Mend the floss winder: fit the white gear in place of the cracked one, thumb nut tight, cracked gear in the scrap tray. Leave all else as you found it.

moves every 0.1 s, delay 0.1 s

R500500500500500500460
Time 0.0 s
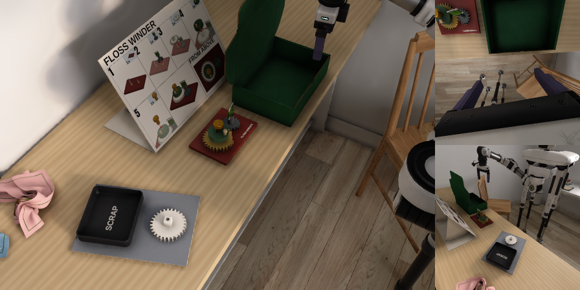C549 R566696513500600499535501594110e640666471

R495501498500505500460
R487502495501512500460
R475504490501522500460
R465506487501531500460
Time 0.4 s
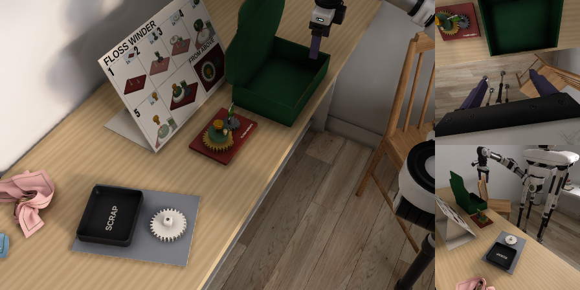C549 R560697511500600500554500584070e638665472

R457508483500539500465e473499511
R452509481500544501500e468503513
R449509480500547501500e464506514
R449509480500547501500e462499510
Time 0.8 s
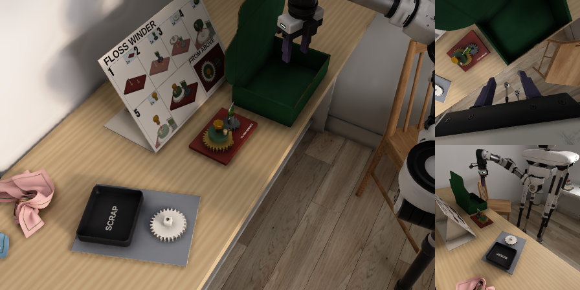C549 R543700504500600500589500546041e626665476

R448509480500547501500e461491505
R449509480500548501500e461487501
R449509480500548501500e458498504
R449510480500549501500e458503504
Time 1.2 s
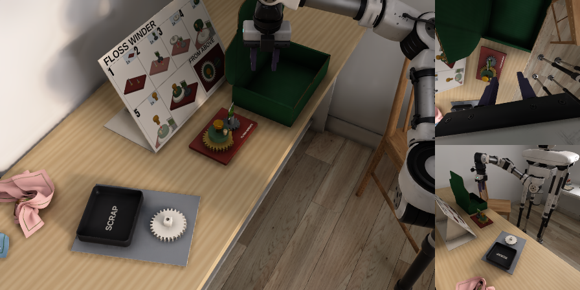C549 R520704495501600500597499474041e609662478

R454511482500549501500
R462511485500550501500e467506502
R469515488500543501500e474510503
R472521489500531501500
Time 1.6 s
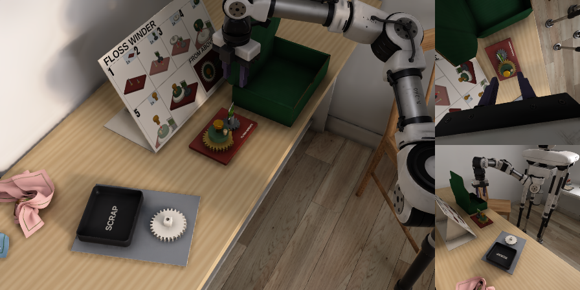C549 R505710489501600500563499423041e595665479

R476527491500517501500
R480531492500507501500
R487533495
R492530497
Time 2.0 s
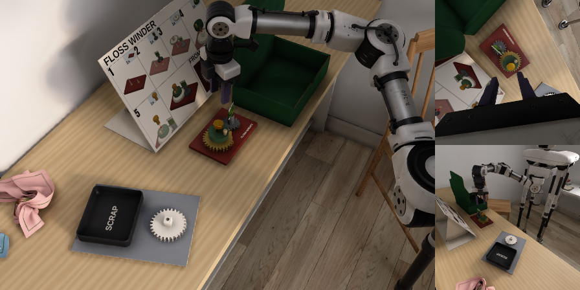C549 R499720486500600500555500416041e588670480

R496526499e498510503
R498521499
R499516500
R500511500
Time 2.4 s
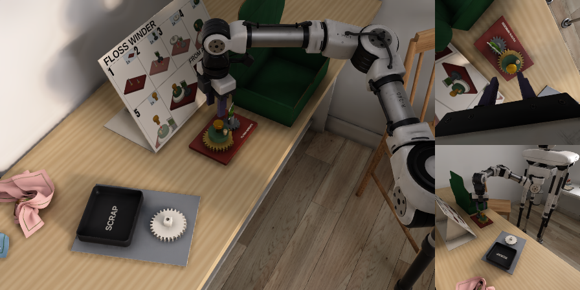C549 R498729486500600500555500417041e588674481

R500505501
R500502500
hold
hold
hold
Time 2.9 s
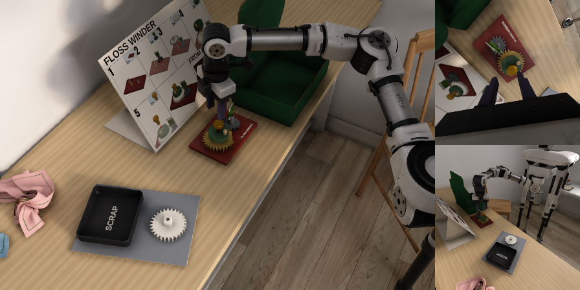C549 R498731486500600500555500417041e588674481

hold
R501502499
R502504497
R502505497
R502504497
R502504497
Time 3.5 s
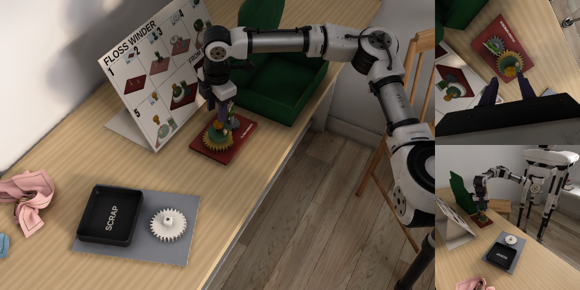C549 R498732485500600500555500417041e589675482

R503505497
R503505497
R503505497
R502505497
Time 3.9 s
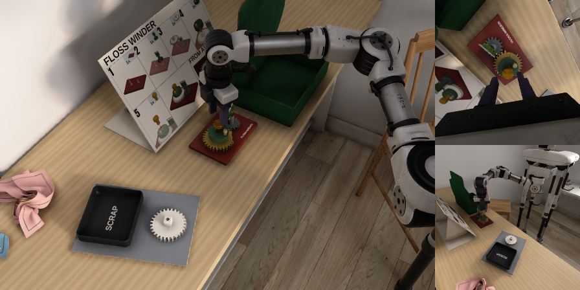C549 R500734483500600500555500417041e590676482

R501506498
R500507500
R499507500
R499506500
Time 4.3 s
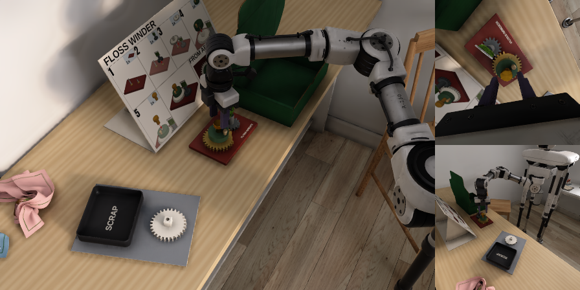C549 R500737483500600500555500417041e590677483

R500506500
R500506500
R500506500e500500500
R500506500e500500500
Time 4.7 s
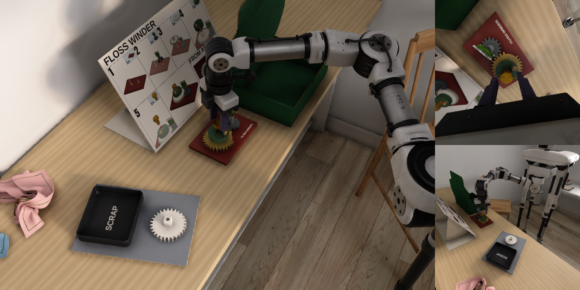C549 R499739483500600500555500417041e590678483

R500506500
R500507500
R500505500
R500503500
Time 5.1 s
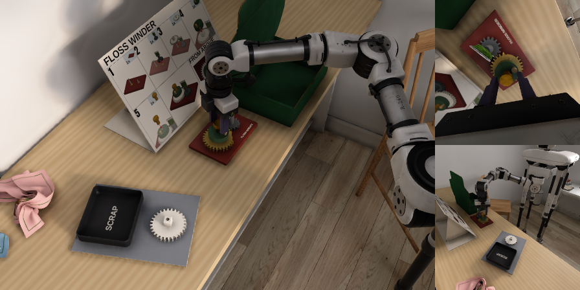C549 R500742483500600500555500417041e590679483

hold
hold
hold
R500500500500500500460
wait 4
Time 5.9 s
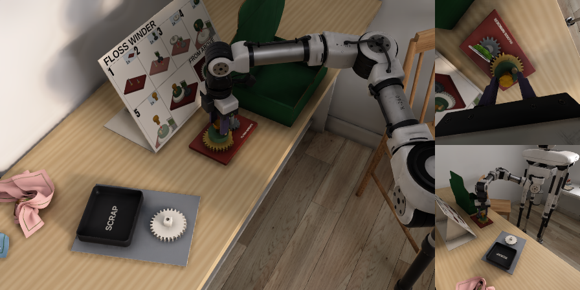C549 R500742483500600500555500417032e590679483

hold
hold
hold
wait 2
R501500499500478499500
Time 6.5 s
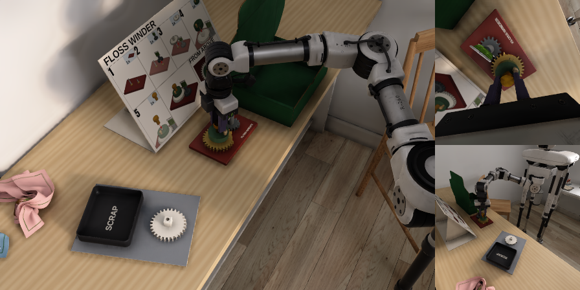C549 R499742483500600500556500417027e590679483

R501500499500455499500e500505501
R501500499500441499500
R501500500500439499500
R500500500500439499500e500509502
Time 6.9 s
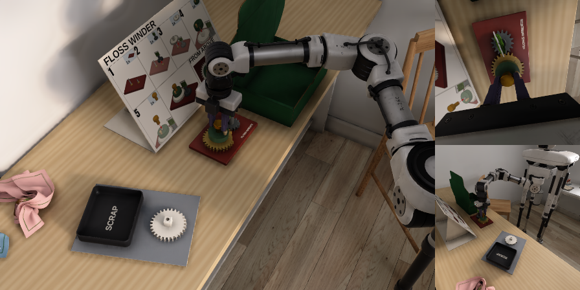C549 R499742483500600500598500481027e590682484

R500500500500440499500
R500500500501440499500e500506501
R500500500501440499500
R500500500501440499500e500506501
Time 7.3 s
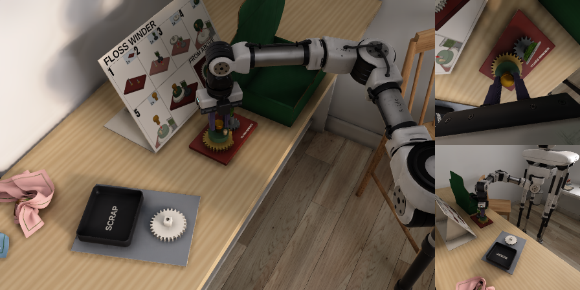C549 R500742483499600500580501559027e590686484

R499500500501441499500
R499500500501440499500e498503500
R499500500501440499500
R499500500501440499500e498503500
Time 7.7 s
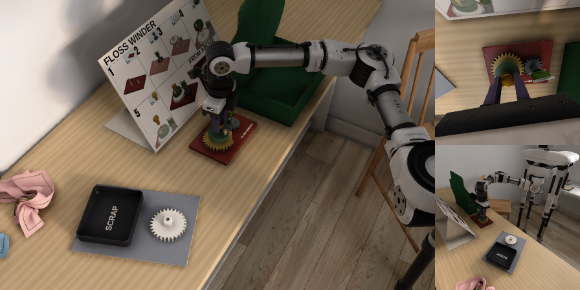C549 R500742483500600499521501598027e590688485

R499500500501440499500
R499500500501440500500e498502500
R499500499501440500500
R499500499501440500500
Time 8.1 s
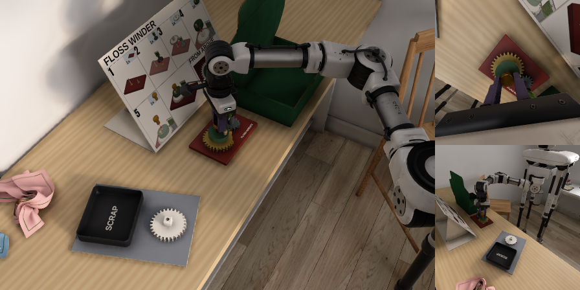C549 R500742484500600499443501582027e590690485

R499500499501444500510e501505501
R499500499500461500509
R499500499500481500500
R499500498500494501500
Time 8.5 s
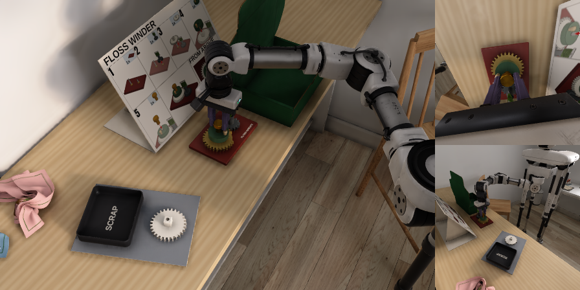C549 R500742484501600500408501540029e589691485

hold
hold
hold
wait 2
R500500501500523500500e499495499
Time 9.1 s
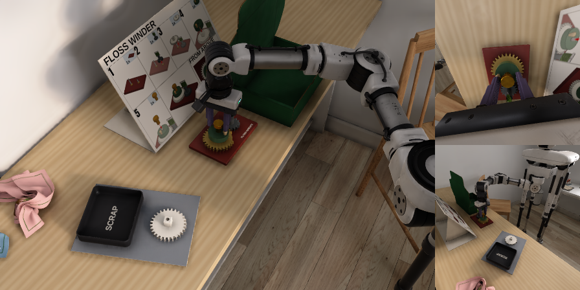C549 R499742483500600500408500539036e589692485

R500500500500546500500
R500500500500559500500
R500499500499559500500e502496500
R501500500499560501500
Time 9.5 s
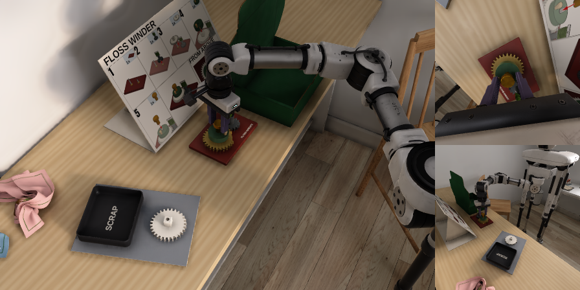C549 R499742483500600500454500589036e589690485

R501500500500560501500e501491499
R500501500500560500500
R499500500500559500500e500493499
R500500500499559501500
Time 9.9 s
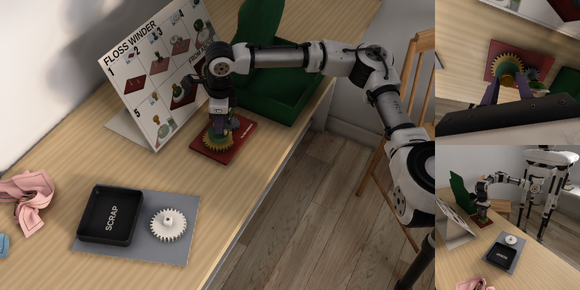C549 R499742483500600500534500594036e590688485

R500500500499560501500e501492499
R500500500499560501500
R499499500500560500500e499491498
R500500500500559500500
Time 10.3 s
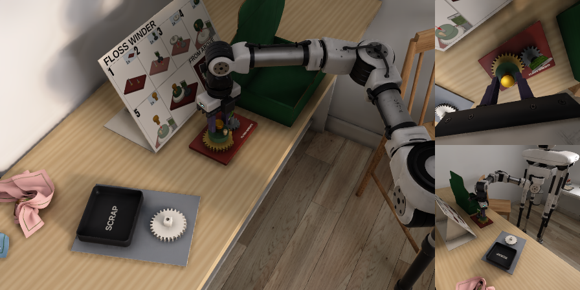C549 R499742483500600500587500548036e590685484

R500500500500560500500e500490498
R500500500500560501500
R500499500500560501500e501490498
R500500500499559501500
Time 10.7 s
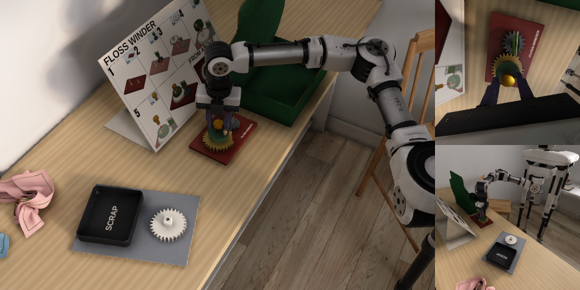C549 R499742483500600501595500469036e590681484

R500500500499556501465e500491498
R500500500500539500500
R500500500500519500500
R500500500500506500500
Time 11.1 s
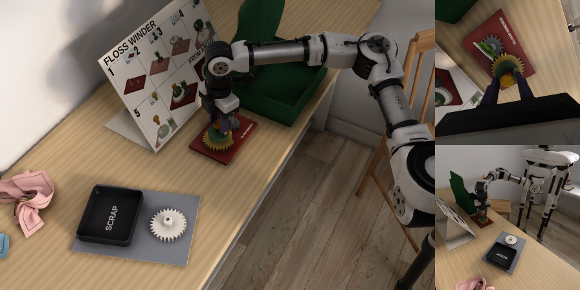C549 R499741483500600500557500418030e590679483

hold
hold
hold
hold
R500501500500477500500
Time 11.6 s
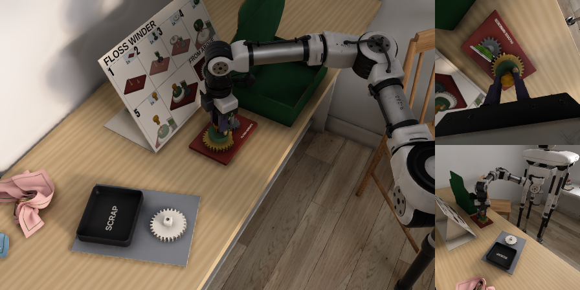C549 R499741483500600500556500417027e590679483

R500501500500454500500e501507502
R500501500500441500500
R500501500500440499500e500506501
R500501500501440499500
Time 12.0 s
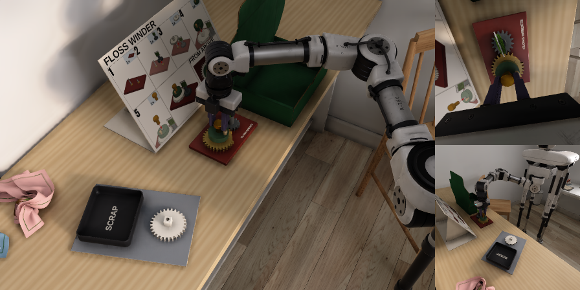C549 R499741483500600500596500471027e590682484

R500501500501440500500
R500501500500440499500e500509502
R500501500500440499500
R499501500501440499500e499506501
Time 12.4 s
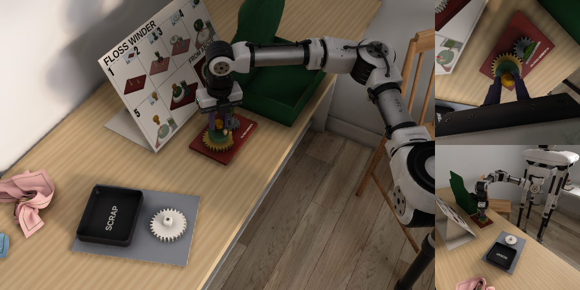C549 R500741483500600500586501551027e590685484

R499501500501440499500
R499501500501440499500e498504500
R499501500501440499500
R499501500501440499500e498503500
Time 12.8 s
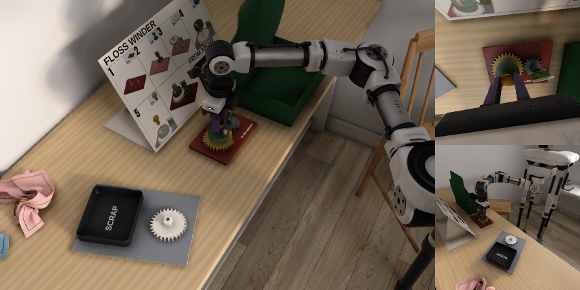C549 R500741483500600499522501598027e590688485

R499501500501440500500
R499501500501440500500e498503500
R499501500501440500500
R499501499501440500500e498502500
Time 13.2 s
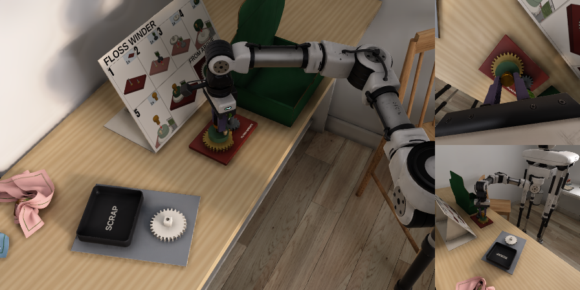C549 R500741484500600499443501582027e589690485

R499501499501444500510
R499501499501461500509
R499501499500481500500
R499501499500494501500
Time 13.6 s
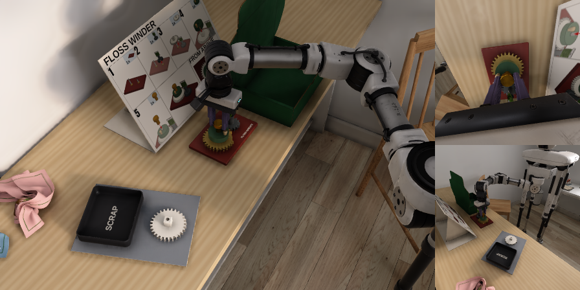C549 R500741484501600500408501540029e589691485

hold
hold
hold
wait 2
R500500500500523500500e500497500
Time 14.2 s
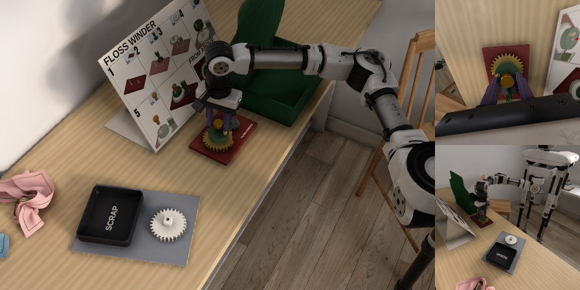C549 R499742483500600500408500539036e589692485

R500500500500546500500
R500500500500559500500e499493499
R500500500499559500500
R500499500499560500500e500492499
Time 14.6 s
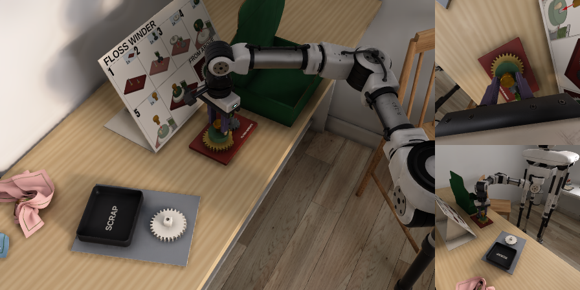C549 R499742483500600500445500584036e589690485

R500499500500560501500
R500500500500560501500
R500501500500559501500e500494499
R500500500499559500500
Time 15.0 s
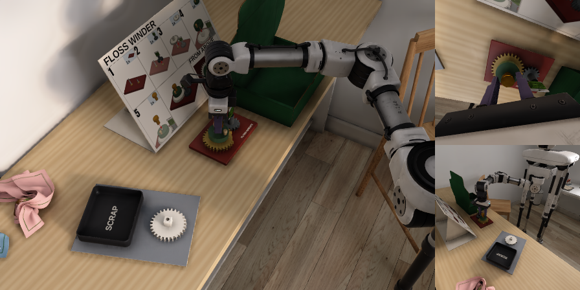C549 R499741483500600500524500597036e590688485

R501500500499560500500e500492499
R500500500499560501500
R500500500500560501500e501492499
R500500500500560500500
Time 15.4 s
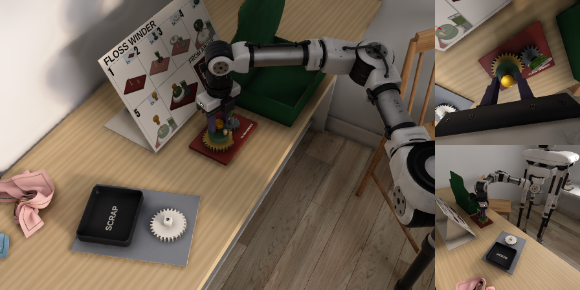C549 R499741483500600500587500548036e590685484

R500500500500560500500e500491498
R500500500500559501500
R500500500500559501500e501490498
R500500500499560501500
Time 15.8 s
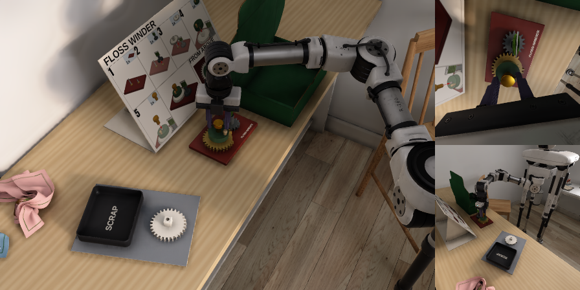C549 R499742483500600500595500469036e590682484

R500500500499557500465e499490498
R500500500500539500500
R500499500500519500500
hold
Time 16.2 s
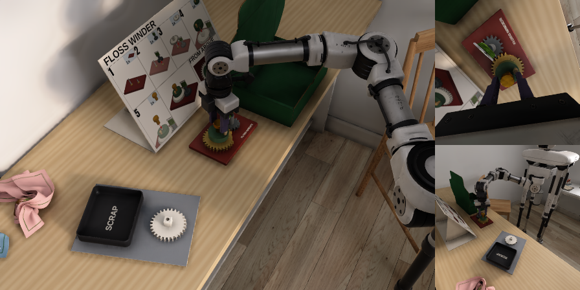C549 R499741483500600500556500417031e590679483

hold
hold
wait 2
R500500500500477500500
R500500500500454500500e500506501
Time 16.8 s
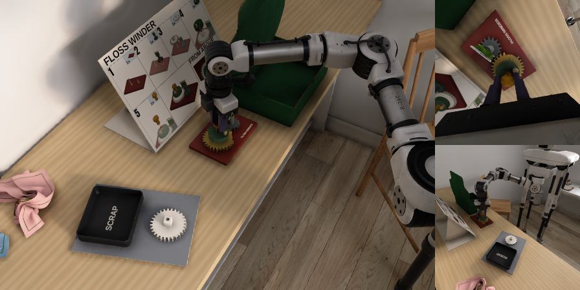C549 R499741483500600500556500417027e590680483

R500500500500441500500
R500500500501441500500
R500500500501441499500e500508502
R500500500501440499500
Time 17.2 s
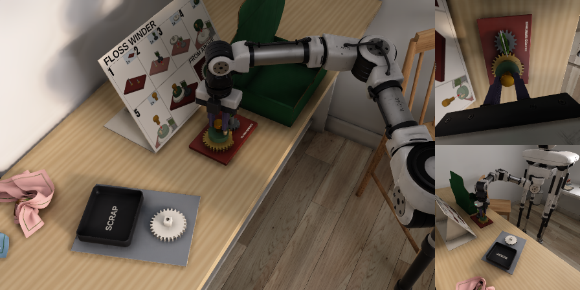C549 R499741483500600500598500481027e590684484

R500500500500440499500e499505501
R499500501500440499500
R499500501500440499500e499504500
R499500500501440499500
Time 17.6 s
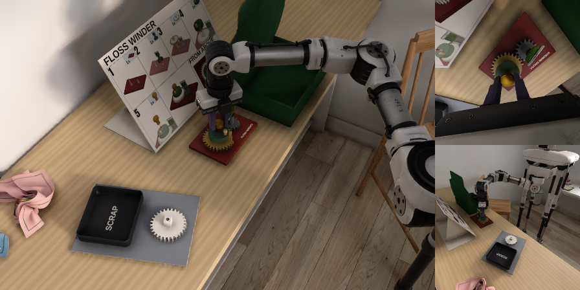C549 R500741483500600499580501559027e590686485

R499500500501440500500
R499500500501441500500e500506501
R499500500501440500500
R499500500501440500500e499501500
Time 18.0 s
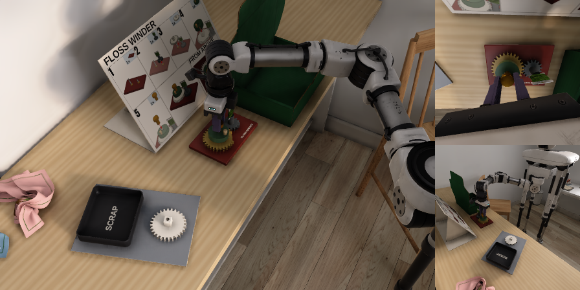C549 R500741483500600499512501599027e590689485

R499500500501440500500
R499500500501440500500
R499500500501440500500e498503500
R499500500501444500510
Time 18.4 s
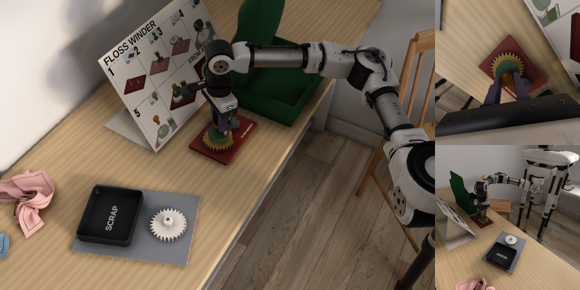C549 R500741484500600499435501576027e589691485

R499500499501461500509
R499500499501481501500
R499500499501494501500
hold
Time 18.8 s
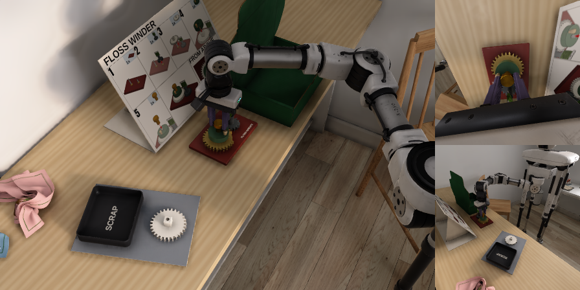C549 R499741483500600500408500539035e589692485

hold
hold
hold
hold
R500500500500523500500e502497500
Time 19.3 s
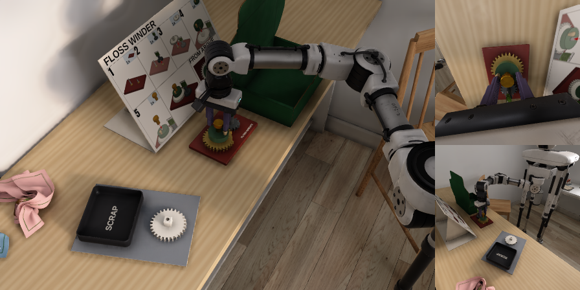C549 R499741483500600500408500539036e589692485

R500500500500546500500
R500500500499559500500e501493499
R500501500499559501500
R500500501500560501500
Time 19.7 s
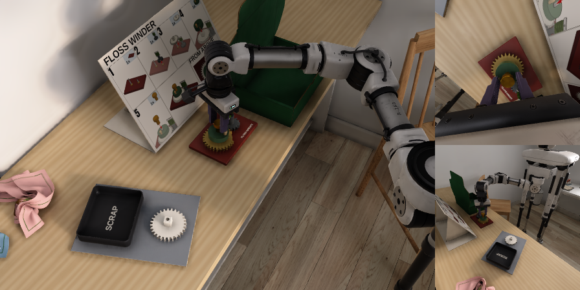C549 R499741483500600500454500589036e589690485

R500499500500560500500e502496500
R500500500499560500500e500491499
R500500500499559500500
R500501500500559501500
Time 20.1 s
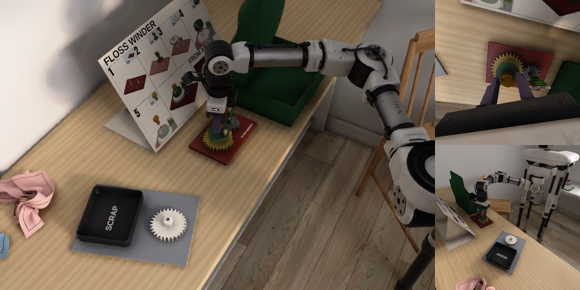C549 R499741483500600500534500594036e590687485

R500500500500560501500e501493499
R500500500500560500500
R500499500499560500500
R500500499499559501500e500492499
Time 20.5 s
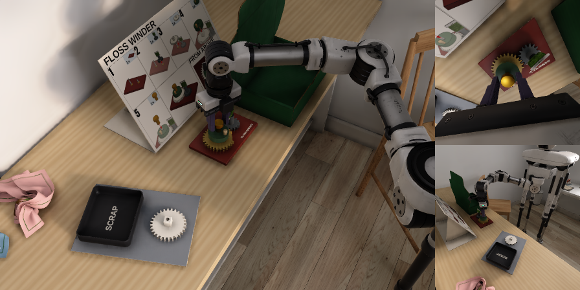C549 R499741483500600500596500529036e589685484

R500500500500560501500
R500499500500560500500
R500500500500560500500e500492498
R500500500500559501500
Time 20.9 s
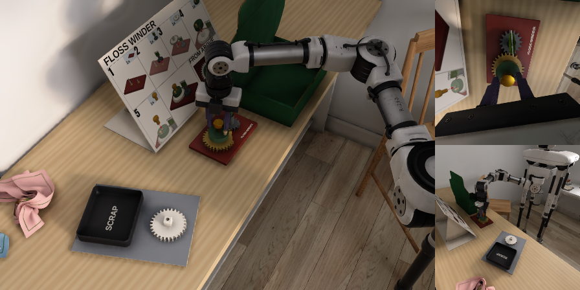C549 R499741483500600500591500459036e590682484

R500500500500556501465e501490498
R500500500499539501500
R500500500500519500500
R500500500500506500500
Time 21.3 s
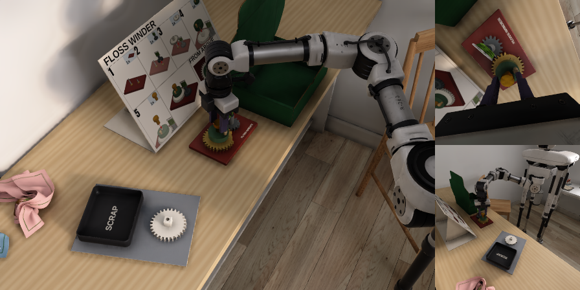C549 R499741483500600500556500417027e590679483

R500500500
hold
hold
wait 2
R500500500500477500500
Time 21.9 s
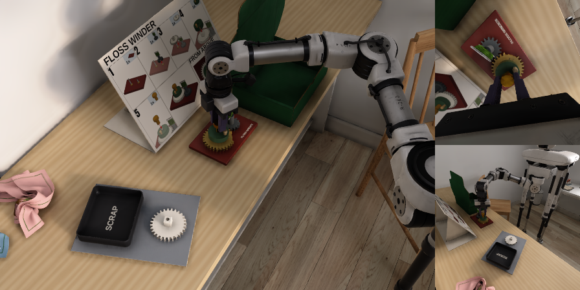C549 R499741483500600500555500416027e590679483

R500500500500454500500e500505501
R500500500500441499500
R500500500501440499500
R500500500501440499500e500509502
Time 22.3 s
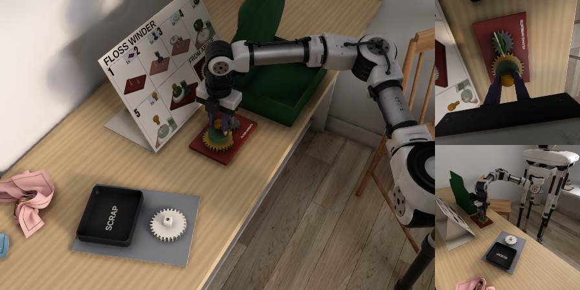C549 R499741483500600500596500471027e590683484

R500500500500440499500
R500500500500441499500e499506501
R499500500500440499500
R499500500500440499500e499506501
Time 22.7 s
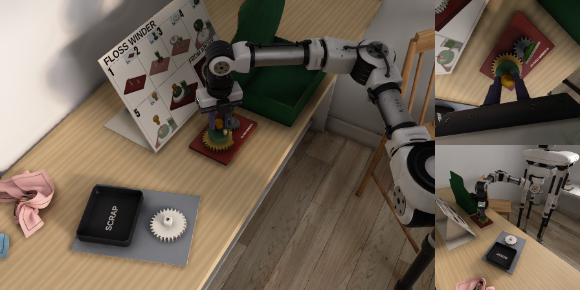C549 R500741483499600500586501551027e590686484

R499500500501440499500
R499500500501440499500e498503500
R499500500501440499500
R499500500501440499500e499504500
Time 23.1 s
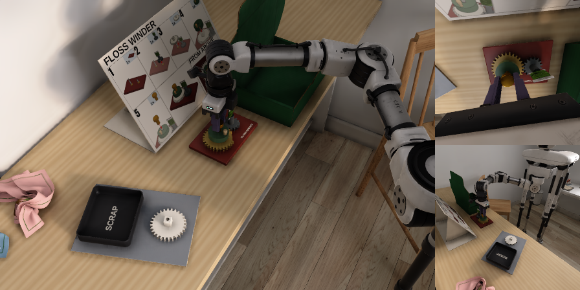C549 R500741483500600499521501598027e590688485

R499500500501440500500
R499500500502440500500e499501500
R499500500502440500500
R499500500501440500500e500502500
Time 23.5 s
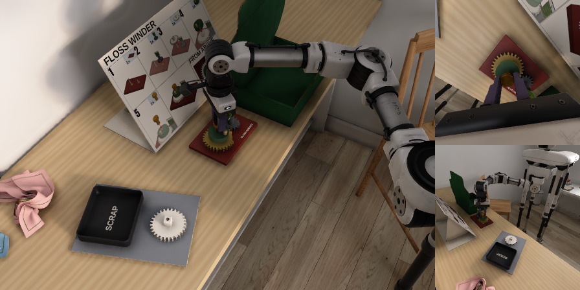C549 R500741484501600499443501582027e589690485

R499500500501444500510
R499500499501461501509
R499500499501481501500
R499500499500494501500
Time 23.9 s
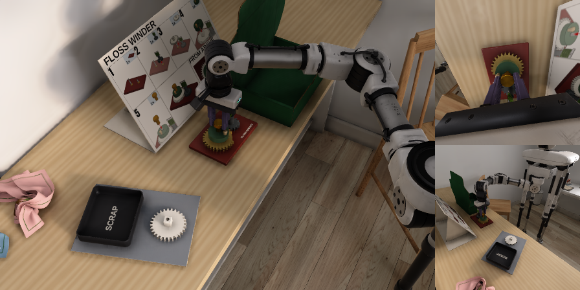C549 R499741483500600500408500539036e589692485

hold
R500500501500500500500
hold
hold
hold
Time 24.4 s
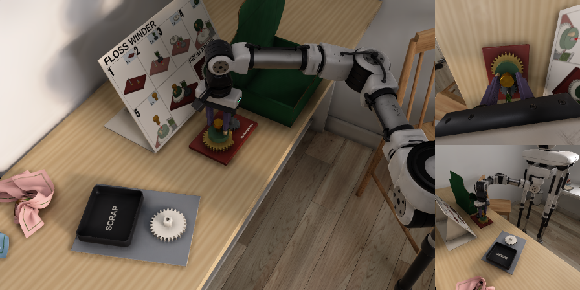C549 R499741483500600500408500538036e589692485

hold
R500500500500523500500e502497500
R500500500500546500500e501493499
R500500500500559500500
R500500500500560501500e502497500
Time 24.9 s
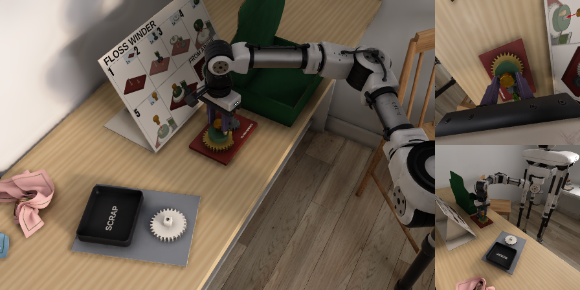C549 R499741483500600500437500578036e589690485

R500499500500560501500e502495500
R501500500499560501500
R500501500499559500500e500494499
R500500500499559500500
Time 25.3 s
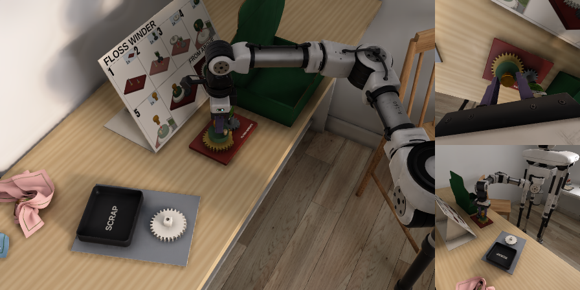C549 R499741484500600500514500599036e590689485

R500500499500560500500e500492499
R500500500500560501500
R500500500500560501500e501492499
R500500500500560501500
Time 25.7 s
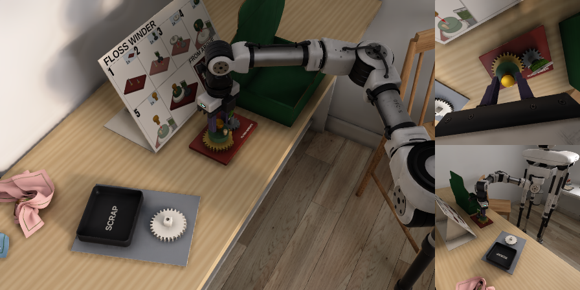C549 R499741483500600500588500548036e590686484

R500500500499560500500e500490498
R500500500499559501500
R500500500500559501500
R500500500500560501500e500491498
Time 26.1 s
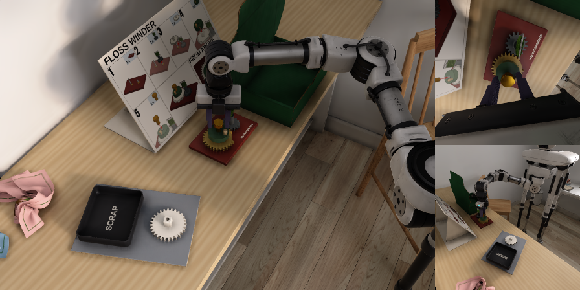C549 R499741483500600500598500479036e590683484

R499500500499560500500
R500499500499556500465
R500500500500539500500
R500500500500519500500e501495499
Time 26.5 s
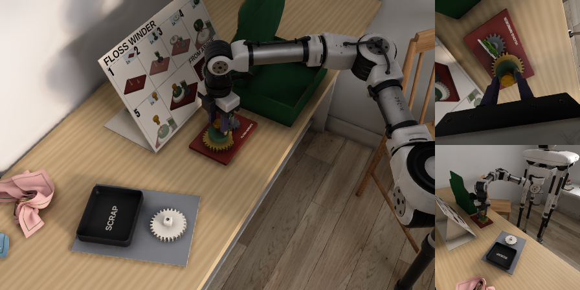C549 R499741483500600500559500419036e590680483

hold
R500500500500501500500
hold
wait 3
R500499500500477500500
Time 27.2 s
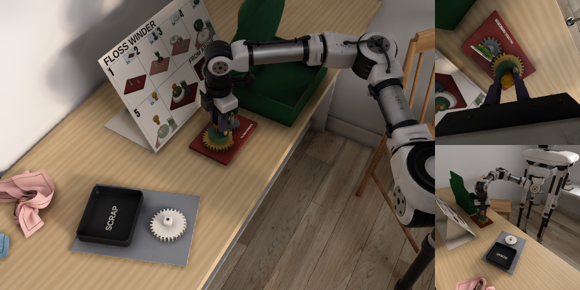C549 R499741483500600500555500416027e590679483

R500499500500454500500e501507502
R500499500500441500500
R500499500500441500500e500508502
R500499500501441500500
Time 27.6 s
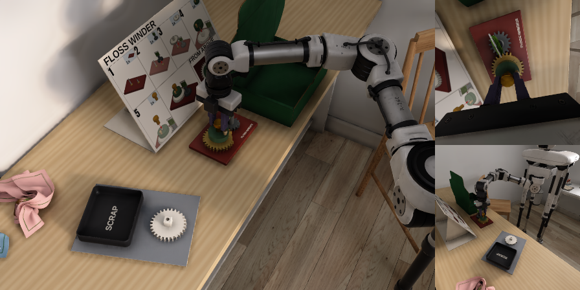C549 R499741483500600500592500462027e590683484

R500499500501440500500e500506501
R500499500501440499500
R499499500500440499500e498504500
R499499500500440499500
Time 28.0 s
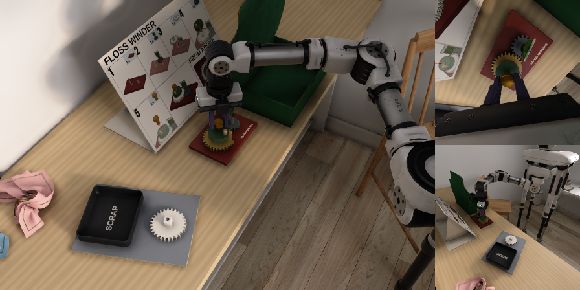C549 R500741483500600500591500542027e590686484

R499500500501440499500e500506501
R499500500501440500500
R499500500501440500500e498502500
R499500500501440500500
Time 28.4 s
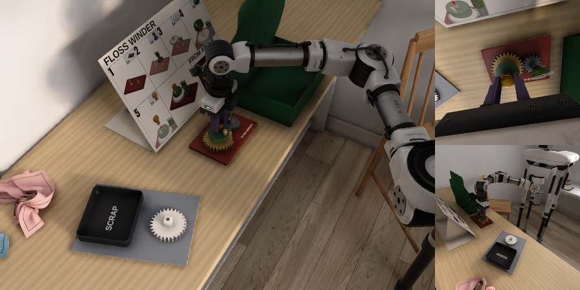C549 R500741483500600499531501595027e590688485

R499500500501441500500
R499500500501441500500e499505501
R499500500501440500500
R499500500501440500500e499501500
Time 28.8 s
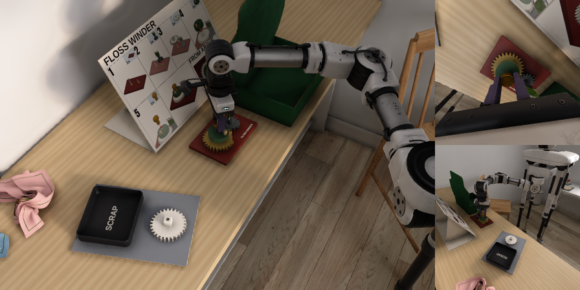C549 R500741483500600499452501588027e589690485

R499500500501443500510
R499500499501461500509
R499500499501481500500
R500500500501494500500
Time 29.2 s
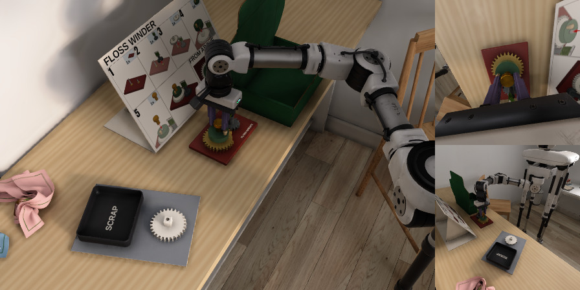C549 R499741483500600500408501540037e589692485

hold
hold
hold
hold
hold
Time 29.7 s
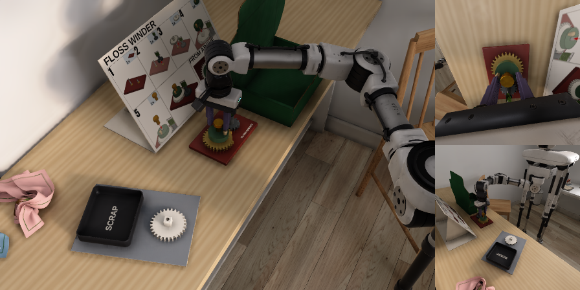C549 R499741483500600500408500538036e589692485

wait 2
R500500500500523500500e502498500
R500500500500546501500e502496500
R500500500500559501500e500493499
R500500500499559501500
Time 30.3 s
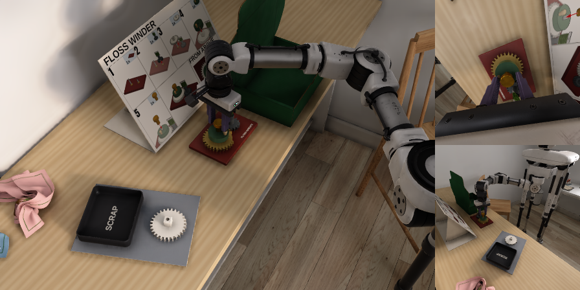C549 R499741483500600500437500578036e589690485

R500500500499560500500e499494499
R500499500499560500500
R500500499500560500500e499493499
R500501499500559501500
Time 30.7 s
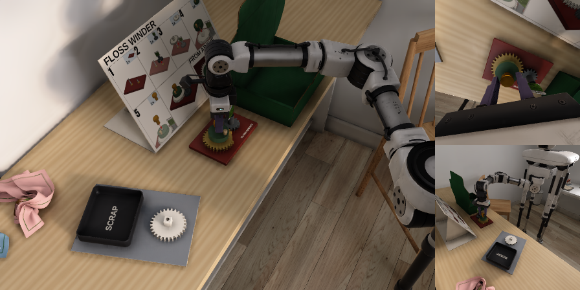C549 R499741483500600500514500599036e589688485

R500500500500560501500e501493499
R500499500500560501500
R500499500499560501500e500491499
R500500500499559501500
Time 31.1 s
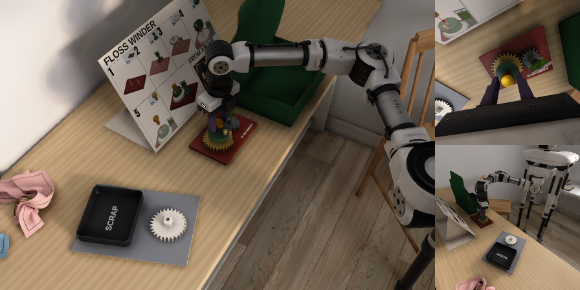C549 R499741483500600500582500557036e590686484

R500500501499560500500
R500501500500560500500e499494499
R500500500500560500500
R500500500500559501500e501489498
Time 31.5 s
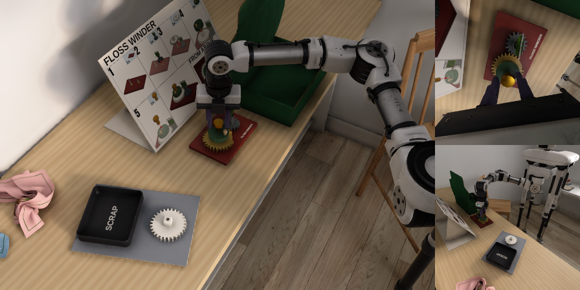C549 R499741483500600500598500479036e590683484

R500500500500559501500
R500500500500556501465e500491498
R500500499500539500500
R500500500500519500500
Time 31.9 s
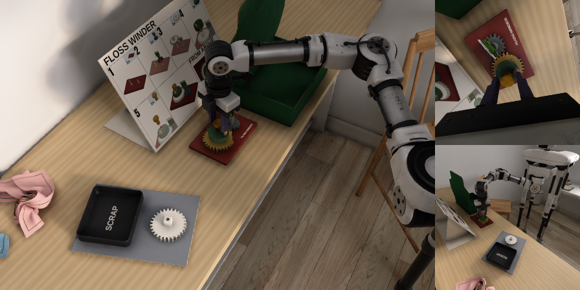C549 R499741483500600500559500419028e590680483

R500500500500506500500
hold
hold
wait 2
R500499500500477500500e500501500
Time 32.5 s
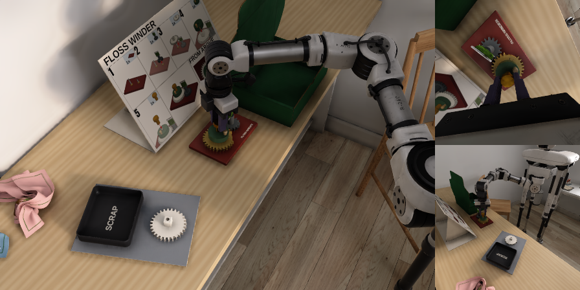C549 R499741483500600501555500416027e590680483

R500499500500454500500
R500499500500441500500e500508502
R500499500500441499500
R500499500500440499500e499506501
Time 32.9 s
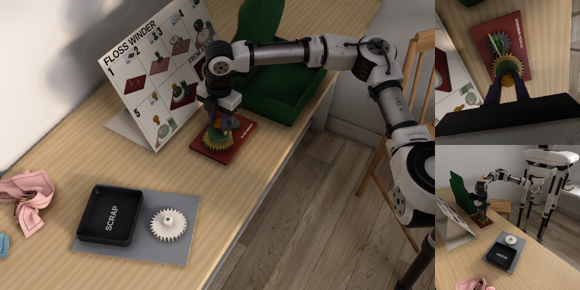C549 R499741483500600500592500462027e590683484

R500499500500440499500
R500499500500440499500e498507501
R499499500501440499500
R499499500501440499500e499506501
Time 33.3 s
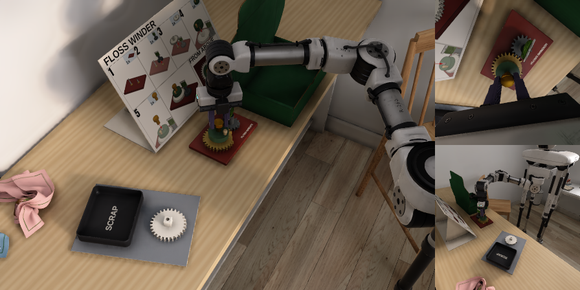C549 R499741483499600500591501542027e590686485

R499499500501440499500
R499499500501440499500e498503500
R499499500501440499500
R499500500501440499500e499503500
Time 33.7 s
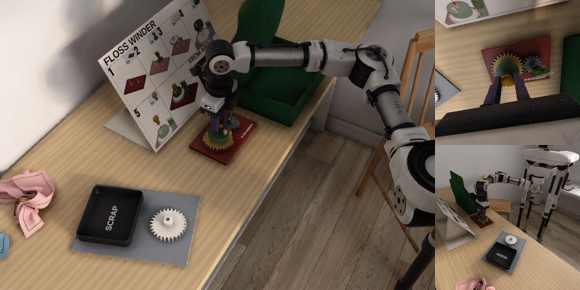C549 R500741483500600499531501595027e590689485

R499500500501441500500
R499500500501441500500e499502500
R499500500501440500500
R499500500501440500500e500502500
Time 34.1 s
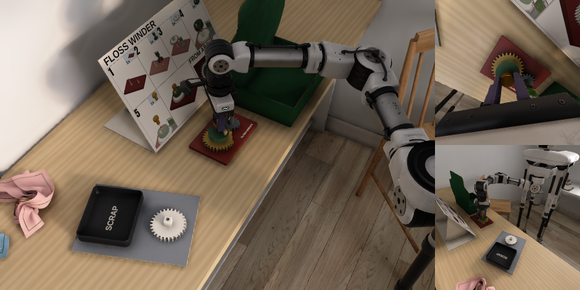C549 R500741483500600499452501588027e589691485

R499500500501443500510
R499500500501461501509
R499500500501481501500
R499500500501494501500
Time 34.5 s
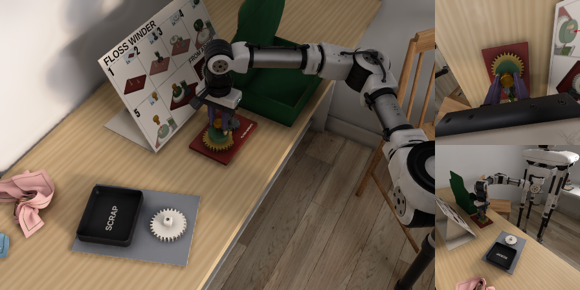C549 R499741484500600499409501541027e589692485

hold
R500500500
R501500500
hold
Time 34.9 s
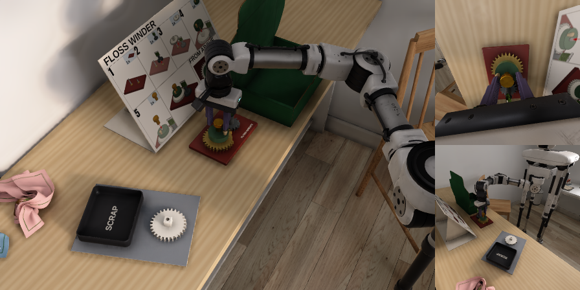C549 R499741483500600500408500538036e589692485

hold
hold
R500500500500523500500e500496500
R500500500500546500500
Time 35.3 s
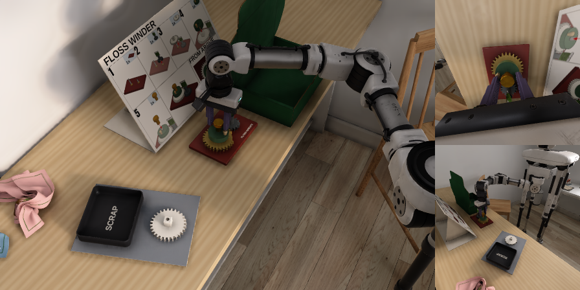C549 R499741483500600500411500547036e589692485

R500500500499559500500e499492499
R500501500499559500500
R500499500500560501500
R500499500500560501500e502496500
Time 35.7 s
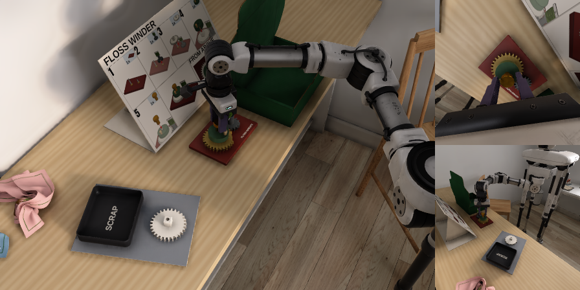C549 R499741483500600500473500596036e589690485

R500500500500560501500
R500500500499560500500e500492499
R499501499499560500500
R499500500499559500500e501493499
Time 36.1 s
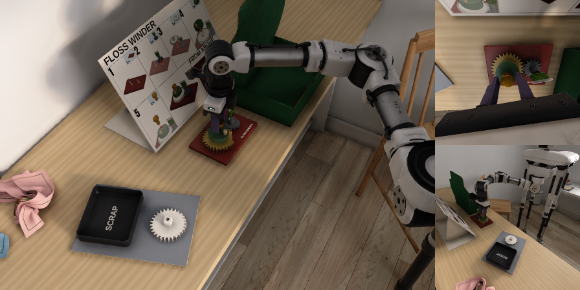C549 R499741483500600500553500585036e590687485

R500500500500559501500
R501499501500560501500e502492499
R500500500500560501500
R500500500499560500500e500491498
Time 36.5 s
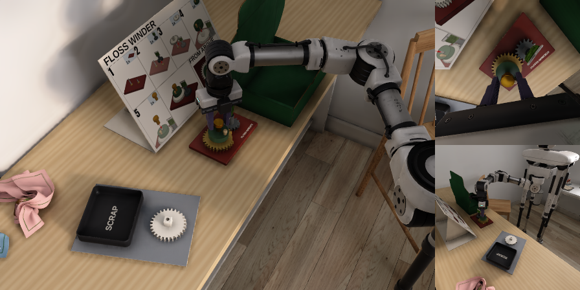C549 R499741483500600500600500509036e590685484

R500500499499559500500
R500499500500560500500e500490498
R499500500500560501500
R500500500500556501465e500490498
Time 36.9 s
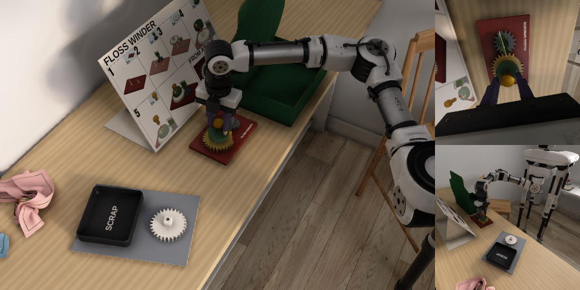C549 R499741483500600500575500433036e590682484

R500500500500539500500
R500500500500519500500
hold
hold
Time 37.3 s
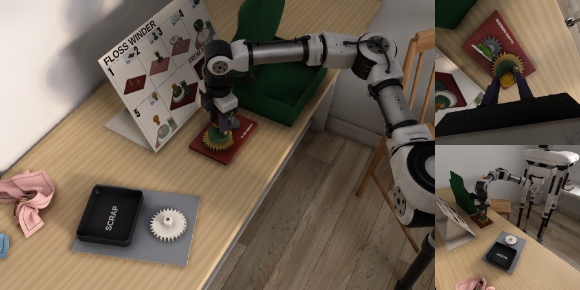C549 R499741483500600500555500417027e590680483

R500500500500500500500
hold
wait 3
R500500500500480500500
R500500500500459500500e501504501
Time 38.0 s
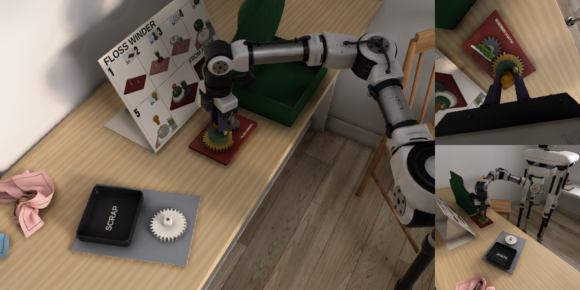C549 R499741483500600500568500427027e590680483

R500500500500446500500
R500500501500446500500
R500500501500446500500e500509502
R500500501501446500500
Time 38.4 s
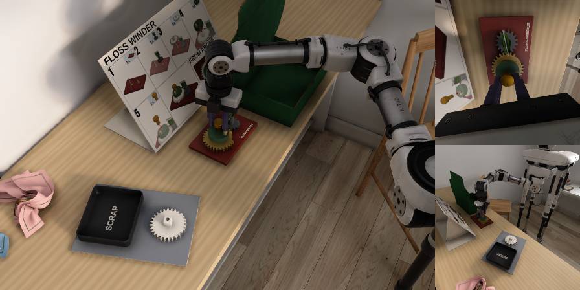C549 R499741483500600500599500483027e590684484

R500500501501446499500e499506501
R499500501501446499500
R499500501501446499500e498503500
R499500501501445499500
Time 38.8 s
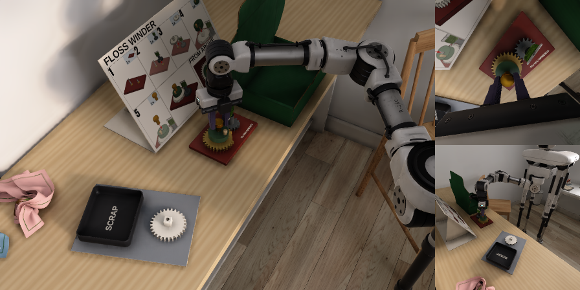C549 R500741483500600500578501562027e590686485

R499500501501445499500
R499500501501446500500e498505501
R499500501501446500500
R499500500501446500500e498501500
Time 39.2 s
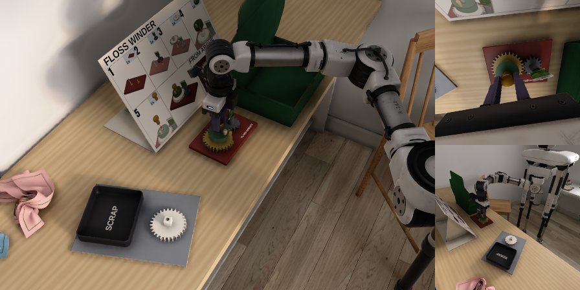C549 R500741483500600499515501599027e590689485

R498500500501446500500
R498500500501446500500
R498499500501445500500e499503500
R499499500501445500500
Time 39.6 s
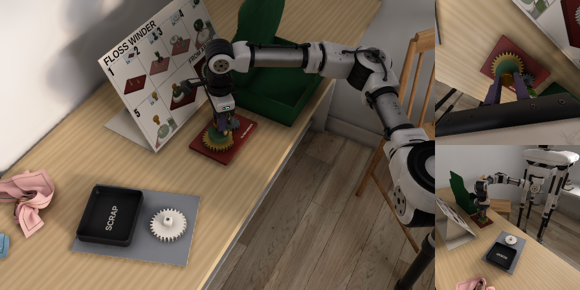C549 R500741484500600499452501588027e589691485

R499498499501445500500e500501500
R499498499501449500500
R499499499500467500500
R499500499500486500500
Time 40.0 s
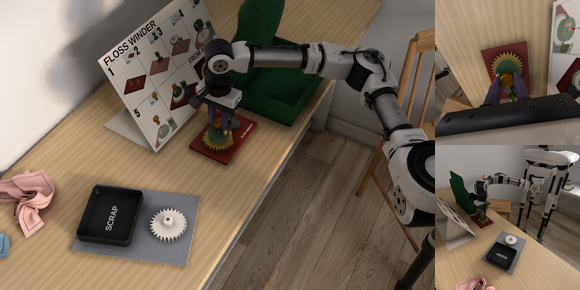C549 R499740483501600500409501541027e589692485

hold
hold
R500491499
R501482498e503489499
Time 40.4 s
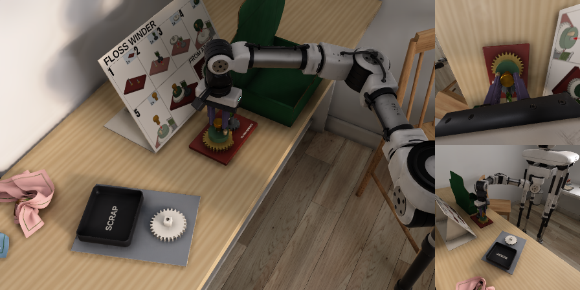C549 R499738483501600500408500538027e589691485

R505478496e506487499
R510481494500501501500e511489500
R518487489e517493501
R525493484499502500500e524497502
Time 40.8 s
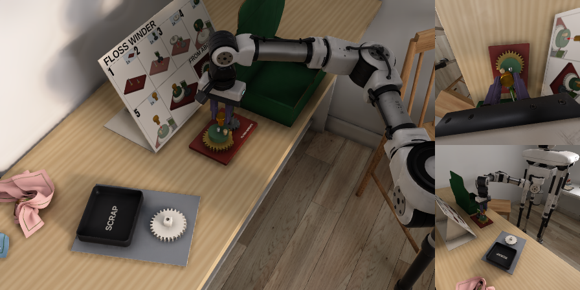C549 R503732481499600500408499539027e593687485

R530500482e527501502
R529506482499502500500
R525515484500502500500
R520523487
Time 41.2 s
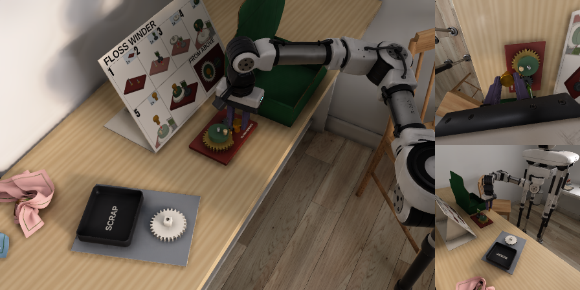C549 R514734474499600500409499541027e603689486

R514531491
R508534495e508515501
R504532498e505514501
R501528500e502512500
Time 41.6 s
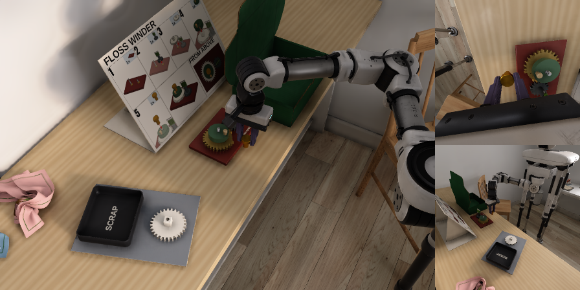C549 R518748471499600500409500542027e608695486

R500524500e499510500
R500519500e499509500
R500511500500500500500
R501509500
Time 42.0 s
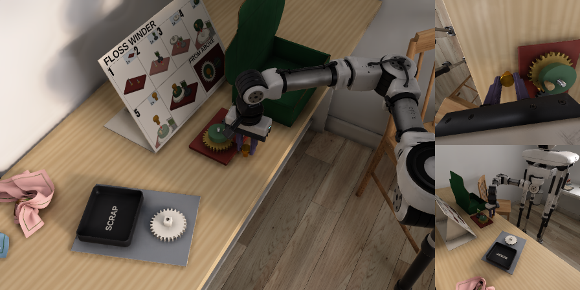C549 R518754471499600500409500542027e608699486

hold
hold
R500501500500500500514
hold
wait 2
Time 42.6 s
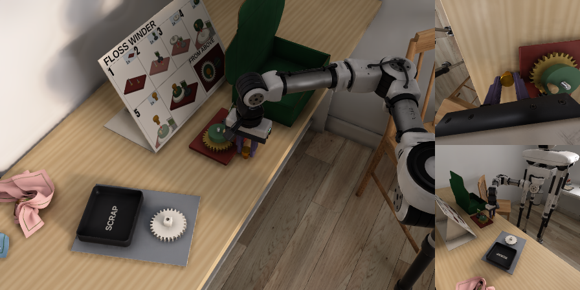C549 R519755471499600500409500542040e608699486

hold
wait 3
R500491500
R500481500
R499470500
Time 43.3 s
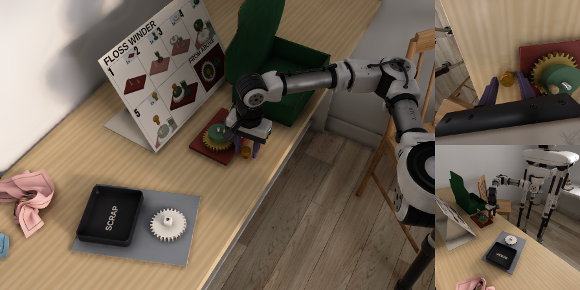C549 R518753471499600500409500542041e608698486

R498465501500500499532
R495465503e493479499
R491469506
R484476510500501500500
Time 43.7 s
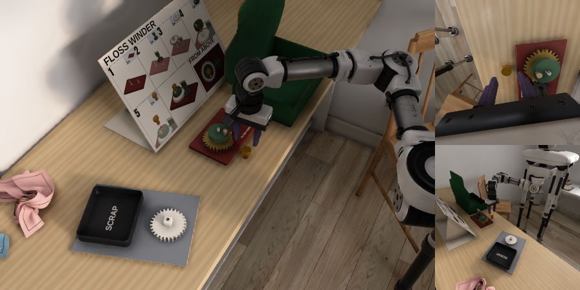C549 R517740472500600500409500542058e605691486

R478483513500502500500
R473490517
R471496518500502500500e474496498
R473504517e477500498
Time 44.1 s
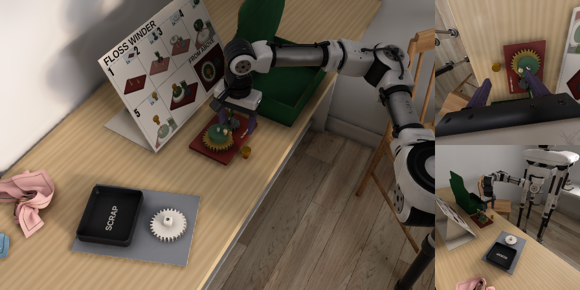C549 R508734478500600500410500543073e596688485

R477509514501502501500e479501498
R484516510
R490519507
R496520503
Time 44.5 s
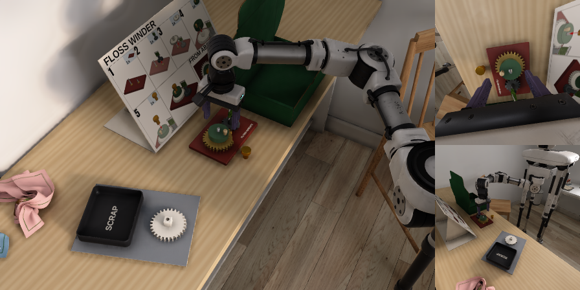C549 R500738483500600500411500545073e589691485

R499518502500500500500
R500514501
R500509501
hold
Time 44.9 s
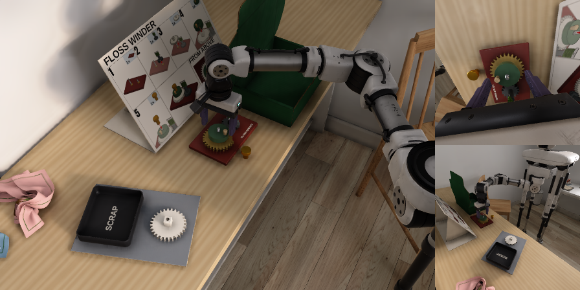C549 R499745484500600500411500545073e589694485

hold
hold
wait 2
R500502499500498500500
R500504499500496500500
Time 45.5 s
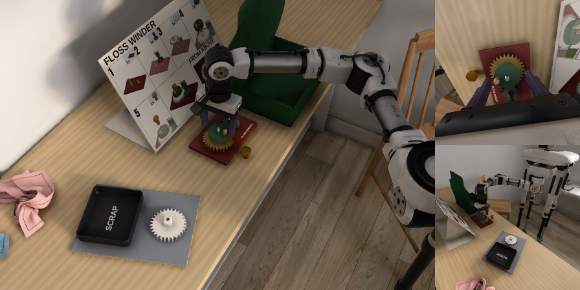C549 R499745483500600500411500545073e589694485

R500506499500494500500
R500506499500493500500
R500506500500493500500
R500506500500494500500
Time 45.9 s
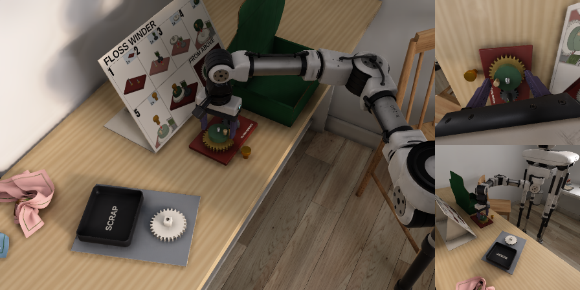C549 R499748483500600500406500535073e590696485

R500506500500494500500
R500506500500494500500e500499500
R500504500500496500500
R500502500500498500500
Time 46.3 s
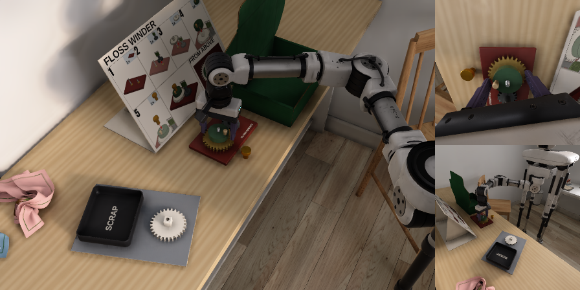C549 R499750483500600500404500529073e590696485

hold
R500500500
hold
R500500500500500500460
R500500500500500500460
R500500500500500500460
hold
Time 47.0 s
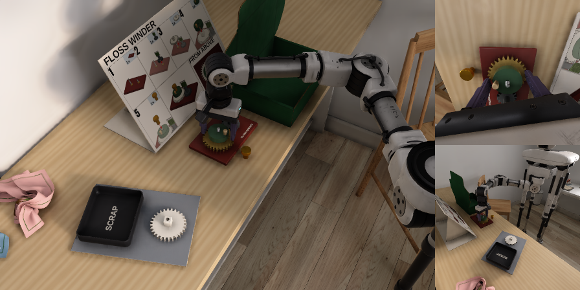C549 R499750483500600500404500529067e590696485

R500500500500500500460
R500500500500500500490
R500500500500500500490
R500500500500500500490
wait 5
R500490500
R500481500
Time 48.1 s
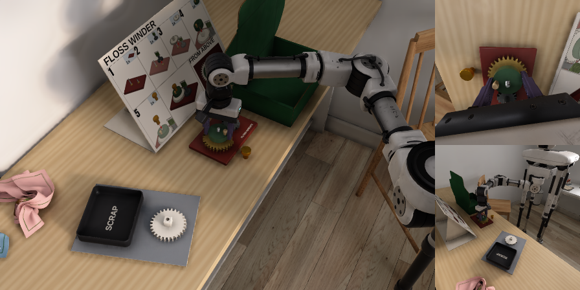C549 R499749483500600500404500529056e590696485

R499471499
R498470497
R494473491
R490480484e487485496
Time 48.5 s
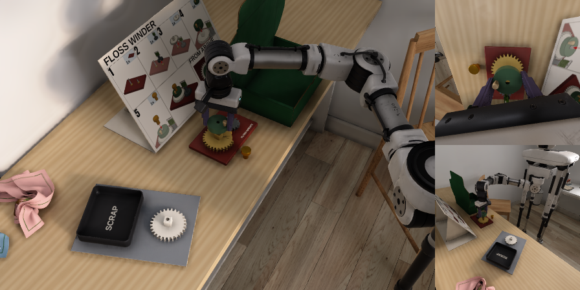C549 R498738482500600500404500529056e588691485

R484488474
R480496468
R479503466
R480508469
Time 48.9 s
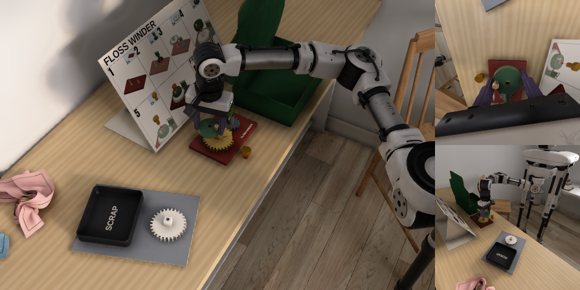C549 R491736470500600500404500529056e580689483

R483515474e480504495
R487523480
R492530487
R495534493
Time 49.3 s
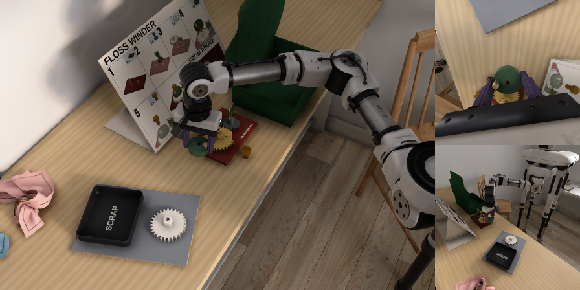C549 R486744462500600500404500529056e574692481

R498533497
R499529499e501513501
R500523500e499507500
R500518500
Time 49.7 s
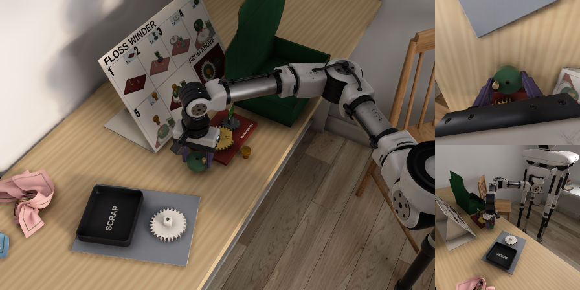C549 R485757461500600500404500529056e573698482

R500513500
R500508500
hold
hold
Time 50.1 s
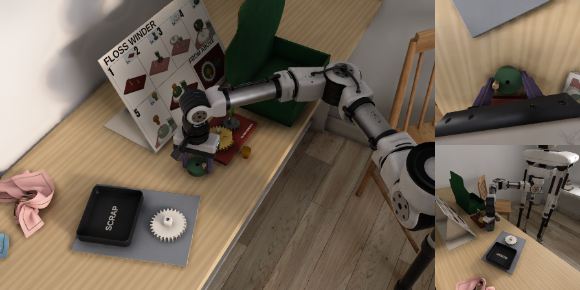C549 R485759461500600500404500529056e573700482

hold
R500501500500500500513
hold
hold
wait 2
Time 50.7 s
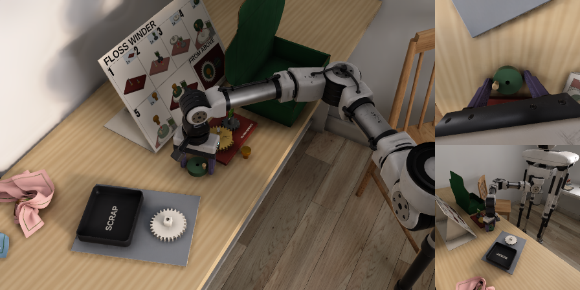C549 R485760461500600500404500529069e573700482

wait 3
R500490500
R500479500
R500466500
R501460501500500500470e500479499
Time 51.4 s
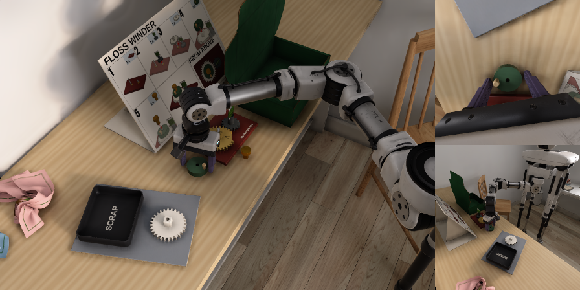C549 R485754461500600500404500529069e574697481

R503459504e501477499
R506464509500501500500e505480500
R511473517500505500500
R515480524500509499500
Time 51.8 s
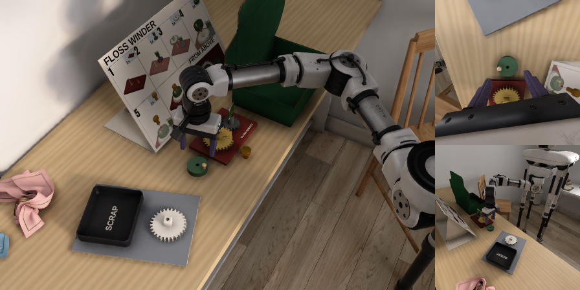C549 R487739463500600500405500530056e576689482

R520489531500512499500
R522496534500513500500e525498506
R521502533500513500500e525498505
R518506529500512500500
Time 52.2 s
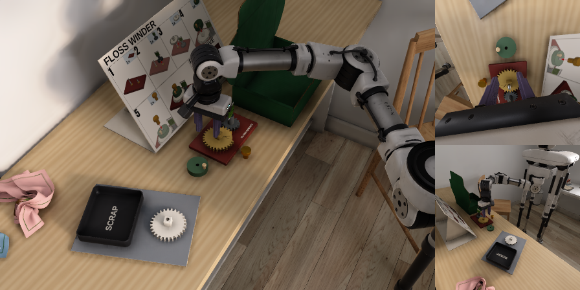C549 R495735476500600500411500545039e585688484

R512514520500508500500
R508520513
R504523506
R502520503
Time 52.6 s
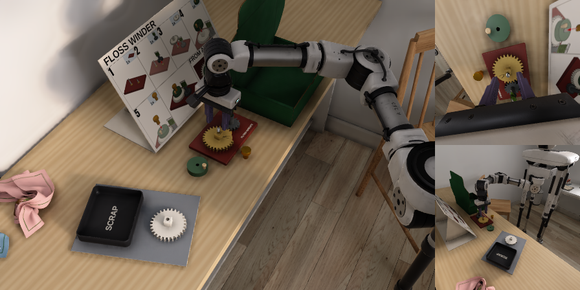C549 R499742483500600500415500553039e589692485

R500515501
R500510500
hold
hold
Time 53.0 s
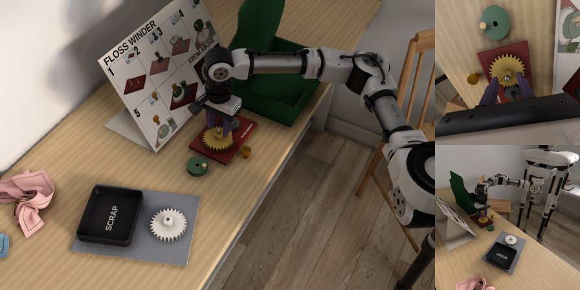C549 R499747483500600500415500553039e589694485

R500500500
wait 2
R500501500
R500504500
R500506500
R500507500
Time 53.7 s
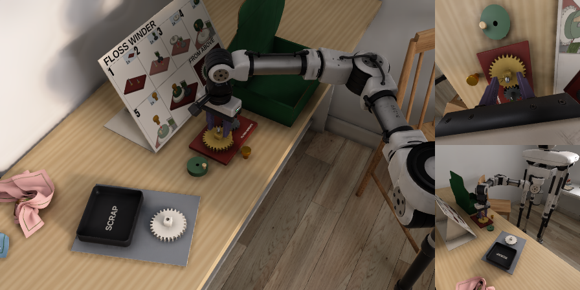C549 R500748483500600500415500553039e590695485

R499506500e500499500
R500506500
R500505500
R500507500
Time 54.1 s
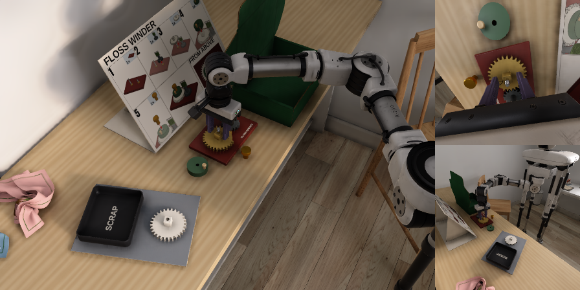C549 R499750483500600500415500553039e590695485

R500506500
R500506500
hold
hold
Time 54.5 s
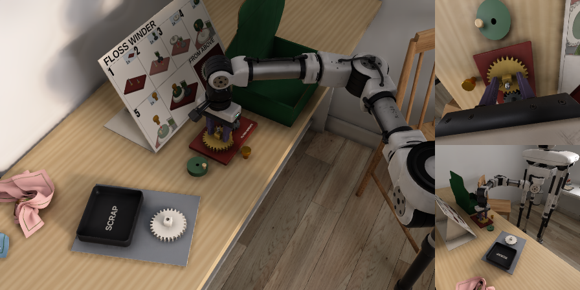C549 R499753483500600500415500553039e590697485

hold
R500500500500500500462
hold
hold
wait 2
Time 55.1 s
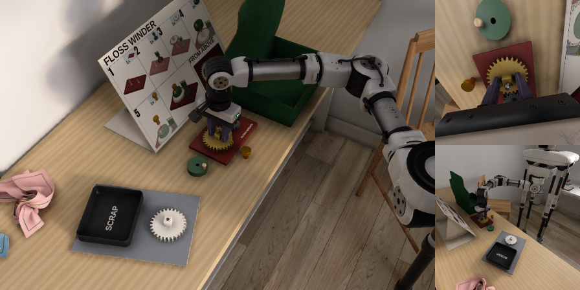C549 R499753483500600500415500553018e590697486

hold
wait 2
R500490499
R500479499
R500466500
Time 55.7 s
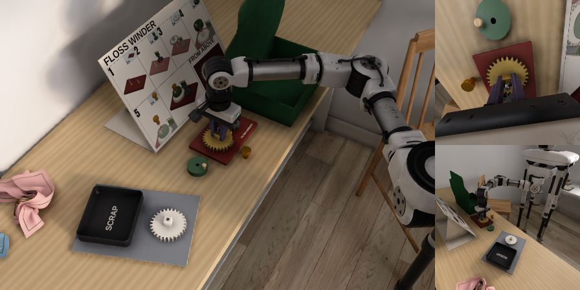C549 R499750483500600500415500553018e590695485

R500459500e499479498
R499454499e498476497
R498455498e495475496
R494461493e491480495
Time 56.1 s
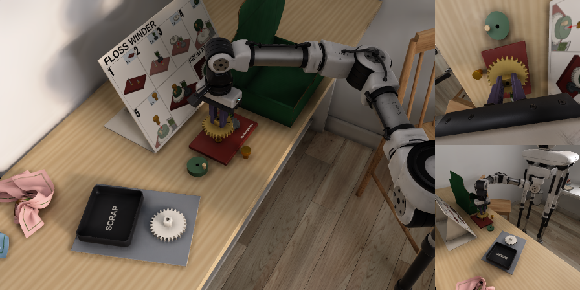C549 R499734483500600500415500553018e588687484

R488469488499499500500e485483494
R478480479499496500500e477490493
R470489471500493500500e468493491
R463496464500492500500e461496488
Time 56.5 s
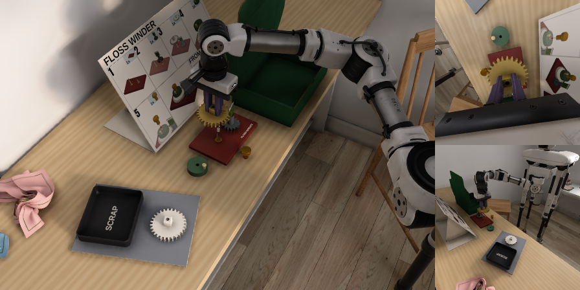C549 R493723477500600499414500550018e580682481

R460499462500492500500e458496485
R459500461500492500500
R459499460500492501500
R459500460500493501500
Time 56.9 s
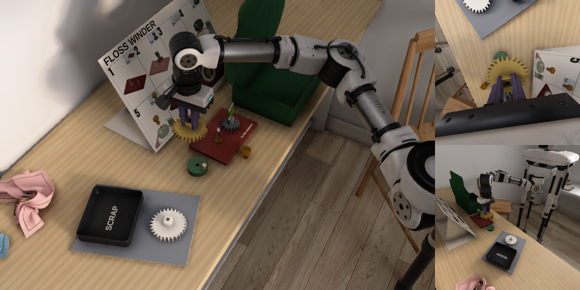C549 R475723460501600499408501539018e563681475

R459500460500493501500e457497474
R459500461501493500500
R460499461501493500500
R460499460500493501500
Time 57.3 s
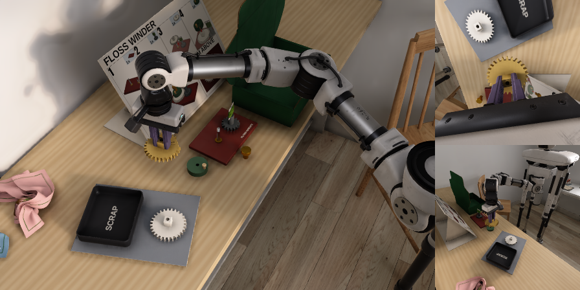C549 R461722446501600500405501531018e545680463

R459500460500492501500e461499461
R460501461500492501500e463499458
R462503463500492501500e465500456
R466511468500493500500
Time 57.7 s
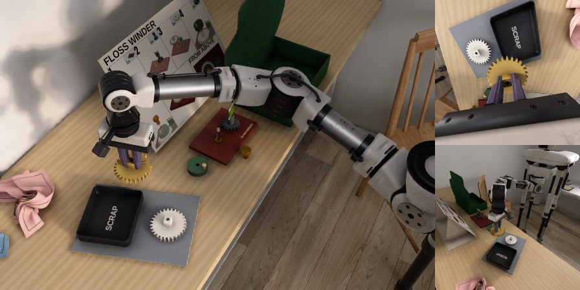C549 R444723428500600500402501519018e530681446

R471518473500494500500
R479527480
R485531487500498501500
R491532493
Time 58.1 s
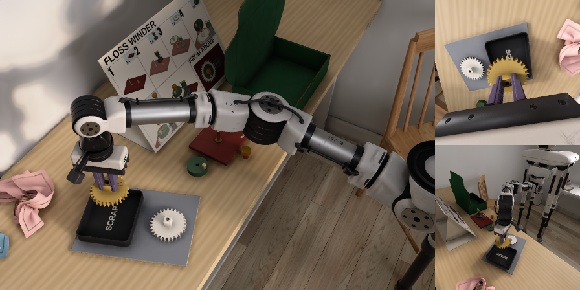C549 R435731420501600500401501514018e522686434

R495530496
R498525499
R500520500
R500513501e501503503
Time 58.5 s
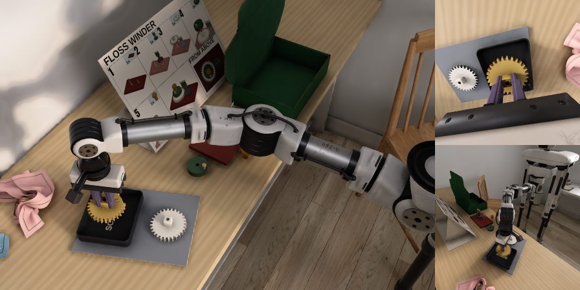C549 R433742419500600500401500513018e522692435

R500509500
hold
hold
R500500500
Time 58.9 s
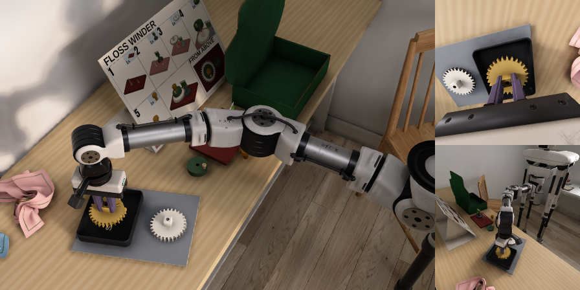C549 R433745419500600500401500513018e522692435

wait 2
R500501501
R501503502
R501505503501501500500
R501505502
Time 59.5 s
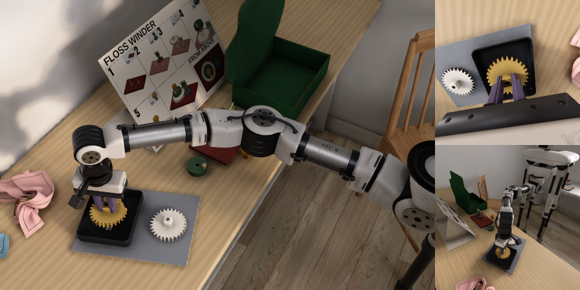C549 R433747419500600500401500514018e522693436

R500505501
R500506501
R500506501
R500506500
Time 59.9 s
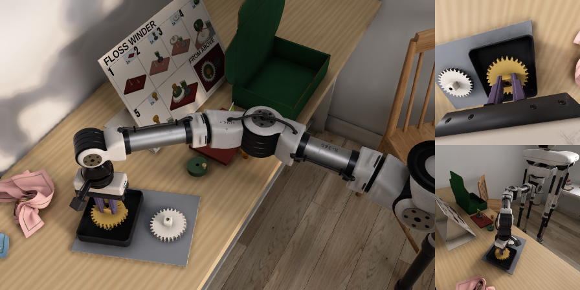C549 R433749420500600501401500514018e522694436

R500506500
R500506500
R500506500
R500506500
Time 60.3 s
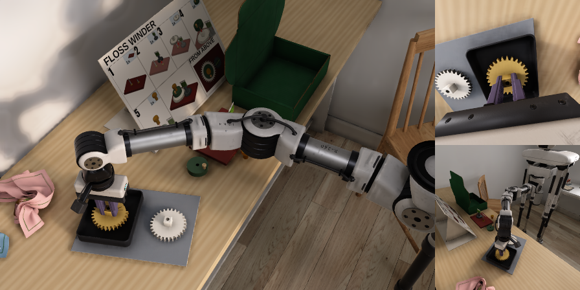C549 R433751420500600501401500514018e522695436

R500506500
R500506500
R500506500
R500506500
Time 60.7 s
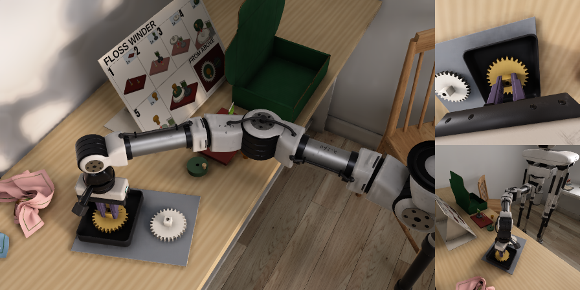C549 R433754420500600500401500514018e522697436

R500506501
R500505500
R500500500
hold
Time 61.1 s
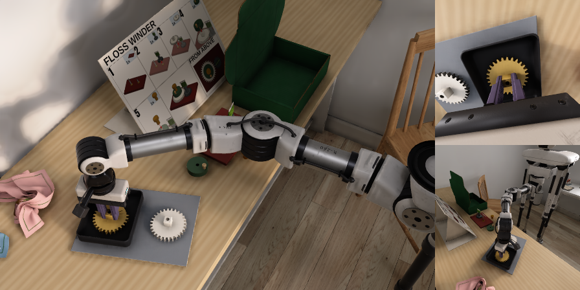C549 R433755420500600501401500514018e522697436

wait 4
R500500500500500500520
hold
hold
hold
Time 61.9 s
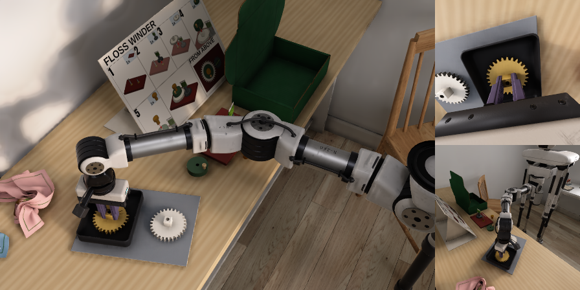C549 R433755420500600501401500514018e522697436

hold
hold
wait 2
R500490500
R501480500499500501500
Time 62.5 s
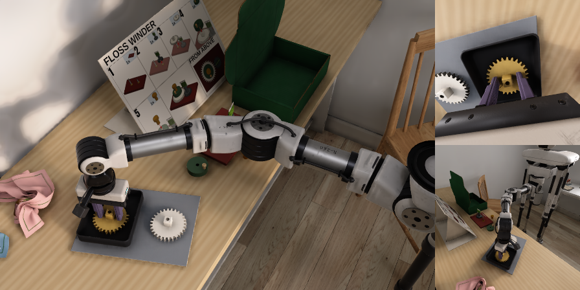C549 R433755420500600501401500514038e522697436

R503472499
R506471500
R514475498
R524481497e514487524
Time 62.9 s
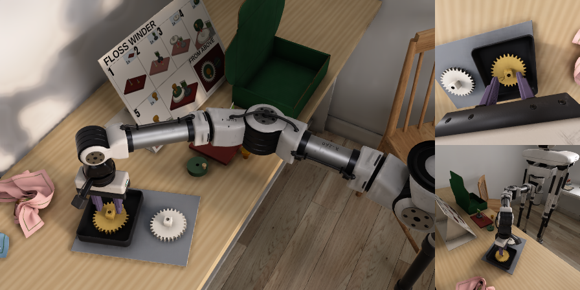C549 R435744420499600500401499514038e524692440

R536490496
R545496495
R548500494500500499500
R546500494e527499531
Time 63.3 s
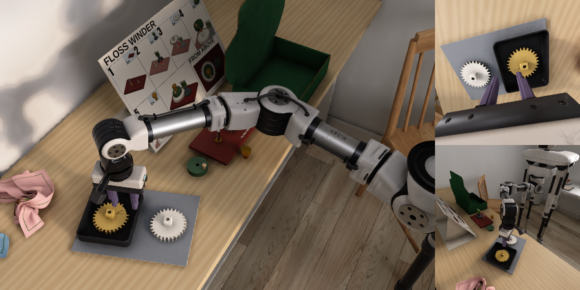C549 R450740418499600500401499514038e535690454

R541501494e524498525
R536503495e520500520
R528509496e515505515
R520515497e511508511
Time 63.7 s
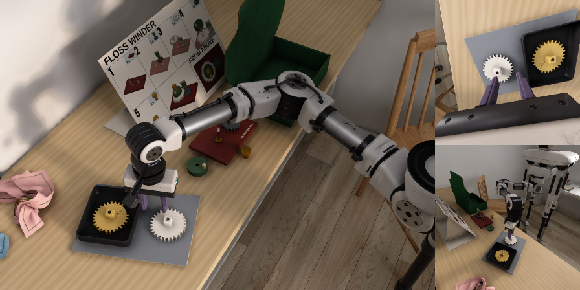C549 R465740416499600500401499514038e543690463

R511518498e507509507
R505518499e504509504
R501514500
R500510500
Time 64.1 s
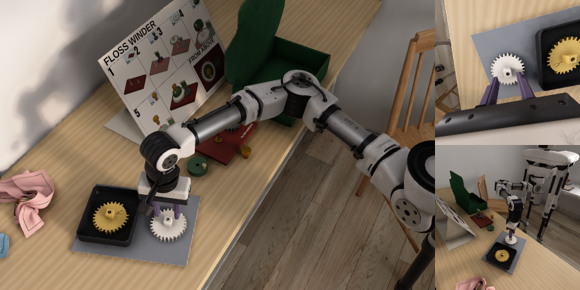C549 R469747415500600500401500514038e545694465

R500505500
hold
hold
hold
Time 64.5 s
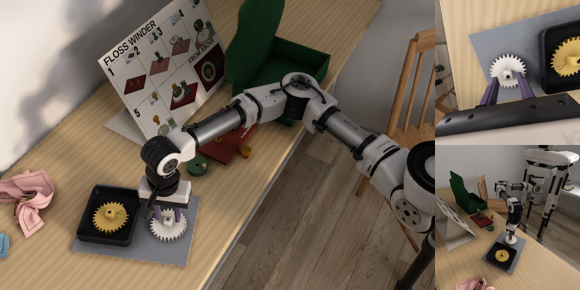C549 R469749415500600500401500514038e545694465

hold
R500501500
R499504500
R499506501
R499506501
R500506500
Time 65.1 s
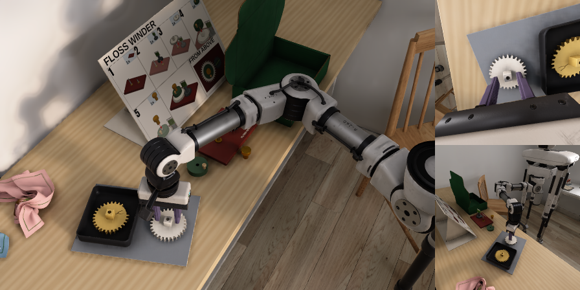C549 R469751415500600500401500514038e545696465

R500506500
R500506500
R499506500
R500506500
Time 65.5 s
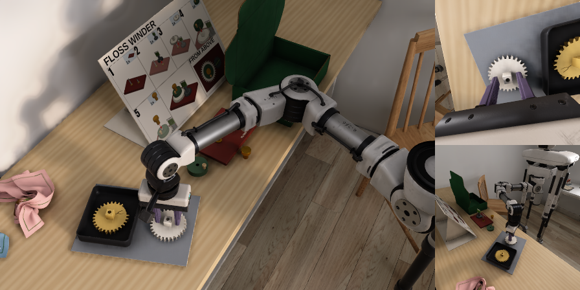C549 R469753415500600500401500514038e545697465

R500507500
R500506500
hold
hold
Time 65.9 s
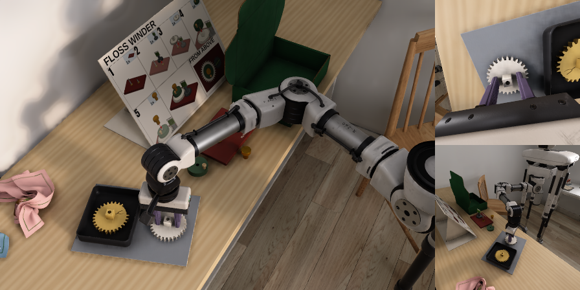C549 R469756415500600500401500514038e545698465

hold
R500500500500500500463
hold
hold
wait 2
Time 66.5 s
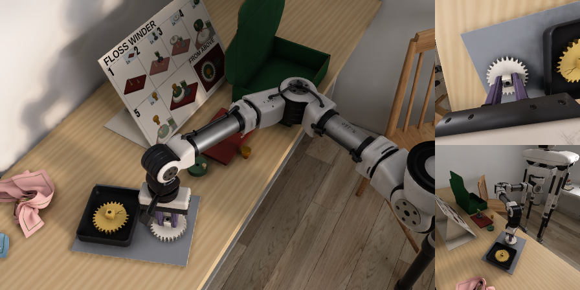C549 R469756415500600500401500514018e545698465

hold
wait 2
R500489500
R501478500e501485500
R501463501
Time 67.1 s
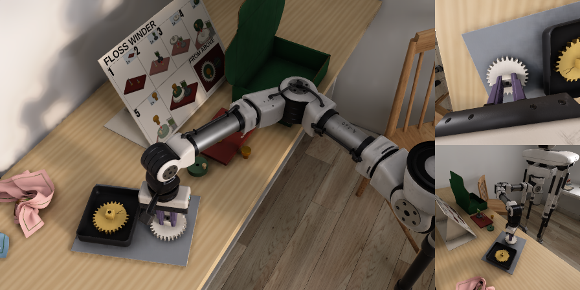C549 R469750415500600500401500514018e545696465

R501455502
R503451506
R506452512e509475503
R511459522500502500500
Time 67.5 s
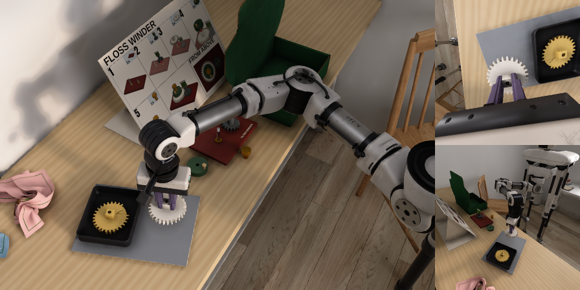C549 R470733418500600500401500514018e546687465

R514467531500505500500
R518478541500508499500
R521486548500511499500e532493519
R524493553500511500500e537496521
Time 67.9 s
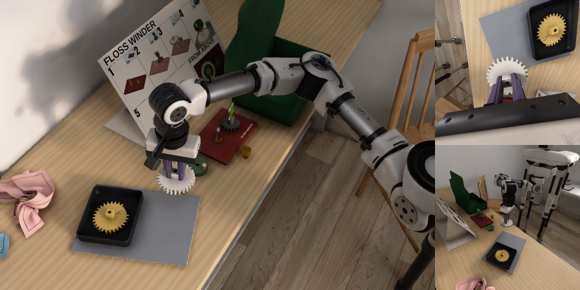C549 R477723433500600500403500524018e557683472

R525497554501510500500e538499520
R525500554501510500500e540493517
R524501554500510499500e539487513
R524500554500510499500e538490511
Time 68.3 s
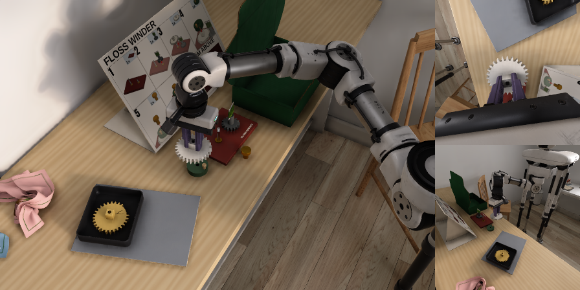C549 R487723454500600500407500537018e572680479

R524499553500509500500e532496509
R522500549500509500500e529501508
R520501545500508500500e525504507
R517508537500507500500e520507506
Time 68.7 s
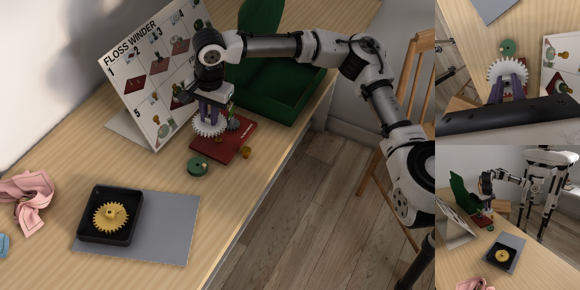C549 R495723474500600500413500549018e584680482

R513516529501505500500e515509505
R508524519e510511504
R504527510e506512503
R502527504500500500500
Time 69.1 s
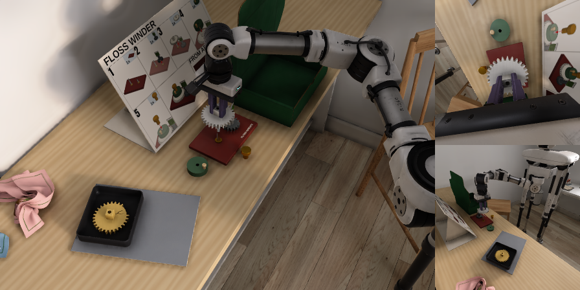C549 R499731483500600500415500552018e589684484

R500521501
R500515500
R500510499
R500505500
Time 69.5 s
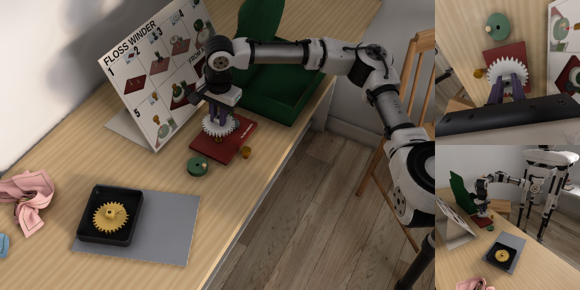C549 R499738483500600500415500552018e589688485

hold
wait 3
R500501500
R501503501
R501505501
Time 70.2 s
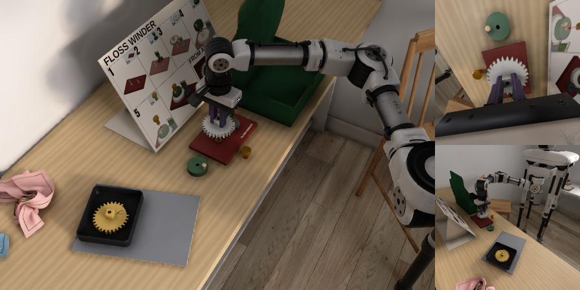C549 R499739483500600500415500552018e589688485

R501506501
R500506500
R500506500
R500506500
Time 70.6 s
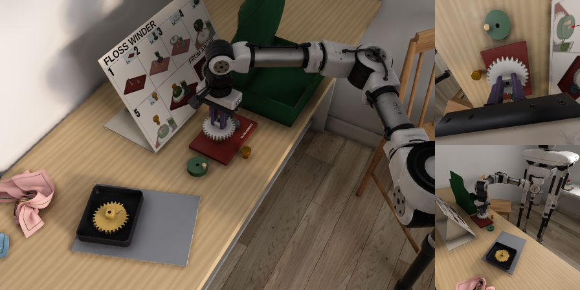C549 R500741483500600500415500552018e590690485

R500506500
R500506500
R500506500
R500506500
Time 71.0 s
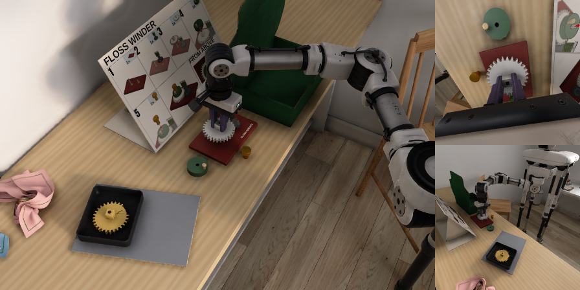C549 R500744483500600500415500552018e590691485

R500507500e498499500
R500510500
R500501500
hold
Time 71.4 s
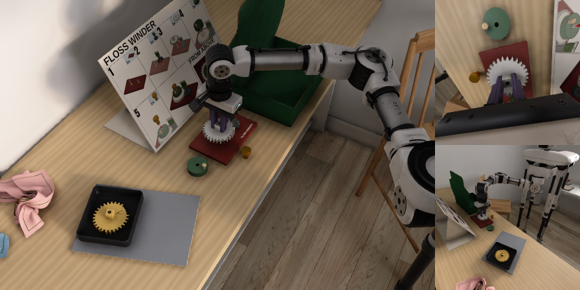C549 R500744483499600501415499552018e590690485

hold
hold
hold
hold
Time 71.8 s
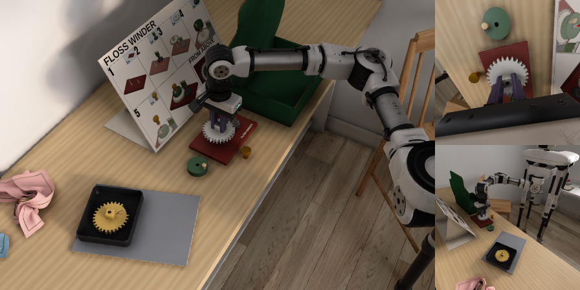C549 R500744483500600500415500552018e590690485

hold
R500502500
R500504500
R500506500499500499500
R500506500
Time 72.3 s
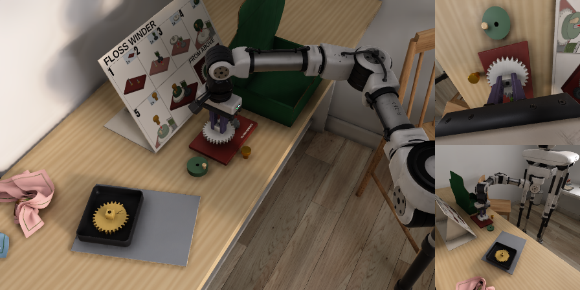C549 R500745483500600500415500552018e590691485

R500507500
R500506500
R500506500
R500506500
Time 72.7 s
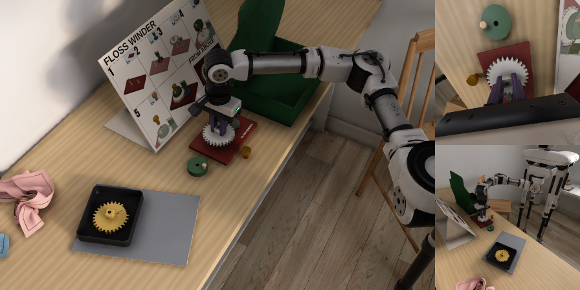C549 R499748483501600499415501552018e589693485

R500506500
R500506500
R500506500
R500506500
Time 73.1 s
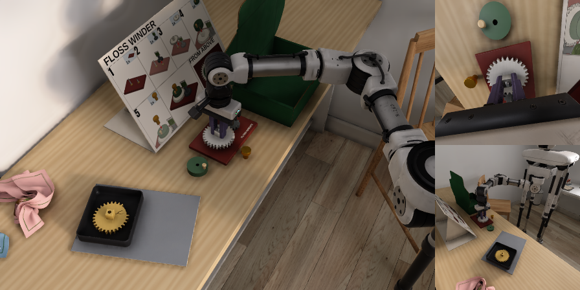C549 R500750483501600499415501552018e589694485

R500506500
R500506500
R500505500
hold
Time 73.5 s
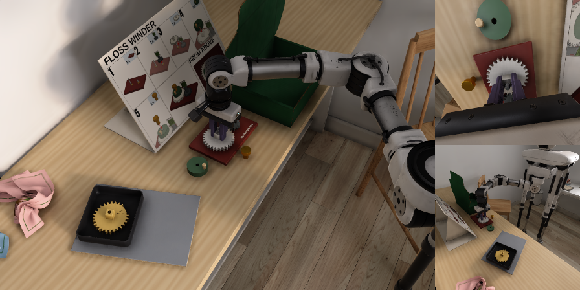C549 R499753483501600499415501552018e589696485

hold
R500501500500500500514
hold
hold
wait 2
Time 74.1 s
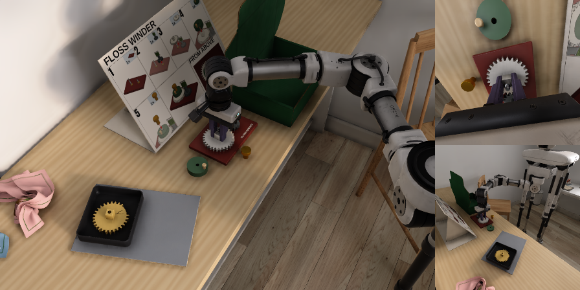C549 R499753483500600499415501552032e590696485

hold
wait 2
R500490500501500500500
R500479500501500500540
R500469500
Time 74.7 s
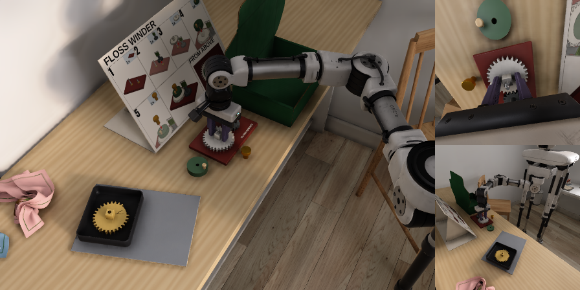C549 R499749483501600500415500552032e589694485

R499467498
R496470493500498500500
R491477486500496500500e492487497
R485487477500492500500e486491496
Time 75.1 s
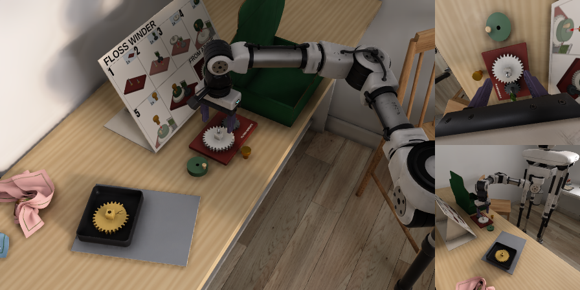C549 R498738481500600500414500550072e588689484

R480494469500490500500e480495495
R478500465500488500500e475499494
R479502466500488500500e476500494
R482508472500489500500e480505495
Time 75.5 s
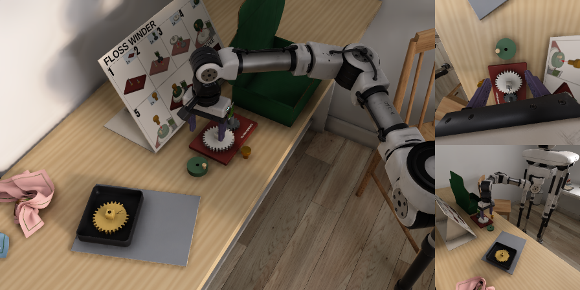C549 R490737468500600501407500537072e579687482

R486515477500492500500e484507496
R490522485499496500500e490510498
R494525491
R497524497500500500500
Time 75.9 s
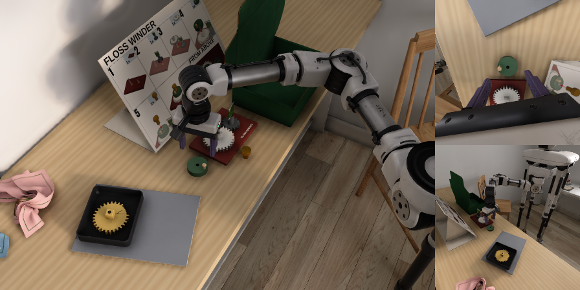C549 R486744461500600500405500530072e574691481

R499520498
R500514500
R500509501
R500504501
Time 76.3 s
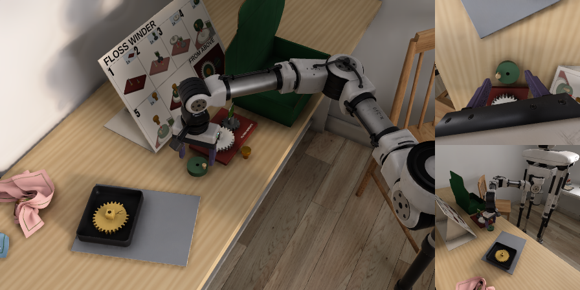C549 R485750461500600500404500530072e573695481

hold
hold
R500500500
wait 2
R500501500
R500504500
R500506500
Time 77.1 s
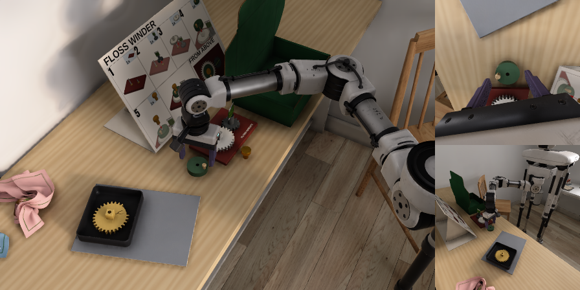C549 R485751461500600500404500530072e573695481

R500506500
R500506500
R500506500
R500507500
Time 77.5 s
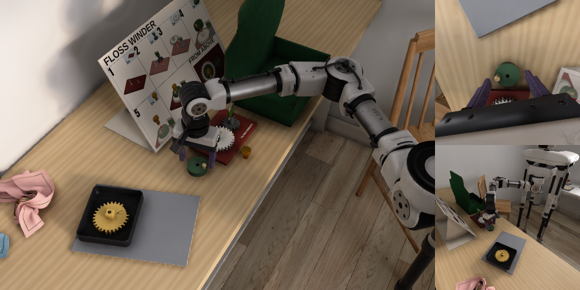C549 R485753461500600500404500530072e573697481

R500506500
R500507500500499500500
R500506500
R500507500
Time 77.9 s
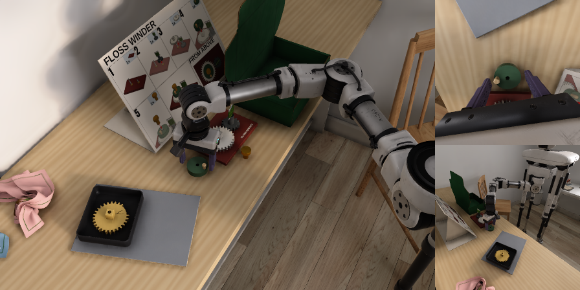C549 R485756461500600500404500529072e573698481

R500506500e500500500
R500506500e500500500
R500505500e500500500
R500505500
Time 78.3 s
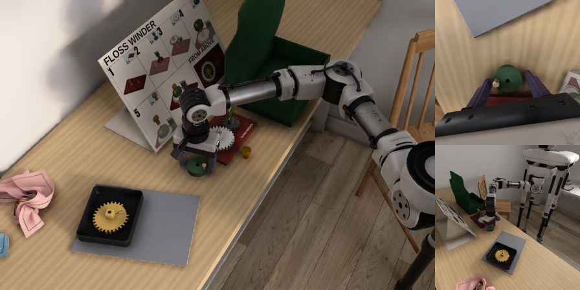C549 R485758461500600500404500529072e573698482

hold
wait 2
R500500500500500500460
R500500500500500500460
R500500500500500500460
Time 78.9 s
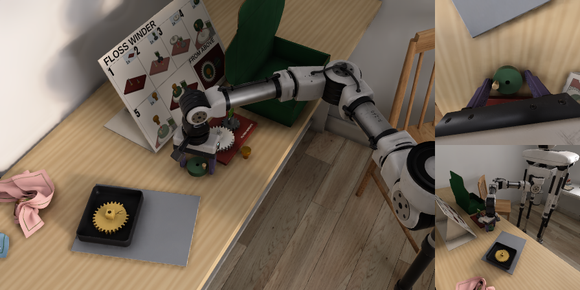C549 R485759461500600500404500529072e573699482

hold
R500500500500500500460
R500500500500500500490
R500500500500500500490
R500500500500500500490
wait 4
R500489500
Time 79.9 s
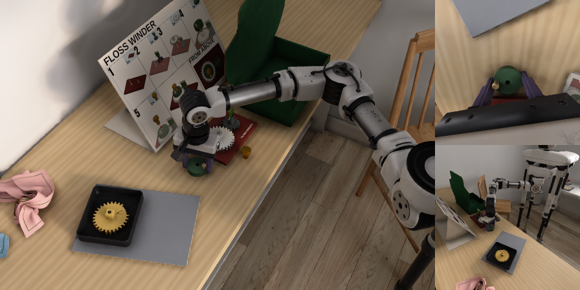C549 R485759461500600500404500529056e573699482

R500478500
R500464500
R501459501499500500500e502479499
R504459506e506479500
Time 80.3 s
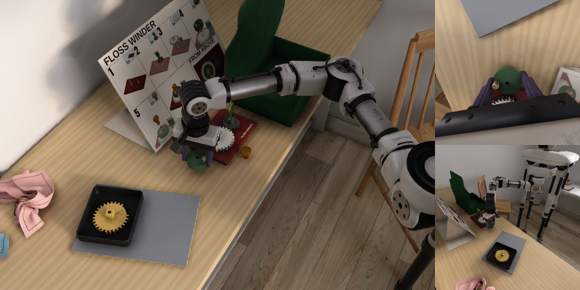C549 R485747461500600500404500529056e573693481

R508465512e510481501
R513473520
R517481527500501500500
R520490532
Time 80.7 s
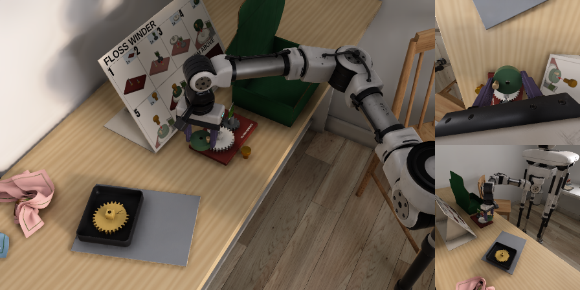C549 R490736468500600499404500529056e579688482

R521497533e525500506
R520502530e523501505
R516506525e518503504
R511511518e512507503
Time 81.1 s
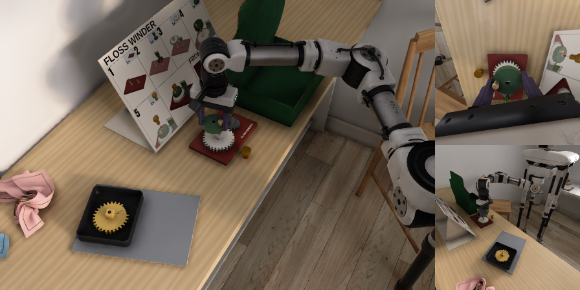C549 R498736480499600499404500530056e587688484

R506515511e508507502
R503514505501501500500
R501510502
R500505500
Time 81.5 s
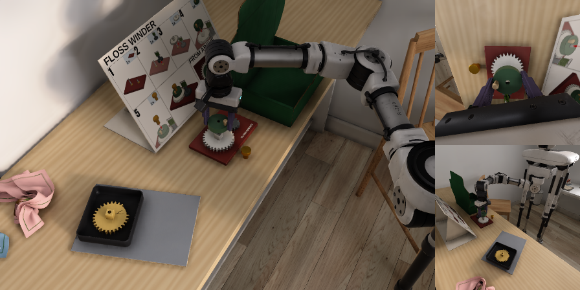C549 R499741483500600500405500530056e589691485

hold
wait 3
R500501500500499500500
R501503501
R501505501500499499500
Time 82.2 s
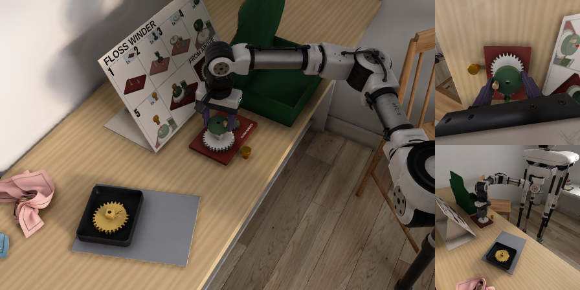C549 R499742483500600500405500530056e590691485

R501506500500499499500
R500507500
R500507500
R500506500
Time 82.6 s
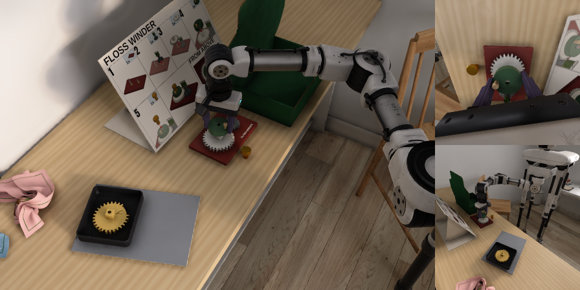C549 R500745483500600500404500529056e589693485

R500506500
R500506500
R500506500
R500506500
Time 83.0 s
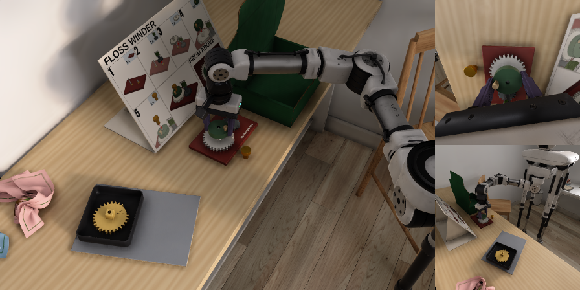C549 R500747483500600500404500529056e589694485

R500506500
R500506500
R500506500
R500507500
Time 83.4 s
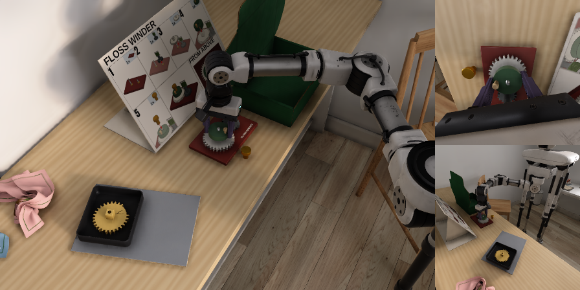C549 R500749483500600500404500529056e590695485

R500508500
R500501500
hold
hold
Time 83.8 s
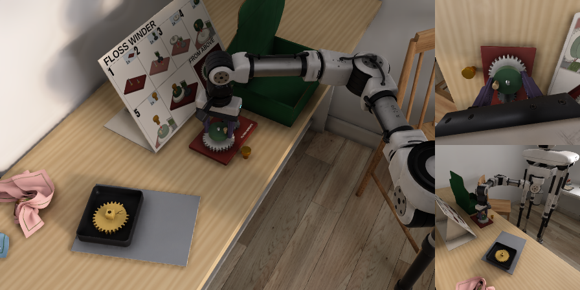C549 R500749483500600500404500529056e590695485

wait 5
R499502500
hold
R500502499
hold
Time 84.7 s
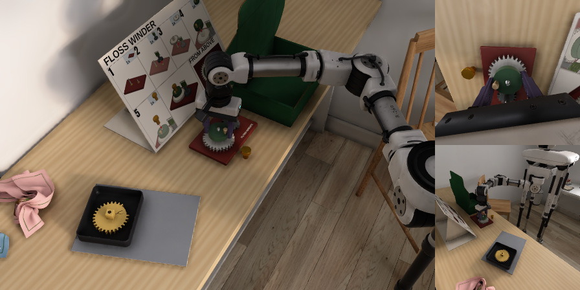C549 R499749483500600500404500529056e589696485

hold
R501499500
R501499501
hold
hold
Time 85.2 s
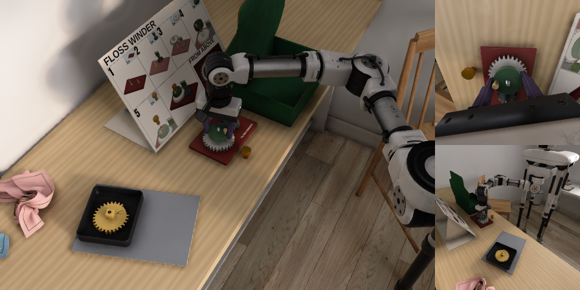C549 R500749483500600500404500529056e590696485

R500500501
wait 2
R500501500
R500503500
R500506500
R501505500
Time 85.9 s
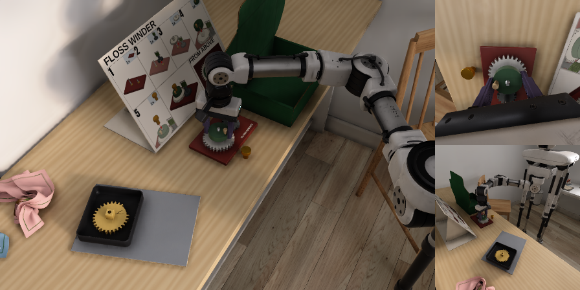C549 R499750483500600500404500529056e589696485

hold
hold
R500500500500500500500
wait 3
R500500500500500500513
hold
hold
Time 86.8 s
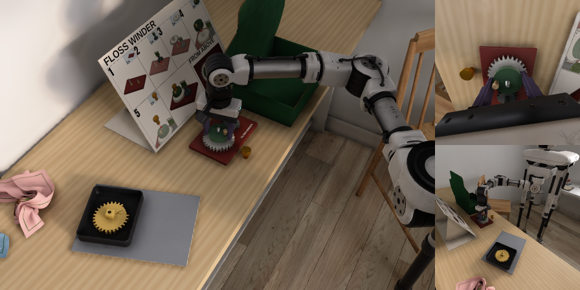C549 R499750483500600500404500529056e590696486

hold
hold
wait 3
R500491500
R501482500499500500473
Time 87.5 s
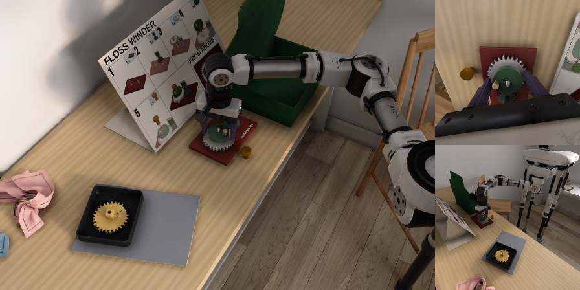C549 R499750483500600500404500529069e590696485

R502472499
R504469498
R510473493500501500500e507485500
R518481489500503499500e514486500
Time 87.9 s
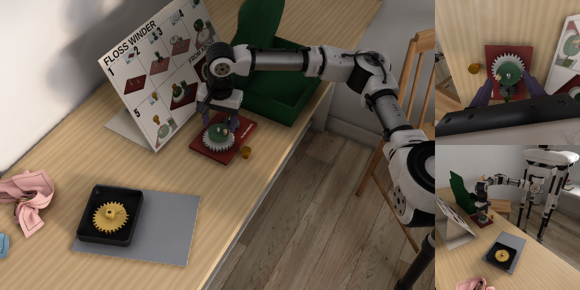C549 R500739483500600499404500529050e591691485

R527491483500505500500e523491501
R532499480500506500500
R532508480500505500500
R529516482500505500500
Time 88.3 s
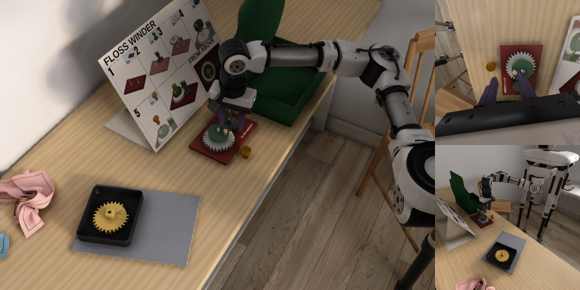C549 R511736476500600500406500535042e602690486

R520524488
R512527493e512513501
R505526497e503510500
R501521499
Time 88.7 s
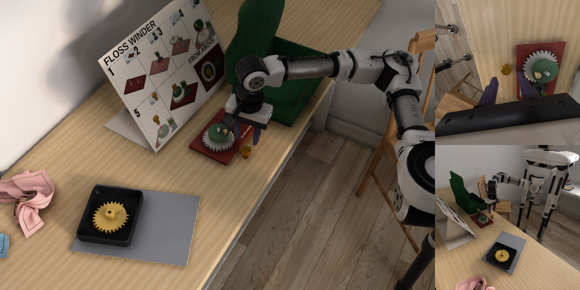C549 R519746471500600500408500538042e608695486

R500516500
R499508501
R500505500
R500502500
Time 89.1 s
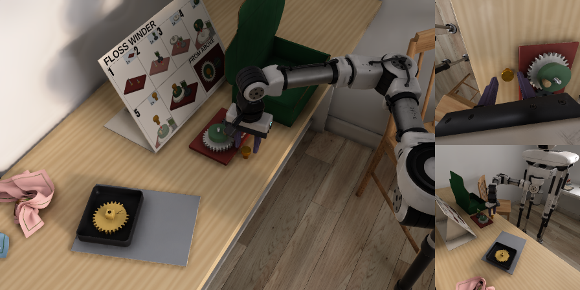C549 R519751471500600500408500538042e608697486

hold
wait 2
R500501499
R499503499
R498505498500500499500
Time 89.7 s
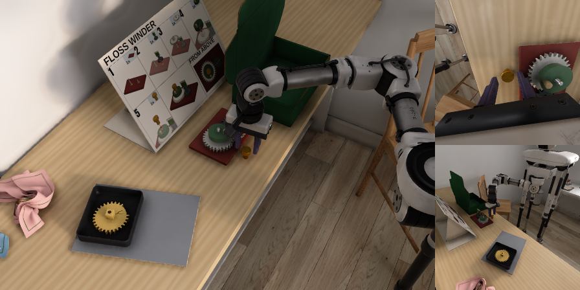C549 R519752471500600500408500538042e608698486

R499506499
R500506499
R500506500
R500506500
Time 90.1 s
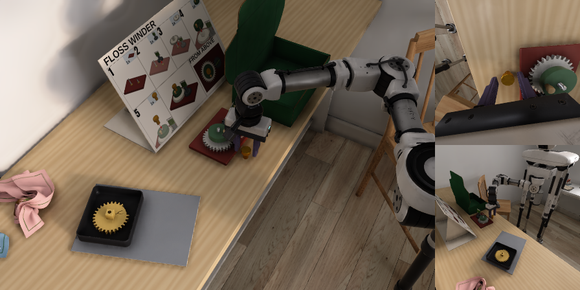C549 R518754471501600500408501538042e607699486

R500506500
hold
hold
hold
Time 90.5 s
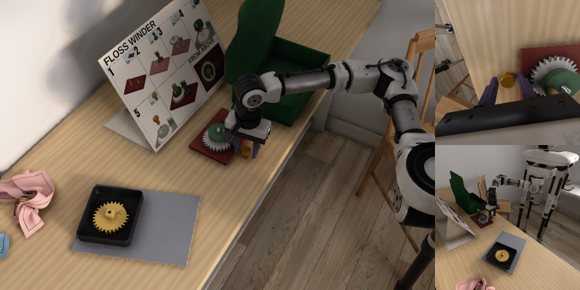C549 R518755471501600500408501538042e607700486

R500500500500500500460
hold
hold
hold
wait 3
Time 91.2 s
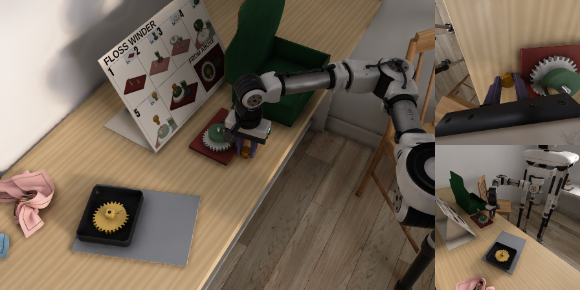C549 R518755471501600500408501538027e607700486

hold
R500490500
R500479500500500501500
R499467500e500481499
R498461501
R495460503
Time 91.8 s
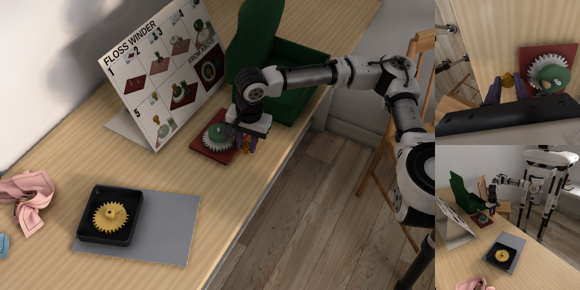C549 R518746471500600500408500538027e607694486

R491464506
R484472510
R478480514
R474489517e475492498
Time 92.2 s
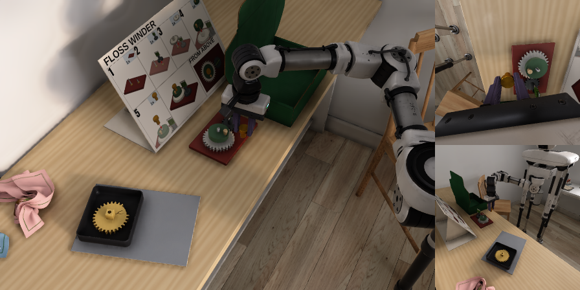C549 R512732475500600500408500538027e601689486

R471496519e475495498
R473502518e477499498
R477506515e480502498
R485511510e488506499
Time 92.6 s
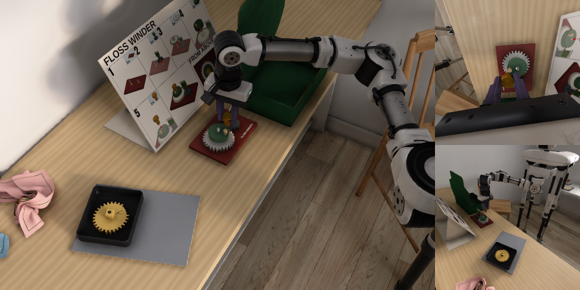C549 R503732481500600500408500538027e591688485

R491513506e494507500
R496513503e497505500
R499510501
hold
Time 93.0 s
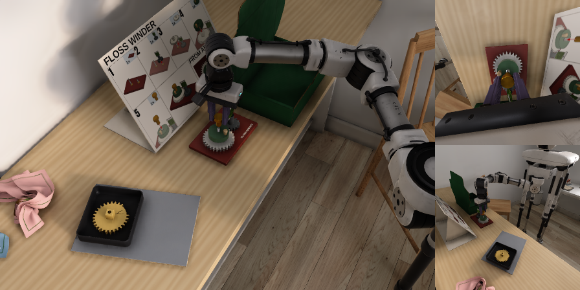C549 R499737483500600500408500538027e589690485

R500501500
hold
hold
hold
hold
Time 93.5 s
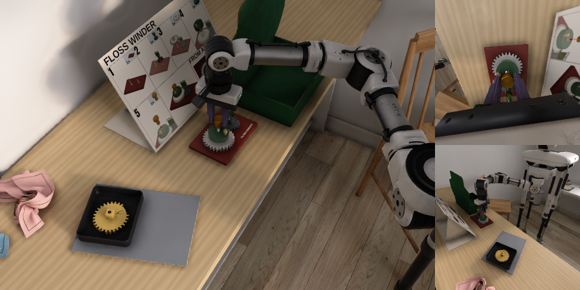C549 R499738483500600500408500538027e589690485

R501502500
R501504500
R500506500
R500506500
R500507500
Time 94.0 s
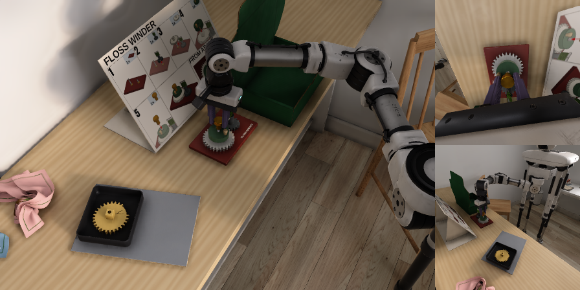C549 R499740483500600500408500538027e589691485

hold
R500502501
hold
hold
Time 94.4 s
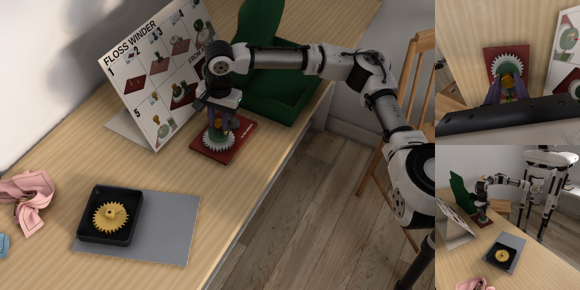C549 R499741483500600500408500538027e589692485

R501501500500523500500
R501501500500546500500e501496500
R501501500500559500500
R501501500500560501500e503495500
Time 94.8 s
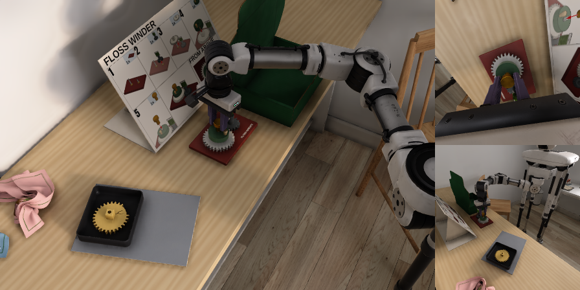C549 R499741483500600500436500577027e589691485

R501501500500561501500e502496500
R501501500500561501500e501492499
R501501500499560500500
R501501499499560500500e501494499
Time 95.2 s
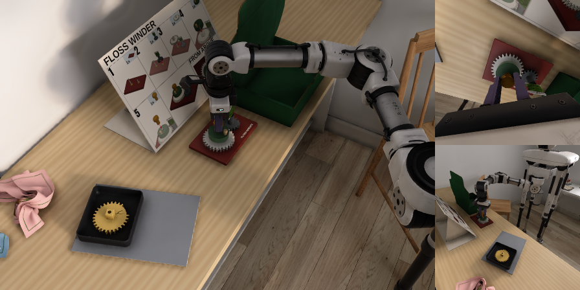C549 R499741484500600500513500599027e589689485

R501501499499560500500
R501501499499561501500e501492499
R501501499499561501500
R501501498499561501500
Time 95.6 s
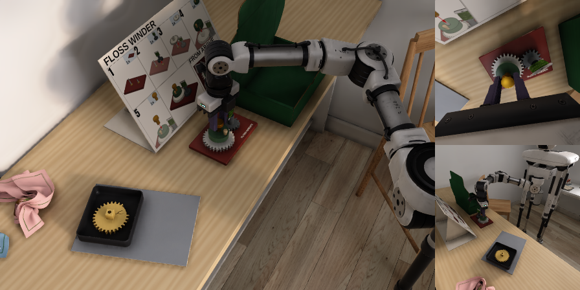C549 R499741484500600501582499557027e590686484

R501501498499560501500e501493499
R500501498499560501500
R500501498499560501500e501493499
R500501498499560502500e501493499
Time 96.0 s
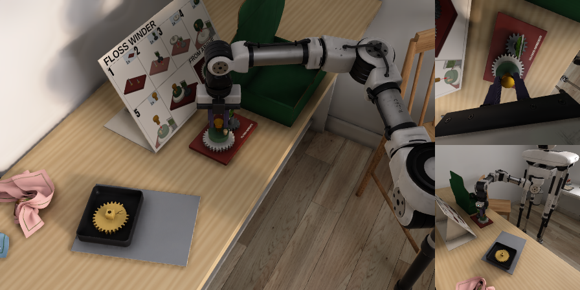C549 R500741484501600501598499479027e589683484

R500501498499560502500
R499501498499557502510e501491498
R499501498500540501509
R499501498500520501500
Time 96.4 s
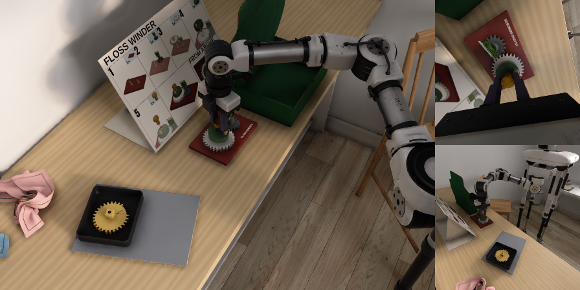C549 R500741484501600500559500419027e590680483

hold
hold
hold
hold
hold
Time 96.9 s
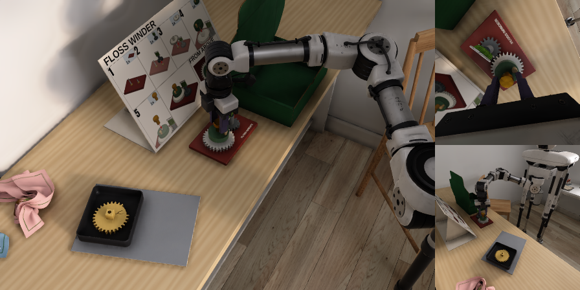C549 R500741483500600500555500417036e590680483

hold
R500500500500478500500
R500500500500455499500e500508502
R500500500500441499500
R499500500501440500500e500506501
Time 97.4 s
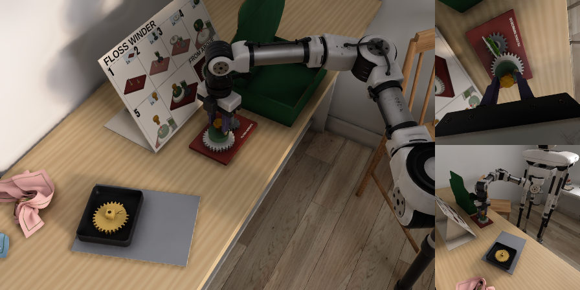C549 R499741483500600500588500452036e590683484

R500500500501440500500
R500499500500441500500
R500499500500441499500e500509502
R500501501500440499500e499505501
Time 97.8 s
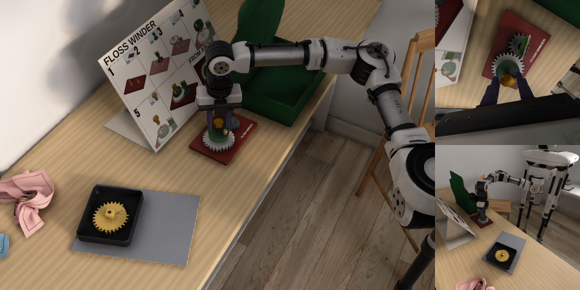C549 R499741483500600500591500541036e590686484

R500500500501440499500
R500500500500440499500e501507501
R500500500500440500500
R500500500500440500500e501506501
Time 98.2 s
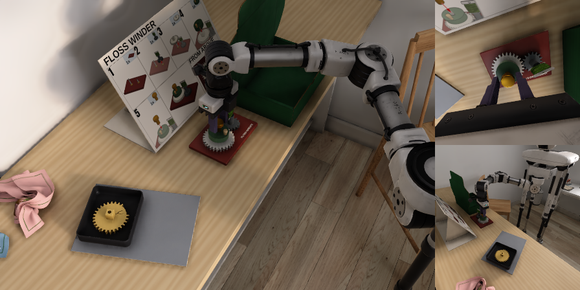C549 R499741483500600500541500591036e590689485

R500500500501441500500
R500500500501441499500e499503500
R500500500501440499500
R500500500500440499500e499503500
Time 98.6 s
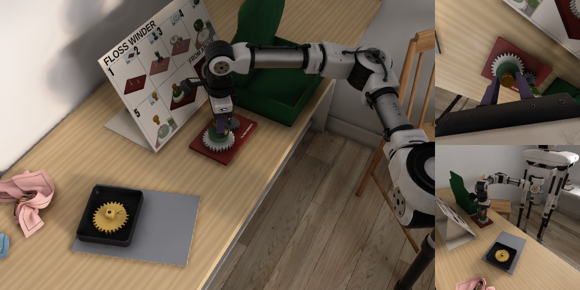C549 R499741483500600500461500592036e589691485

R500500500500440500500
R500500500500444500465e499501500
R500500500501461500500
R500500500501481500500
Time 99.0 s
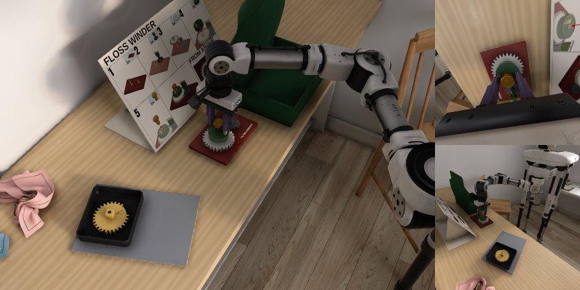C549 R499741483500600500409500541034e589692485

R500500500500494500500
hold
hold
hold
hold
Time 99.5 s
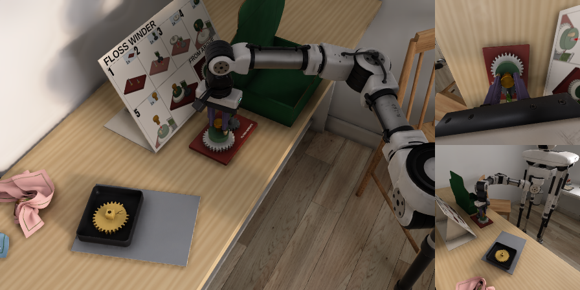C549 R499741483500600500408500538027e589692485

R500500500500523500500
R500500500500546500500e501498500
R500500500499559500500
R500500500499560500500e500493499
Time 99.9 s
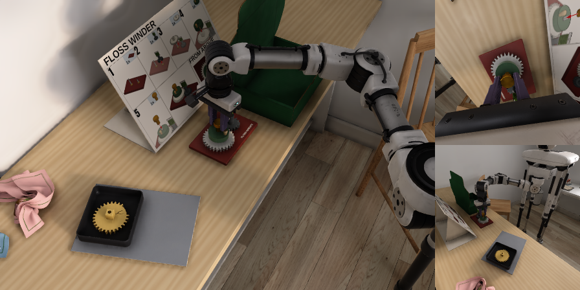C549 R499741483500600500437500577027e589691485

R501500500499560501500
R501500500500560501500e501492499
R501500500499560500500
R501500499499560500500e499493499
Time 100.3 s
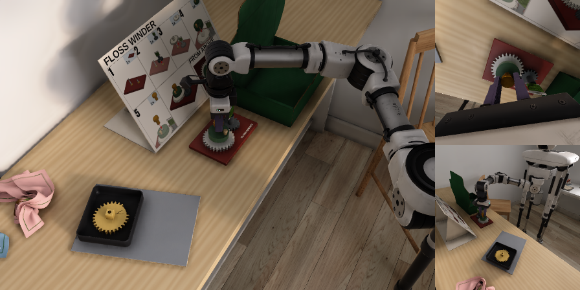C549 R499741484500600500524500597027e590689485

R501500499499559500500
R501500499499559501500e501492499
R501500499499560501500
R500500499499560501500
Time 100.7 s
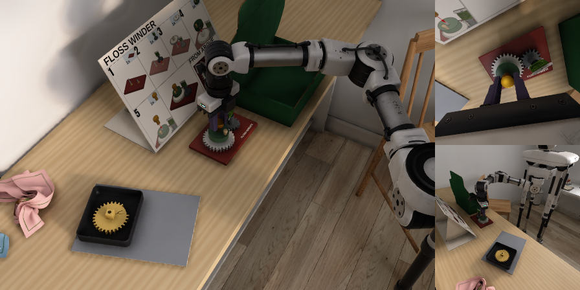C549 R499741484500600501582499557027e590686484

R500500498499560501500e501493499
R500500498499559501500
R500500498499559501500e502492499
R500500498499560502500
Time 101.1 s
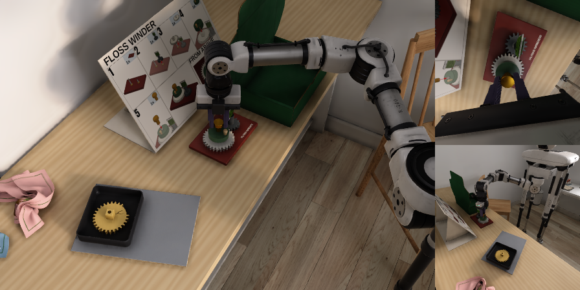C549 R500741484501600500595499469027e589684484

R500500498500560502500e502490498
R499500498500556502510
R499500499500539501509
R499500499500519501500
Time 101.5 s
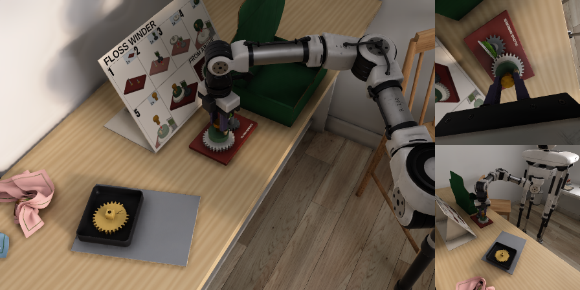C549 R500741483501600500559499419035e590681483

hold
hold
R500500500500500500500
hold
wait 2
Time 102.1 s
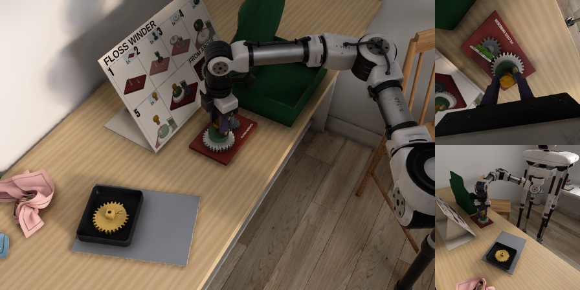C549 R499741483500600500555500417036e590681483

hold
R500500500500477500500e501502501
R500500500500454500500
R500500500500441500500e501508502
R500500500500441500500
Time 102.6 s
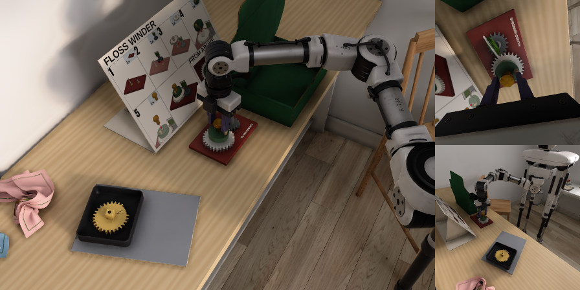C549 R499741483500600500592500462036e590683484

R500499500501441499500e500506501
R500500500501440499500
R500501500500440499500e499506501
R500501500500440499500
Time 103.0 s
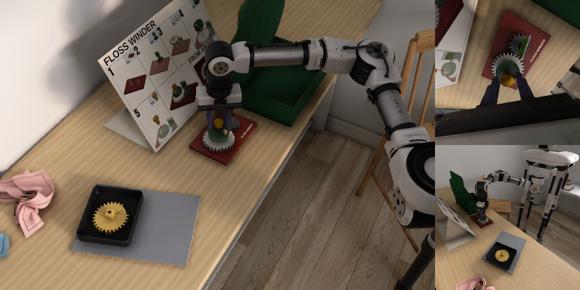C549 R499741483500600500595500532036e590686484

R500499500500441500500e500506501
R500500500500440500500
R500500501500440499500e500504500
R500500500501440499500
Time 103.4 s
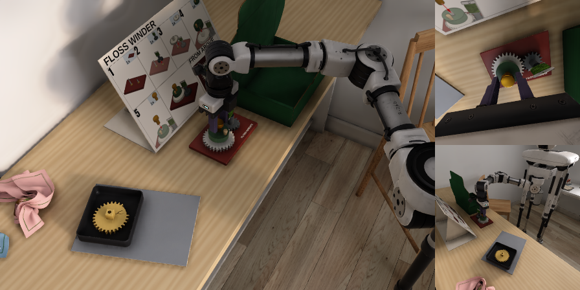C549 R499741483500600500541500591036e590689485

R500500499501441500500e501505501
R500500500500441500500
R500500500500440499500e499503500
R500501500501440499500
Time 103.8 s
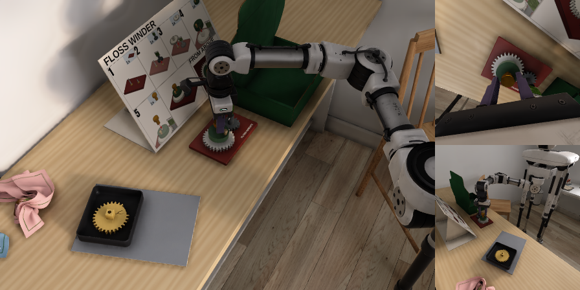C549 R499741483500600500461500592036e589691485

R500500500501440500500e499502500
R500499500500444500465
R500500500500461500500
R500501500500481500500
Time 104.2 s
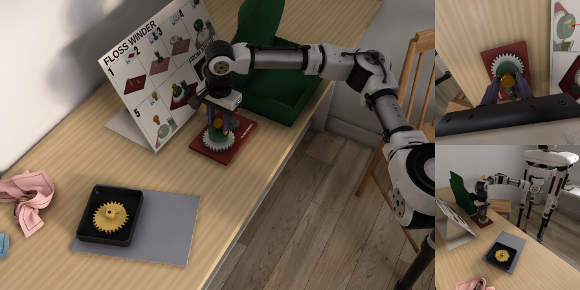C549 R499741483500600500410500543027e589693485

hold
hold
hold
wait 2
R500501500500523500500e501497500
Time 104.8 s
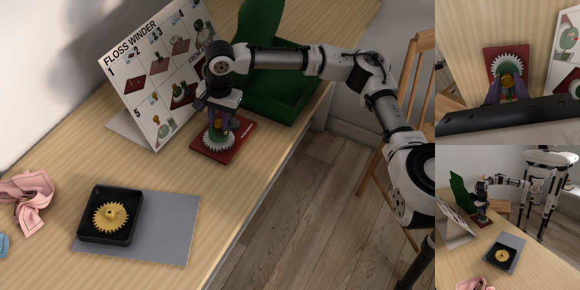C549 R499741483499600500408500540027e589693485

R500501500500545500500
R500501500500559500500e500493499
R501501500499560500500
R501501500499560500500e501495500
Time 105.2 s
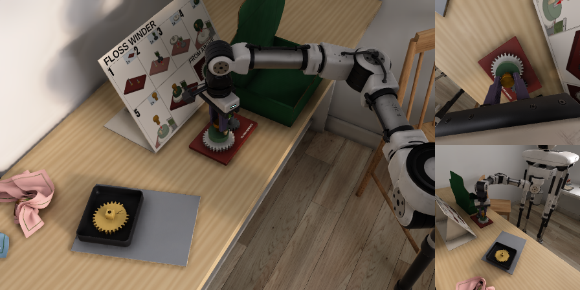C549 R499741483500600500454500589027e589691485

R501501500500560500500
R501501499500560500500e500492499
R501501499499560501500
R501501499499560501500e501493499
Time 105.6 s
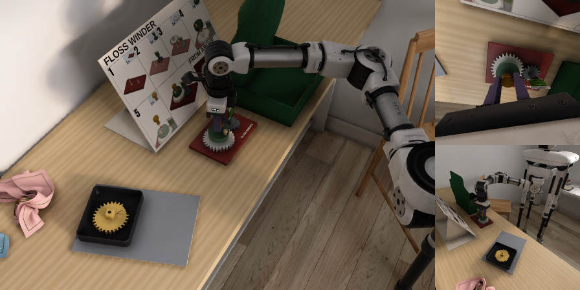C549 R499741484500600500534500594027e590689485

R501501499499560501500
R501501499499560500500e500493499
R500501499499560500500
R500501499499560501500e501493499
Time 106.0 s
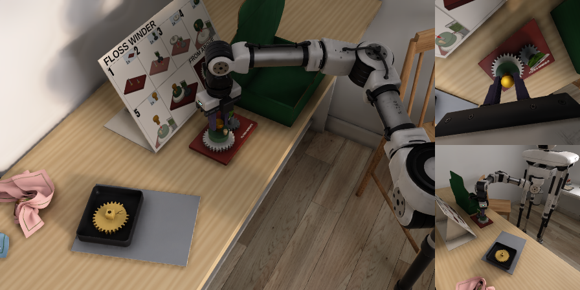C549 R499741484500600501592499539027e589686484

R500501498499560501500
R500501498499560501500e502493499
R500501498499560501500
R500501498499560502500e502490498
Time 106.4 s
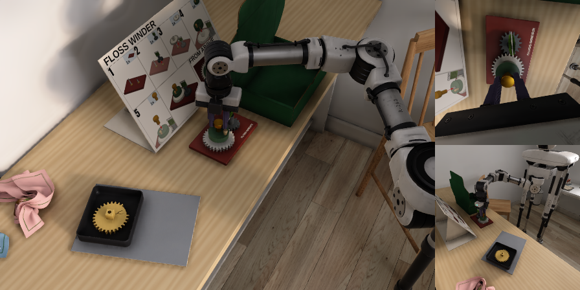C549 R500741484501600500591499459027e589683484

R499501498500556502510
R499501499500539501509
R499501499500519501500
hold
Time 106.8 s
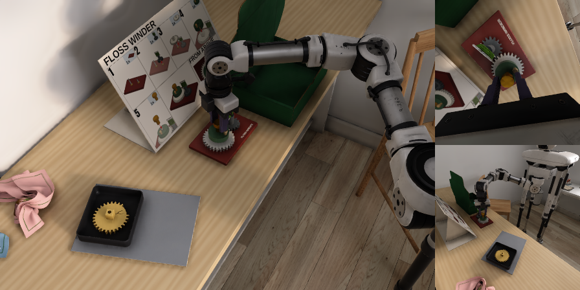C549 R499742483501600500556499417037e589681483

hold
R500499500500500500500
hold
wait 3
R500500500500477500500
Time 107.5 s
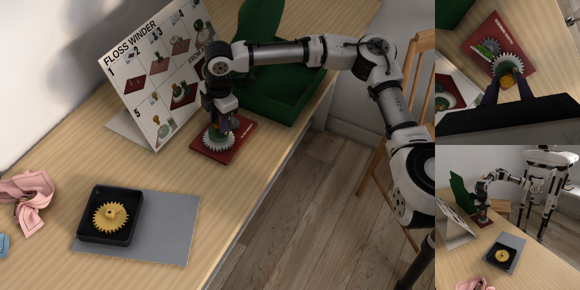C549 R499741483500600500555500417036e590681483

R500500500500454500500e501507502
R500501500500441500500
R500500500501441500500e500505501
R500500500501441499500
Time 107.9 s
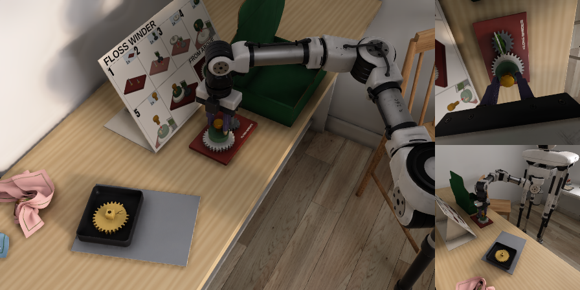C549 R499741483500600500596500472036e590684484

R500500500501440499500e499506501
R500500500500440499500
R500500500500440499500e500506501
R500500500500441500500
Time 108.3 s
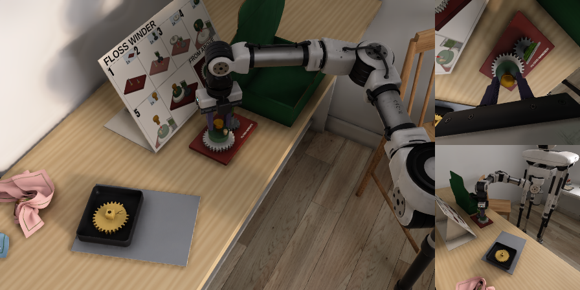C549 R499741483500600500580500560036e590687484

R500501500500441500500e500505501
R500501500500440499500
R500500500501440499500e498503500
R500500500501440499500
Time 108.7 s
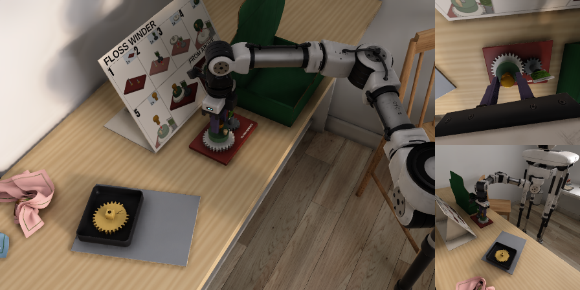C549 R499742483500600500521500598036e589689485

R500500500500440500500e501506501
R500499500500440500500
R500500500500441500500e499502500
R500501500501441499500
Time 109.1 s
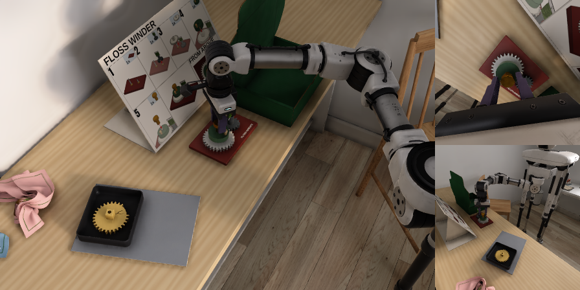C549 R499742483500600499435500576036e590692485

R500500500501444499465
R500499500500461500500e501503501
R500500500500481500500
R500500500500494500500
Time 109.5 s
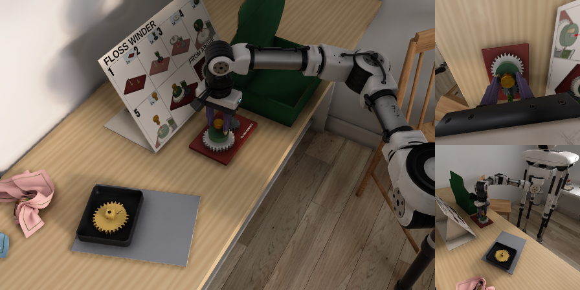C549 R499741483500600500408500540028e589692485

R500501500
hold
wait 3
R500501500500523500500
R500501500500546500500e500496499
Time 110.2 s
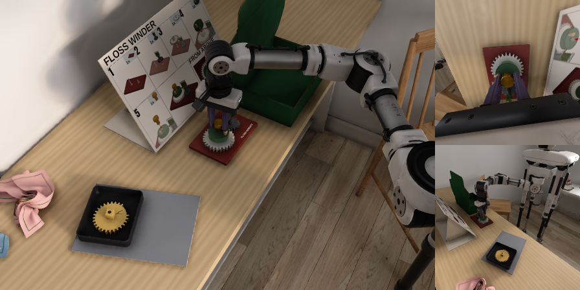C549 R499741483500600500408500539027e589693485

R500501500500559500500
R500501500500560501500e501494499
R500501500500560501500
R500501500500560501500e502495500
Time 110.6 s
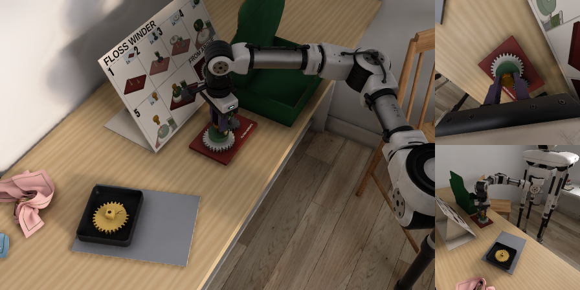C549 R499741483500600500463500593027e589691485

R501501500500560500500
R501501499500560501500e502494500
R501501499500560501500
R500501499499560501500e501493499
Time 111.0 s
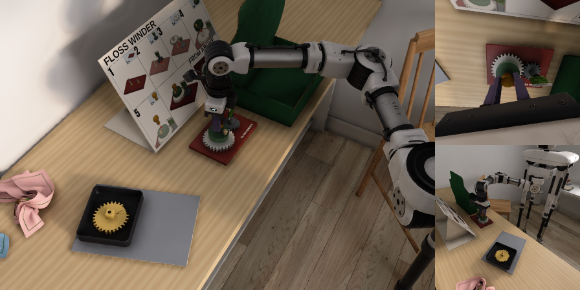C549 R499741484500600501543500590027e590689485

R500501499499560500500
R500501499499560501500e501493499
R500501499499560501500
R500501499499559501500e501493499
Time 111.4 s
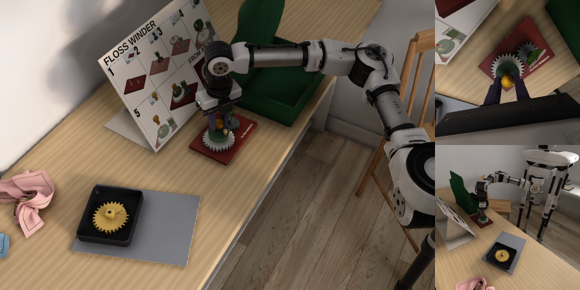C549 R499741484500600501596499529027e589686484

R500501498499559501500
R500501498499560502500e502490498
R500501498499560502500
R499501499500556502510
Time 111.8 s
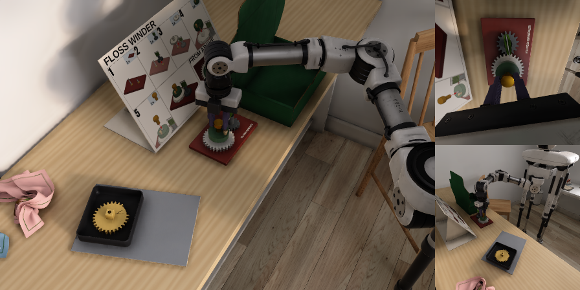C549 R500741484501600500587499450027e590682483

R499501499500539501509
R499501499500519501500e501494499
hold
R499501499500501501500
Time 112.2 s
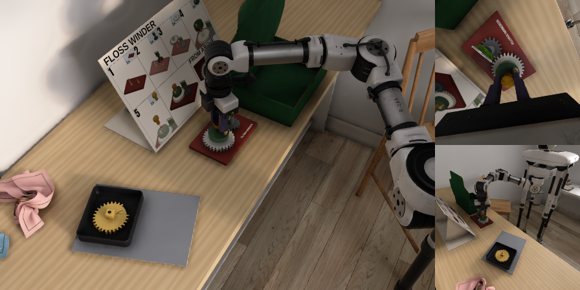C549 R499742483500600500555500417036e590681483

hold
hold
hold
hold
hold
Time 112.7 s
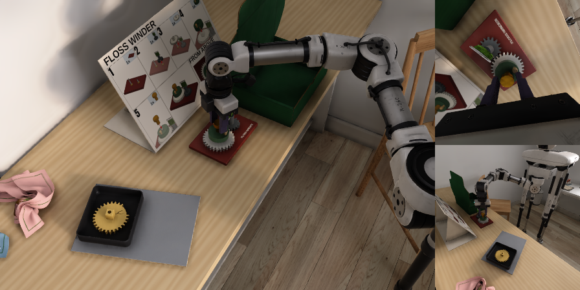C549 R499742483500600500555500416036e590681483

R500500500500477500500
R500500500500454499500
R500500500500441499500e500509502
R500500500501441499500
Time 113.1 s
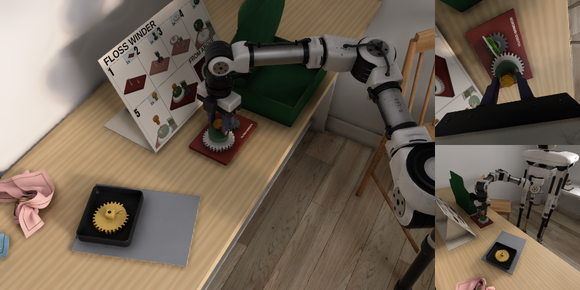C549 R499742483500600500588500453036e590684484

R500500500501440500500e501505501
R500501500500440500500
R500500500500440499500
R500500500500441499500e499507501
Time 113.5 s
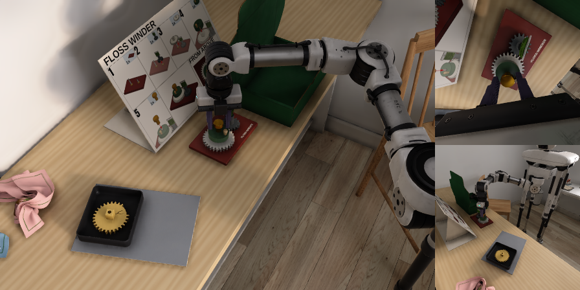C549 R499742483500600500595500532036e590687484

R500500500500440500500
R500500501500440500500e502505501
R500500500501440499500
R500500500501441499500e498502500
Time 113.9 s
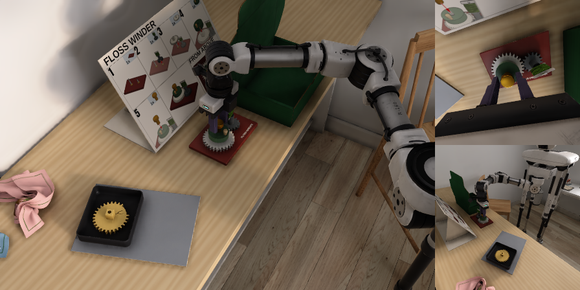C549 R499741484500600500541500591036e590689485

R500501499500441499500
R500500500500440500500e501505501
R500500500500440500500
R500500500501440500500e499502500
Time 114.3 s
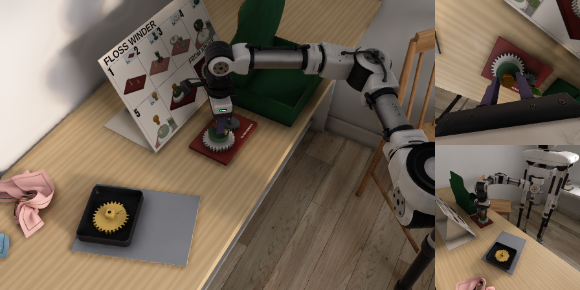C549 R500742483500600500452500588036e590691485

R500501500501440499500
R500500500501444499465
R500499500500462500500e499501500
R500500500500481500500
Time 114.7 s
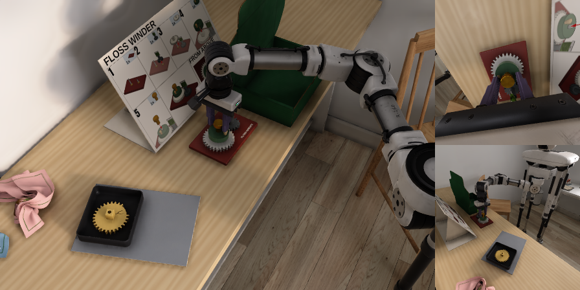C549 R499742483500600500410500543036e589693485

R500500501500494500500
R500500500
hold
hold
hold
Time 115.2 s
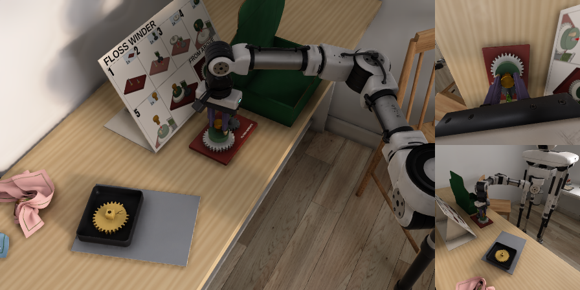C549 R499742483500600500408500538027e589692485

hold
R500500500500523500500
R500500500500546500500e501497500
R500500500500559500500
R500500500499559501500e501495500
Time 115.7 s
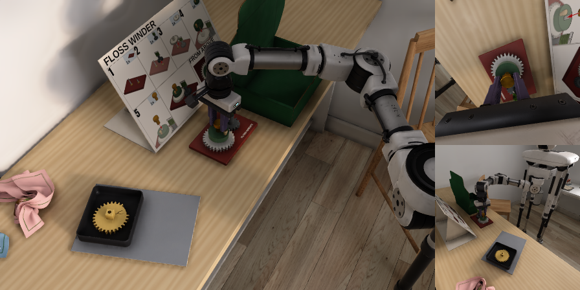C549 R499742483500600500437500578027e589692485

R501500500499560501500
R501500500500560501500e502495500
R501500500500560500500e500493499
R501500499500559500500
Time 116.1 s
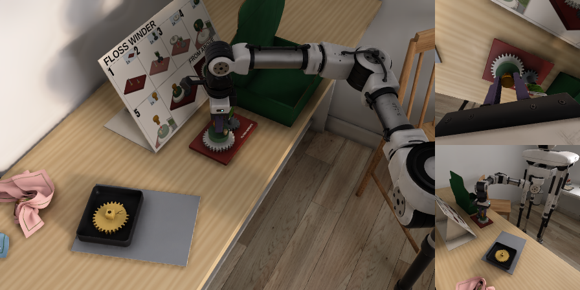C549 R499742483500600500514500599027e590690485

R501500499499560500500e501494499
R501500499499560501500
R501500499499560501500e501492499
R500500499499559501500
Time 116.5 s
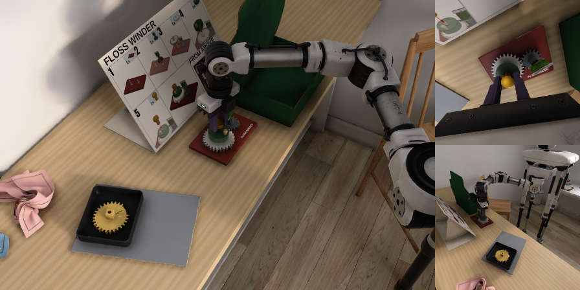C549 R499742484500600501588500548027e590687484

R500500499499559501500
R500500498499560501500e501494499
R500500498499560501500
R500500498499560501500e501492499
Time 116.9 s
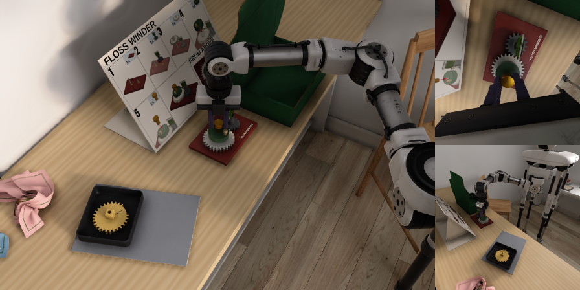C549 R500742484501600501598499479027e589685484

R500500498500559502500
R499500499500556502510e502490498
R499500499500539501509
R499500499500519501500
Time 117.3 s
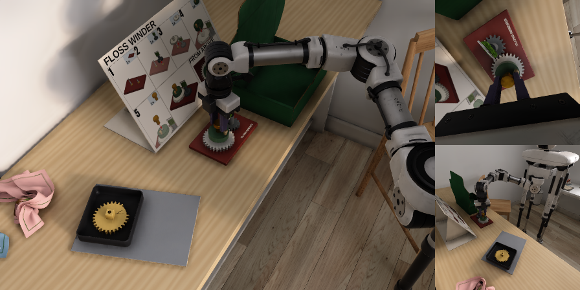C549 R500742484501600500559500419027e589681483

R499500499500506501500
hold
hold
hold
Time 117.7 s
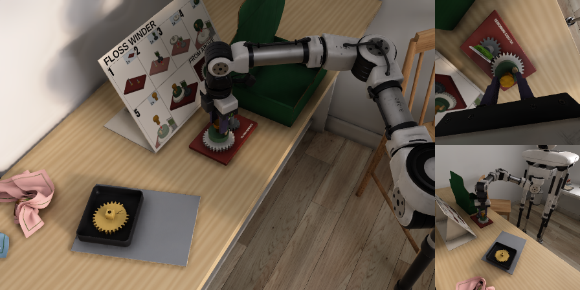C549 R499742483500600500555500416036e590681483

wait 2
R500500500500477500500
R500500500500454500500e500507502
R500500500500441499500
R500500500501440499500e499506501
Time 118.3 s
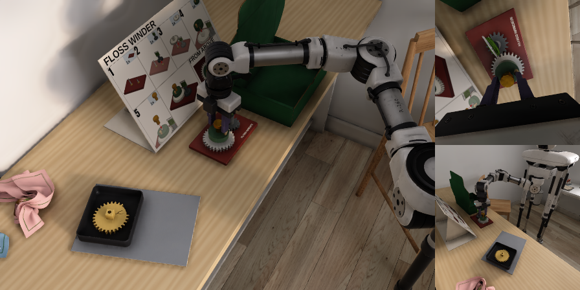C549 R499742483500600500588500452036e590684484

R500500500500440499500
R500500500500440500500e501506501
R500500500500441500500
R500500500501440500500
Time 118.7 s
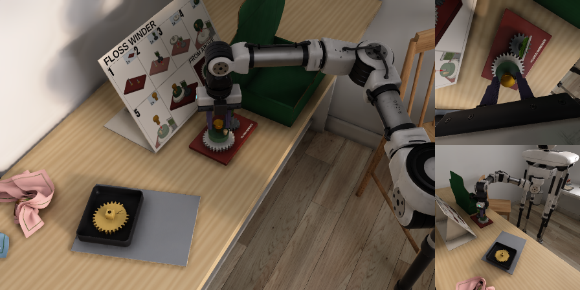C549 R499742483500600500591500541036e590687484

R500500500501440499500e499506501
R500501500500440499500
R500500500500441499500e498502500
R500500500500441499500
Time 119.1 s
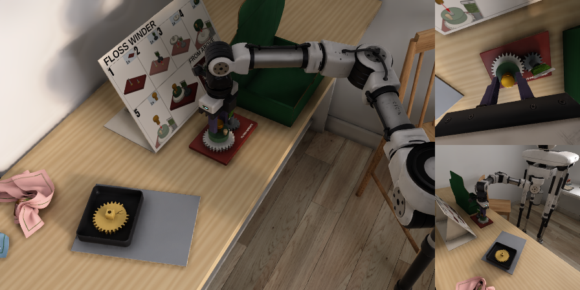C549 R499742483500600500532500595036e590689485

R500500500501440500500
R500500500500440500500e501506501
R501501500500440499500
R500499500501441499500e499502500
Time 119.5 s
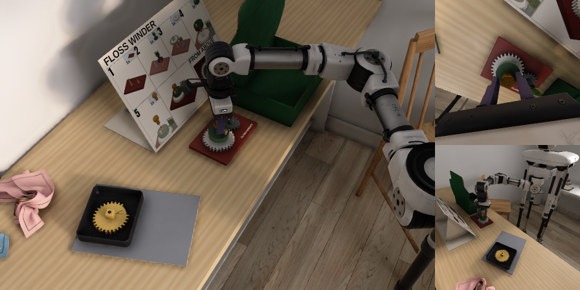C549 R499742483500600500461500592036e589692485

R500500500501440500500
R500500500500444500465e499501500
R500500500500461500500
R500500500500481500500
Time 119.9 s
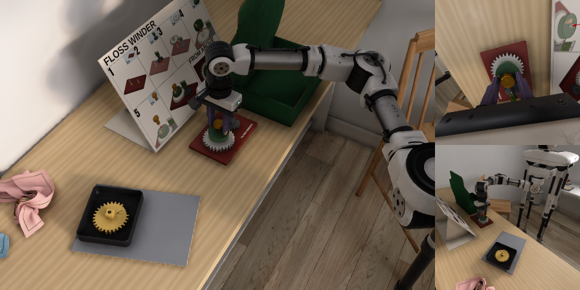C549 R499742483500600500409500541036e589693485

R500500500500494500500
hold
hold
hold
hold
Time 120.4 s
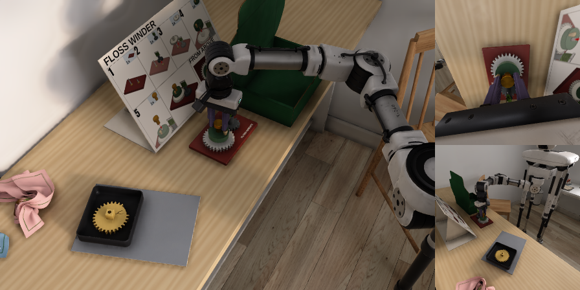C549 R499742483500600500408500538027e589693485

R500500500500523500500
R500500500500546500500e501498500
R500500500500559500500e501496500
R500500500500559500500e500493499
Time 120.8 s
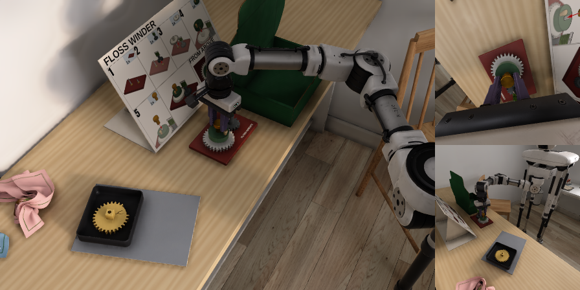C549 R499742483500600500437500578027e589692485

R500500500499560501500
R501500500499560501500e502496500
R501500500500560501500
R501500499500560500500e499492499
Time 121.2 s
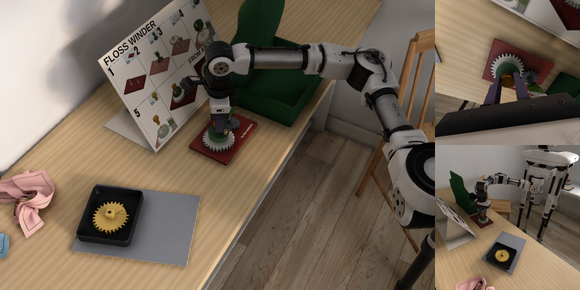C549 R499742483499600500524500597027e590690485

R501500499499560500500
R501500499499559500500e501494499
R500500499499559501500
R500500499499560501500e501492499
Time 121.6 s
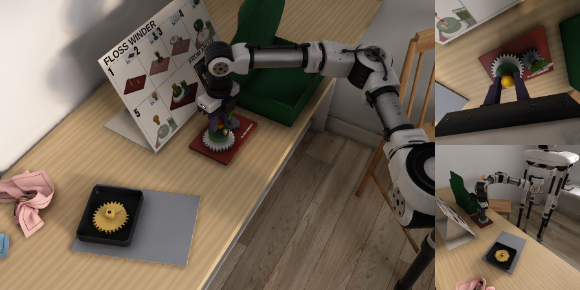C549 R499742484500600501582499558027e590688485

R500500499499560501500
R500500499499560501500e501493499
R500500498499560501500
R500500498499560502500e502492499
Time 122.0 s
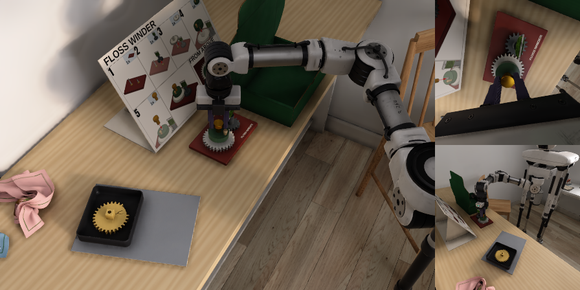C549 R500742484501600500595499469027e589685484

R499500498500559502500
R499500499500556501510e501491498
R499500499500539501509
R499500499500519501500
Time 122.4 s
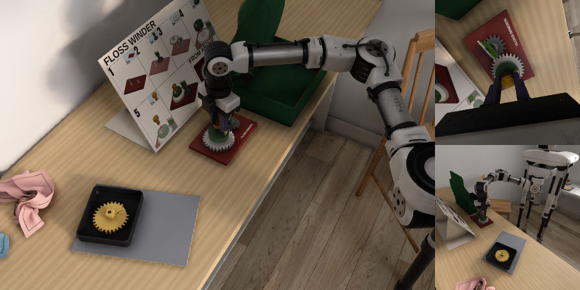C549 R500742484501600500557499418029e589682483

R499500499500505501500
hold
hold
hold
hold
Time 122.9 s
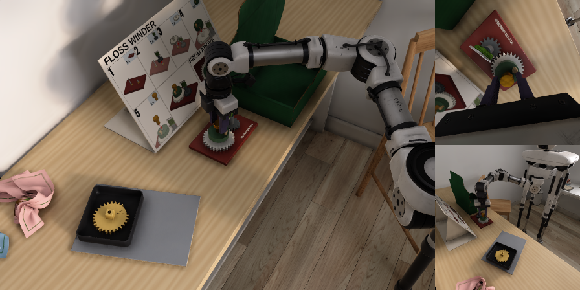C549 R499742483500600500555500417036e590682483

R500500500500478500500
R500500500500455500500e500505501
R500501500500441500500
R500500500501440500500e500505501
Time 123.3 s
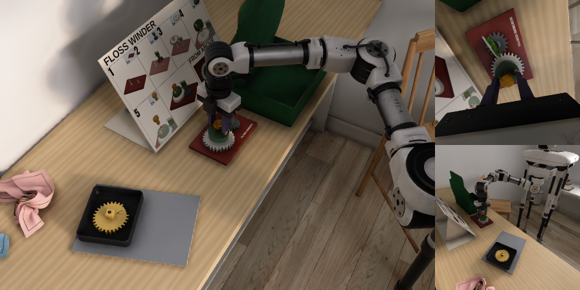C549 R499742483500600500592500462036e590684484

R500500500501440499500
R500500500501440499500
R500500500500440499500e499507501
R500500500500441499500
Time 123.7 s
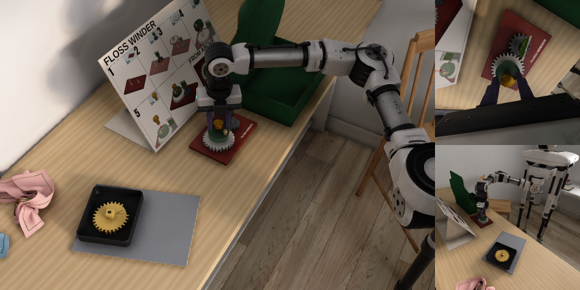C549 R499742483500600500595500532036e590687484

R500500500500441500500e500504501
R500501500500440500500
R500500501500440499500e501506501
R500500500501440499500
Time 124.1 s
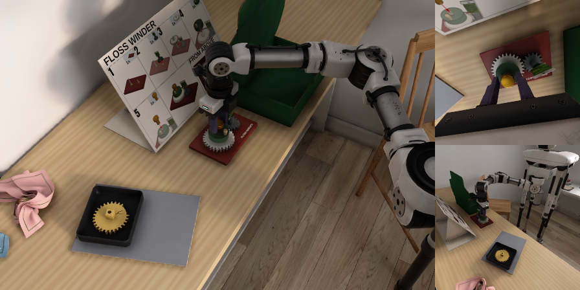C549 R500742483500600500541500591036e590690485

R499500499501440500500e498502500
R500500500500440500500
R501500500500441499500
R500500500501441499500e498503500
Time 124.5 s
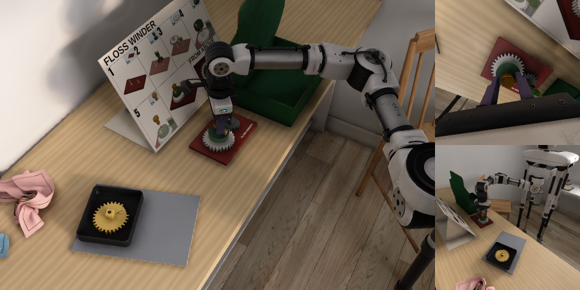C549 R500742483500600500452500588036e589692485

R500500500501440500500
R500499500500443500465
R500500500500461500500e499501500
R500501500500481499500
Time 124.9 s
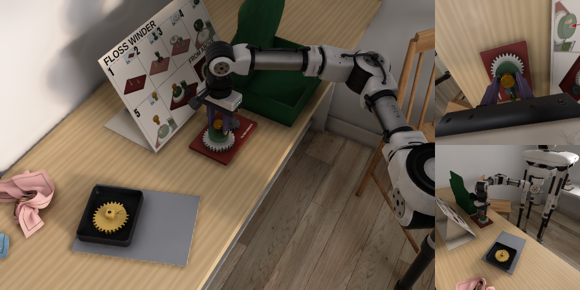C549 R499742483500600499410500543030e589693485

hold
R500500500500499500500
hold
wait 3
R500500500500521500500
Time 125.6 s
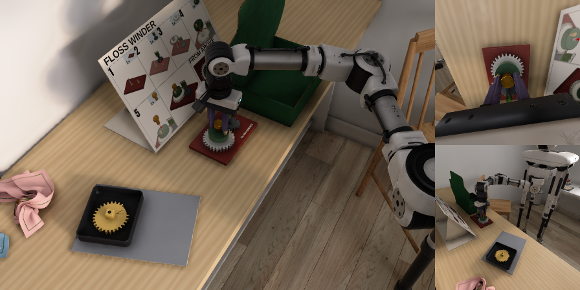C549 R499742483500600500408500538027e589693485

R500500500500543500500
R500500500500555500500e501497500
R500500500500555501500
R501500500500555501500e502494500
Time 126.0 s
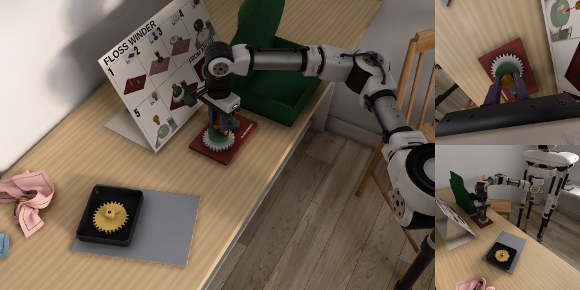C549 R499742483500600500450500586027e589692485

R501500500500555501500
R501500500500555500500e500493499
R501500500500556500500
R501500499499556500500e500493499
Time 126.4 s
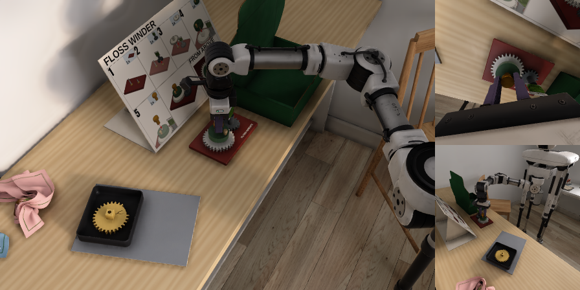C549 R499742483500600500513500599027e589690485

R501500499499555501500
R501500499500555501500
R501500499499555501500e501496500
R500500499499553501500
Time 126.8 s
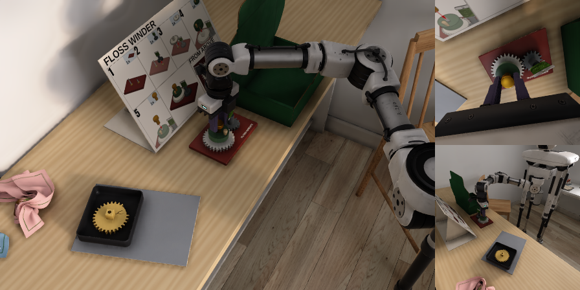C549 R499742484500600501578499562027e590688485

R500500498499550501500e501492499
R500500498499545501500
R500500498499540501500
R500500498499535501500e501495499
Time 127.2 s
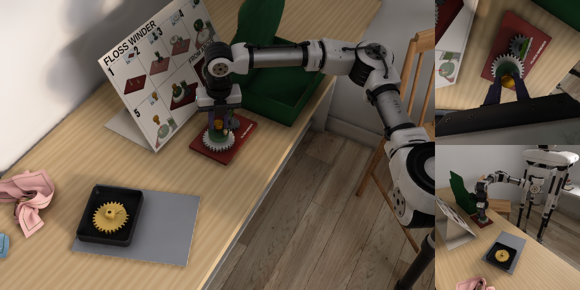C549 R500742484501600501600499500027e589686484

R500500498499532501500
R500500498500528501500
R499500498500523501500
R499500498500515501500
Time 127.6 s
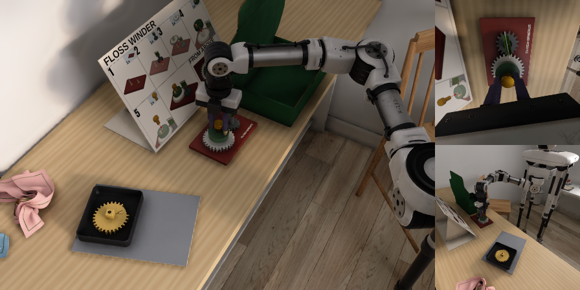C549 R500742484501600501592499460027e589684484

hold
hold
hold
R500500499499500500518
hold
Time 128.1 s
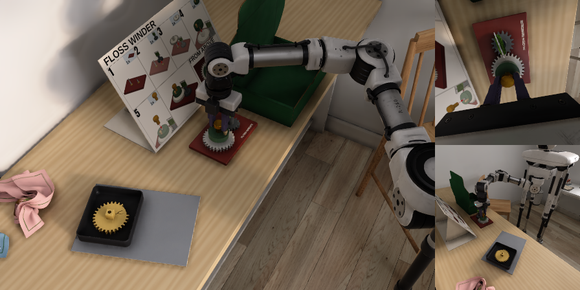C549 R500742483501600501588500452027e590684484

hold
hold
hold
hold
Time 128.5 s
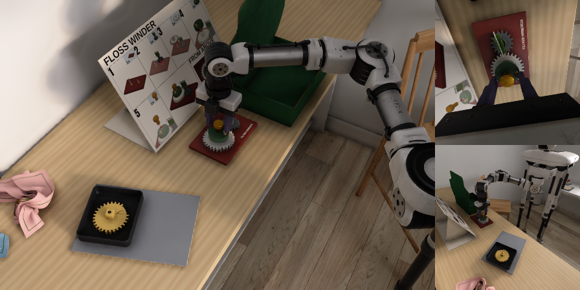C549 R500742483501600500588499452045e590685484

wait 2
R500489500
R500478500501500501500
R502464499e502480496
R505458498e504477495
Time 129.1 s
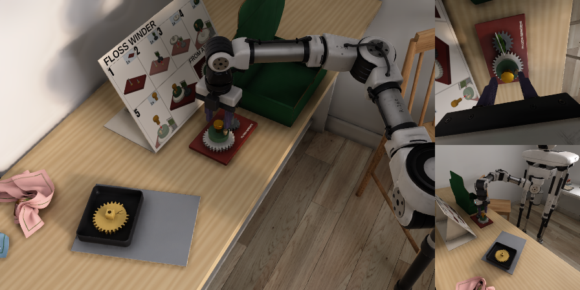C549 R500735483500600501588501452045e590681483

R511456495e508477495
R517461493e514481496
R521469492e518484497
R522476492e519488498
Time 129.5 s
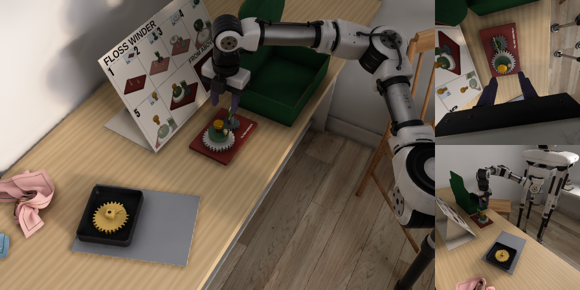C549 R505719481499600501588501452045e595673482

R520483492e518491498
R517488493
R512492496
R508494497
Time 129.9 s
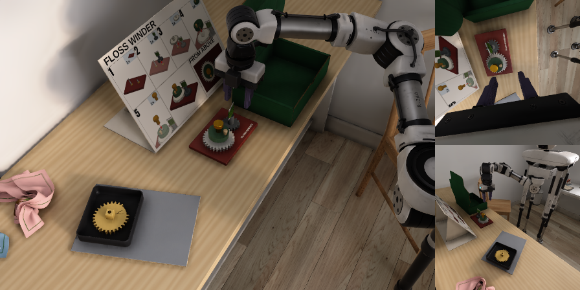C549 R512713478499600501588501452045e602670481

hold
hold
hold
hold
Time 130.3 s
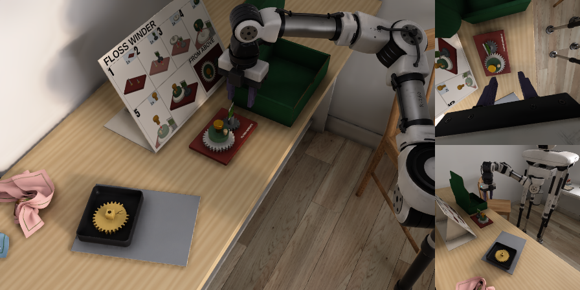C549 R513712478500600501588501452045e602670481

hold
hold
hold
hold
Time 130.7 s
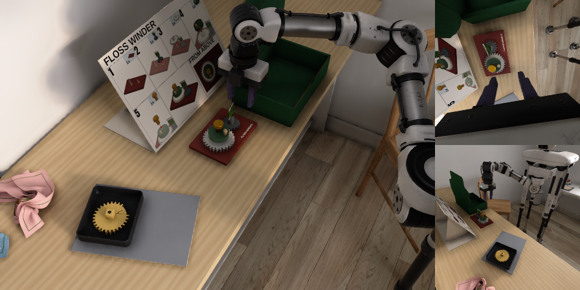C549 R513712478500600501588501452045e602670481

hold
hold
hold
hold
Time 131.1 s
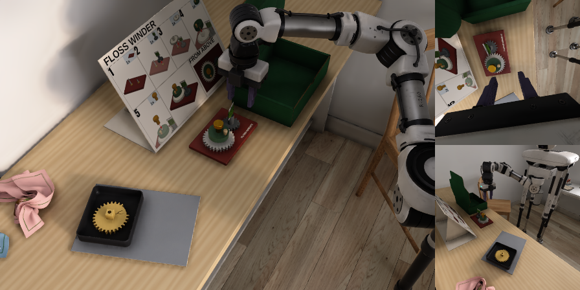C549 R513712478500600501588501452045e602670481

done
